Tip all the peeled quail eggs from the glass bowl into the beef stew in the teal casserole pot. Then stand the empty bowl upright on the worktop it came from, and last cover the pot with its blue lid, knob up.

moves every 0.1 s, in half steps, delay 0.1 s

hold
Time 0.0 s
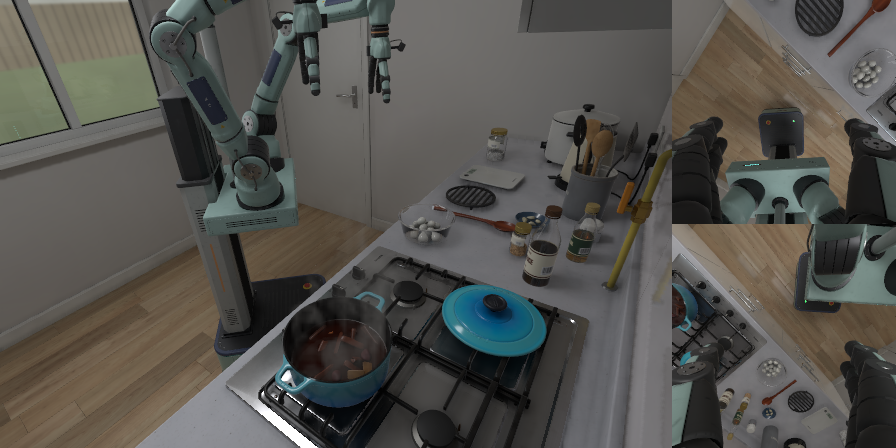C531 R477537498500600500488500599153t500408677i515590678m485590678e397505488 L531563580500600500513500401152t500592677i515409678m485409678e456510625

Rt500498499i500503499m500503499
Rt500490494i500510495m500510495
Rt500481487i500520488m500520488
Rt500477482i500522485m500522485
Rt500481485i500520486m500520486
hold
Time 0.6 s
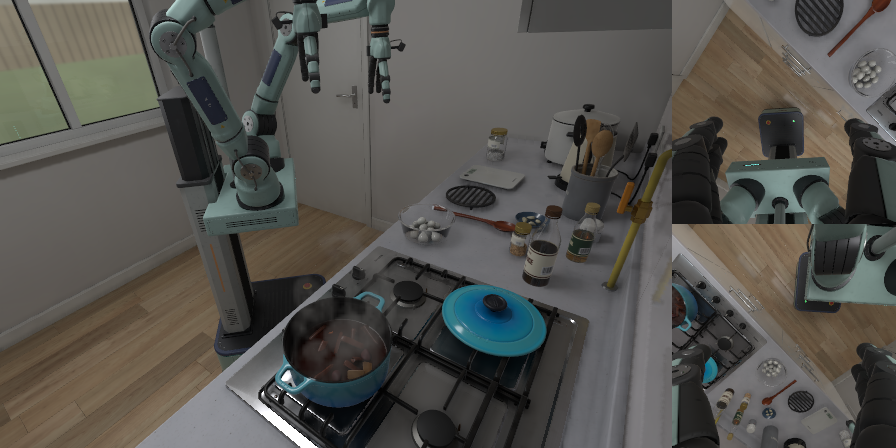C531 R477537498500600500488500599153t500392666i515606669m485606669e397505488 L531563580500600500513500401152t500592677i515409678m485409678e456510625

hold
hold
hold
R509508503499494499500
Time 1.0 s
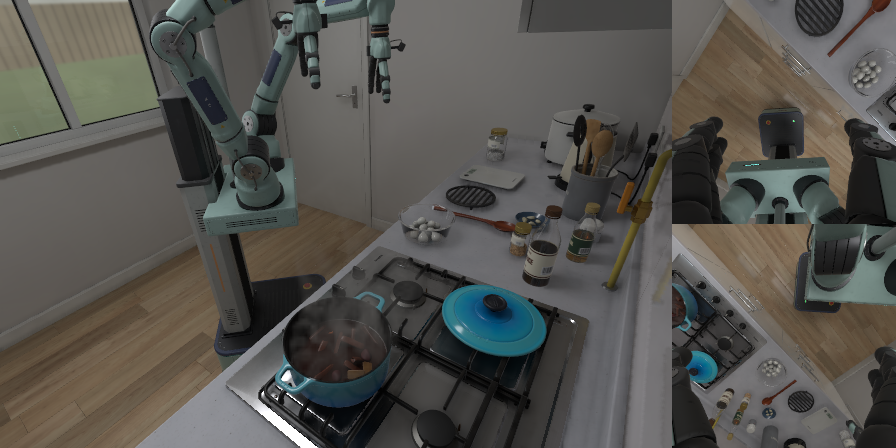C531 R477538498500600500488500599153t500381657i515618660m485618660e397505488 L531563580500600500512500401152t500592677i515409678m485409678e456510625

R520516505494486497500
R534530510491478495500
R547540514487468493500
R560554518483458492500
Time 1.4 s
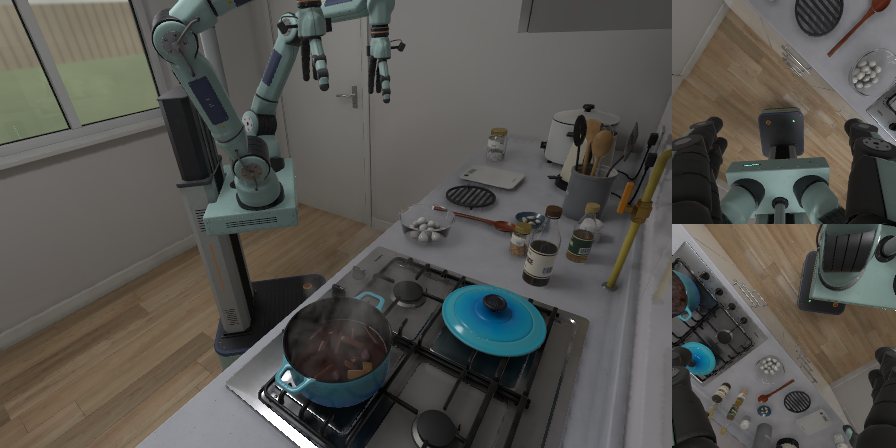C531 R483542499503600495476505597153t500381657i515618660m485618660e400505487 L531563580500600500513500401152t500592677i515409678m485409678e456510625

R571564520478450491500
R576572522476448491500
R574574520474446492500
R571576520472446495500
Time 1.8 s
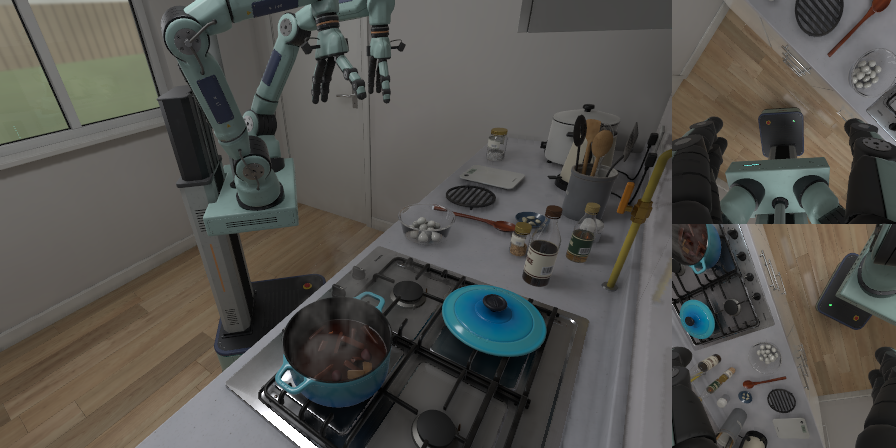C531 R496554503510598483448520583153t500381657i515618660m485618660e406504487 L531563580500600500513500401152t500592677i515409678m485409678e456510625

R571578520469446495500
R570580522467448497500
R569582520465448500500
R564586519462448503500
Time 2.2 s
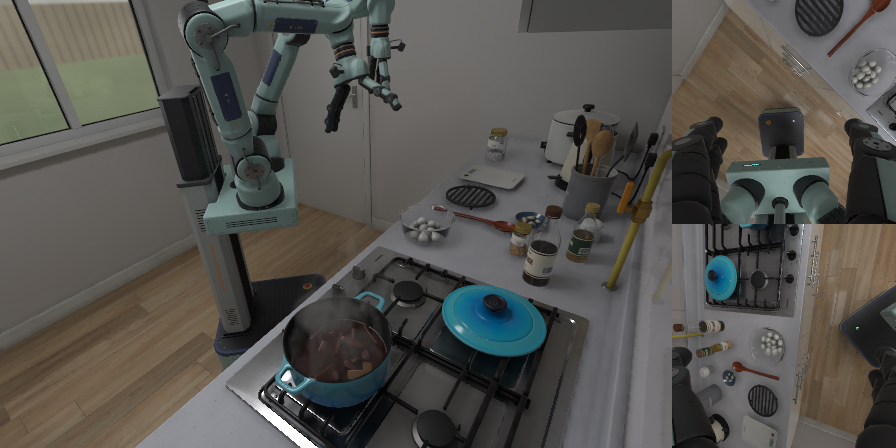C531 R511571507521592468421536550153t500381657i515618660m485618660e417502489 L531563580500600500513500401152t500592677i515409678m485409678e456510625

R563588518461450504500
R560590518459452506500
R556592517458454507500
R553592517455458510500
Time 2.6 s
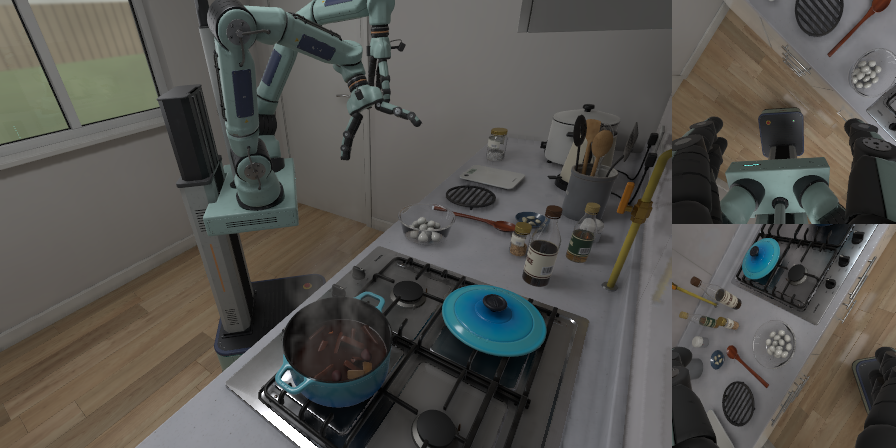C531 R525589510532582452409541508153t500381657i515618660m485618660e435502495 L531563580500600500513500401152t500592677i515409678m485409678e456510625

R549592515455460510500
R543590513455464510500
R537586510457468511500
R530582509458472510500
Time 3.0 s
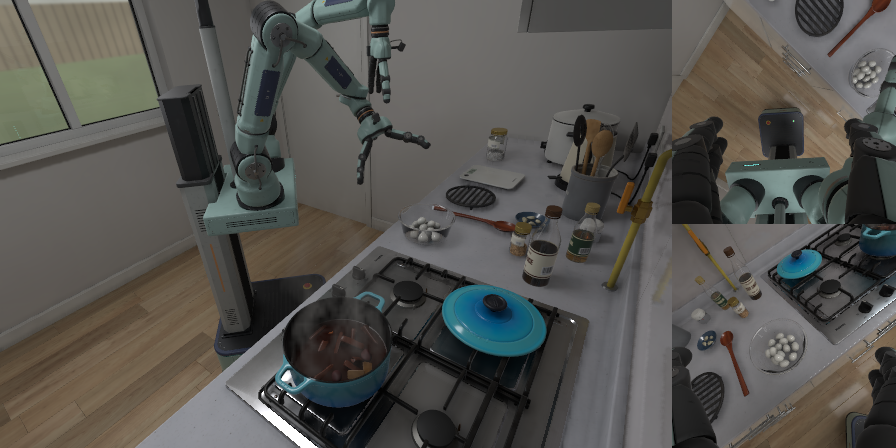C531 R535608513542567438409529469153t500381657i515618660m485618660e458506506 L531563580500600500513500401152t500592677i515409678m485409678e456510625

R526578508461476510500
R521568506465480508500
R516556507471486508500
R510540504478490506500
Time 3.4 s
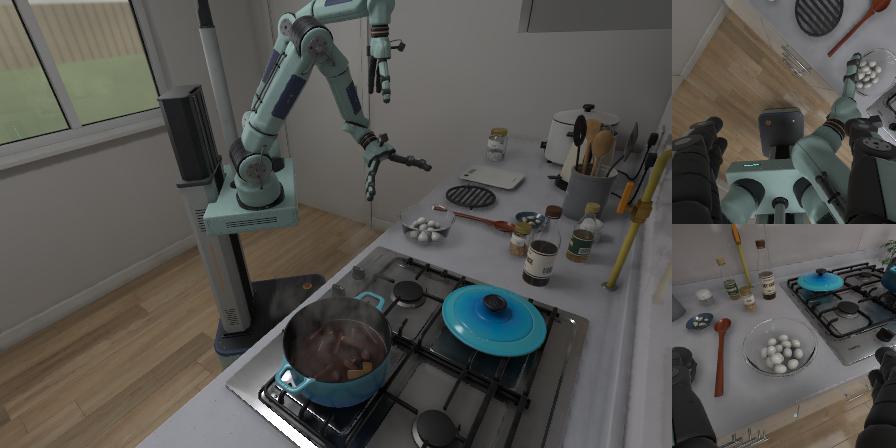C531 R542624514549551430415510448153t500381657i515618660m485618660e479516521 L531563580500600500513500401152t500592677i515409678m485409678e456510625

R506526503486494503500
R503516500493496502500
R500506500
hold
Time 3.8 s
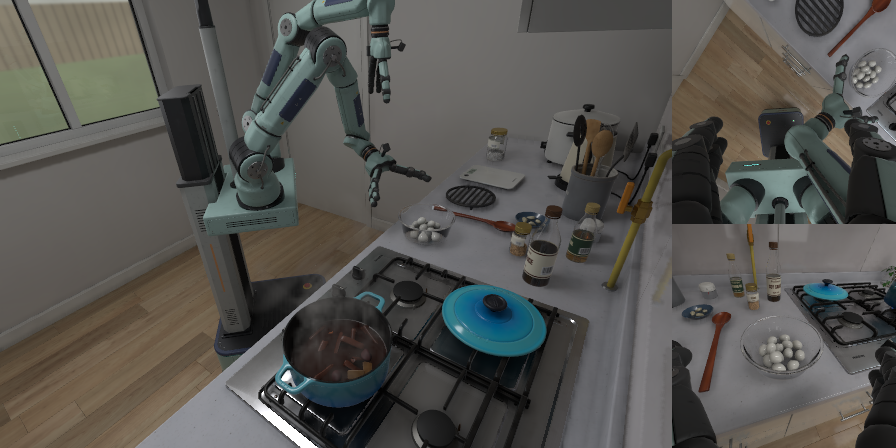C531 R543631515552544427418500443153t500381657i515618660m485618660e486522529 L531563580500600500513500401152t500592677i515409678m485409678e456510625

R500498500500500500500
R500500500t500502502
R503508497499500499500t500506505i500496502m500496502
R505520494497500497500t500509507i500492504m500492504
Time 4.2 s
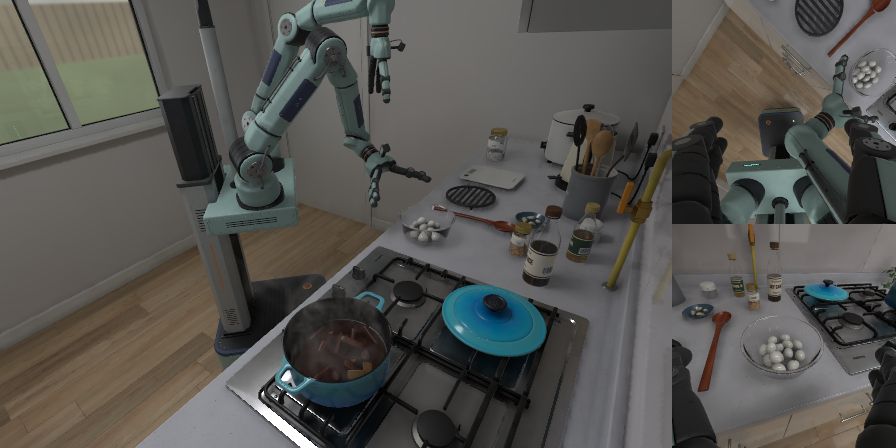C531 R543631515552544427418500443153t500381657i515618660m485618660e486522529 L531563580500600500513500401152t500592677i515409678m485409678e456510625

R512538487491500495500t500511509i500489507m500489507
R518554481487500493500t500510509i500489508m500489508
R523562478488500492500t500502502i500498501m500498501e556568533
R523558475490500493500t500510506i500491505m500491505e552568524
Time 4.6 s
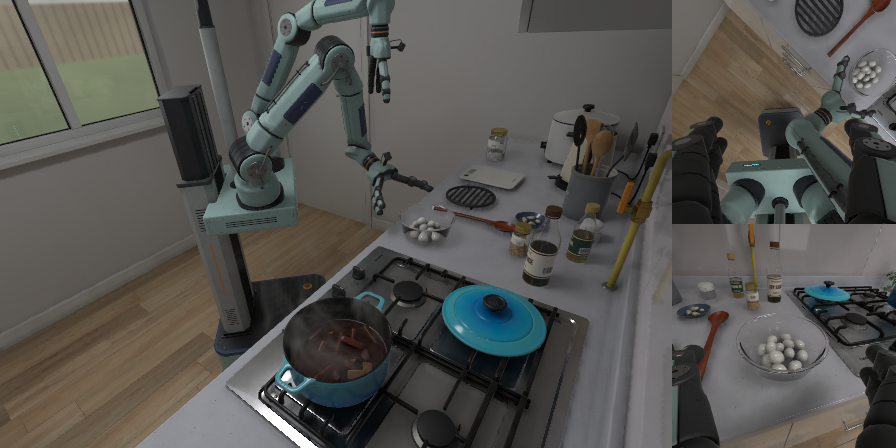C531 R546638512553538424418500443153t500392666i515608666m485608666e493529535 L531563580500600500513500401152t500592677i515409678m485409678e456510625

R523550470491500495500t500503502i500497502m500497502
R526538467494500495500t500506504i500497502m500497502
R526526467496500496500t500512506i500493504m500493504
R523518467t500499499i500499501m500499501
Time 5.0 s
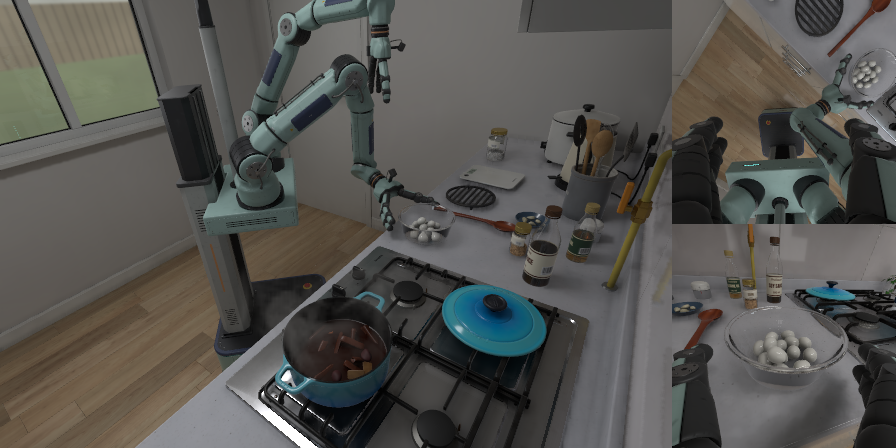C531 R551649506554531422418500443153t500397670i515603670m485603670e503542539 L531563580500600500513500401152t500592677i515409678m485409678e456510625

R520512472
R516506477500498500500t500492496
R509502487
R503500494
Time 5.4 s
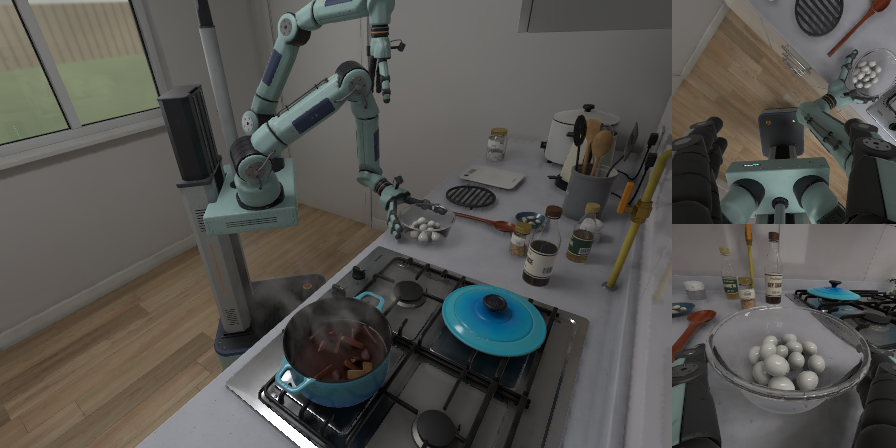C531 R556652500555529421418500443153t500398670i515602671m485602671e505545536 L531563580500600500513500401152t500592677i515409678m485409678e456510625

hold
hold
Rt500502501
Rt500506503i500497502m500497502
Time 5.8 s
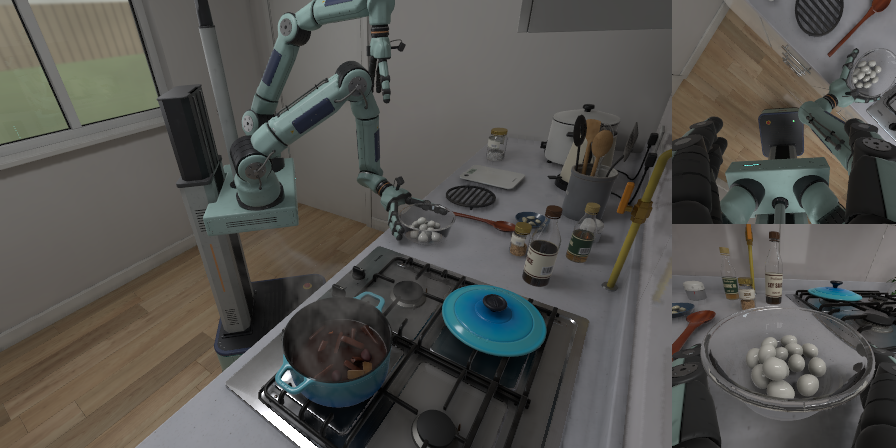C531 R556652499555529422418500443153t500396670i515602671m485602671e505545536 L531563580500600500513500401152t500592677i515409678m485409678e456510625

Rt500507504i500496503m500496503
Rt500504503
Rt500502502i500501500m500496503
Rt500502502i500501499m500495503
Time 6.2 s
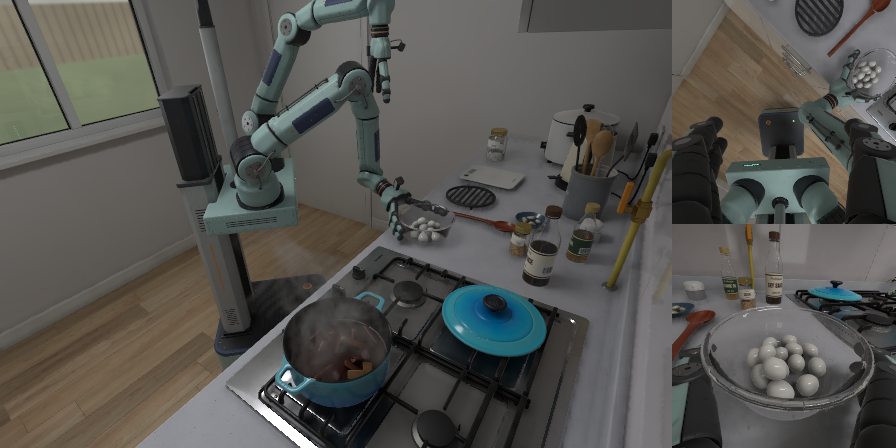C531 R556652499555529422418500443153t500402673i515600673m485599673e505545536 L531563580500600500513500401152t500592677i515409678m485409678e456510625

Rt500504502m500494503
Rt500505502m500494503
Rt500505502m500495502
Rt500502501m500496502
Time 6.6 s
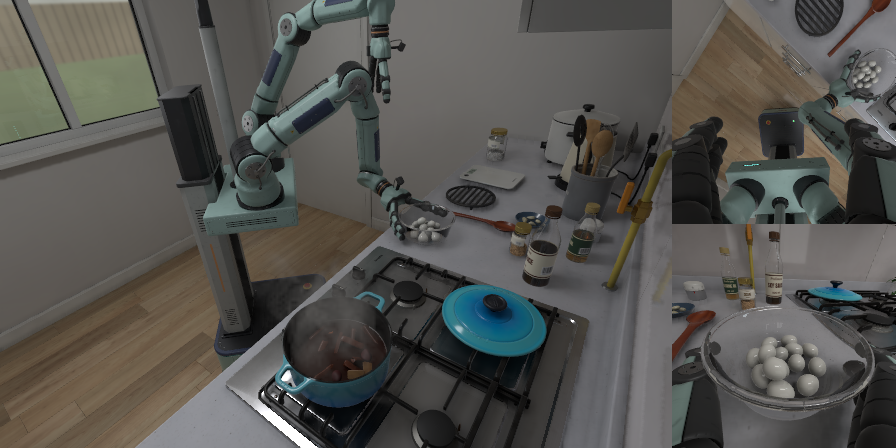C531 R556652499555529422418500443153t500406675i515601672m485593676e505545536 L531563580500600500513500401152t500592677i515409678m485409678e456510625

Rm500497501
R500500500t500501501m500494501
Rt500502500
Rt500503500m500495500
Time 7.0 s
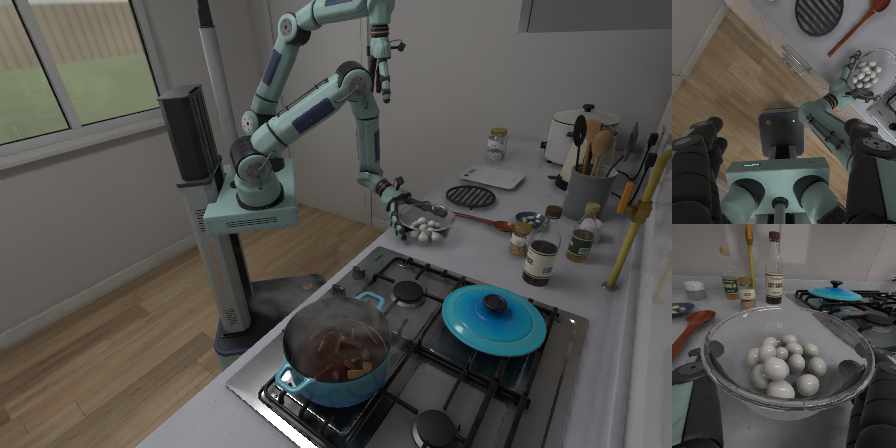C531 R556652499555529422418500443153t500408677i515601672m485587679e505545536 L531563580500600500513500401152t500592677i515409678m485409678e456510625

Rt500503500m500496500
Rm500496500
Rt500504500m500501500
Rt500504500
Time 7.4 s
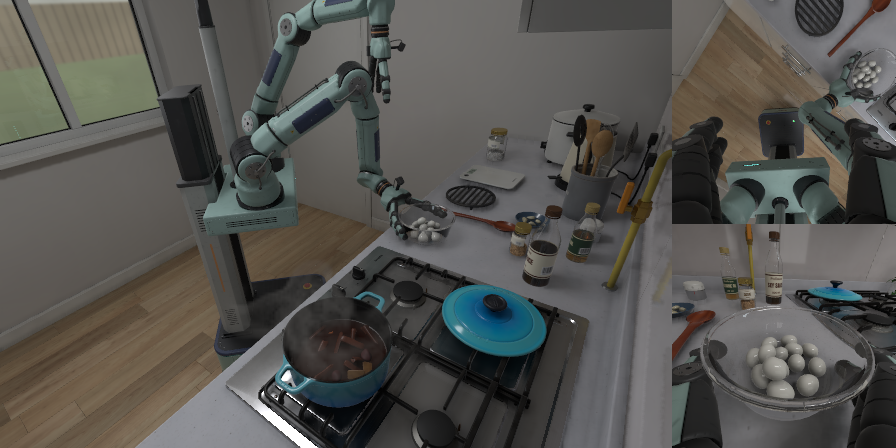C531 R556652499555529422418500443153t500411677i515601672m485583678e505545536 L531563580500600500513500401152t500592677i515409678m485409678e456510625

Rt500504500m500502500
Rt500503500
hold
Rt500503502i500497502m500496501
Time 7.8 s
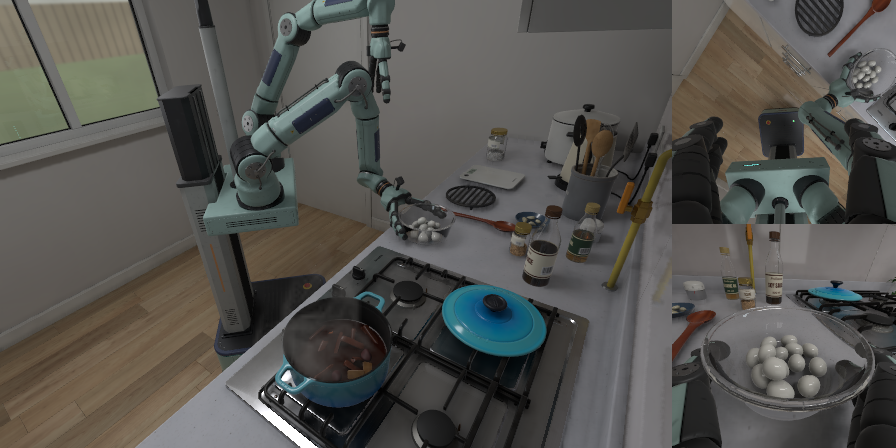C531 R556652499555529422418500443153t500416677i515601672m485585678e505545536 L531563580500600500513500401152t500592677i515409678m485409678e456510625

Rt500513504i500489505m500488503
Rt500523505i500482507m500480504
Rt500525504m500480504
Rt500525504i500489504m500480504
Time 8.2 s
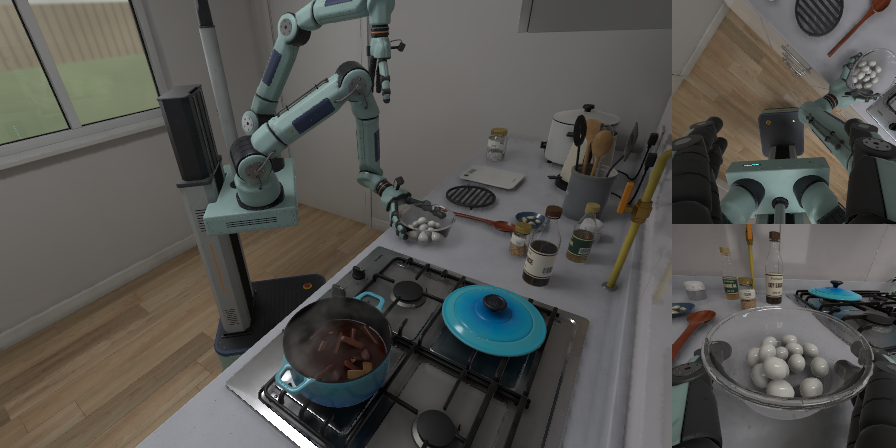C531 R556652499555529422418500443149t500417678i515595675m485582679e505545536 L531563580500600500513500401152t500592677i515409678m485409678e456510625

Rt500528503i500488506m500476503
R500492500
R500482500
R500468500e485474486
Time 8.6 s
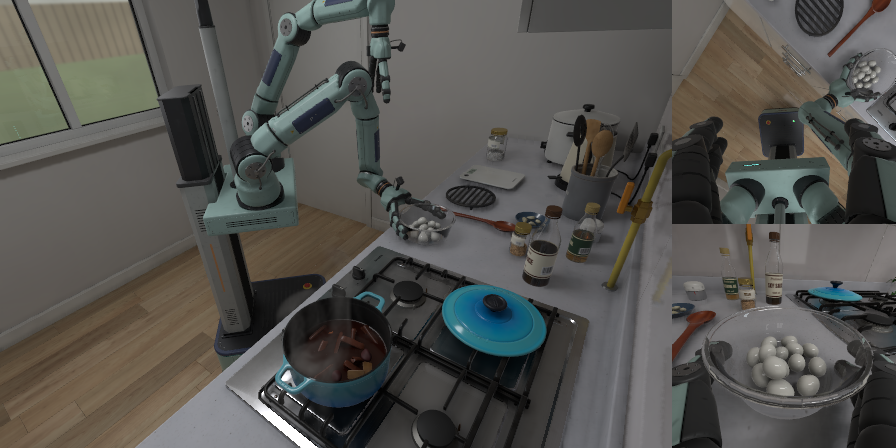C531 R556651499555529422418500443147t500418678i515593676m485581679e505545536 L531563580500600500513500401152t500592677i515409678m485409678e456510625

R500454500e478462482
R500448500t500527502m500474504e473458485
R500448503e473462488
R499458501
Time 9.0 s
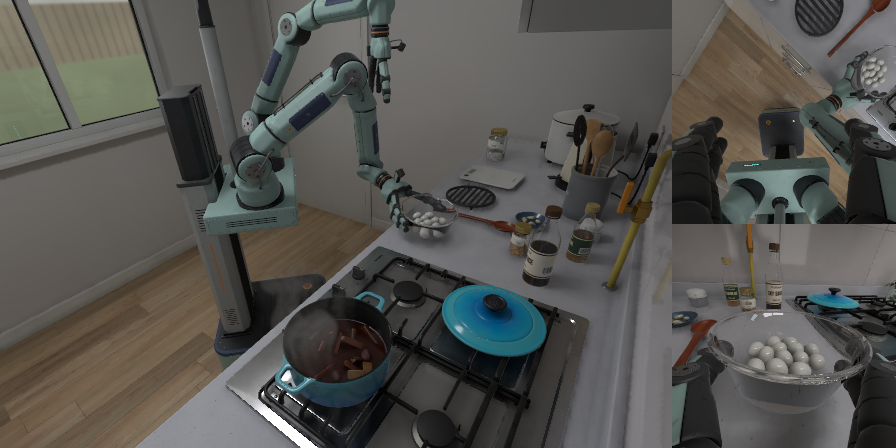C531 R556643499555530422418500443143t500421678i515592677m485581678e501538533 L531563580500600500513500401152t500592677i515409678m485409678e456510625

R500470500
R500484500m500473504
R499492501
Ri500490503
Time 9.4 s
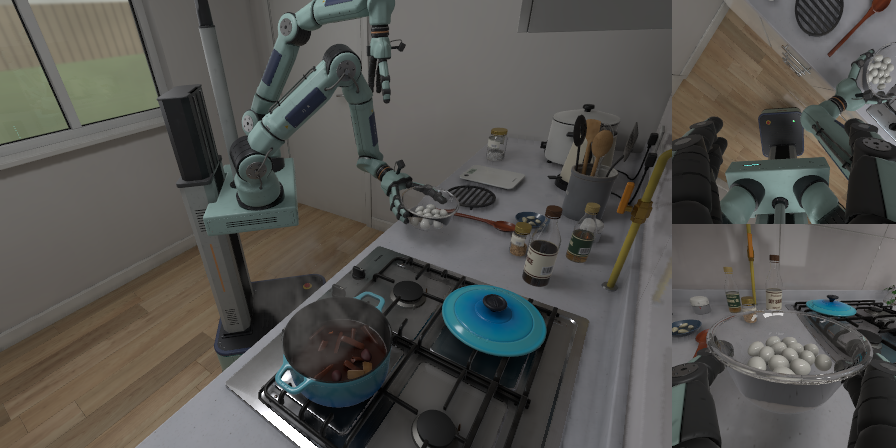C531 R556637499555530422418500443143t500421678i515592677m485581678e497533531 L531563580500600500513500401152t500592677i515409678m485409678e456510625

hold
R500498500
R500494492499502499500i500491503m500472503
R496488477496504499500
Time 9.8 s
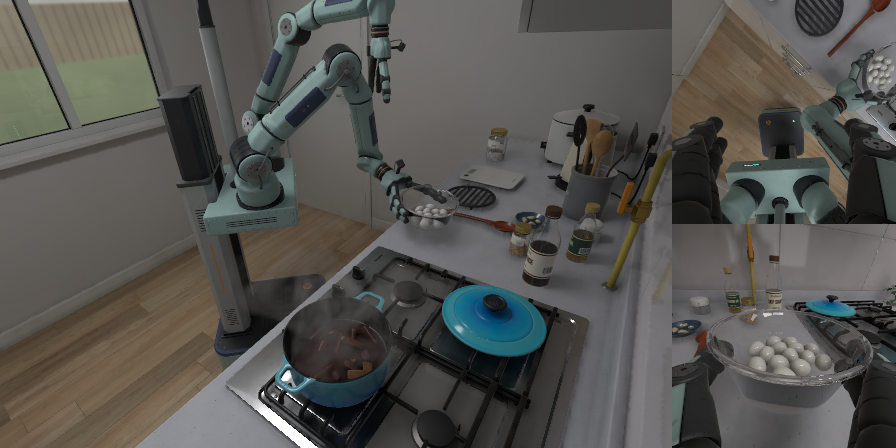C531 R556637499555529422418500443143t500421678i515591677m485582678e497533531 L531563580500600500513500401152t500592677i515409678m485409678e456510625

R491478456496508499500
R488470437496512499500i500492503m500471504
R487462420494516497500
R486458410493518496500e484482455
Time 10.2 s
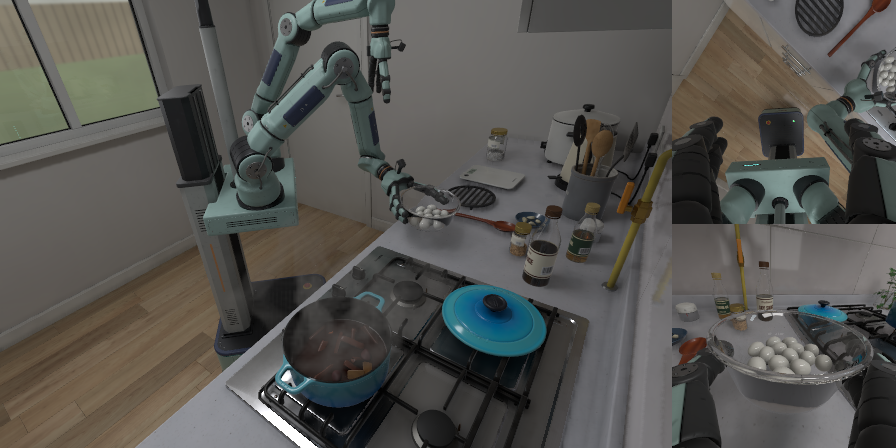C531 R555633490551527418415499447143t500421678i515592676m485582677e495530528 L531563580500600500513500401152t500592677i515409678m485409678e456510625

R484456406493518496500i500493503
R483456404493518499500
R484458406493518499500
R484460406493518496500i500494502m500470504
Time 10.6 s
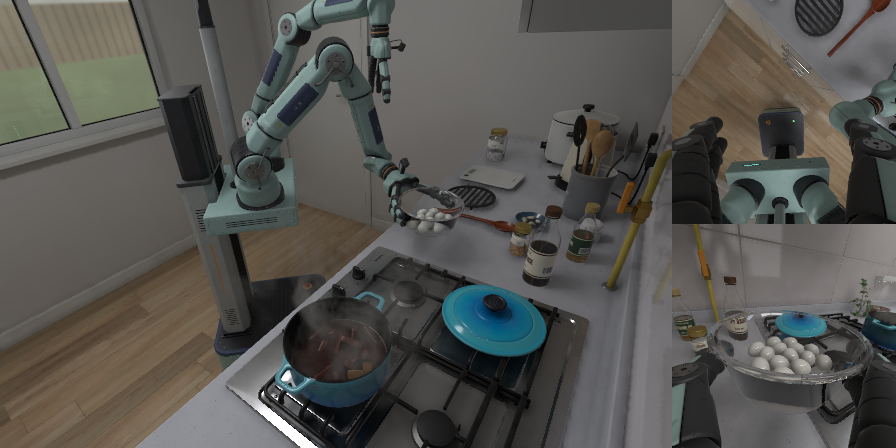C531 R551624470540523411409499459143t500421678i515592676m485582677e491526519 L531563580500600500513500401152t500592677i515409678m485409678e456510625

R484464403494518495500e487494458
R485466401494520495500e489498457
R484468400494520495500e492500459
R484474400496518493500i500495502m500469505
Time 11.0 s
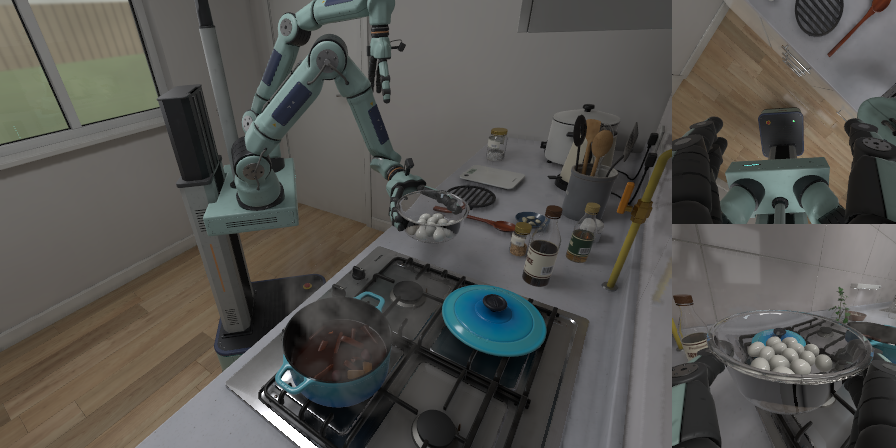C531 R548617449528518406404500472143t500421678i515592676m485582677e488525510 L531563580500600500513500401152t500592677i515409678m485409678e456510625

R482478399496518493500
R482482399497518492500
R485484399498520490500i500496502m500467505
R485488399498520490500e504518457
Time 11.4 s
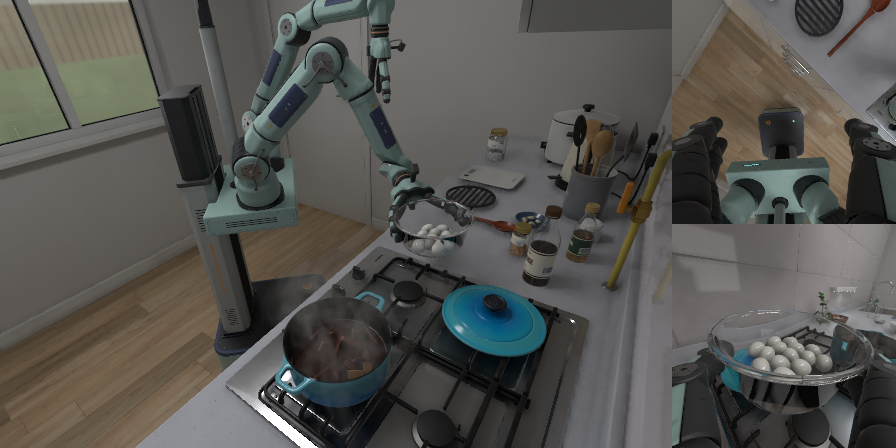C531 R544612424513515402401505487143t500422678i515593676m485582678e488527500 L531563580500600500513500401152t500592677i515409678m485409678e456510625

R484492397498518490500e504522455
R482494396497518489500e506524456
R482494396498518487500
R484494397500518489500
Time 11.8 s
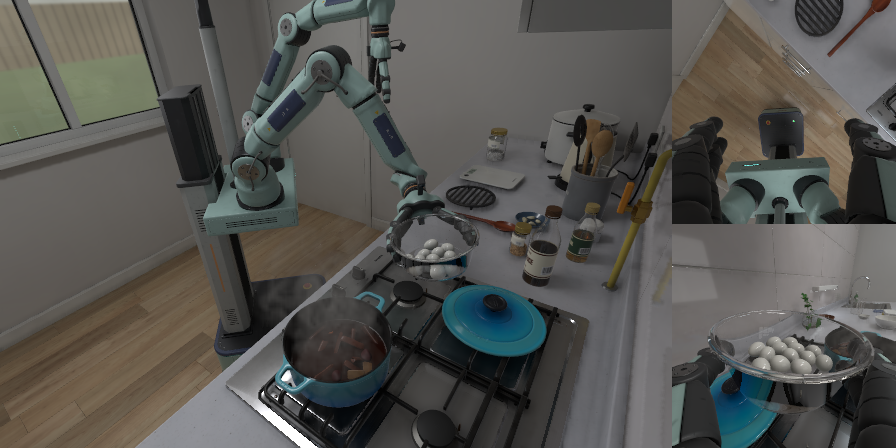C531 R540611405501513401401512500144t500422678i515593676m485582678e489531493 L531563580500600500513500401152t500592677i515409678m485409678e456510625

R484494397500518489500
R484492397500518489500m500465505
R482492399498518487500e504540452
R484492400497518486500e504544449
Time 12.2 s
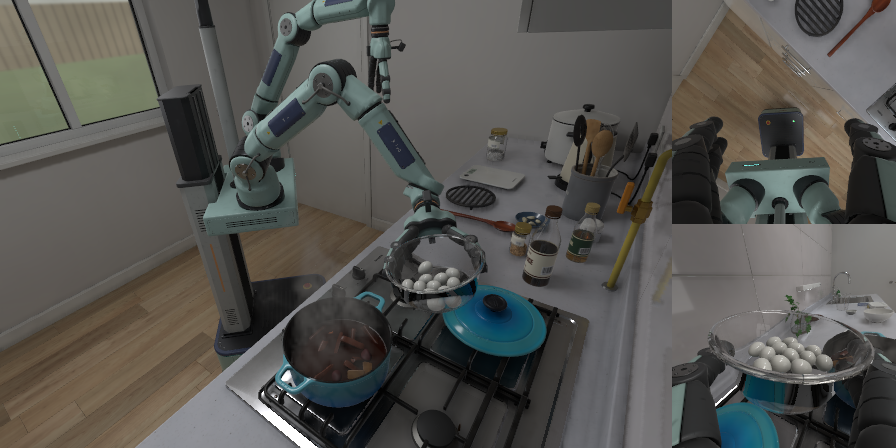C531 R536610382488514402403520515144t500422678i515593676m485582678e491538484 L531563580500600500513500401152t500592677i515409678m485409678e456510625

R480492407497516480500
R475492419495514473500
R471490443492510468500
R472488471489504465500
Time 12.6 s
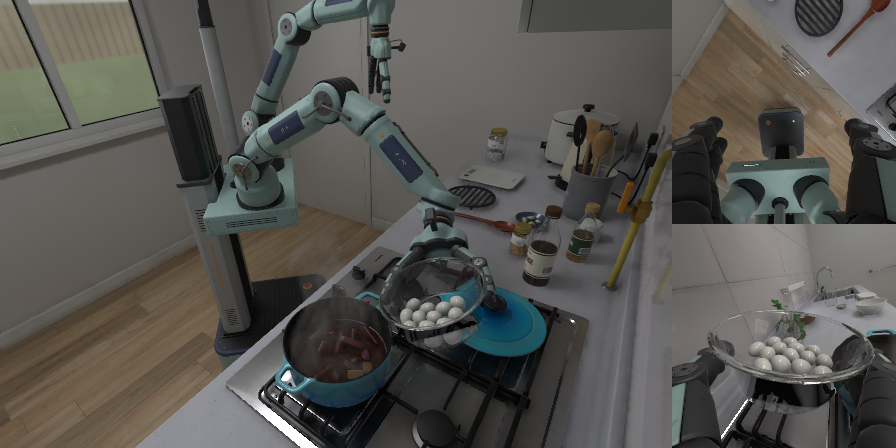C531 R532609362477514404410535527144t500422678i515593676m485582678e491546474 L531563580500600500512500401152t500592677i515409678m485409678e456510625

R473488494487502464500
R473488505487500464500
R475488509487500464500
R476488511488500466500
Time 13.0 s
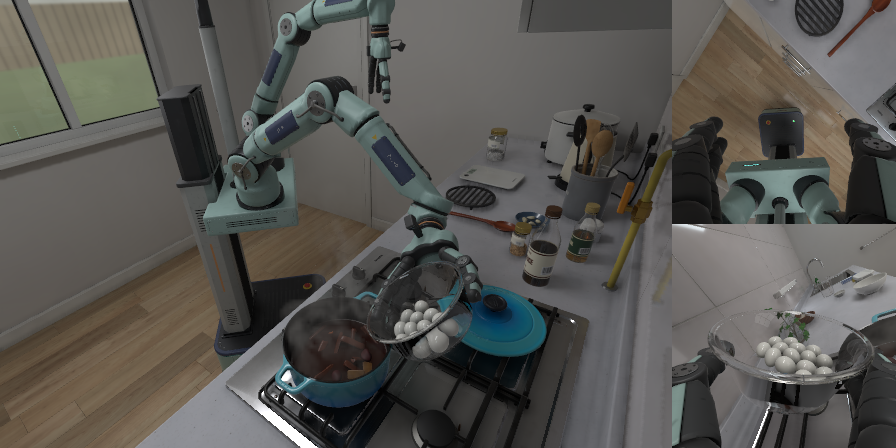C531 R526607358478513403423559525144t500422678i515594676m485583678e487544471 L531563580500600500513500401152t500592677i515409678m485409678e456510625

R476488511489500468500
R475486509489500468500e474478495
R473484508489500468500
R475484509489500471500
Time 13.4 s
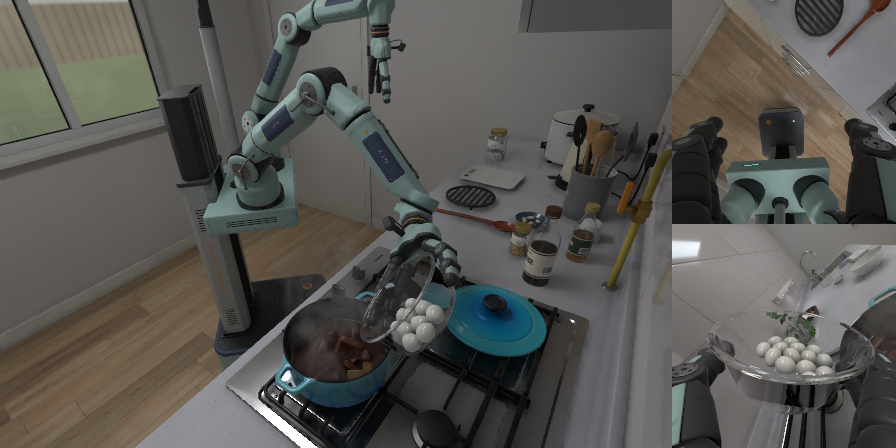C531 R521605360481510402441578519144t500422678i515594676m485583678e483539471 L531563580500600500513500401152t500592677i515409678m485409678e456510625

R476486508489500471500
R479490508491500472500
R478490506491502472500
R480492506489502473500m500463504
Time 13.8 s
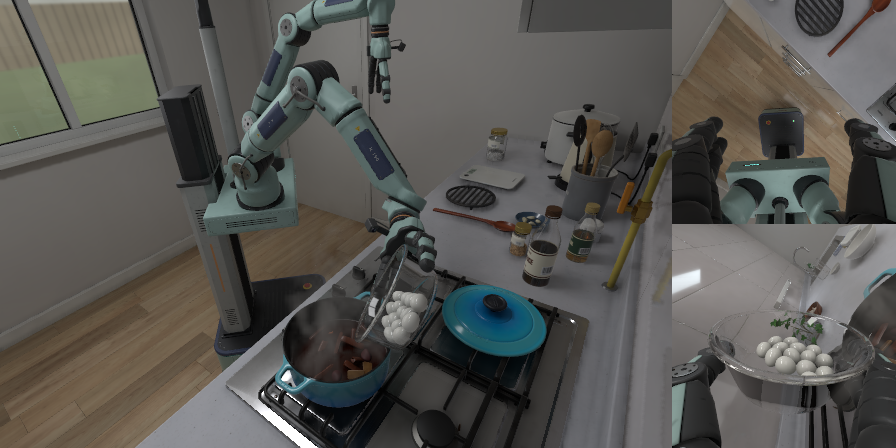C531 R516602362484507402460591513144t500422678i515594676m485583678e479535471 L531563580500600500513500401152t500592677i515409678m485409678e456510625

R482494508489500473500
R482496508491500475500
R480494506491500475500
R480494506491500472500
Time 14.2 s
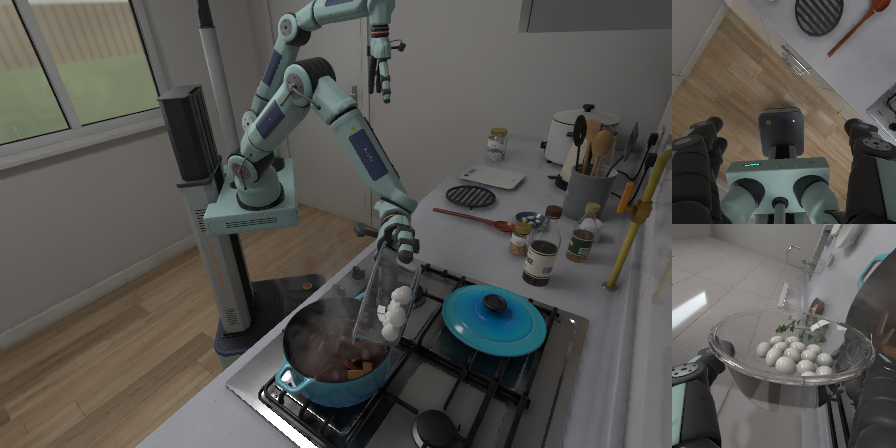C531 R511601363484503401481598506144t500422678i515594676m485583678e477533470 L531563580500600500513500401152t500592677i515409678m485409678e456510625

R479496508491500472500
R479498508489500473500
R476498508489500473500
R476498508491500472500
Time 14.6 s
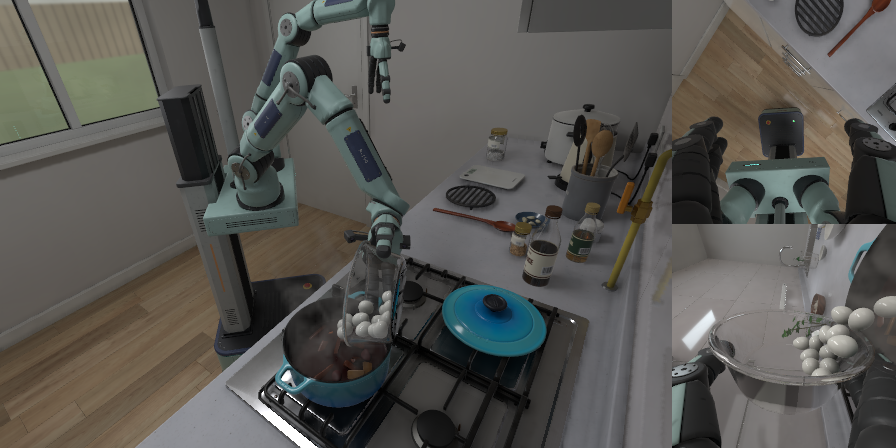C531 R507601364485500401499600500144t500422678i515594676m485583678e475533470 L531563580500600500513500401152t500592677i515409678m485409678e456510625

R479500508492500473500
R480500506494500478500e490500490
R485500505494500483500
R489498503495502487500
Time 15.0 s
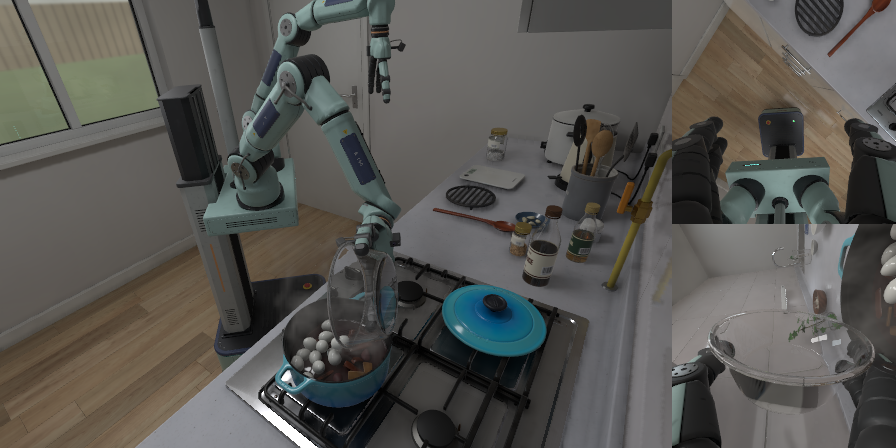C531 R503601366485497401520598494144t500422678i515594676m485583678e473532468 L531563580500600500513500401152t500592677i515409678m485409678e456510625

R494498503497500494500
R497498503499500499500
hold
R500498500
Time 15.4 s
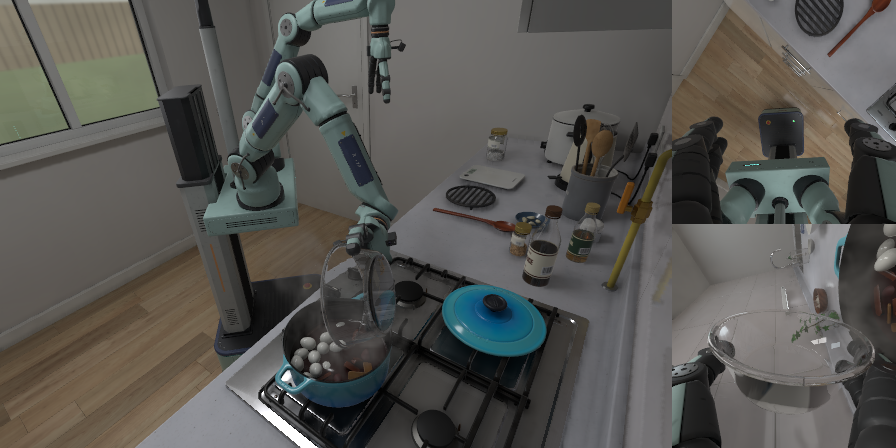C531 R501601366484496401524597492144t500422678i515594676m485583678e473532468 L531563580500600500513500401152t500592677i515409678m485409678e456510625

hold
hold
R499498501499500499500
hold
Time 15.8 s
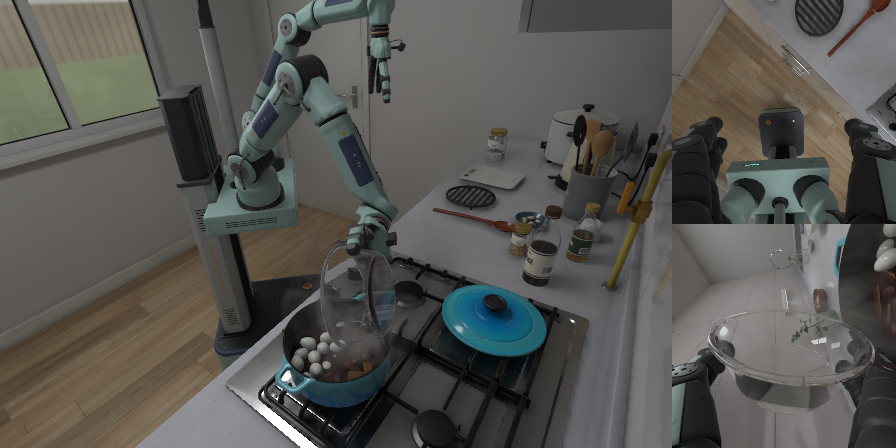C531 R502601366484496401524597492144t500422678i515594676m485583678e473532468 L531563580500600500513500401152t500592677i515409678m485409678e456510625

hold
hold
hold
hold
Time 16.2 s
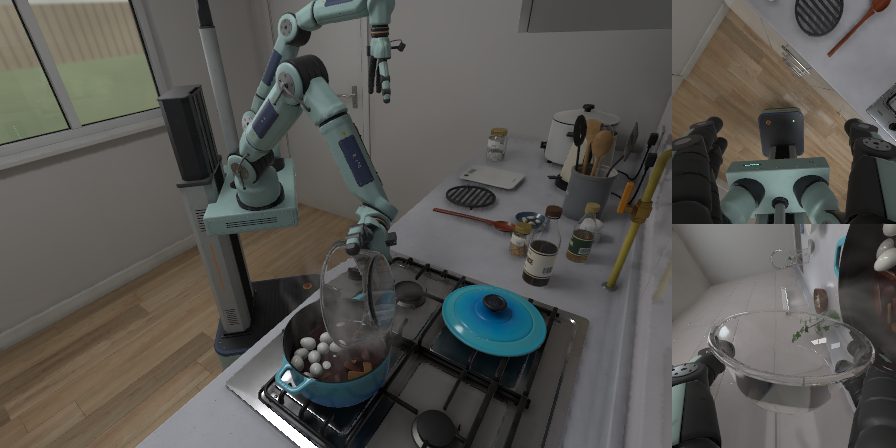C531 R502601366484495401525596491144t500422678i515594676m485583678e473532468 L531563580500600500513500401152t500592677i515409678m485409678e456510625

hold
hold
hold
hold
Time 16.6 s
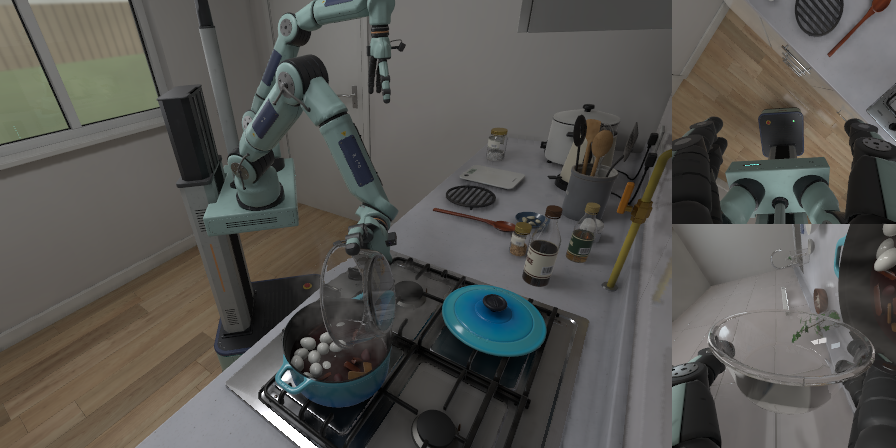C531 R502601366484495401525596491144t500422678i515594676m485583678e473532468 L531563580500600500513500401152t500592677i515409678m485409678e456510625

hold
hold
hold
hold
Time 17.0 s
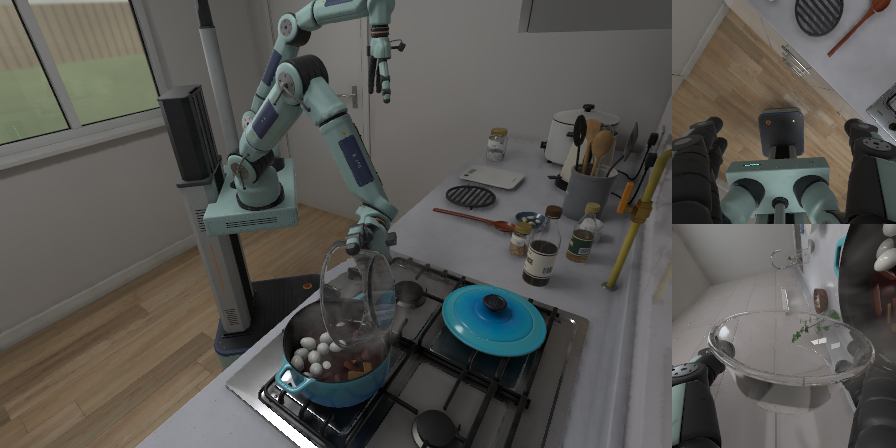C531 R502601366484495401525596491144t500422678i515594676m485583678e473532468 L531563580500600500513500401152t500592677i515409678m485409678e456510625

hold
hold
hold
hold
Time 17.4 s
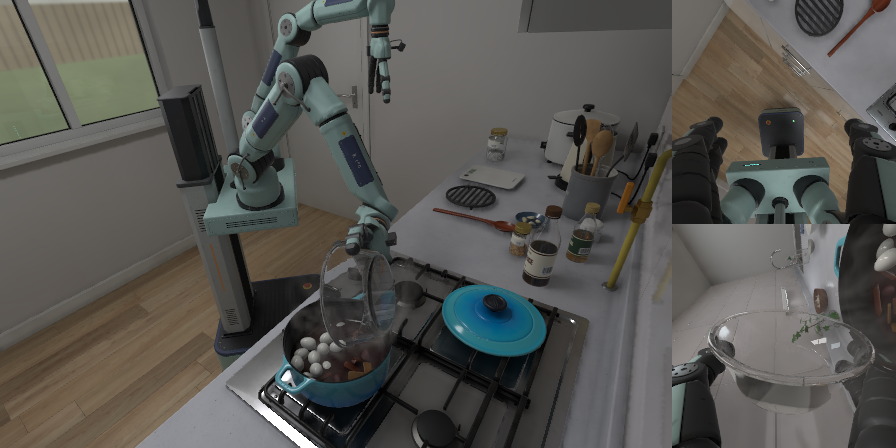C531 R502601366484495401525596491144t500422678i515594676m485583678e473532468 L531563580500600500513500401152t500592677i515409678m485409678e456510625

hold
hold
hold
hold
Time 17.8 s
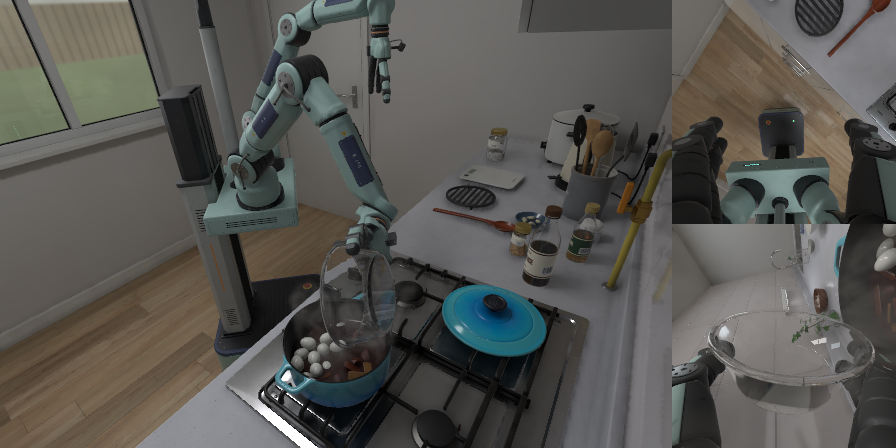C531 R501601366484495401525596491144t500422678i515594676m485583678e473532468 L531563580500600500513500401152t500592677i515409678m485409678e456510625

hold
hold
hold
hold
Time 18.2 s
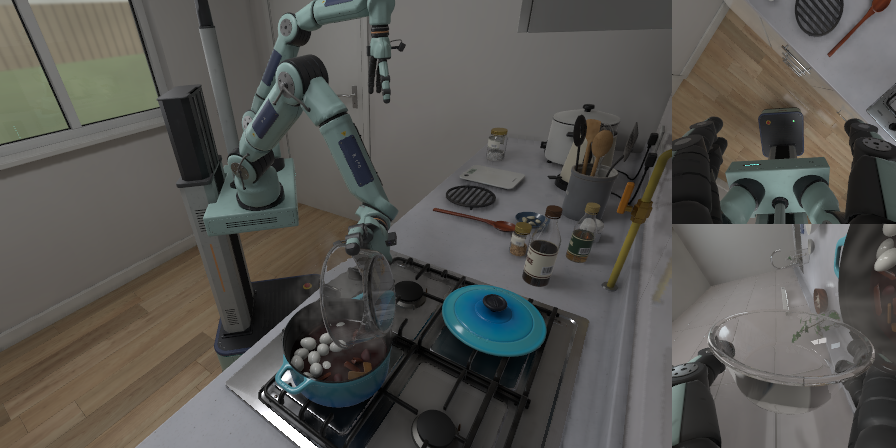C531 R502601366484495401525596491144t500422678i515594676m485583678e473532468 L531563580500600500513500401152t500592677i515409678m485409678e456510625

hold
hold
hold
hold
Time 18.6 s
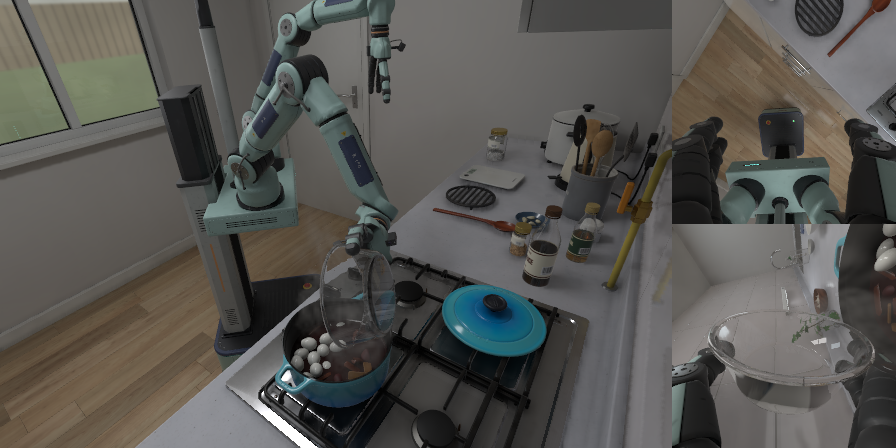C531 R502601366484495401525596491144t500422678i515594676m485583678e473532468 L531563580500600500513500401152t500592677i515409678m485409678e456510625

hold
hold
hold
hold
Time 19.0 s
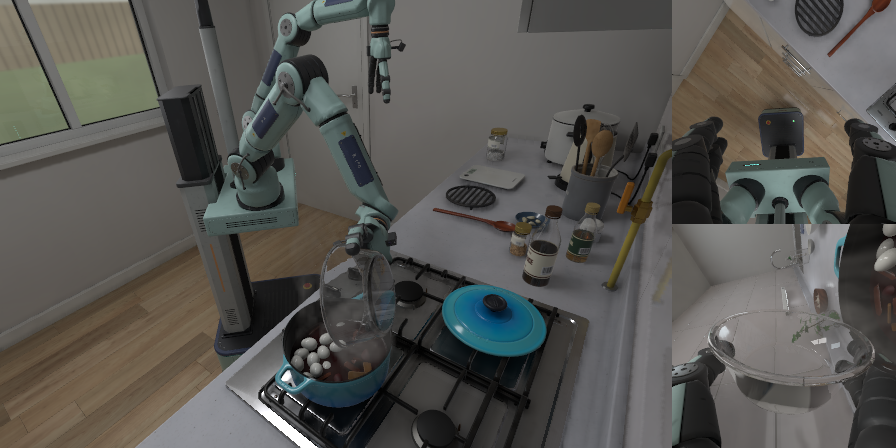C531 R501601366484495401525596491144t500422678i515594676m485583678e473532468 L531563580500600500513500401152t500592677i515409678m485409678e456510625

hold
hold
hold
R500498503
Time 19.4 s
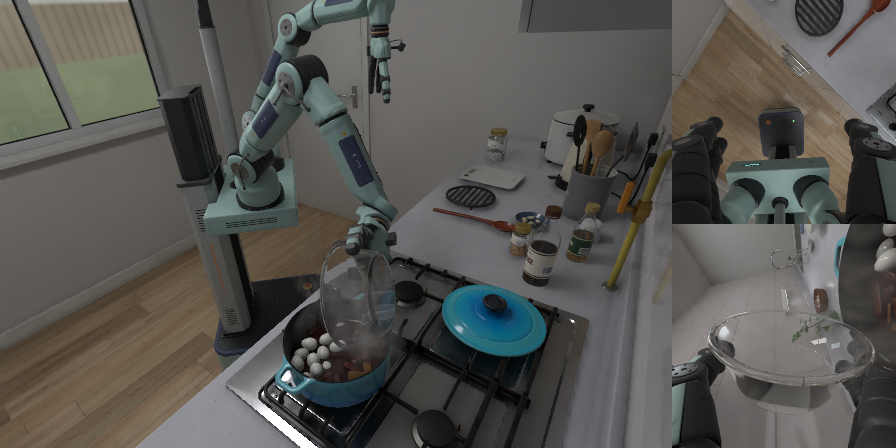C531 R501601366484495401525596491144t500422678i515594676m485583678e473532468 L531563580500600500513500401152t500592677i515409678m485409678e456510625

R505498513499498504500
R511498527498496511500
R519498547498494520500
R526500566495492526500
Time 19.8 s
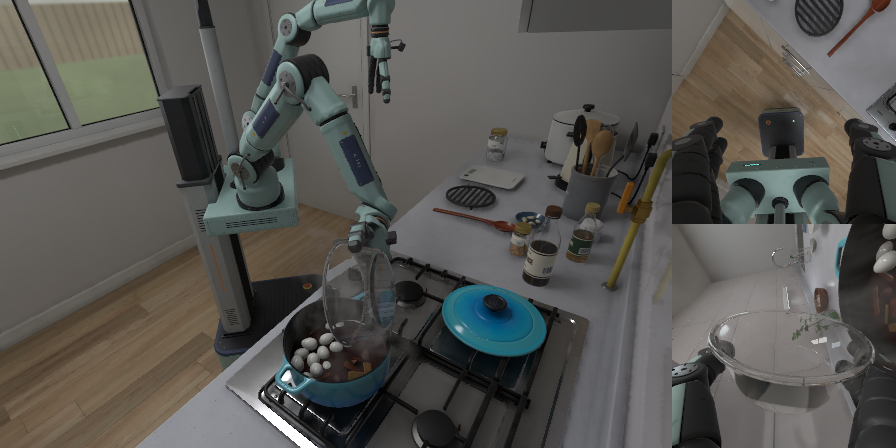C531 R502601369486494401521597491144t500422678i515594676m485583678e474532470 L531563580500600500513500401152t500592677i515409678m485409678e456510625

R531500578494490530500
R534502587494488536500
R534500589494488536500e525494540
R534500589494488536500
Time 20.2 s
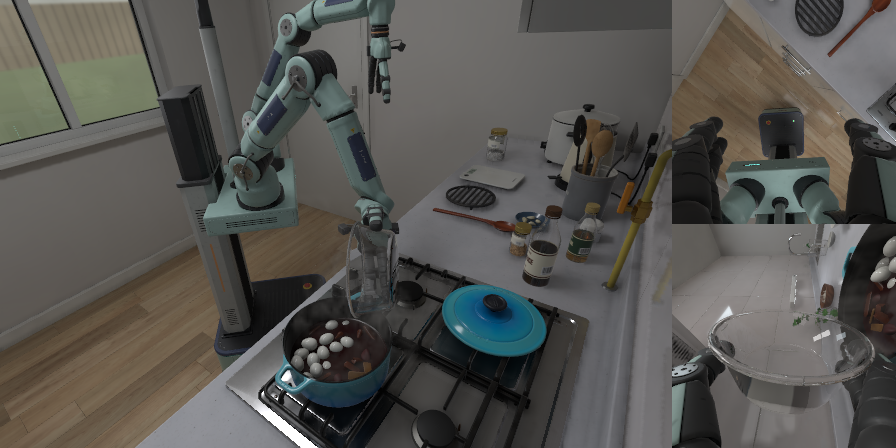C531 R509602385495489401500599489144t500422678i515594676m485583678e479530478 L531563580500600500513500401152t500592677i515409678m485409678e456510625

R534500587494488536500
R535502588493490534500
R535500588493490534500
R534502589494488536500e522496553
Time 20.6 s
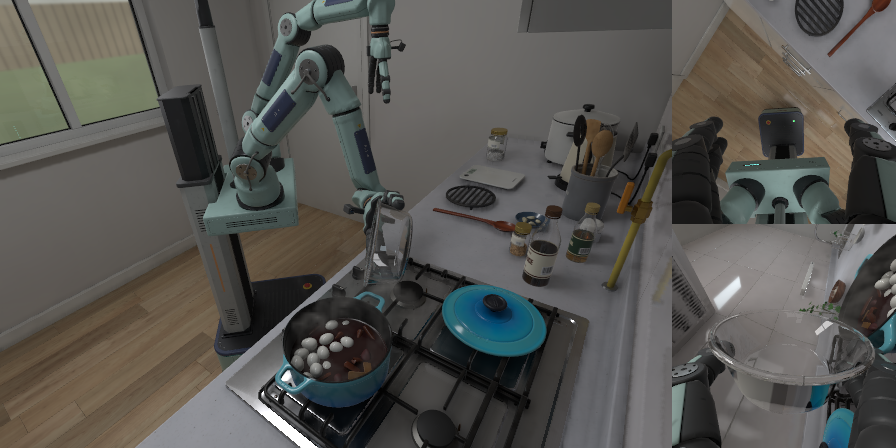C531 R518602406509485401472595483144t500422678i515594676m485583678e485528491 L531563580500600500513500401152t500592677i515409678m485409678e456510625

R533504588494488536500t500527503m500464505e519496550
R533508588493488534500e522500553
R535512588493488534500e523504560
R537516589494488536500e527504580
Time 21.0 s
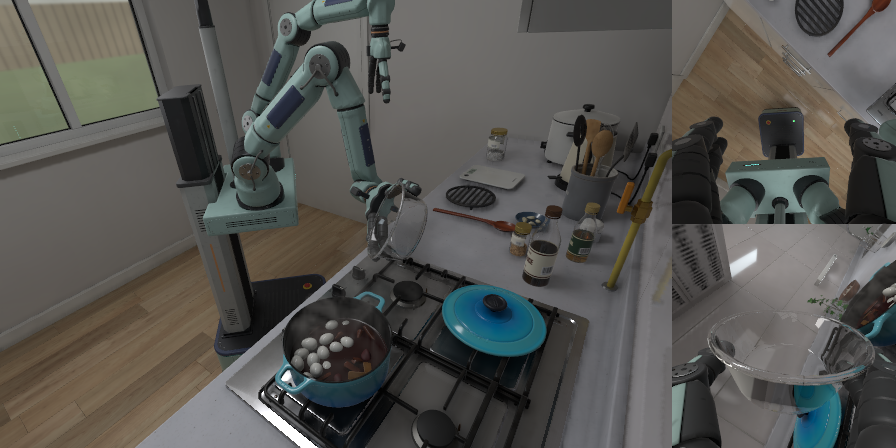C531 R524603423520485403453585477144t500423678i515594676m485583678e488528499 L531563580500600500513500401152t500592677i515409678m485409678e456510625

R536518588494488536500e527506600
R535522588494488536500e523508593
R536526588494490536500e515510574
R534530587494490536500e511510562
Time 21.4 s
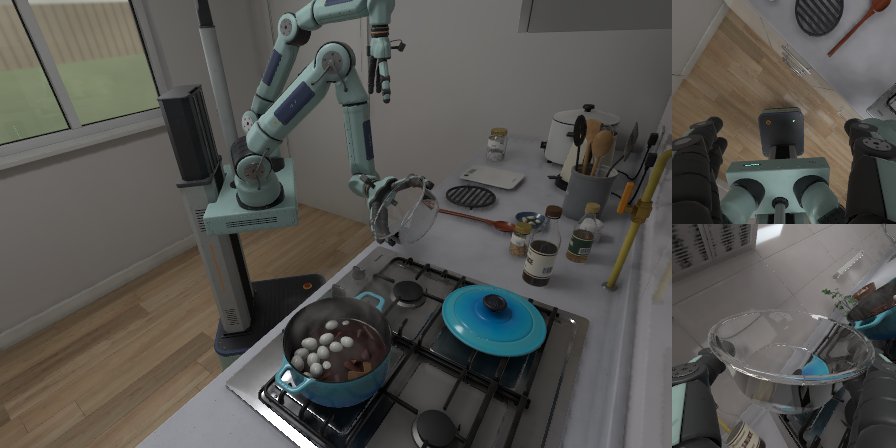C531 R532607442533488406434568469144t500423678i515594676m485583678e493529517 L531563580500600500513500401152t500592677i515409678m485409678e456510625

R534534587495488534500e509512558
R534536589495488534500e507512554
R534536589494488536500e506512552
R536536588494486536500
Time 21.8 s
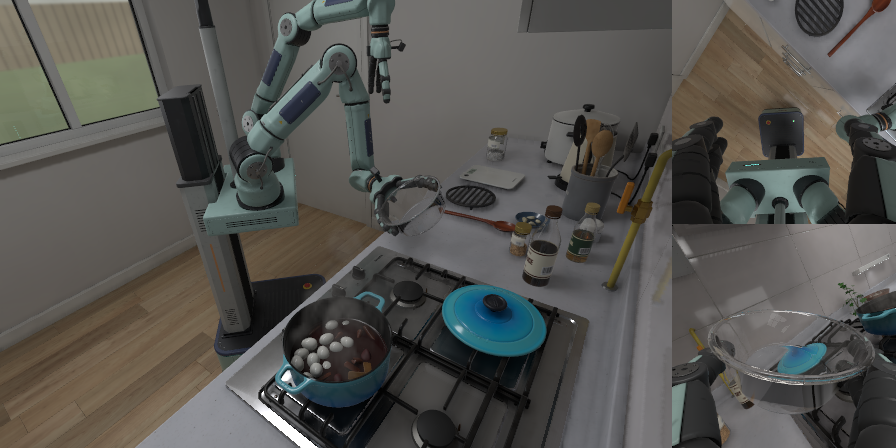C531 R540615461543495410422548460144t500423678i515594676m485583678e496531530 L531563580500600500513500401152t500592677i515409678m485409678e456510625

R537536586495486534500
R537538586495488534500
R536540588494488536500
R535540585495488534500e500510535
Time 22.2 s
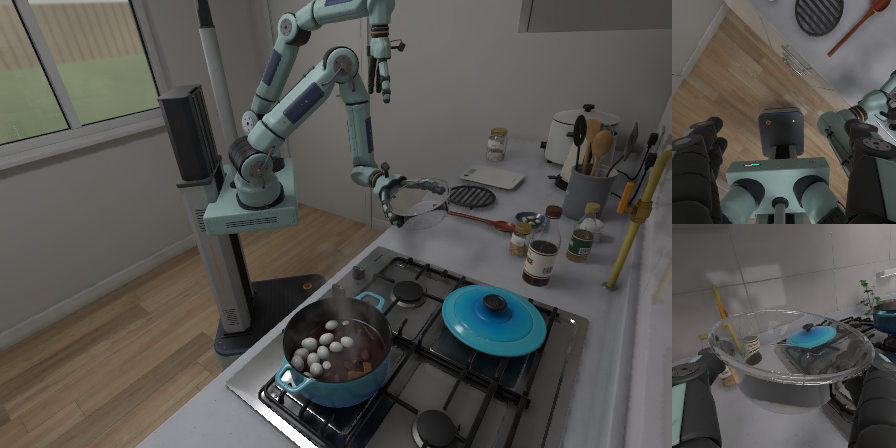C531 R548623479551504414416525451144t500422678i515594676m485583678e496534541 L531563580500600500513500401152t500592677i515409678m485409678e456510625

R531544578495490531500e505516527
R526550566497490527500
R518560545498492520500
R512564525499496510500
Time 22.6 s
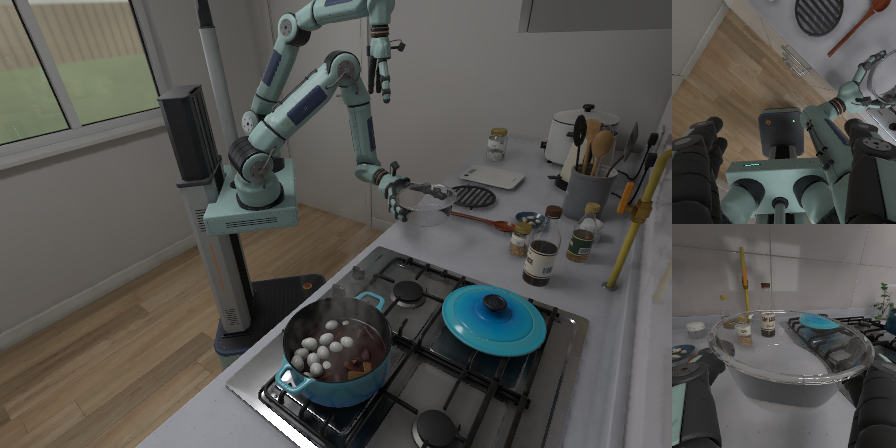C531 R555634496555513418417503444144t500422678i515594676m485583678e497538548 L531563580500600500513500401152t500592677i515409678m485409678e456510625

R505562510
R500554503
R500542500
R500530500
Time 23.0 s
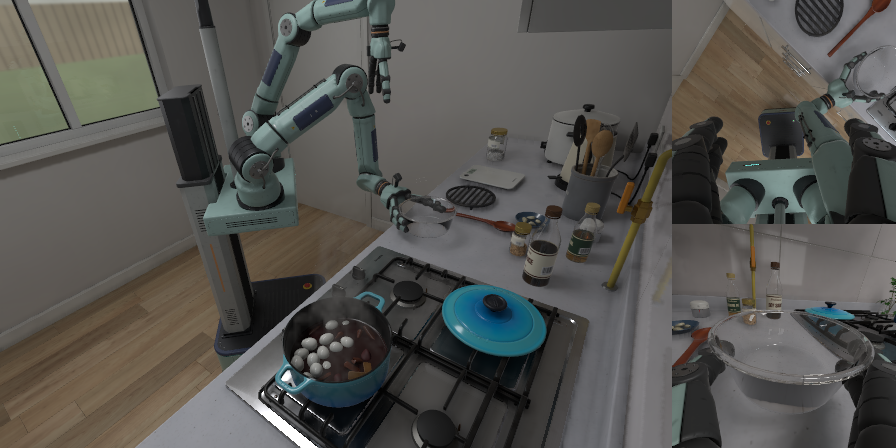C531 R556647500556515419418499443144t500422678i515594676m485583678e503549553 L531563580500600500513500401152t500592677i515409678m485409678e456510625

R500520500e511516494
R500514500e508510494
hold
R499502501
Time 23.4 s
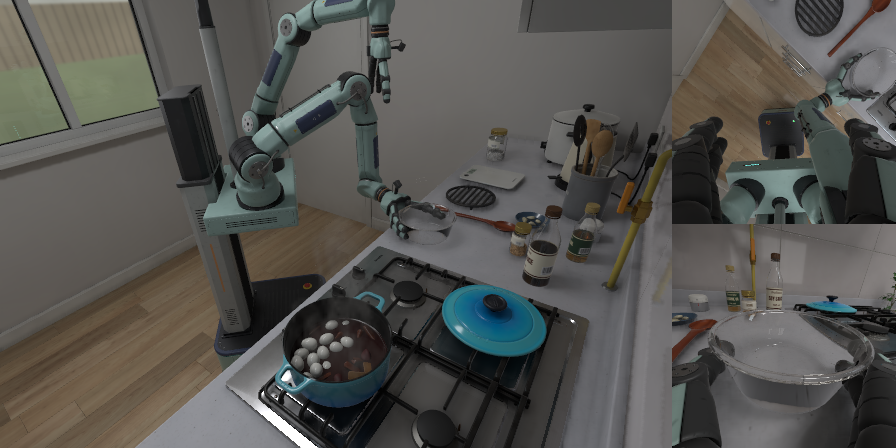C531 R556652500556515419418499443144t500422678i515594676m485583678e506554553 L531563580500600500513500401152t500592677i515409678m485409678e456510625

hold
hold
R499502499501500501500t500520502i500496501m500473504
Rt500507501i500499500m500491502
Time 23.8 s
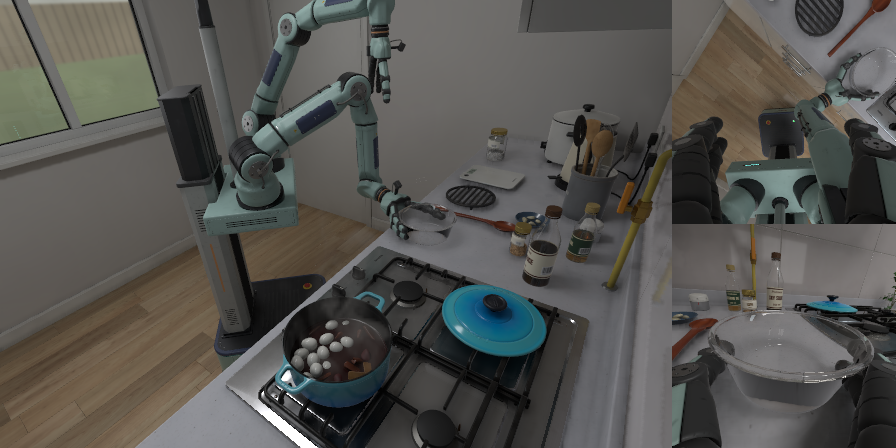C531 R556653500556515419418498443144t500422678i515593676m485582678e506554554 L531563580500600500513500401152t500592677i515409678m485409678e456510625

Rt500499500i500501500m500501500
hold
Ri500501499m500501500
Rt500500501i500501499
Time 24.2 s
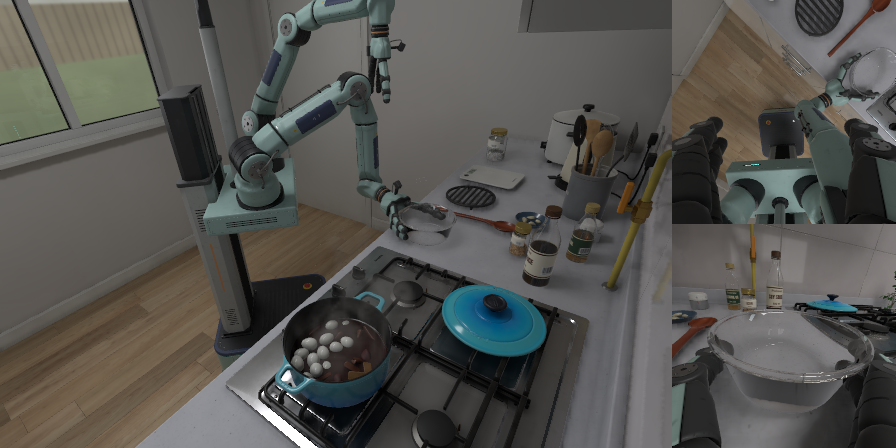C531 R556653500556516419418498443147t500420678i515595676m485584677e506554553 L531563580500600500513500401152t500592677i515409678m485409678e456510625

Rt500498501i500503498m500503501
Rt500492501i500508496m500505501
Rt500488498i500511493m500512498
Rt500484494i500511492m500511496
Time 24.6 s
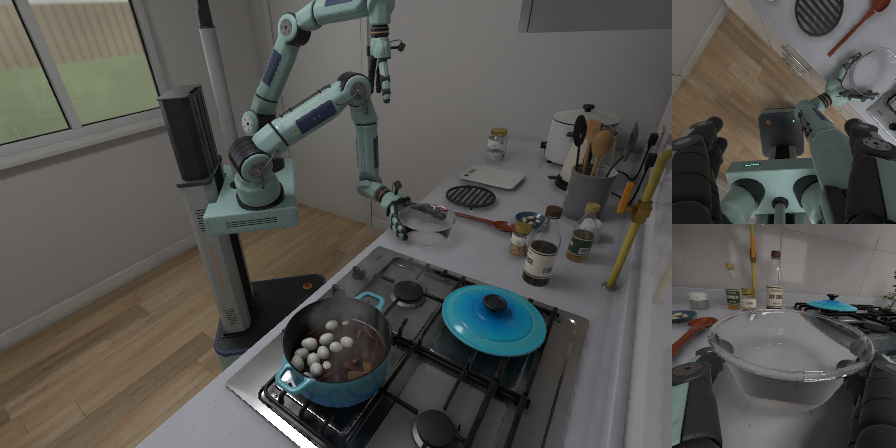C531 R556653500556516419418499443153t500417678i515597674m485588678e506554553 L531563580500600500513500401152t500592677i515409678m485409678e456510625

Rt500488494m500508496
Ri500503497
Ri500500501
Ri500498502
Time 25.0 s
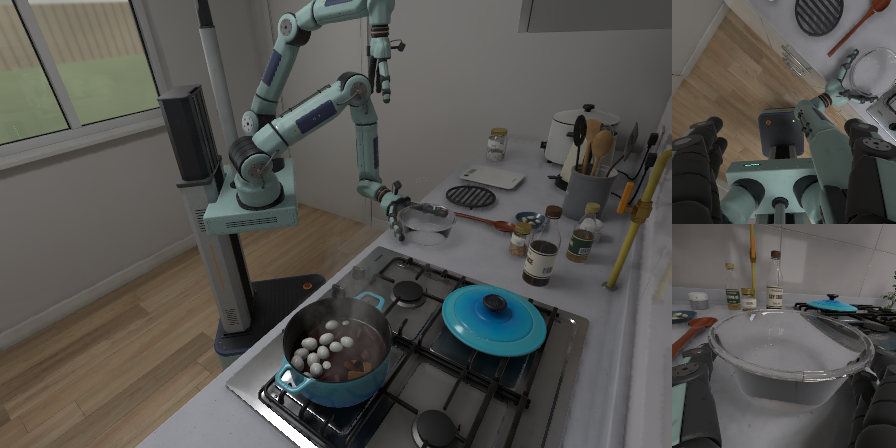C531 R556653500556516419418499443153t500401673i515607667m485598674e506554553 L531563580500600500513500401152t500592677i515409678m485409678e456510625

R499498501
R493496510i500497502
R484494523i500497503
R474490539i500496503
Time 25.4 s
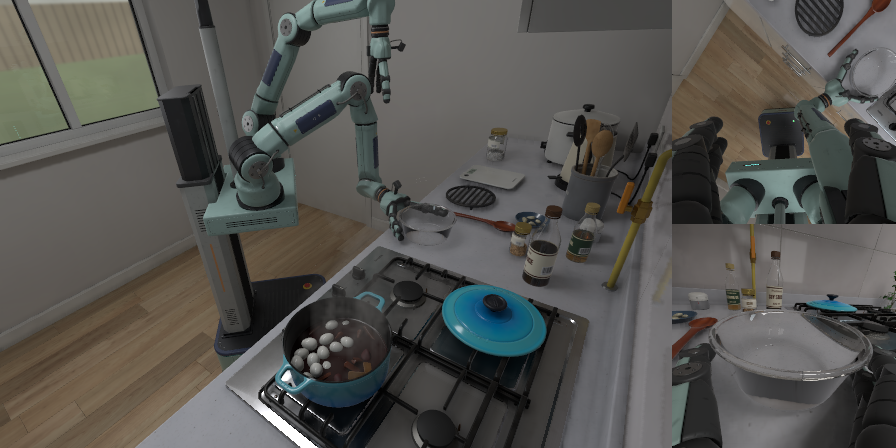C531 R555652501556516419418499443153t500400672i515605669m485599674e505553555 L531563580500600500513500401152t500592677i515409678m485409678e456510625

R466480548501500501500
R466462548509500505500i500496502
R470442543517500511500i500497502
R476428532522500515500i500497502e436388454
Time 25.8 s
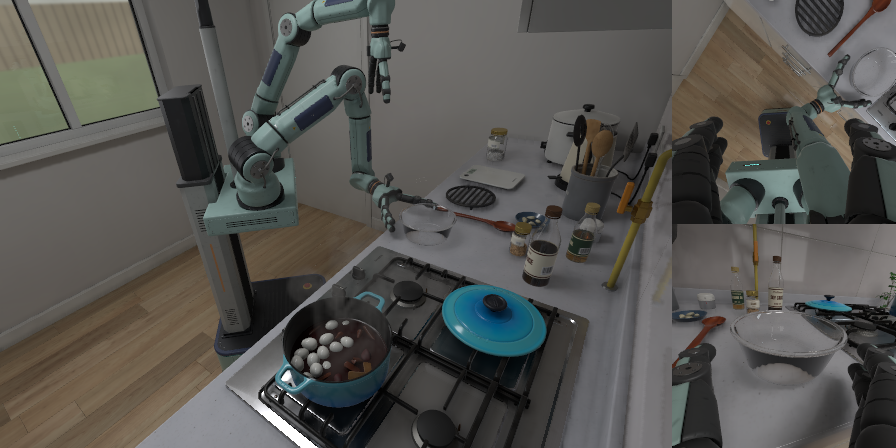C531 R549647511556521420418499442153t500400672i515601671m485599674e497541556 L531563580500600500513500401152t500592677i515409678m485409678e456510625

R482426522523500516500e423388453
R489436517520502513500i500498501e425408460
R492450514517502511500e441432458
R493464510513500507500
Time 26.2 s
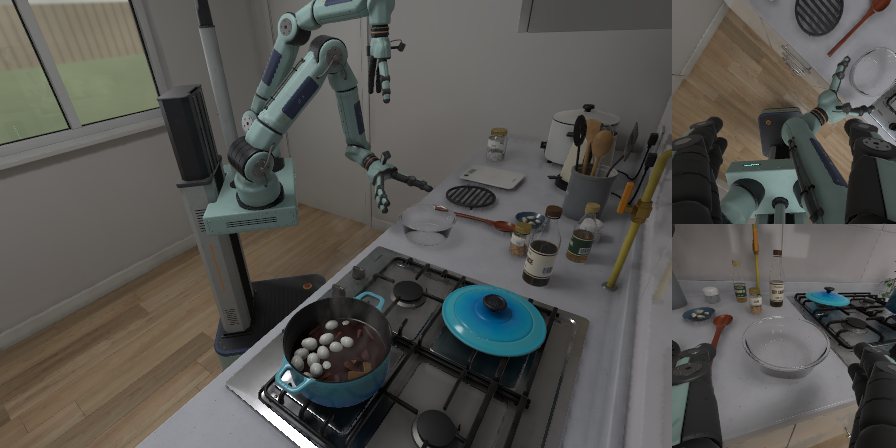C531 R545633516553539425418499442153t500400672i515599673m485599674e482522546 L531563580500600500512500401152t500592677i515409678m485409678e456510625

R496476504509500505500
R499488501
R501496501
hold
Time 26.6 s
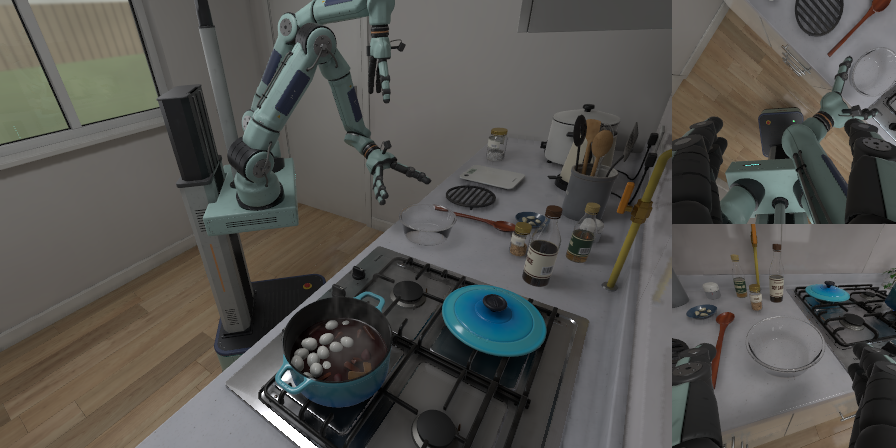C531 R544629517552545427418500442153t500400672i515599673m485599674e479518542 L531563580500600500513500401152t500592677i515409678m485409678e456510625

hold
hold
Re491498516
Re483496533
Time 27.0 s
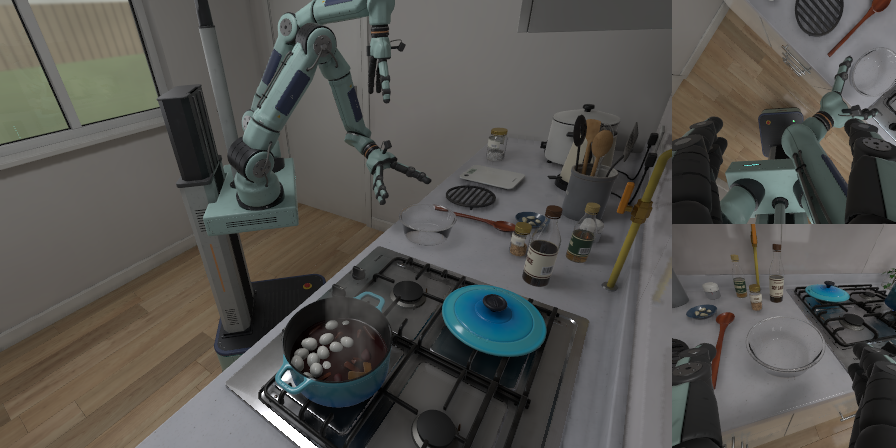C531 R544629517551544427418500442153t500400672i515599673m485599674e479518542 L531563580500600500513500401152t500592677i515409678m485409678e456510625

Re479496543
Re479496543
Re479498543
Re477500545
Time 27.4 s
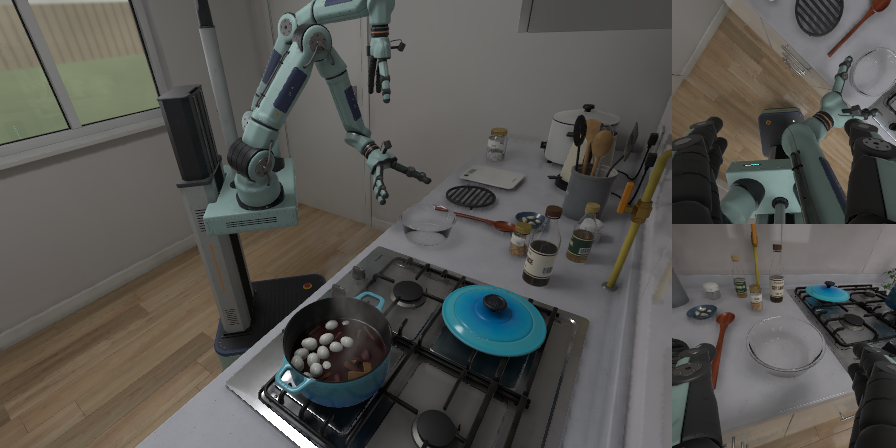C531 R544629517552544427418500442153t500400672i515599673m485599674e474517553 L531563580500600500513500401152t500592677i515409678m485409678e456510625

Re476502546
Re476504546
Re476506546
Re475508548
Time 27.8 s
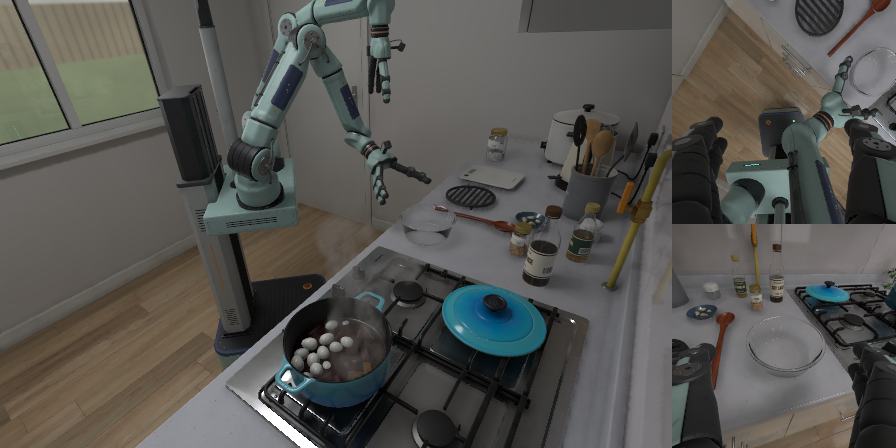C531 R544629517552544427418500442153t500400672i515599673m485599674e470518560 L531563580500600500513500401152t500592677i515409678m485409678e456510625

Re475510548
Re473512549
Re475514550
Re475518550
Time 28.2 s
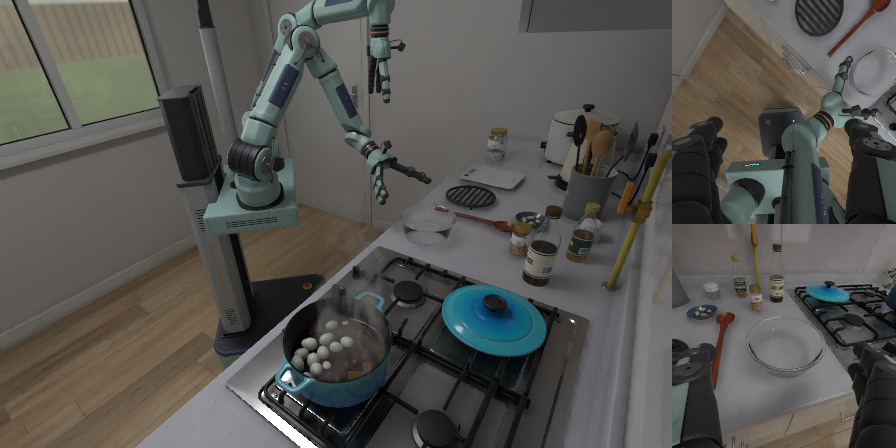C531 R544629517552544427418500442153t500400672i515599673m485599674e465520570 L531563580500600500513500401152t500592677i515409678m485409678e456510625

Re476520549
Re475522548
Re475524548
Re475526548
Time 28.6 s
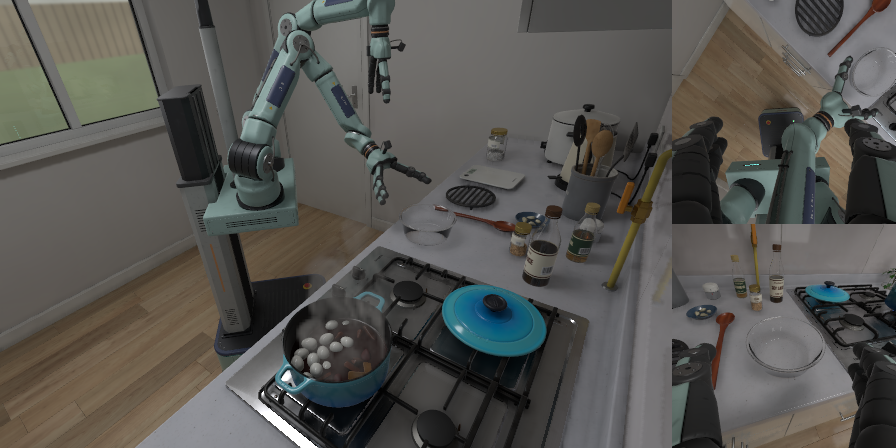C531 R544629517552544427418500442153t500400672i515599673m485599674e460525581 L531563580500600500513500401152t500592677i515409678m485409678e456510625

Re476528546
Re477530545
Re479532543
R500498497t500503501i500498501m500496502e481526535
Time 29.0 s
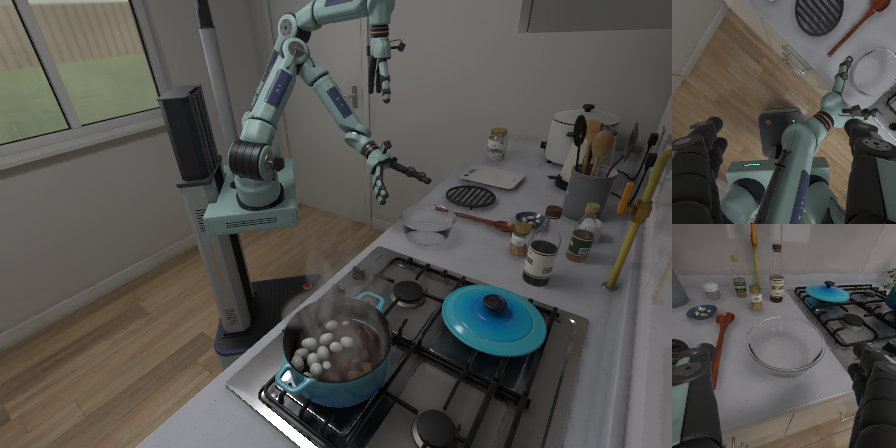C531 R544629517552544427418500442153t500400672i515599673m485599674e455531591 L531563580500600500513500401152t500592677i515409678m485409678e456510625

R502494486501500501500t500506503i500495503m500492504e493508513
R506488467504498504500t500509504i500491505m500489504e505488489
R509480443507496507500t500509503i500489504m500488503
R512474423509496508500t500508502i500489502m500490501
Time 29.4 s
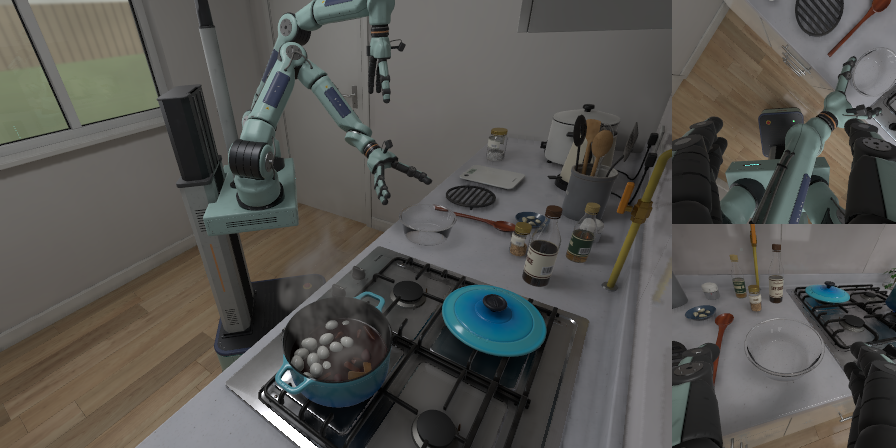C531 R545627514551546428419499442153t500405675i515595676m485592677e454533594 L531563580500600500513500401152t500592677i515409678m485409678e456510625

R514468409510496510500i500490501m500491500
R515466402513494509500i500491500m500491500
R515468399513494509500t500504500i500490500m500490500
R515472399512494511500t500507500i500489500m500489500
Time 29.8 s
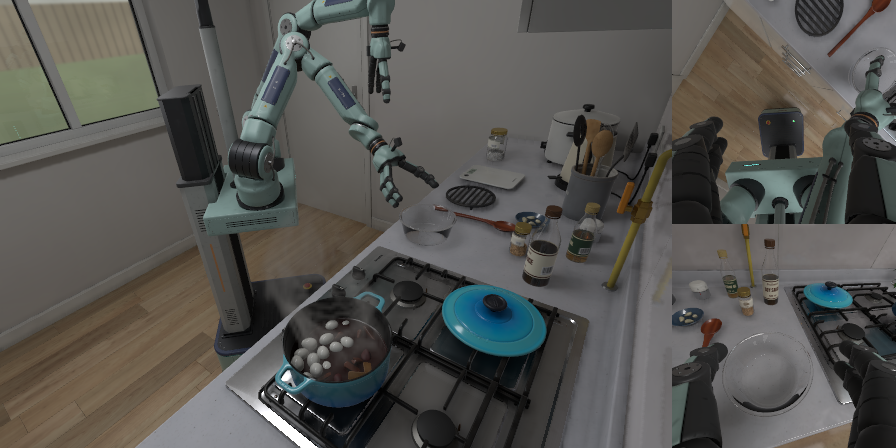C531 R548621495550555433421499439145t500413677i515581678m485579678e459525582 L531563580500600500513500401152t500592677i515409678m485409678e456510625

R516474398512494511500t500510500i500489500m500488500
R518478396512494511500t500510500i500489500m500488500
R519482395513494509500t500509500i500489500m500488500e552506450
R519486397512494511500t500508500i500488500m500489500e559514448
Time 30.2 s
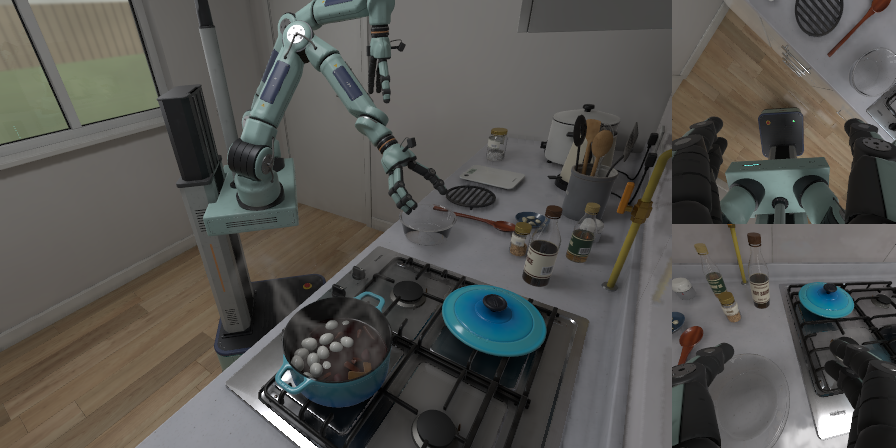C531 R551617473548565441424498436121t500423677i515568678m485566678e467518564 L531563580500600500513500401152t500592677i515409678m485409678e456510625

R519490397512494511500t500508500i500488500m500488500e557508430
R516494395515494511500t500509499i500489500m500495500
R518500393513494509500t500510500i500495500m500495500
R518504396512494511500t500510500i500496500
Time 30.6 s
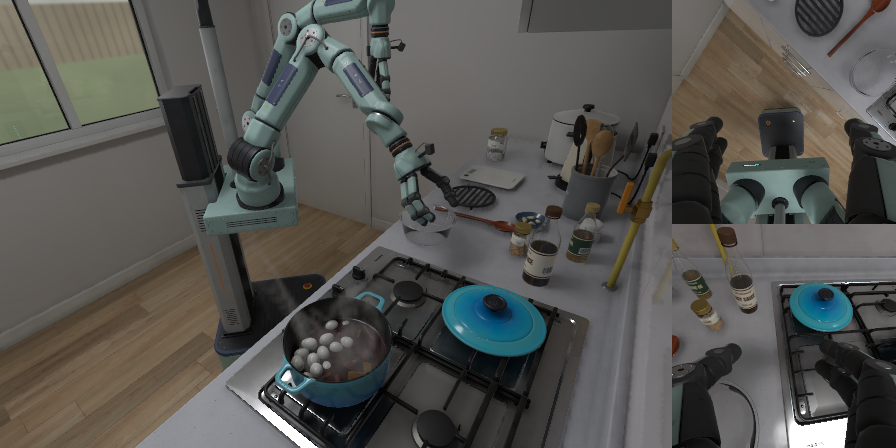C531 R555615451544574450427498432098t500433677i515554678m485553678e480521550 L531563580500600500513500401152t500592677i515409678m485409678e456510626

R518506399512494511500t500510500
R516506400513494509500t500501500i500497500m500498500
R517508403512494508500t500507500i500491500m500491500
R517508406512494508500t500500499i500499500m500499500
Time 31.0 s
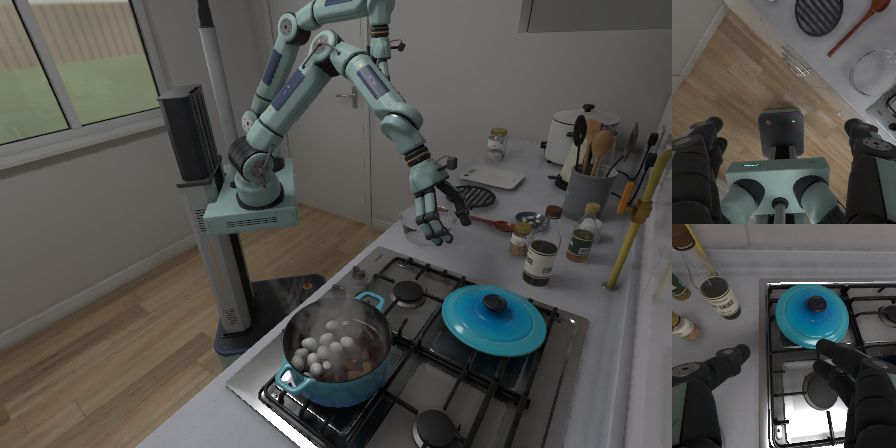C531 R559617430539582459430498429085t500444677i515551678m485551678e490525529 L531563580500600500513500401152t500592677i515409678m485409678e456510626

R515508410512494508500t500504500i500501500m500501500
R514506412509496508500t500502500i500504500e530552410
R513506422507496507500e526554420
R512506435509496505500e516546424
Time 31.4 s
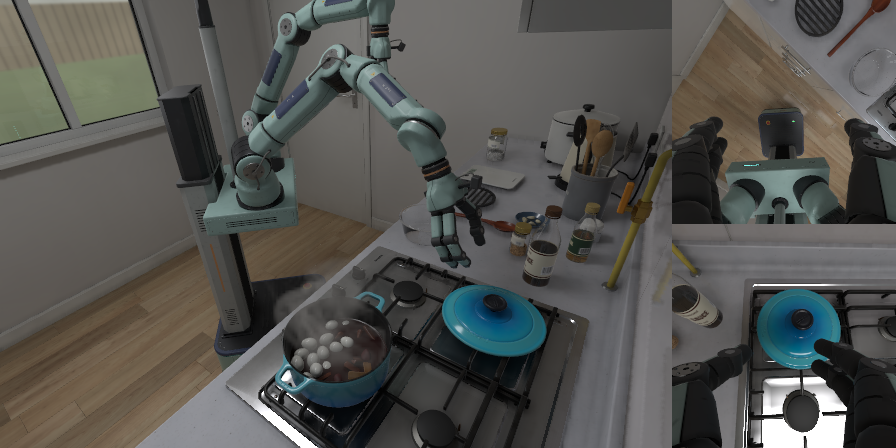C531 R562619410535588467432499426081t500447677i515549678m485550678e497535509 L531563580500600500513500401152t500592677i515409678m485409678e456510626

R510504452507496504500e506532438
R505502466
R505502483
R503500494500500500500
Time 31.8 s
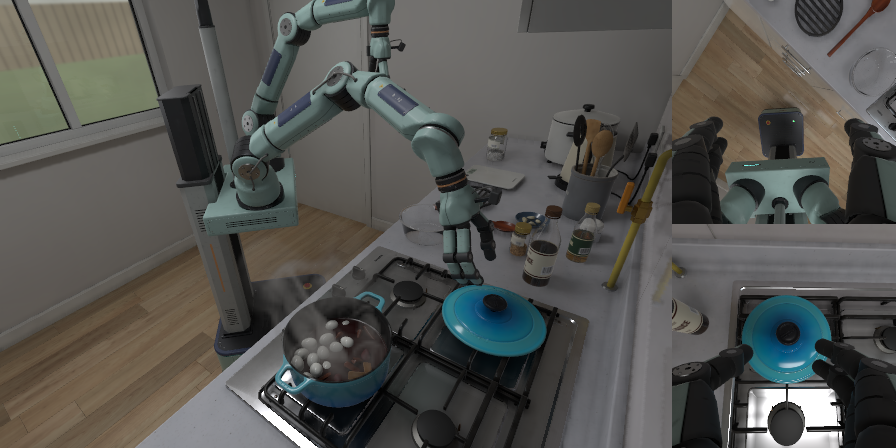C531 R564620399532591472434500425080t500448677i515550678m485550678e499542495 L531563580500600500512500401152t500592677i515409678m485409678e456510625

hold
hold
R504510496503500503500t500502500i500498500m500498500
R510522490506500505500t500505500i500495500m500495500
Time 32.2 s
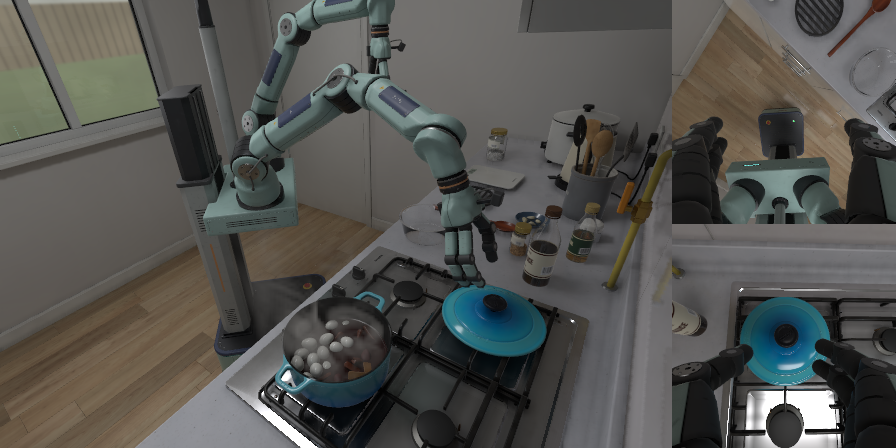C531 R564620398532591472434500425080t500448677i515550678m485550678e500543494 L531563580500600500513500401152t500592677i515409678m485409678e456510625

R518538481507500510500
R523544478509500511500t500505500i500495500m500495500
R522546479509500508500t500505500i500495500m500495500
R518544481507500507500t500501500i500499500m500499500
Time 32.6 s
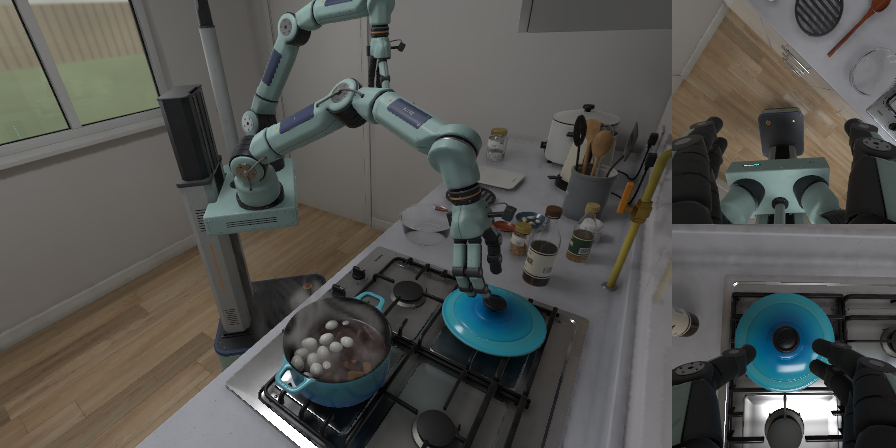C531 R568628394525594478434500425070t500453677i515545678m485545678e502556482 L531563580500600500513500401152t500592677i515409678m485409678e456510625

R514538485504500504500t500507499i500495499m500495499
R510532490t500501500i500499500m500499500
R508526494t500505499i500496499m500496499
R506518497500500500500t500499500i500500501m500500501
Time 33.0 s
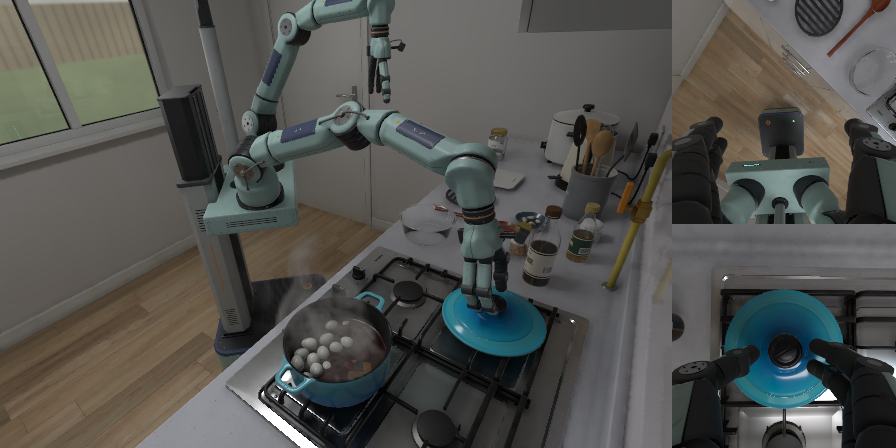C531 R570636392522596481434500425062t500457676i515542678m485542678e502564477 L531563580500600500513500401152t500592677i515409678m485409678e456510625

R503512497
hold
hold
hold
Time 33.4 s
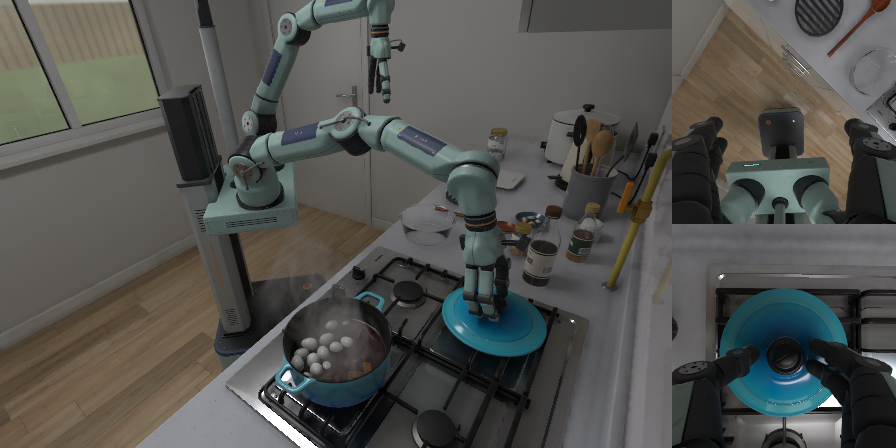C531 R571638391522596481434500425062t500457676i515542679m485541678e503566475 L531563580500600500513500401152t500592677i515409678m485409678e456510625

hold
Ri500500499
hold
hold
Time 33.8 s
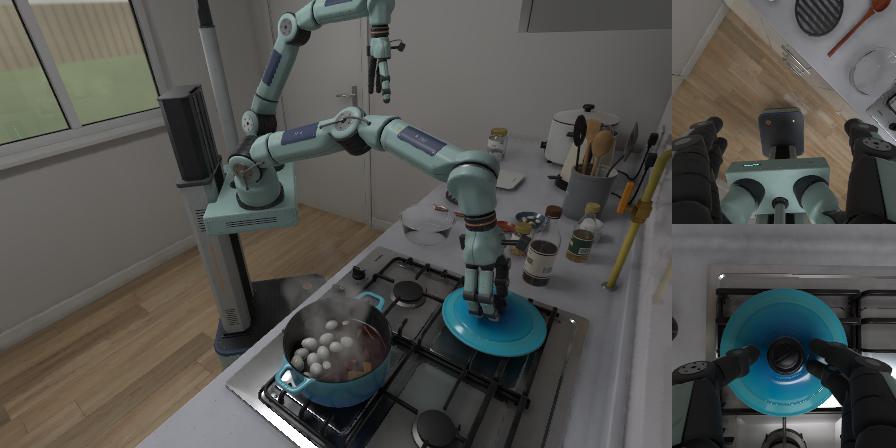C531 R571638391522596480434500425062t500457676i515541678m485542678e503566476 L531563580500600500513500401152t500592677i515409678m485409678e456510625

hold
Rm500500499
Rt500501500i500499500m500498499
Rt500505500i500495500m500495499
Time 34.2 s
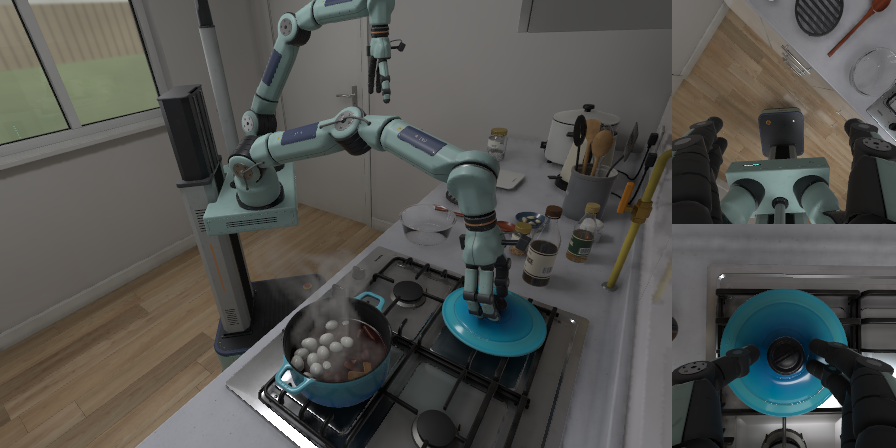C531 R571638391522596480434500425062t500457676i515542678m485542678e503566476 L531563580500600500513500401152t500592677i515409678m485409678e456510625

Rm500495500
Rt500505500
Rt500505500i500495500m500496500
Rm500496500
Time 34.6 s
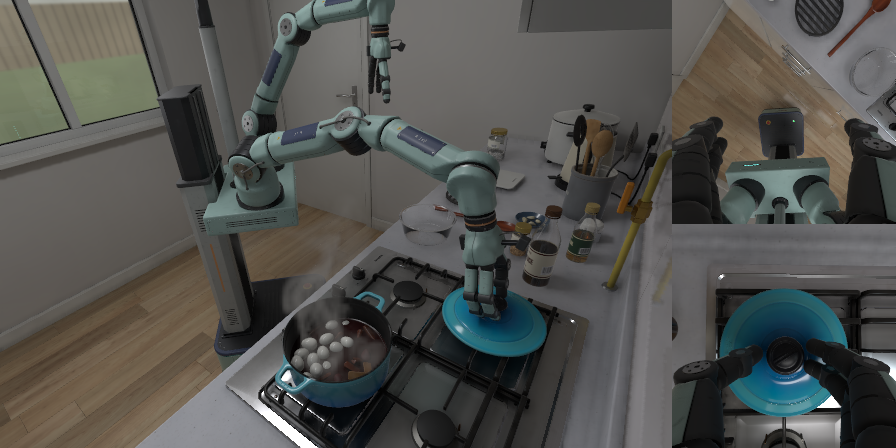C531 R571638391522596480434500425054t500461676i515537678m485538678e503566476 L531563580500600500513500401152t500592677i515409678m485409678e456510625

Rt500505500i500495500m500496500
Rt500504500i500496500m500496500
Rt500504500i500496500m500496500
Rt500499500i500496500m500496500
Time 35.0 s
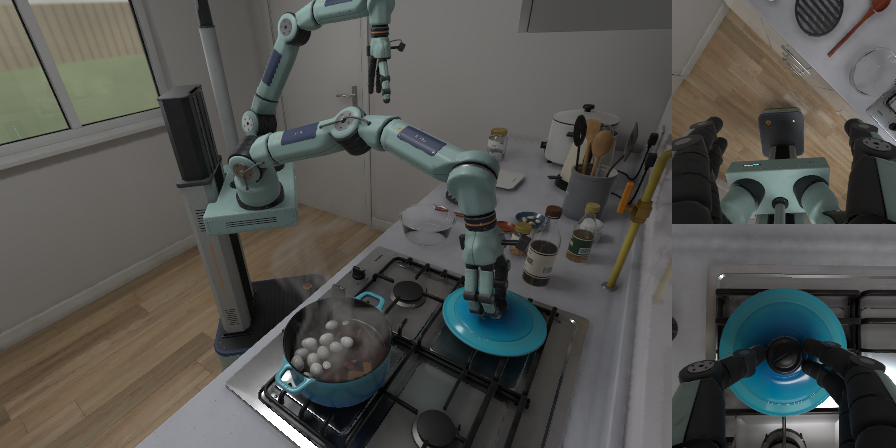C531 R571638391522596480434500425045t500466676i515533678m485535678e503566476 L531563580500600500513500401152t500592677i515409678m485409678e456510625

Rt500499500i500501500m500496500
Ri500501500m500496500
Rm500496500
Rm500496500
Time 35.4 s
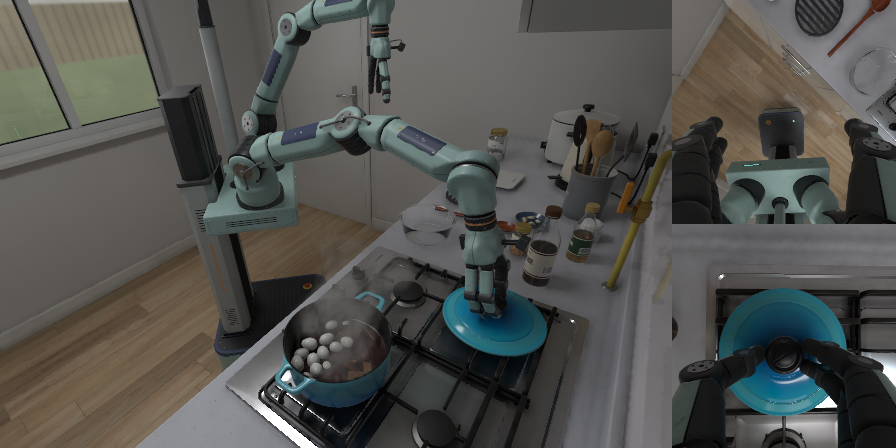C531 R571638391522596480434500425044t500465677i515532678m485532678e503566476 L531563580500600500513500401152t500592677i515409678m485409678e456510625

Rm500496500
Rm500496500
Rm500496500
Rm500496500
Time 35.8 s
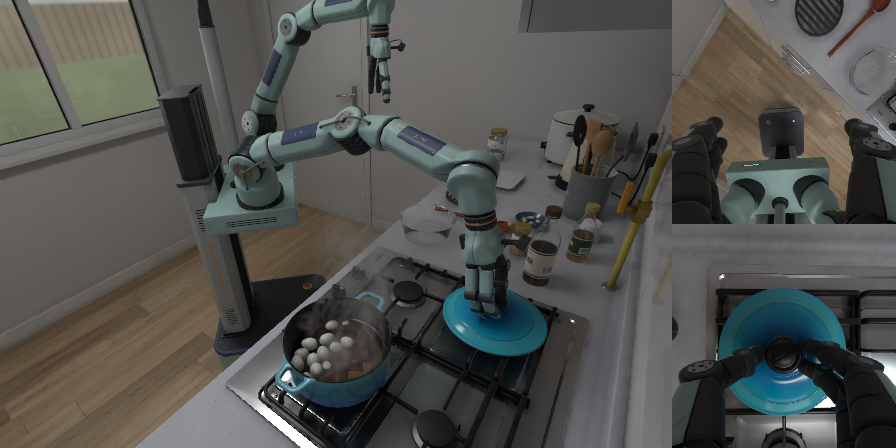C531 R571638391522596480434500425044t500465677i515532678m485529678e503566476 L531563580500600500513500401152t500592677i515409678m485409678e456510625

Rm500496500
Rm500496500
Rm500496500
Rt500501500m500495500
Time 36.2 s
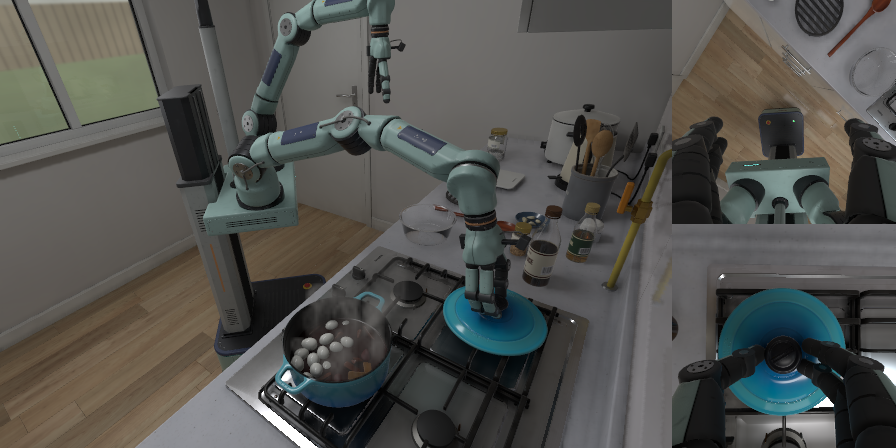C531 R571638391522596480434499425043t500464677i515532678m485528678e503566476 L531563580500600500513500401152t500592677i515409678m485409678e456510625

hold
Rt500501500m500495500
Rm500495500
Rm500495500
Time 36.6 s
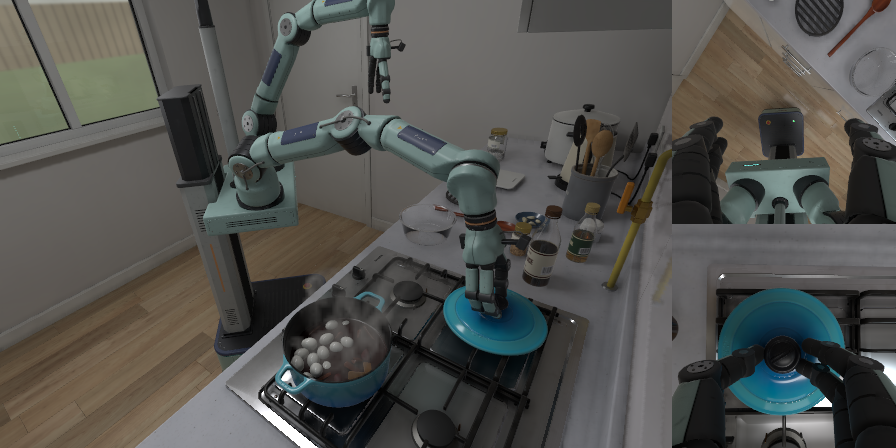C531 R571638391522596480434499425043t500463677i515532678m485525678e503566476 L531563580500600500513500401152t500592677i515409678m485409678e456510625

Rm500494500
hold
Rm500494499
Rm500498499
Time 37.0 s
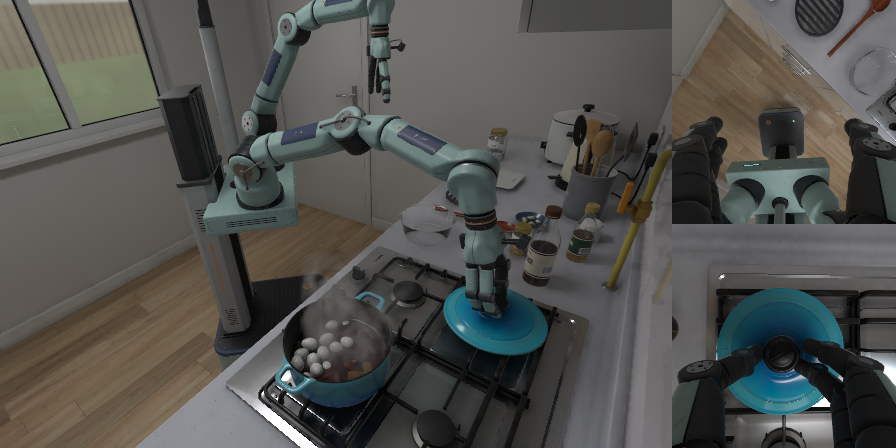C531 R571638391522596480434499425043t500463677i515532678m485524679e503566476 L531563580500600500513500401152t500592677i515409678m485409678e456510625

Rt500511497i500493498m500492497
Rt500520494i500487497m500486495
Rt500526491i500482495m500481493
Rt500525492i500486496
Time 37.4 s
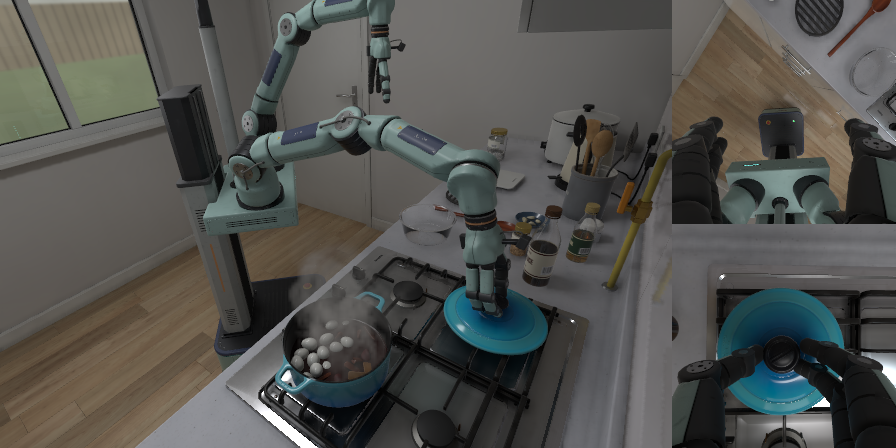C531 R571638391522596480434499425039t500464677i515528677m485523678e503566476 L531563580500600500513500401152t500592677i515409678m485409678e456510625

R499500499501500499500
R499488499
R499472499
R500446500
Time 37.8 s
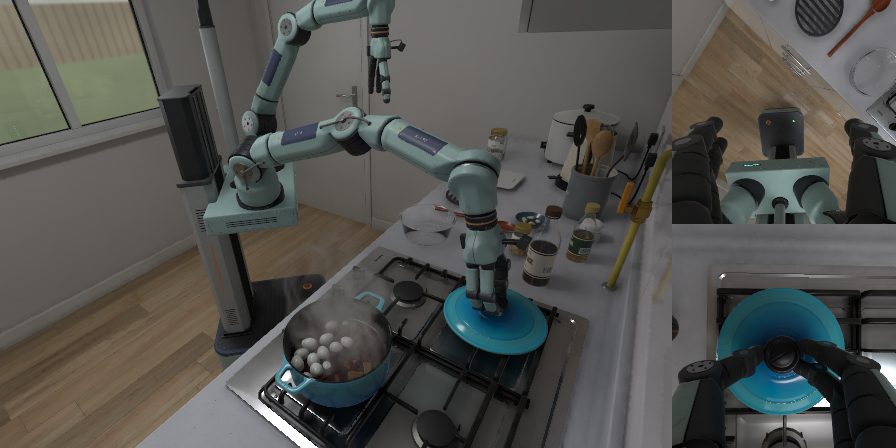C531 R571638391521596481434499425037t500465676i515527677m485522677e502566475 L531563580500600500513500401152t500592677i515409678m485409678e456510625

R499424501
R497416503
R497426500
R499446501
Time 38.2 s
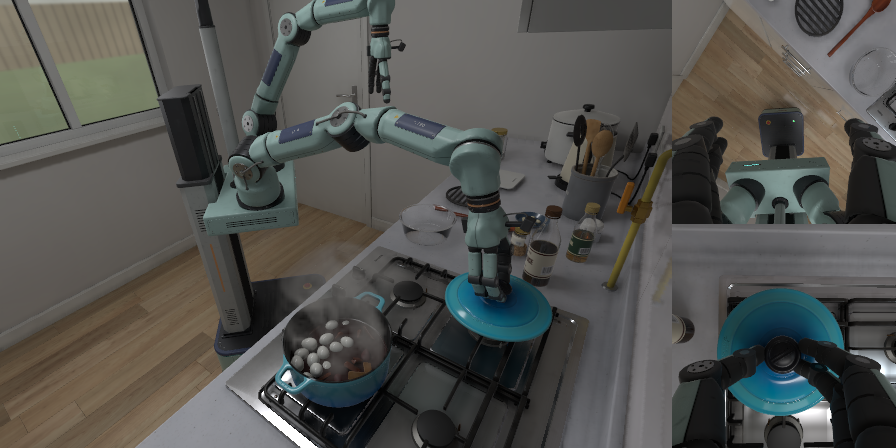C531 R571626391522596481434500425037t500466676i515528677m485522678e500562474 L531563580500600500512500401152t500592677i515409678m485409678e456510625

R499462501
R500478503
hold
hold
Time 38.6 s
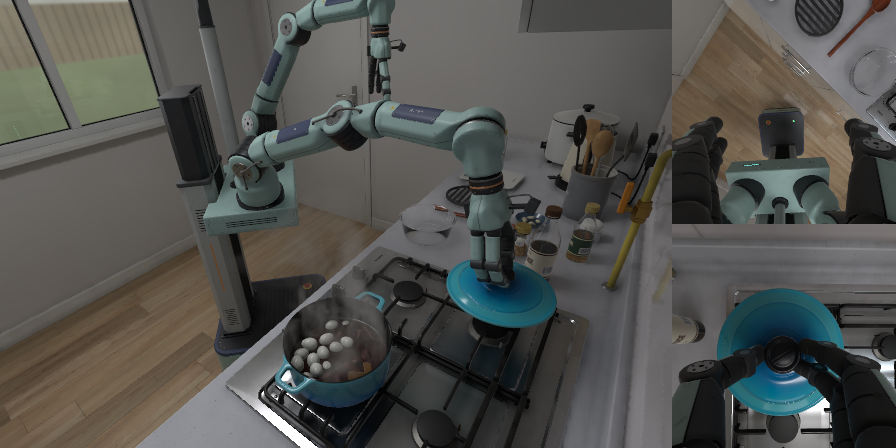C531 R571618391522596481434500425037t500466676i515528677m485522678e498561471 L531563580500600500513500401152t500592677i515409678m485409678e456510625

hold
hold
hold
R497492503
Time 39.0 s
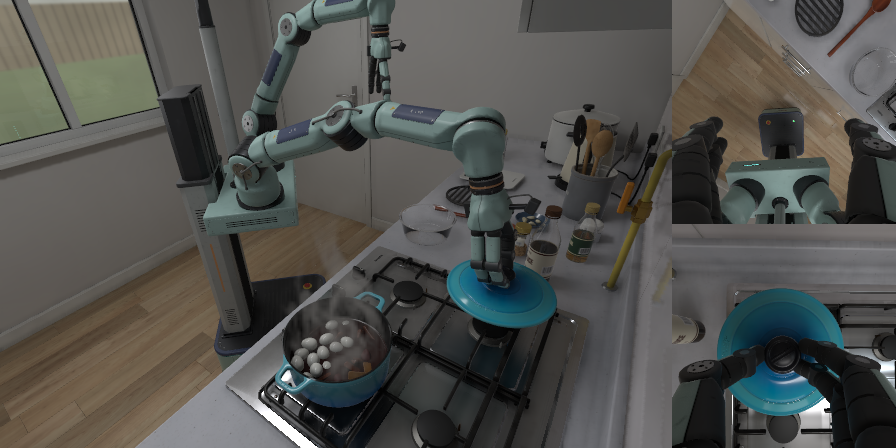C531 R571618391522596481434500425037t500466676i515528677m485522678e498561471 L531563580500600500513500401152t500592677i515409678m485409678e456510625

R497490503
hold
hold
hold
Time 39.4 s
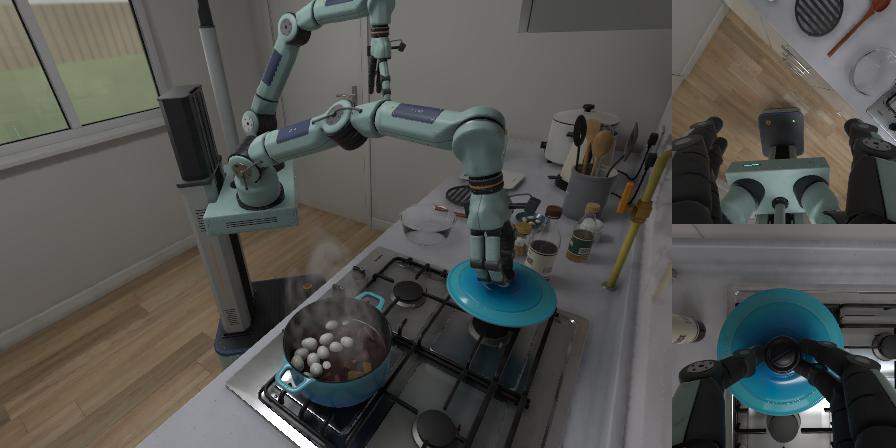C531 R571618391522596481434500425037t500466676i515528677m485522678e498561471 L531563580500600500513500401152t500592677i515409678m485409678e456510625

R486486498
R469478493500502500500
R446466488500506500500
R429460483499508499500
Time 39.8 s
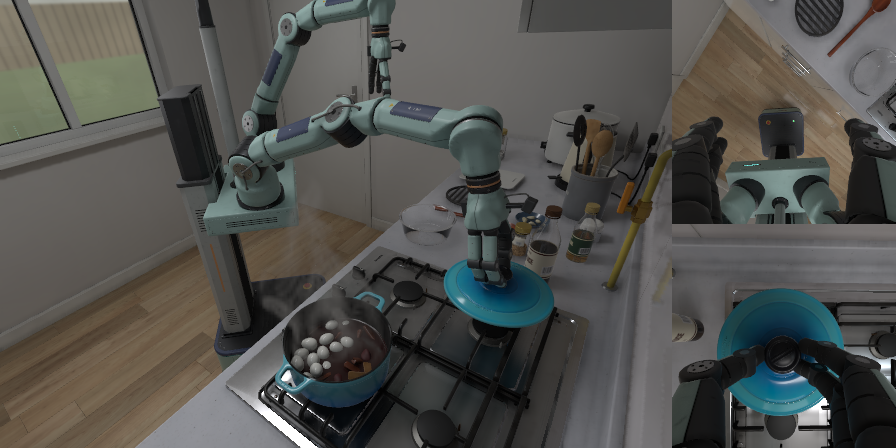C531 R568617390522596481434500425037t500466676i515528677m485522678e497558472 L531563580500600500513500401152t500592677i515409678m485409678e456510625

R412462477499510501500
R403466475499510501500i500485495m500481494
R397476472499510501500
R394482472499512501500
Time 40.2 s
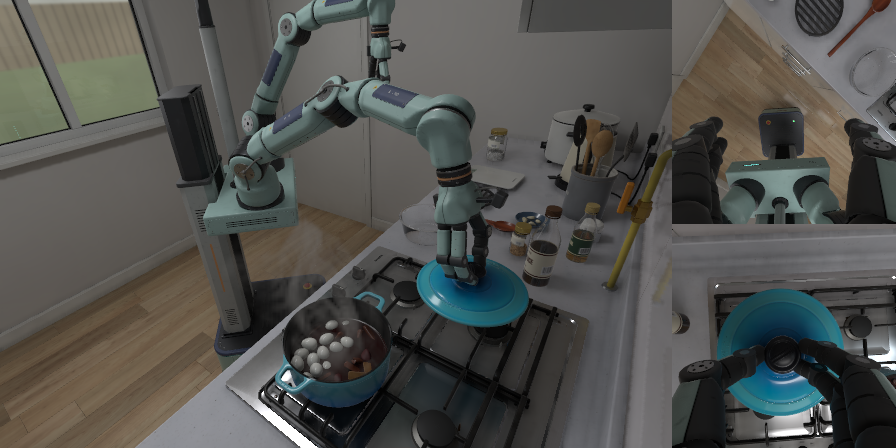C531 R551611385520596479429500430037t500466676i515528677m485522678e493546478 L531563580500600500513500401152t500592677i515409678m485409678e456510625

R393488474499512501500
R393492474499512501500
R393494471499512501500
R393492471499512501500
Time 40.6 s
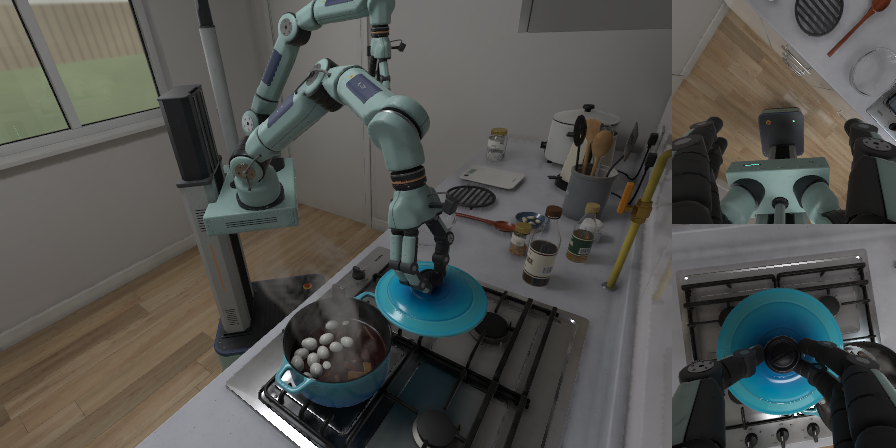C531 R528609379518595476423499436037t500466676i515527677m485522678e487537479 L531563580500600500513500401152t500592677i515409678m485409678e456510625

R393492471500510503500
R394492472501510501500e475488485
R401496474500510500500e478492485
R410500476499510501500e478492485
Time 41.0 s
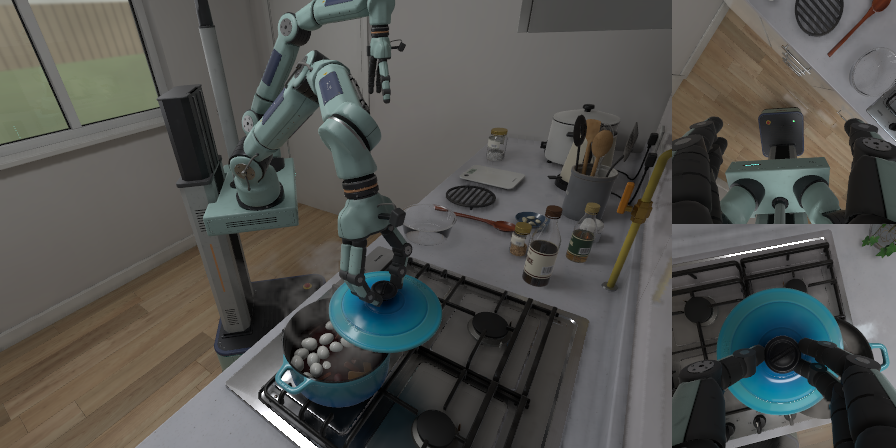C531 R503609371515596475418498443037t500466676i515528677m485522678e480532476 L531563580500600500513500401152t500592677i515409678m485409678e456510625

R424504481499508501500e481494485
R437508485499508501500e485496486
R457506490
R470504494499504501500
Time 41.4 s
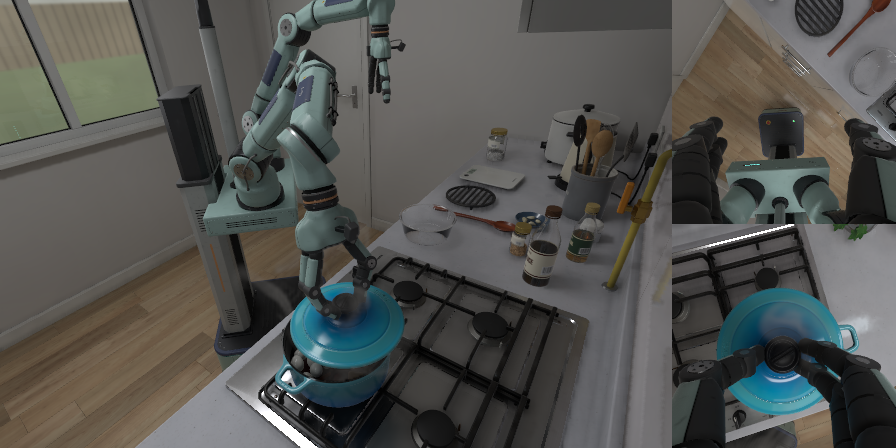C531 R489612367514596474415498448037t500466676i515527677m485522678e478532474 L531563580500600500513500401152t500592677i515409678m485409678e456510625

R486498498
hold
hold
R500498503
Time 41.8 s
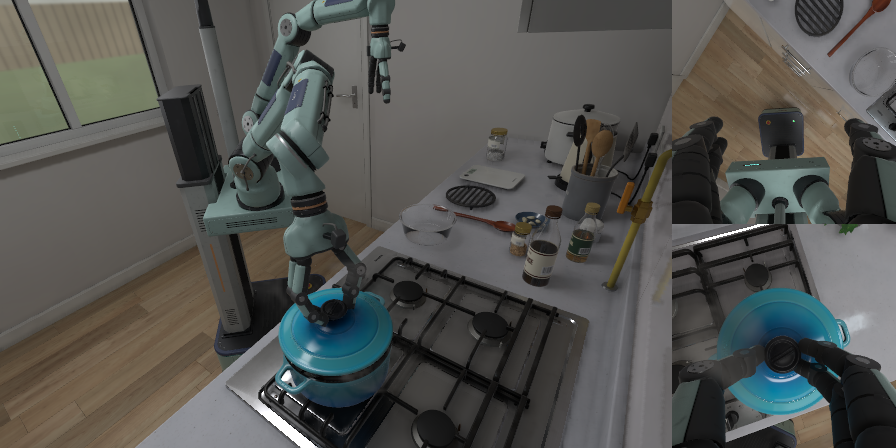C531 R485613366513596473414497449037t500466676i515527677m485522678e477532473 L531563580500600500513500401152t500592677i515409678m485409678e456510625

R502502504
R502504504
R502504504
R500504503500500500500
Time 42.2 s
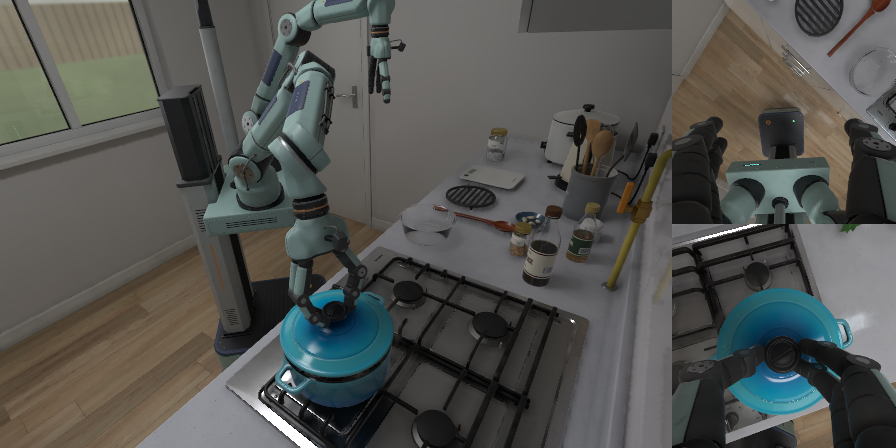C531 R486615367512596473414497449037t500466676i515527677m485522678e478533473 L531563580500600500513500401152t500592677i515409678m485409678e456510625

R499504501
R499502501
R499502501
R500500503
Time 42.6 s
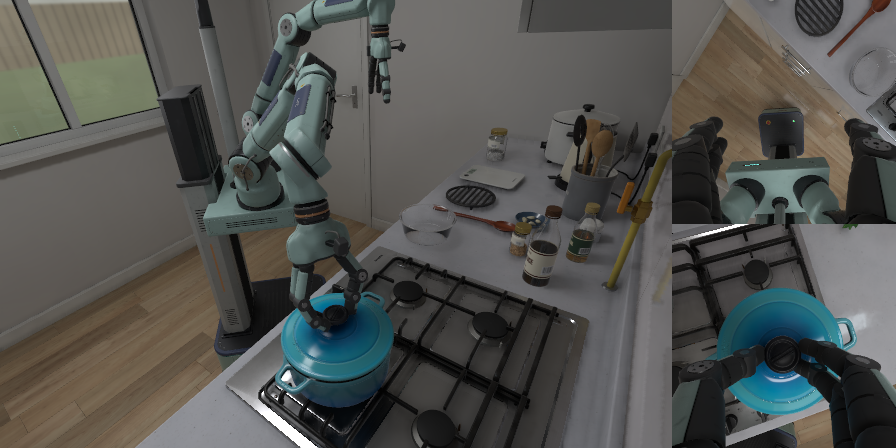C531 R486617366512596473414497449037t500466676i515527677m485522678e478533472 L531563580500600500513500401152t500592677i515409678m485409678e456510625

R500500503
R500498503
hold
hold
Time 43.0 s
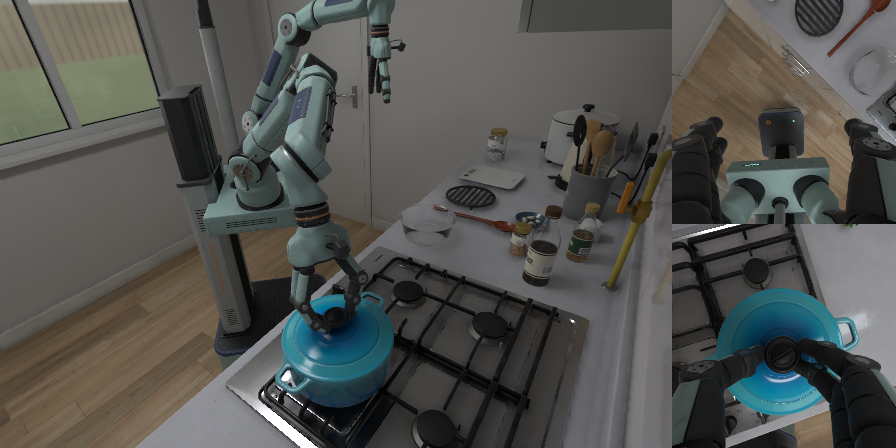C531 R486618367512596473414497449037t500466676i515528677m485522678e478534472 L531563580500600500513500401152t500592677i515409678m485409678e456510625

hold
hold
hold
hold
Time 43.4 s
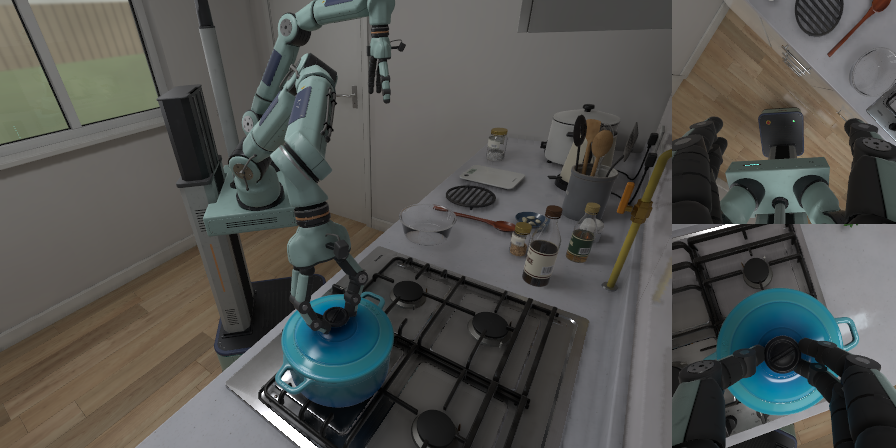C531 R486618367512596473414497449037t500466676i515528677m485522678e478534472 L531563580500600500513500401152t500592677i515409678m485409678e456510625

hold
hold
hold
hold
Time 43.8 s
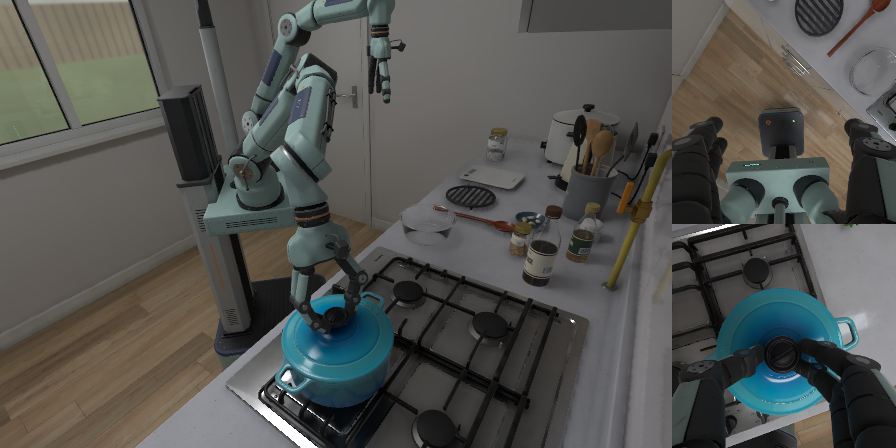C531 R486618367512596473414497449037t500466676i515528677m485522678e478534472 L531563580500600500513500401152t500592677i515409678m485409678e456510625

hold
hold
Rt500523493i500484494
hold
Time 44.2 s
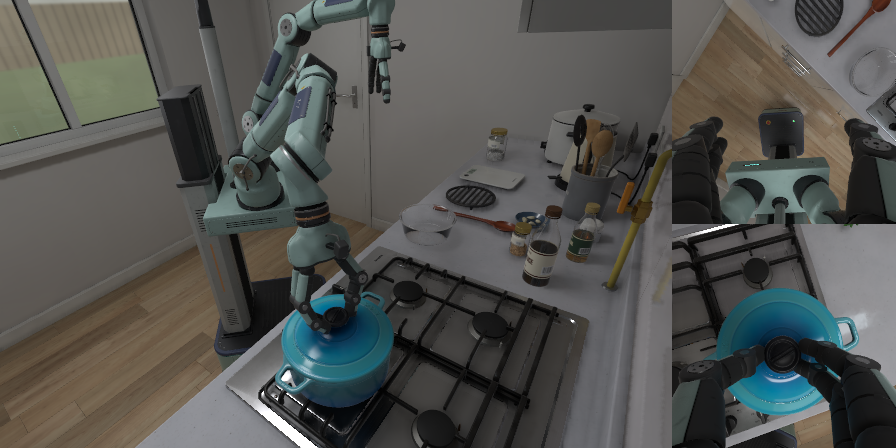C531 R486618367512596473414497449037t500466676i515528677m485522678e478534472 L531563580500600500513500401152t500592677i515409678m485409678e456510625

hold
hold
hold
R499496501500500500500
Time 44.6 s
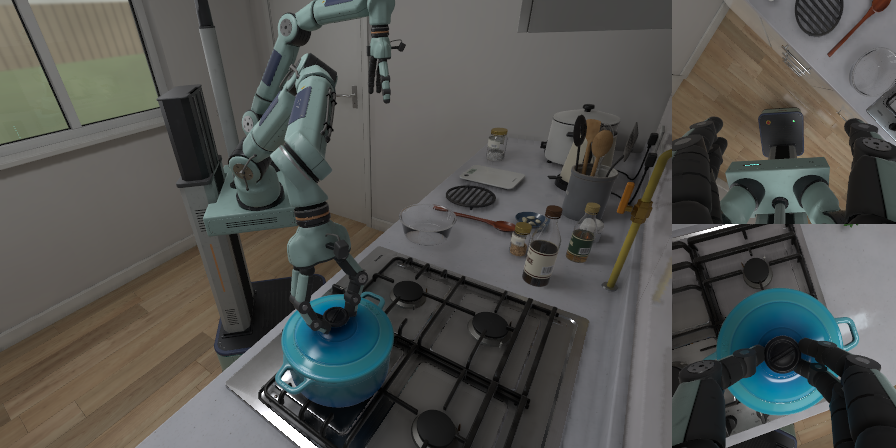C531 R486618367512596473414497449037t500466676i515527677m485522678e478534472 L531563580500600500513500401152t500592677i515409678m485409678e456510625

hold
hold
hold
hold
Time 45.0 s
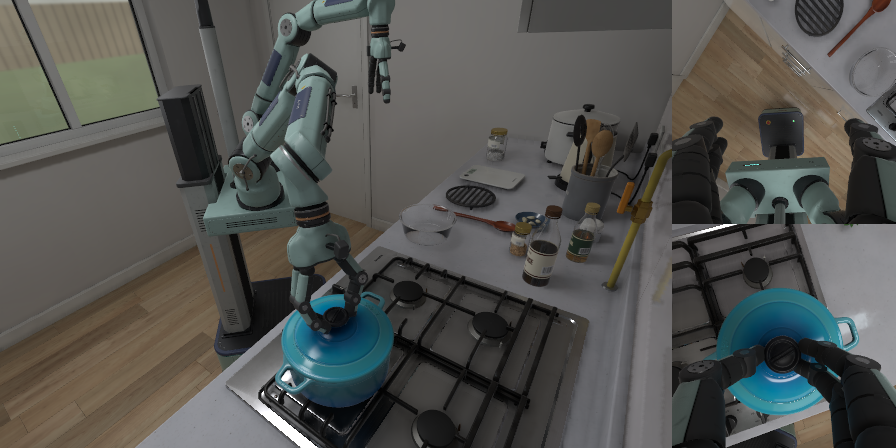C531 R486618367512596474414497449037t500466676i515527677m485522678e478534472 L531563580500600500513500401152t500592677i515409678m485409678e456510625

hold
hold
hold
hold
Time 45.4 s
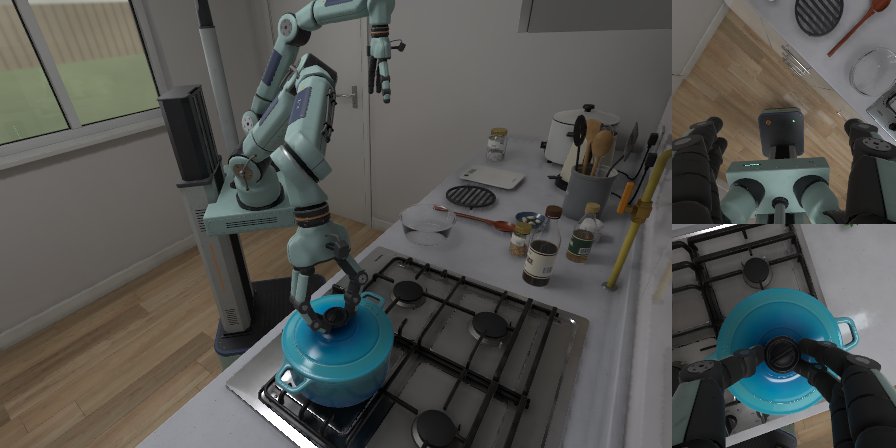C531 R486618367512596474414497449037t500466676i515527677m485522678e478534472 L531563580500600500513500401152t500592677i515409678m485409678e456510625

hold
hold
hold
hold
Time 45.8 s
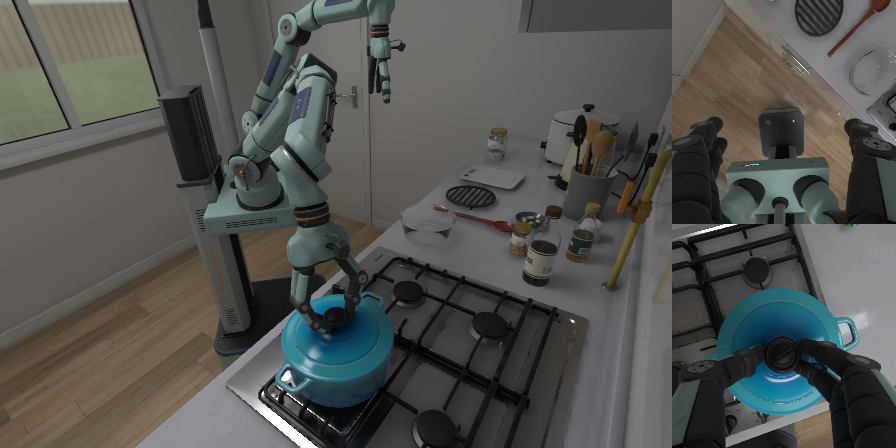C531 R486618367512596474414497449037t500466676i515527677m485522678e478534472 L531563580500600500513500401152t500592677i515409678m485409678e456510625

hold
hold
hold
hold
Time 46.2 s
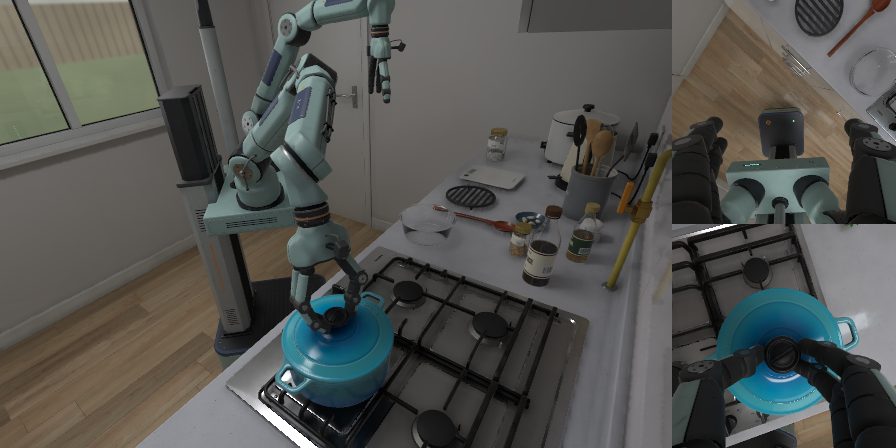C531 R486618367512596474414497449037t500466676i515527677m485522678e478534472 L531563580500600500513500401152t500592677i515409678m485409678e456510625

hold
hold
hold
hold
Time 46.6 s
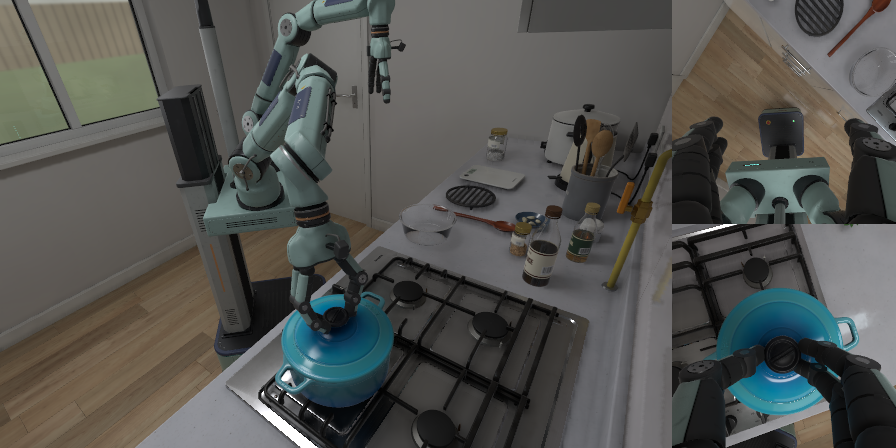C531 R486618367512596474414497449037t500466676i515527677m485522678e478534472 L531563580500600500513500401152t500592677i515409678m485409678e456510625

hold
hold
hold
hold
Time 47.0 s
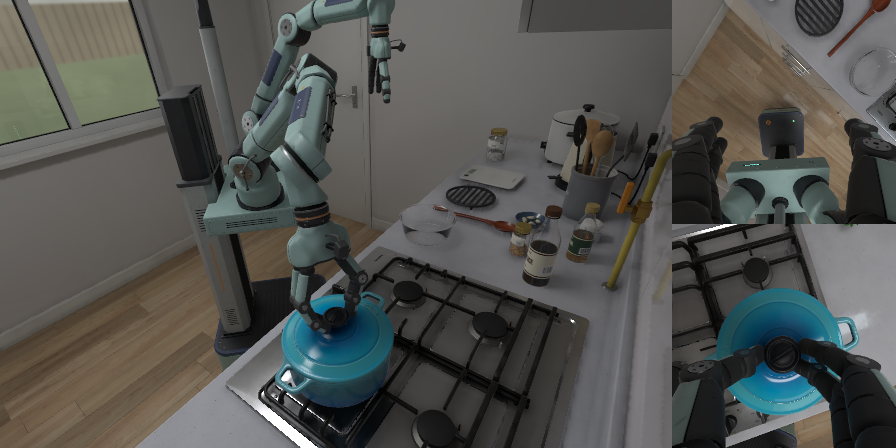C531 R486618367512596474414497449037t500466676i515527677m485522678e478534472 L531563580500600500513500401152t500592677i515409678m485409678e456510625

hold
hold
hold
hold
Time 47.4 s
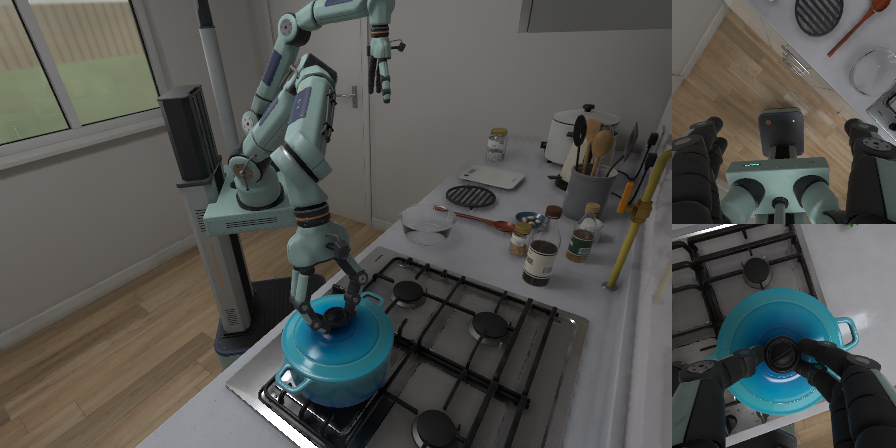C531 R486618367512596474414497449037t500466676i515527677m485522678e478534472 L531563580500600500513500401152t500592677i515409678m485409678e456510625

hold
hold
hold
hold
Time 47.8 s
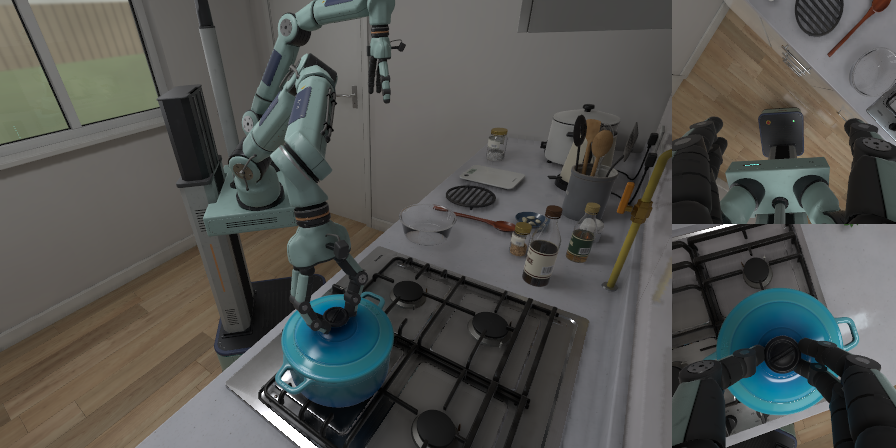C531 R486618367512596474414497449037t500466676i515527677m485522678e478534472 L531563580500600500513500401152t500592677i515409678m485409678e456510625

hold
hold
hold
hold
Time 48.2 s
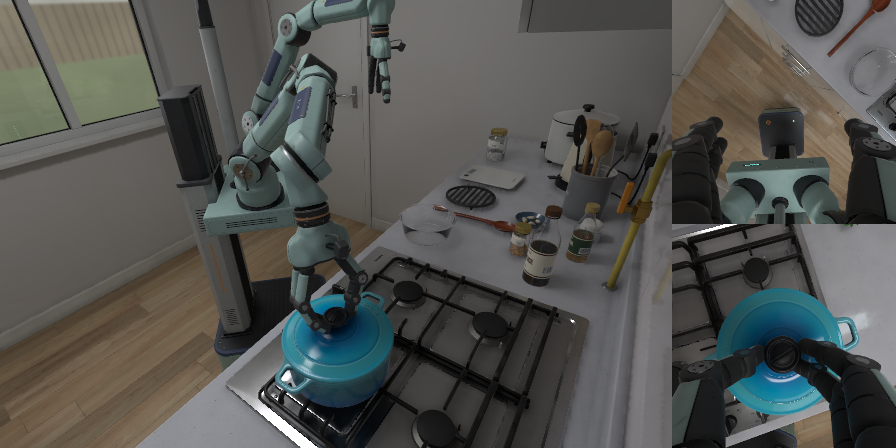C531 R486618367512596474414497449037t500466676i515527677m485522678e478534472 L531563580500600500513500401152t500592677i515409678m485409678e456510625

hold
hold
hold
hold
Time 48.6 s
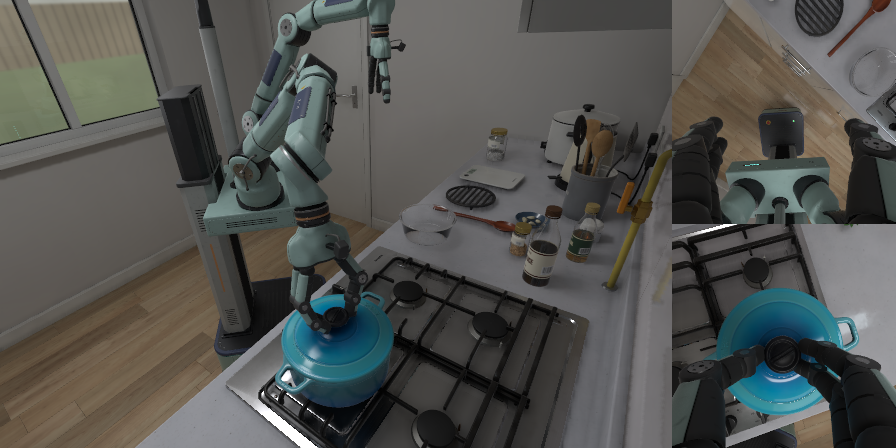C531 R486618367512596474414497449037t500466676i515527677m485522678e478534472 L531563580500600500513500401152t500592677i515409678m485409678e456510625

hold
R499500501t500520494i500485494m500483494
Rt500509498i500493498m500492498
Rt500499500i500501500m500500501
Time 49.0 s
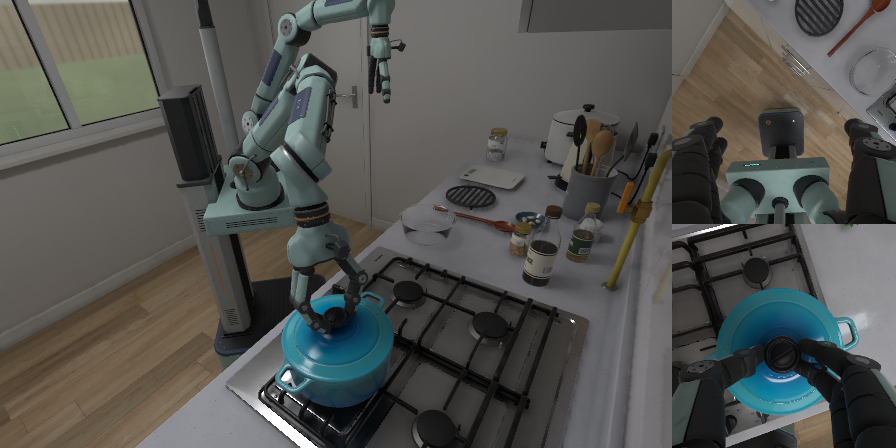C531 R486618367512596474414497449037t500466676i515527677m485522678e478534472 L531563580500600500513500401152t500592677i515409678m485409678e456510625

Rm500501500
Ri500501500m500501500
Rt500500499i500501500m500501500
Rt500499500i500502500m500502500
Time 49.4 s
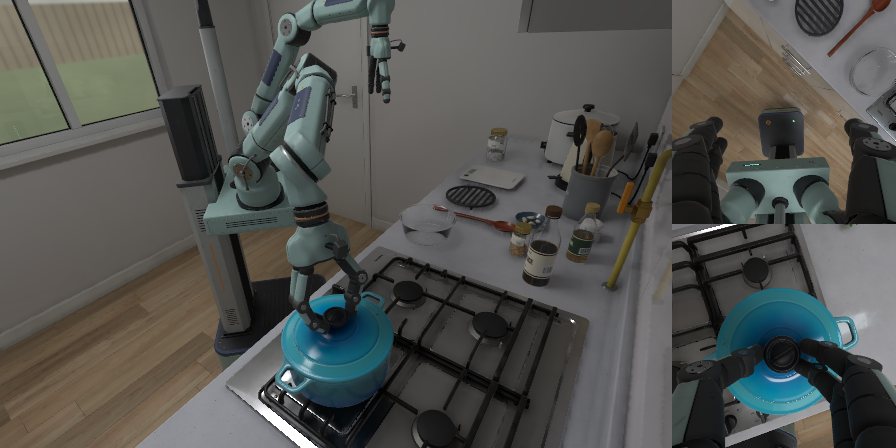C531 R486618367512596474414497449041t500463677i515529677m485524679e478534472 L531563580500600500513500401152t500592677i515409678m485409678e456510625

Rt500495500i500506500m500507500
Rt500490500i500510500m500516499
Rt500488500i500512501m500522499
Rt500490500i500511501m500517500
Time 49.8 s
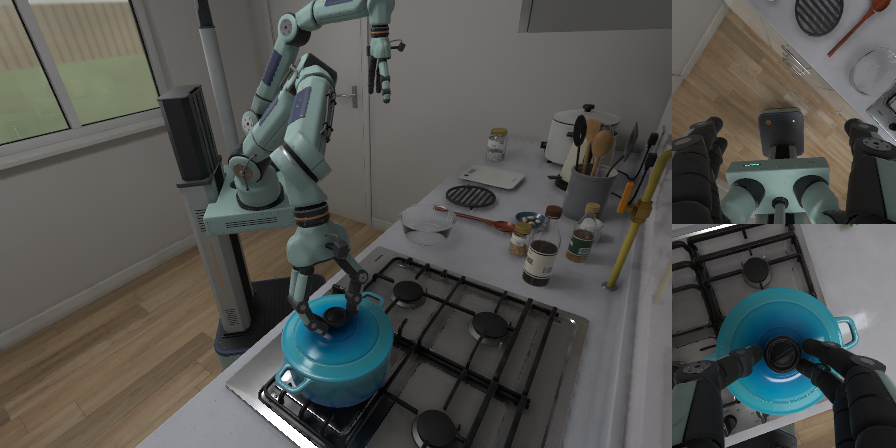C531 R486618367512596473414497449051t500459676i515534677m485530678e478534472 L531563580500600500513500401152t500592677i515409678m485409678e456510625

Rt500496500m500509500
Ri500504500
R500490500t500502500
R500478500t500503500
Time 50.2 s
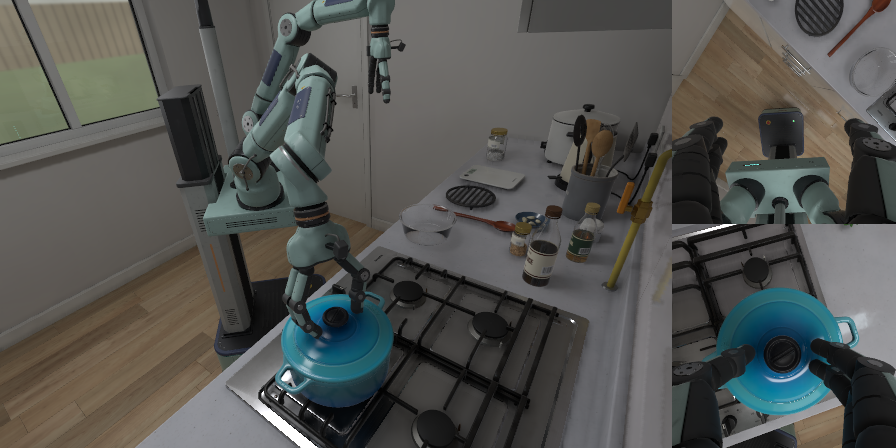C531 R486618367512596473414497449072t500450676i515544678m485546678e478534472 L531563580500600500513500401152t500592677i515409678m485409678e456510625

R500462503t500502500
R497450506
R492438517
R487432534
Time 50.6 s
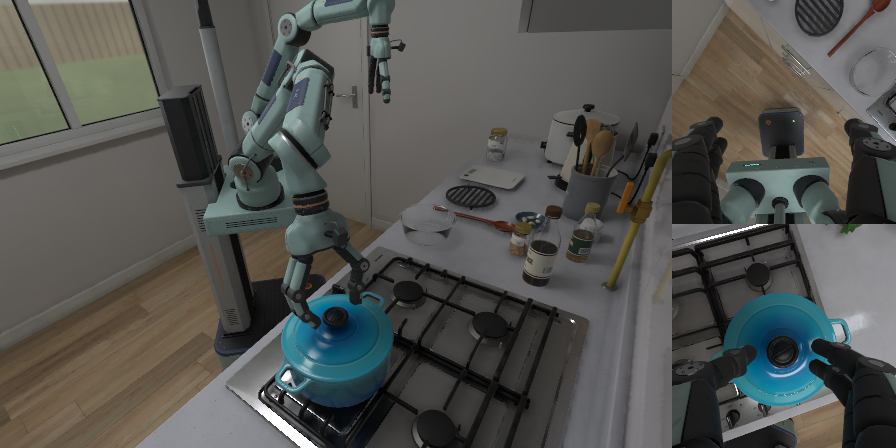C531 R486611367512596473414497449071t500453676i515545678m485546678e477531474 L531563580500600500513500401152t500592677i515409678m485409678e456510625

R480430547
R478434550
R479442546
R483452539
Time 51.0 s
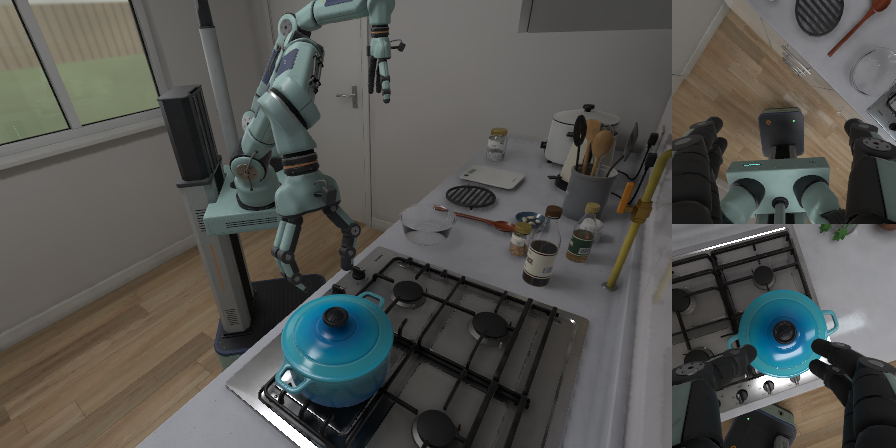C531 R482597376513595473414497449071t500453676i515545678m485546678e471521483 L531563580500600500513500401152t500592677i515409678m485409678e456510625

R488466527
R494478519
R496488510
hold
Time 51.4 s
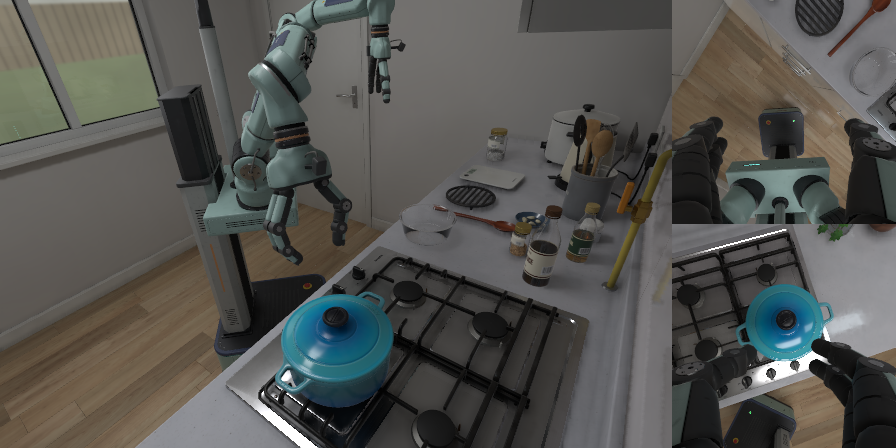C531 R479589382512596473414497449071t500453676i515545678m485546678e468515490 L531563580500600500513500401152t500592677i515409678m485409678e456510625

hold
hold
hold
hold
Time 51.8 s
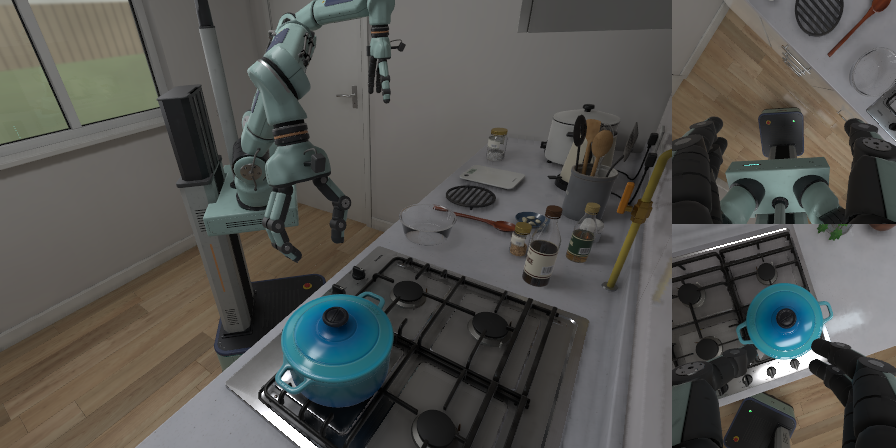C531 R479588383512596473414497449071t500453676i515545678m485546678e468515490 L531563580500600500513500401152t500592677i515409678m485409678e456510625

hold
hold
hold
R501500501
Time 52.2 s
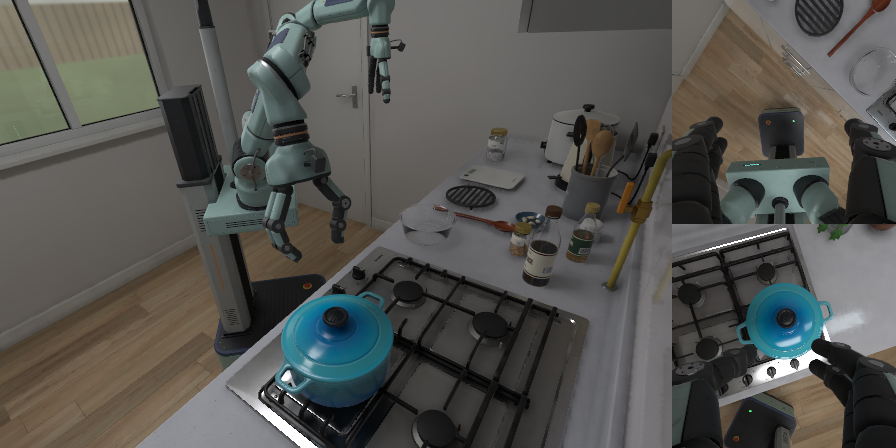C531 R479588383512596473414497449071t500453676i515545678m485546678e468515490 L531563580500600500513500401152t500592677i515409678m485409678e456510625

hold
hold
hold
hold
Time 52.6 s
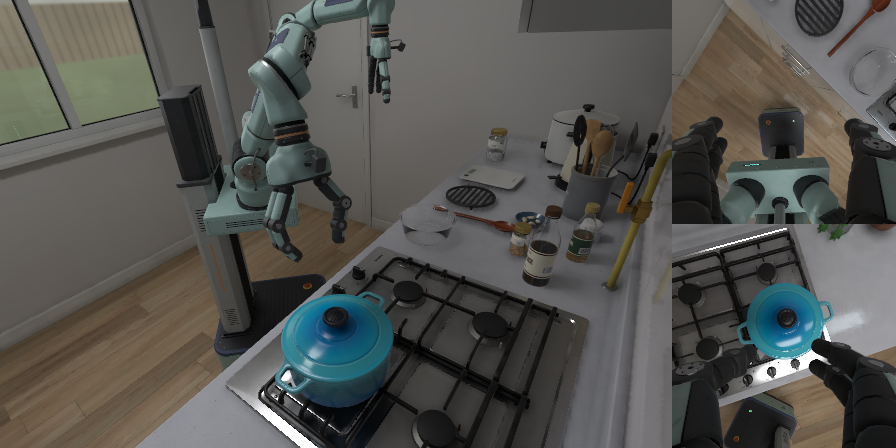C531 R479588383512596473414497449071t500453676i515545678m485546678e468515490 L531563580500600500513500401152t500592677i515409678m485409678e456510625

hold
hold
hold
hold
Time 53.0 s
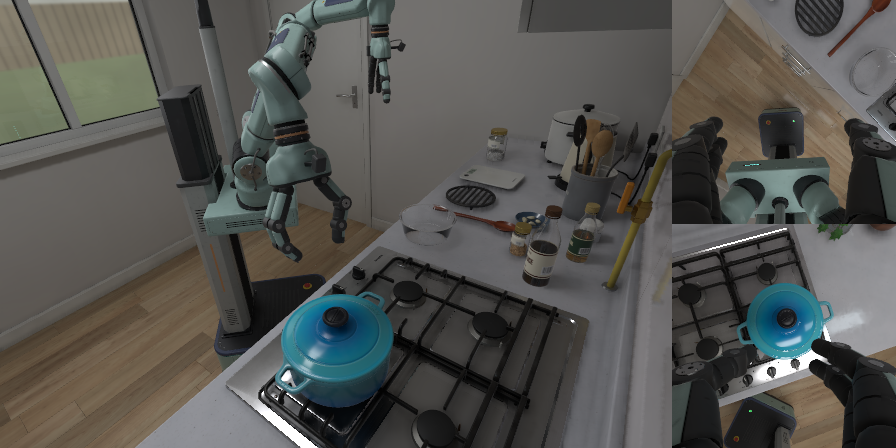C531 R479588383512596473414497449071t500453676i515545678m485546678e468515490 L531563580500600500513500401152t500592677i515409678m485409678e456510625

hold
hold
hold
hold
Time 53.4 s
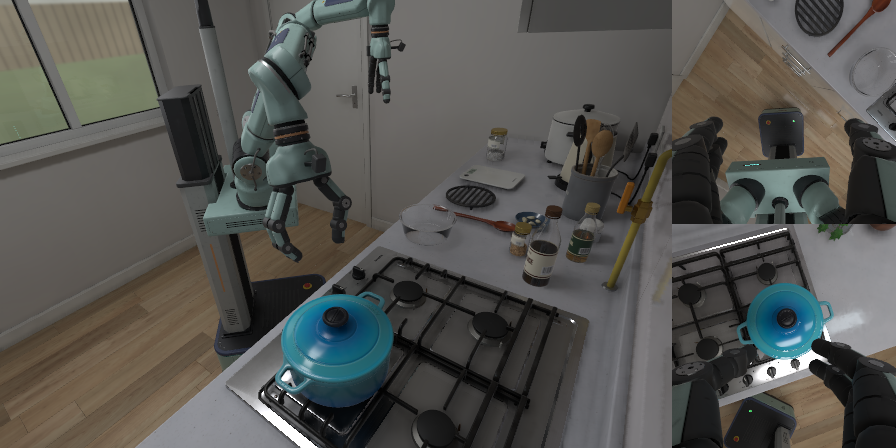C531 R479588383512596473414497449071t500453676i515545678m485546678e468515490 L531563580500600500513500401152t500592677i515409678m485409678e456510625

hold
hold
hold
hold
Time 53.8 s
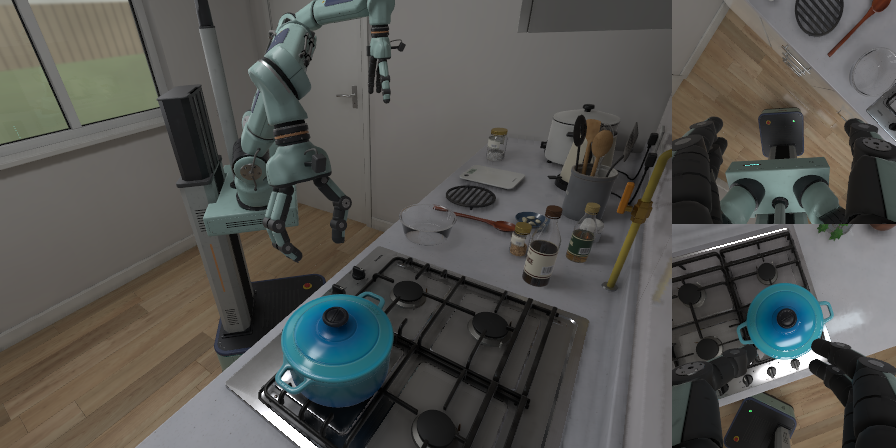C531 R479588383512596473414497449071t500453676i515545678m485546678e468515490 L531563580500600500513500401152t500592677i515409678m485409678e456510625

hold
hold
hold
hold
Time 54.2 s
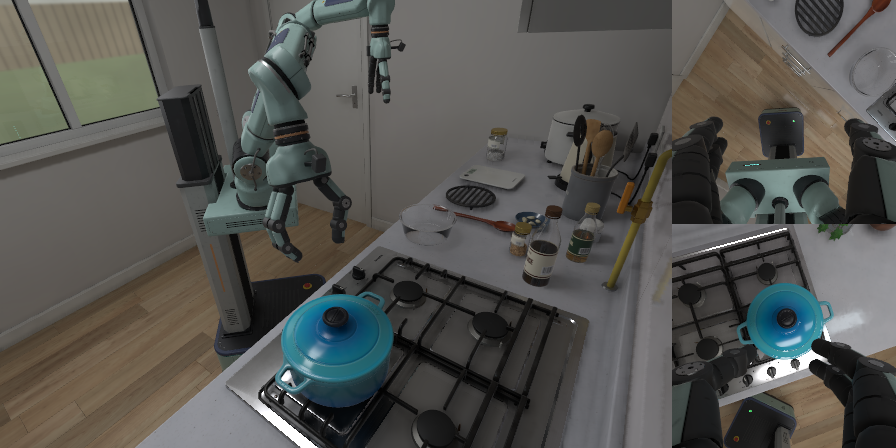C531 R479588383512596473414497449071t500453676i515545678m485546678e468515490 L531563580500600500513500401152t500592677i515409678m485409678e456510625

hold
hold
hold
hold
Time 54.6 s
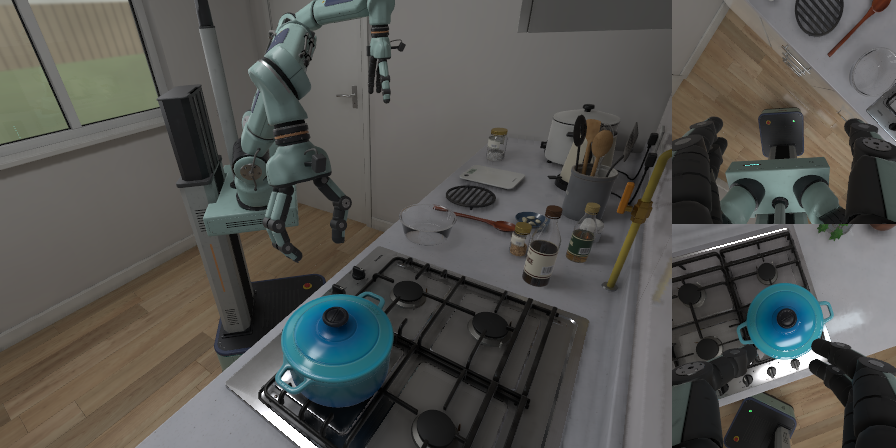C531 R479588383512596473414497449071t500453676i515545678m485546678e468515490 L531563580500600500513500401152t500592677i515409678m485409678e456510625

hold
hold
hold
hold
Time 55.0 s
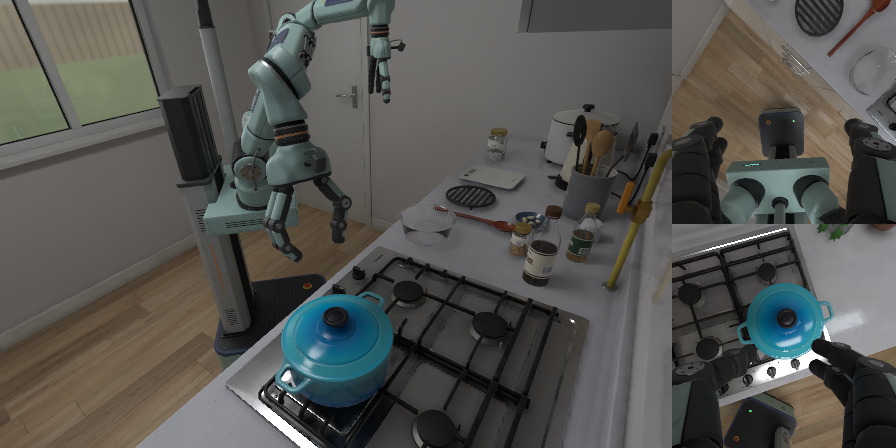C531 R479588383512596473414497449071t500453676i515545678m485546678e468515490 L531563580500600500513500401152t500592677i515409678m485409678e456510625

done
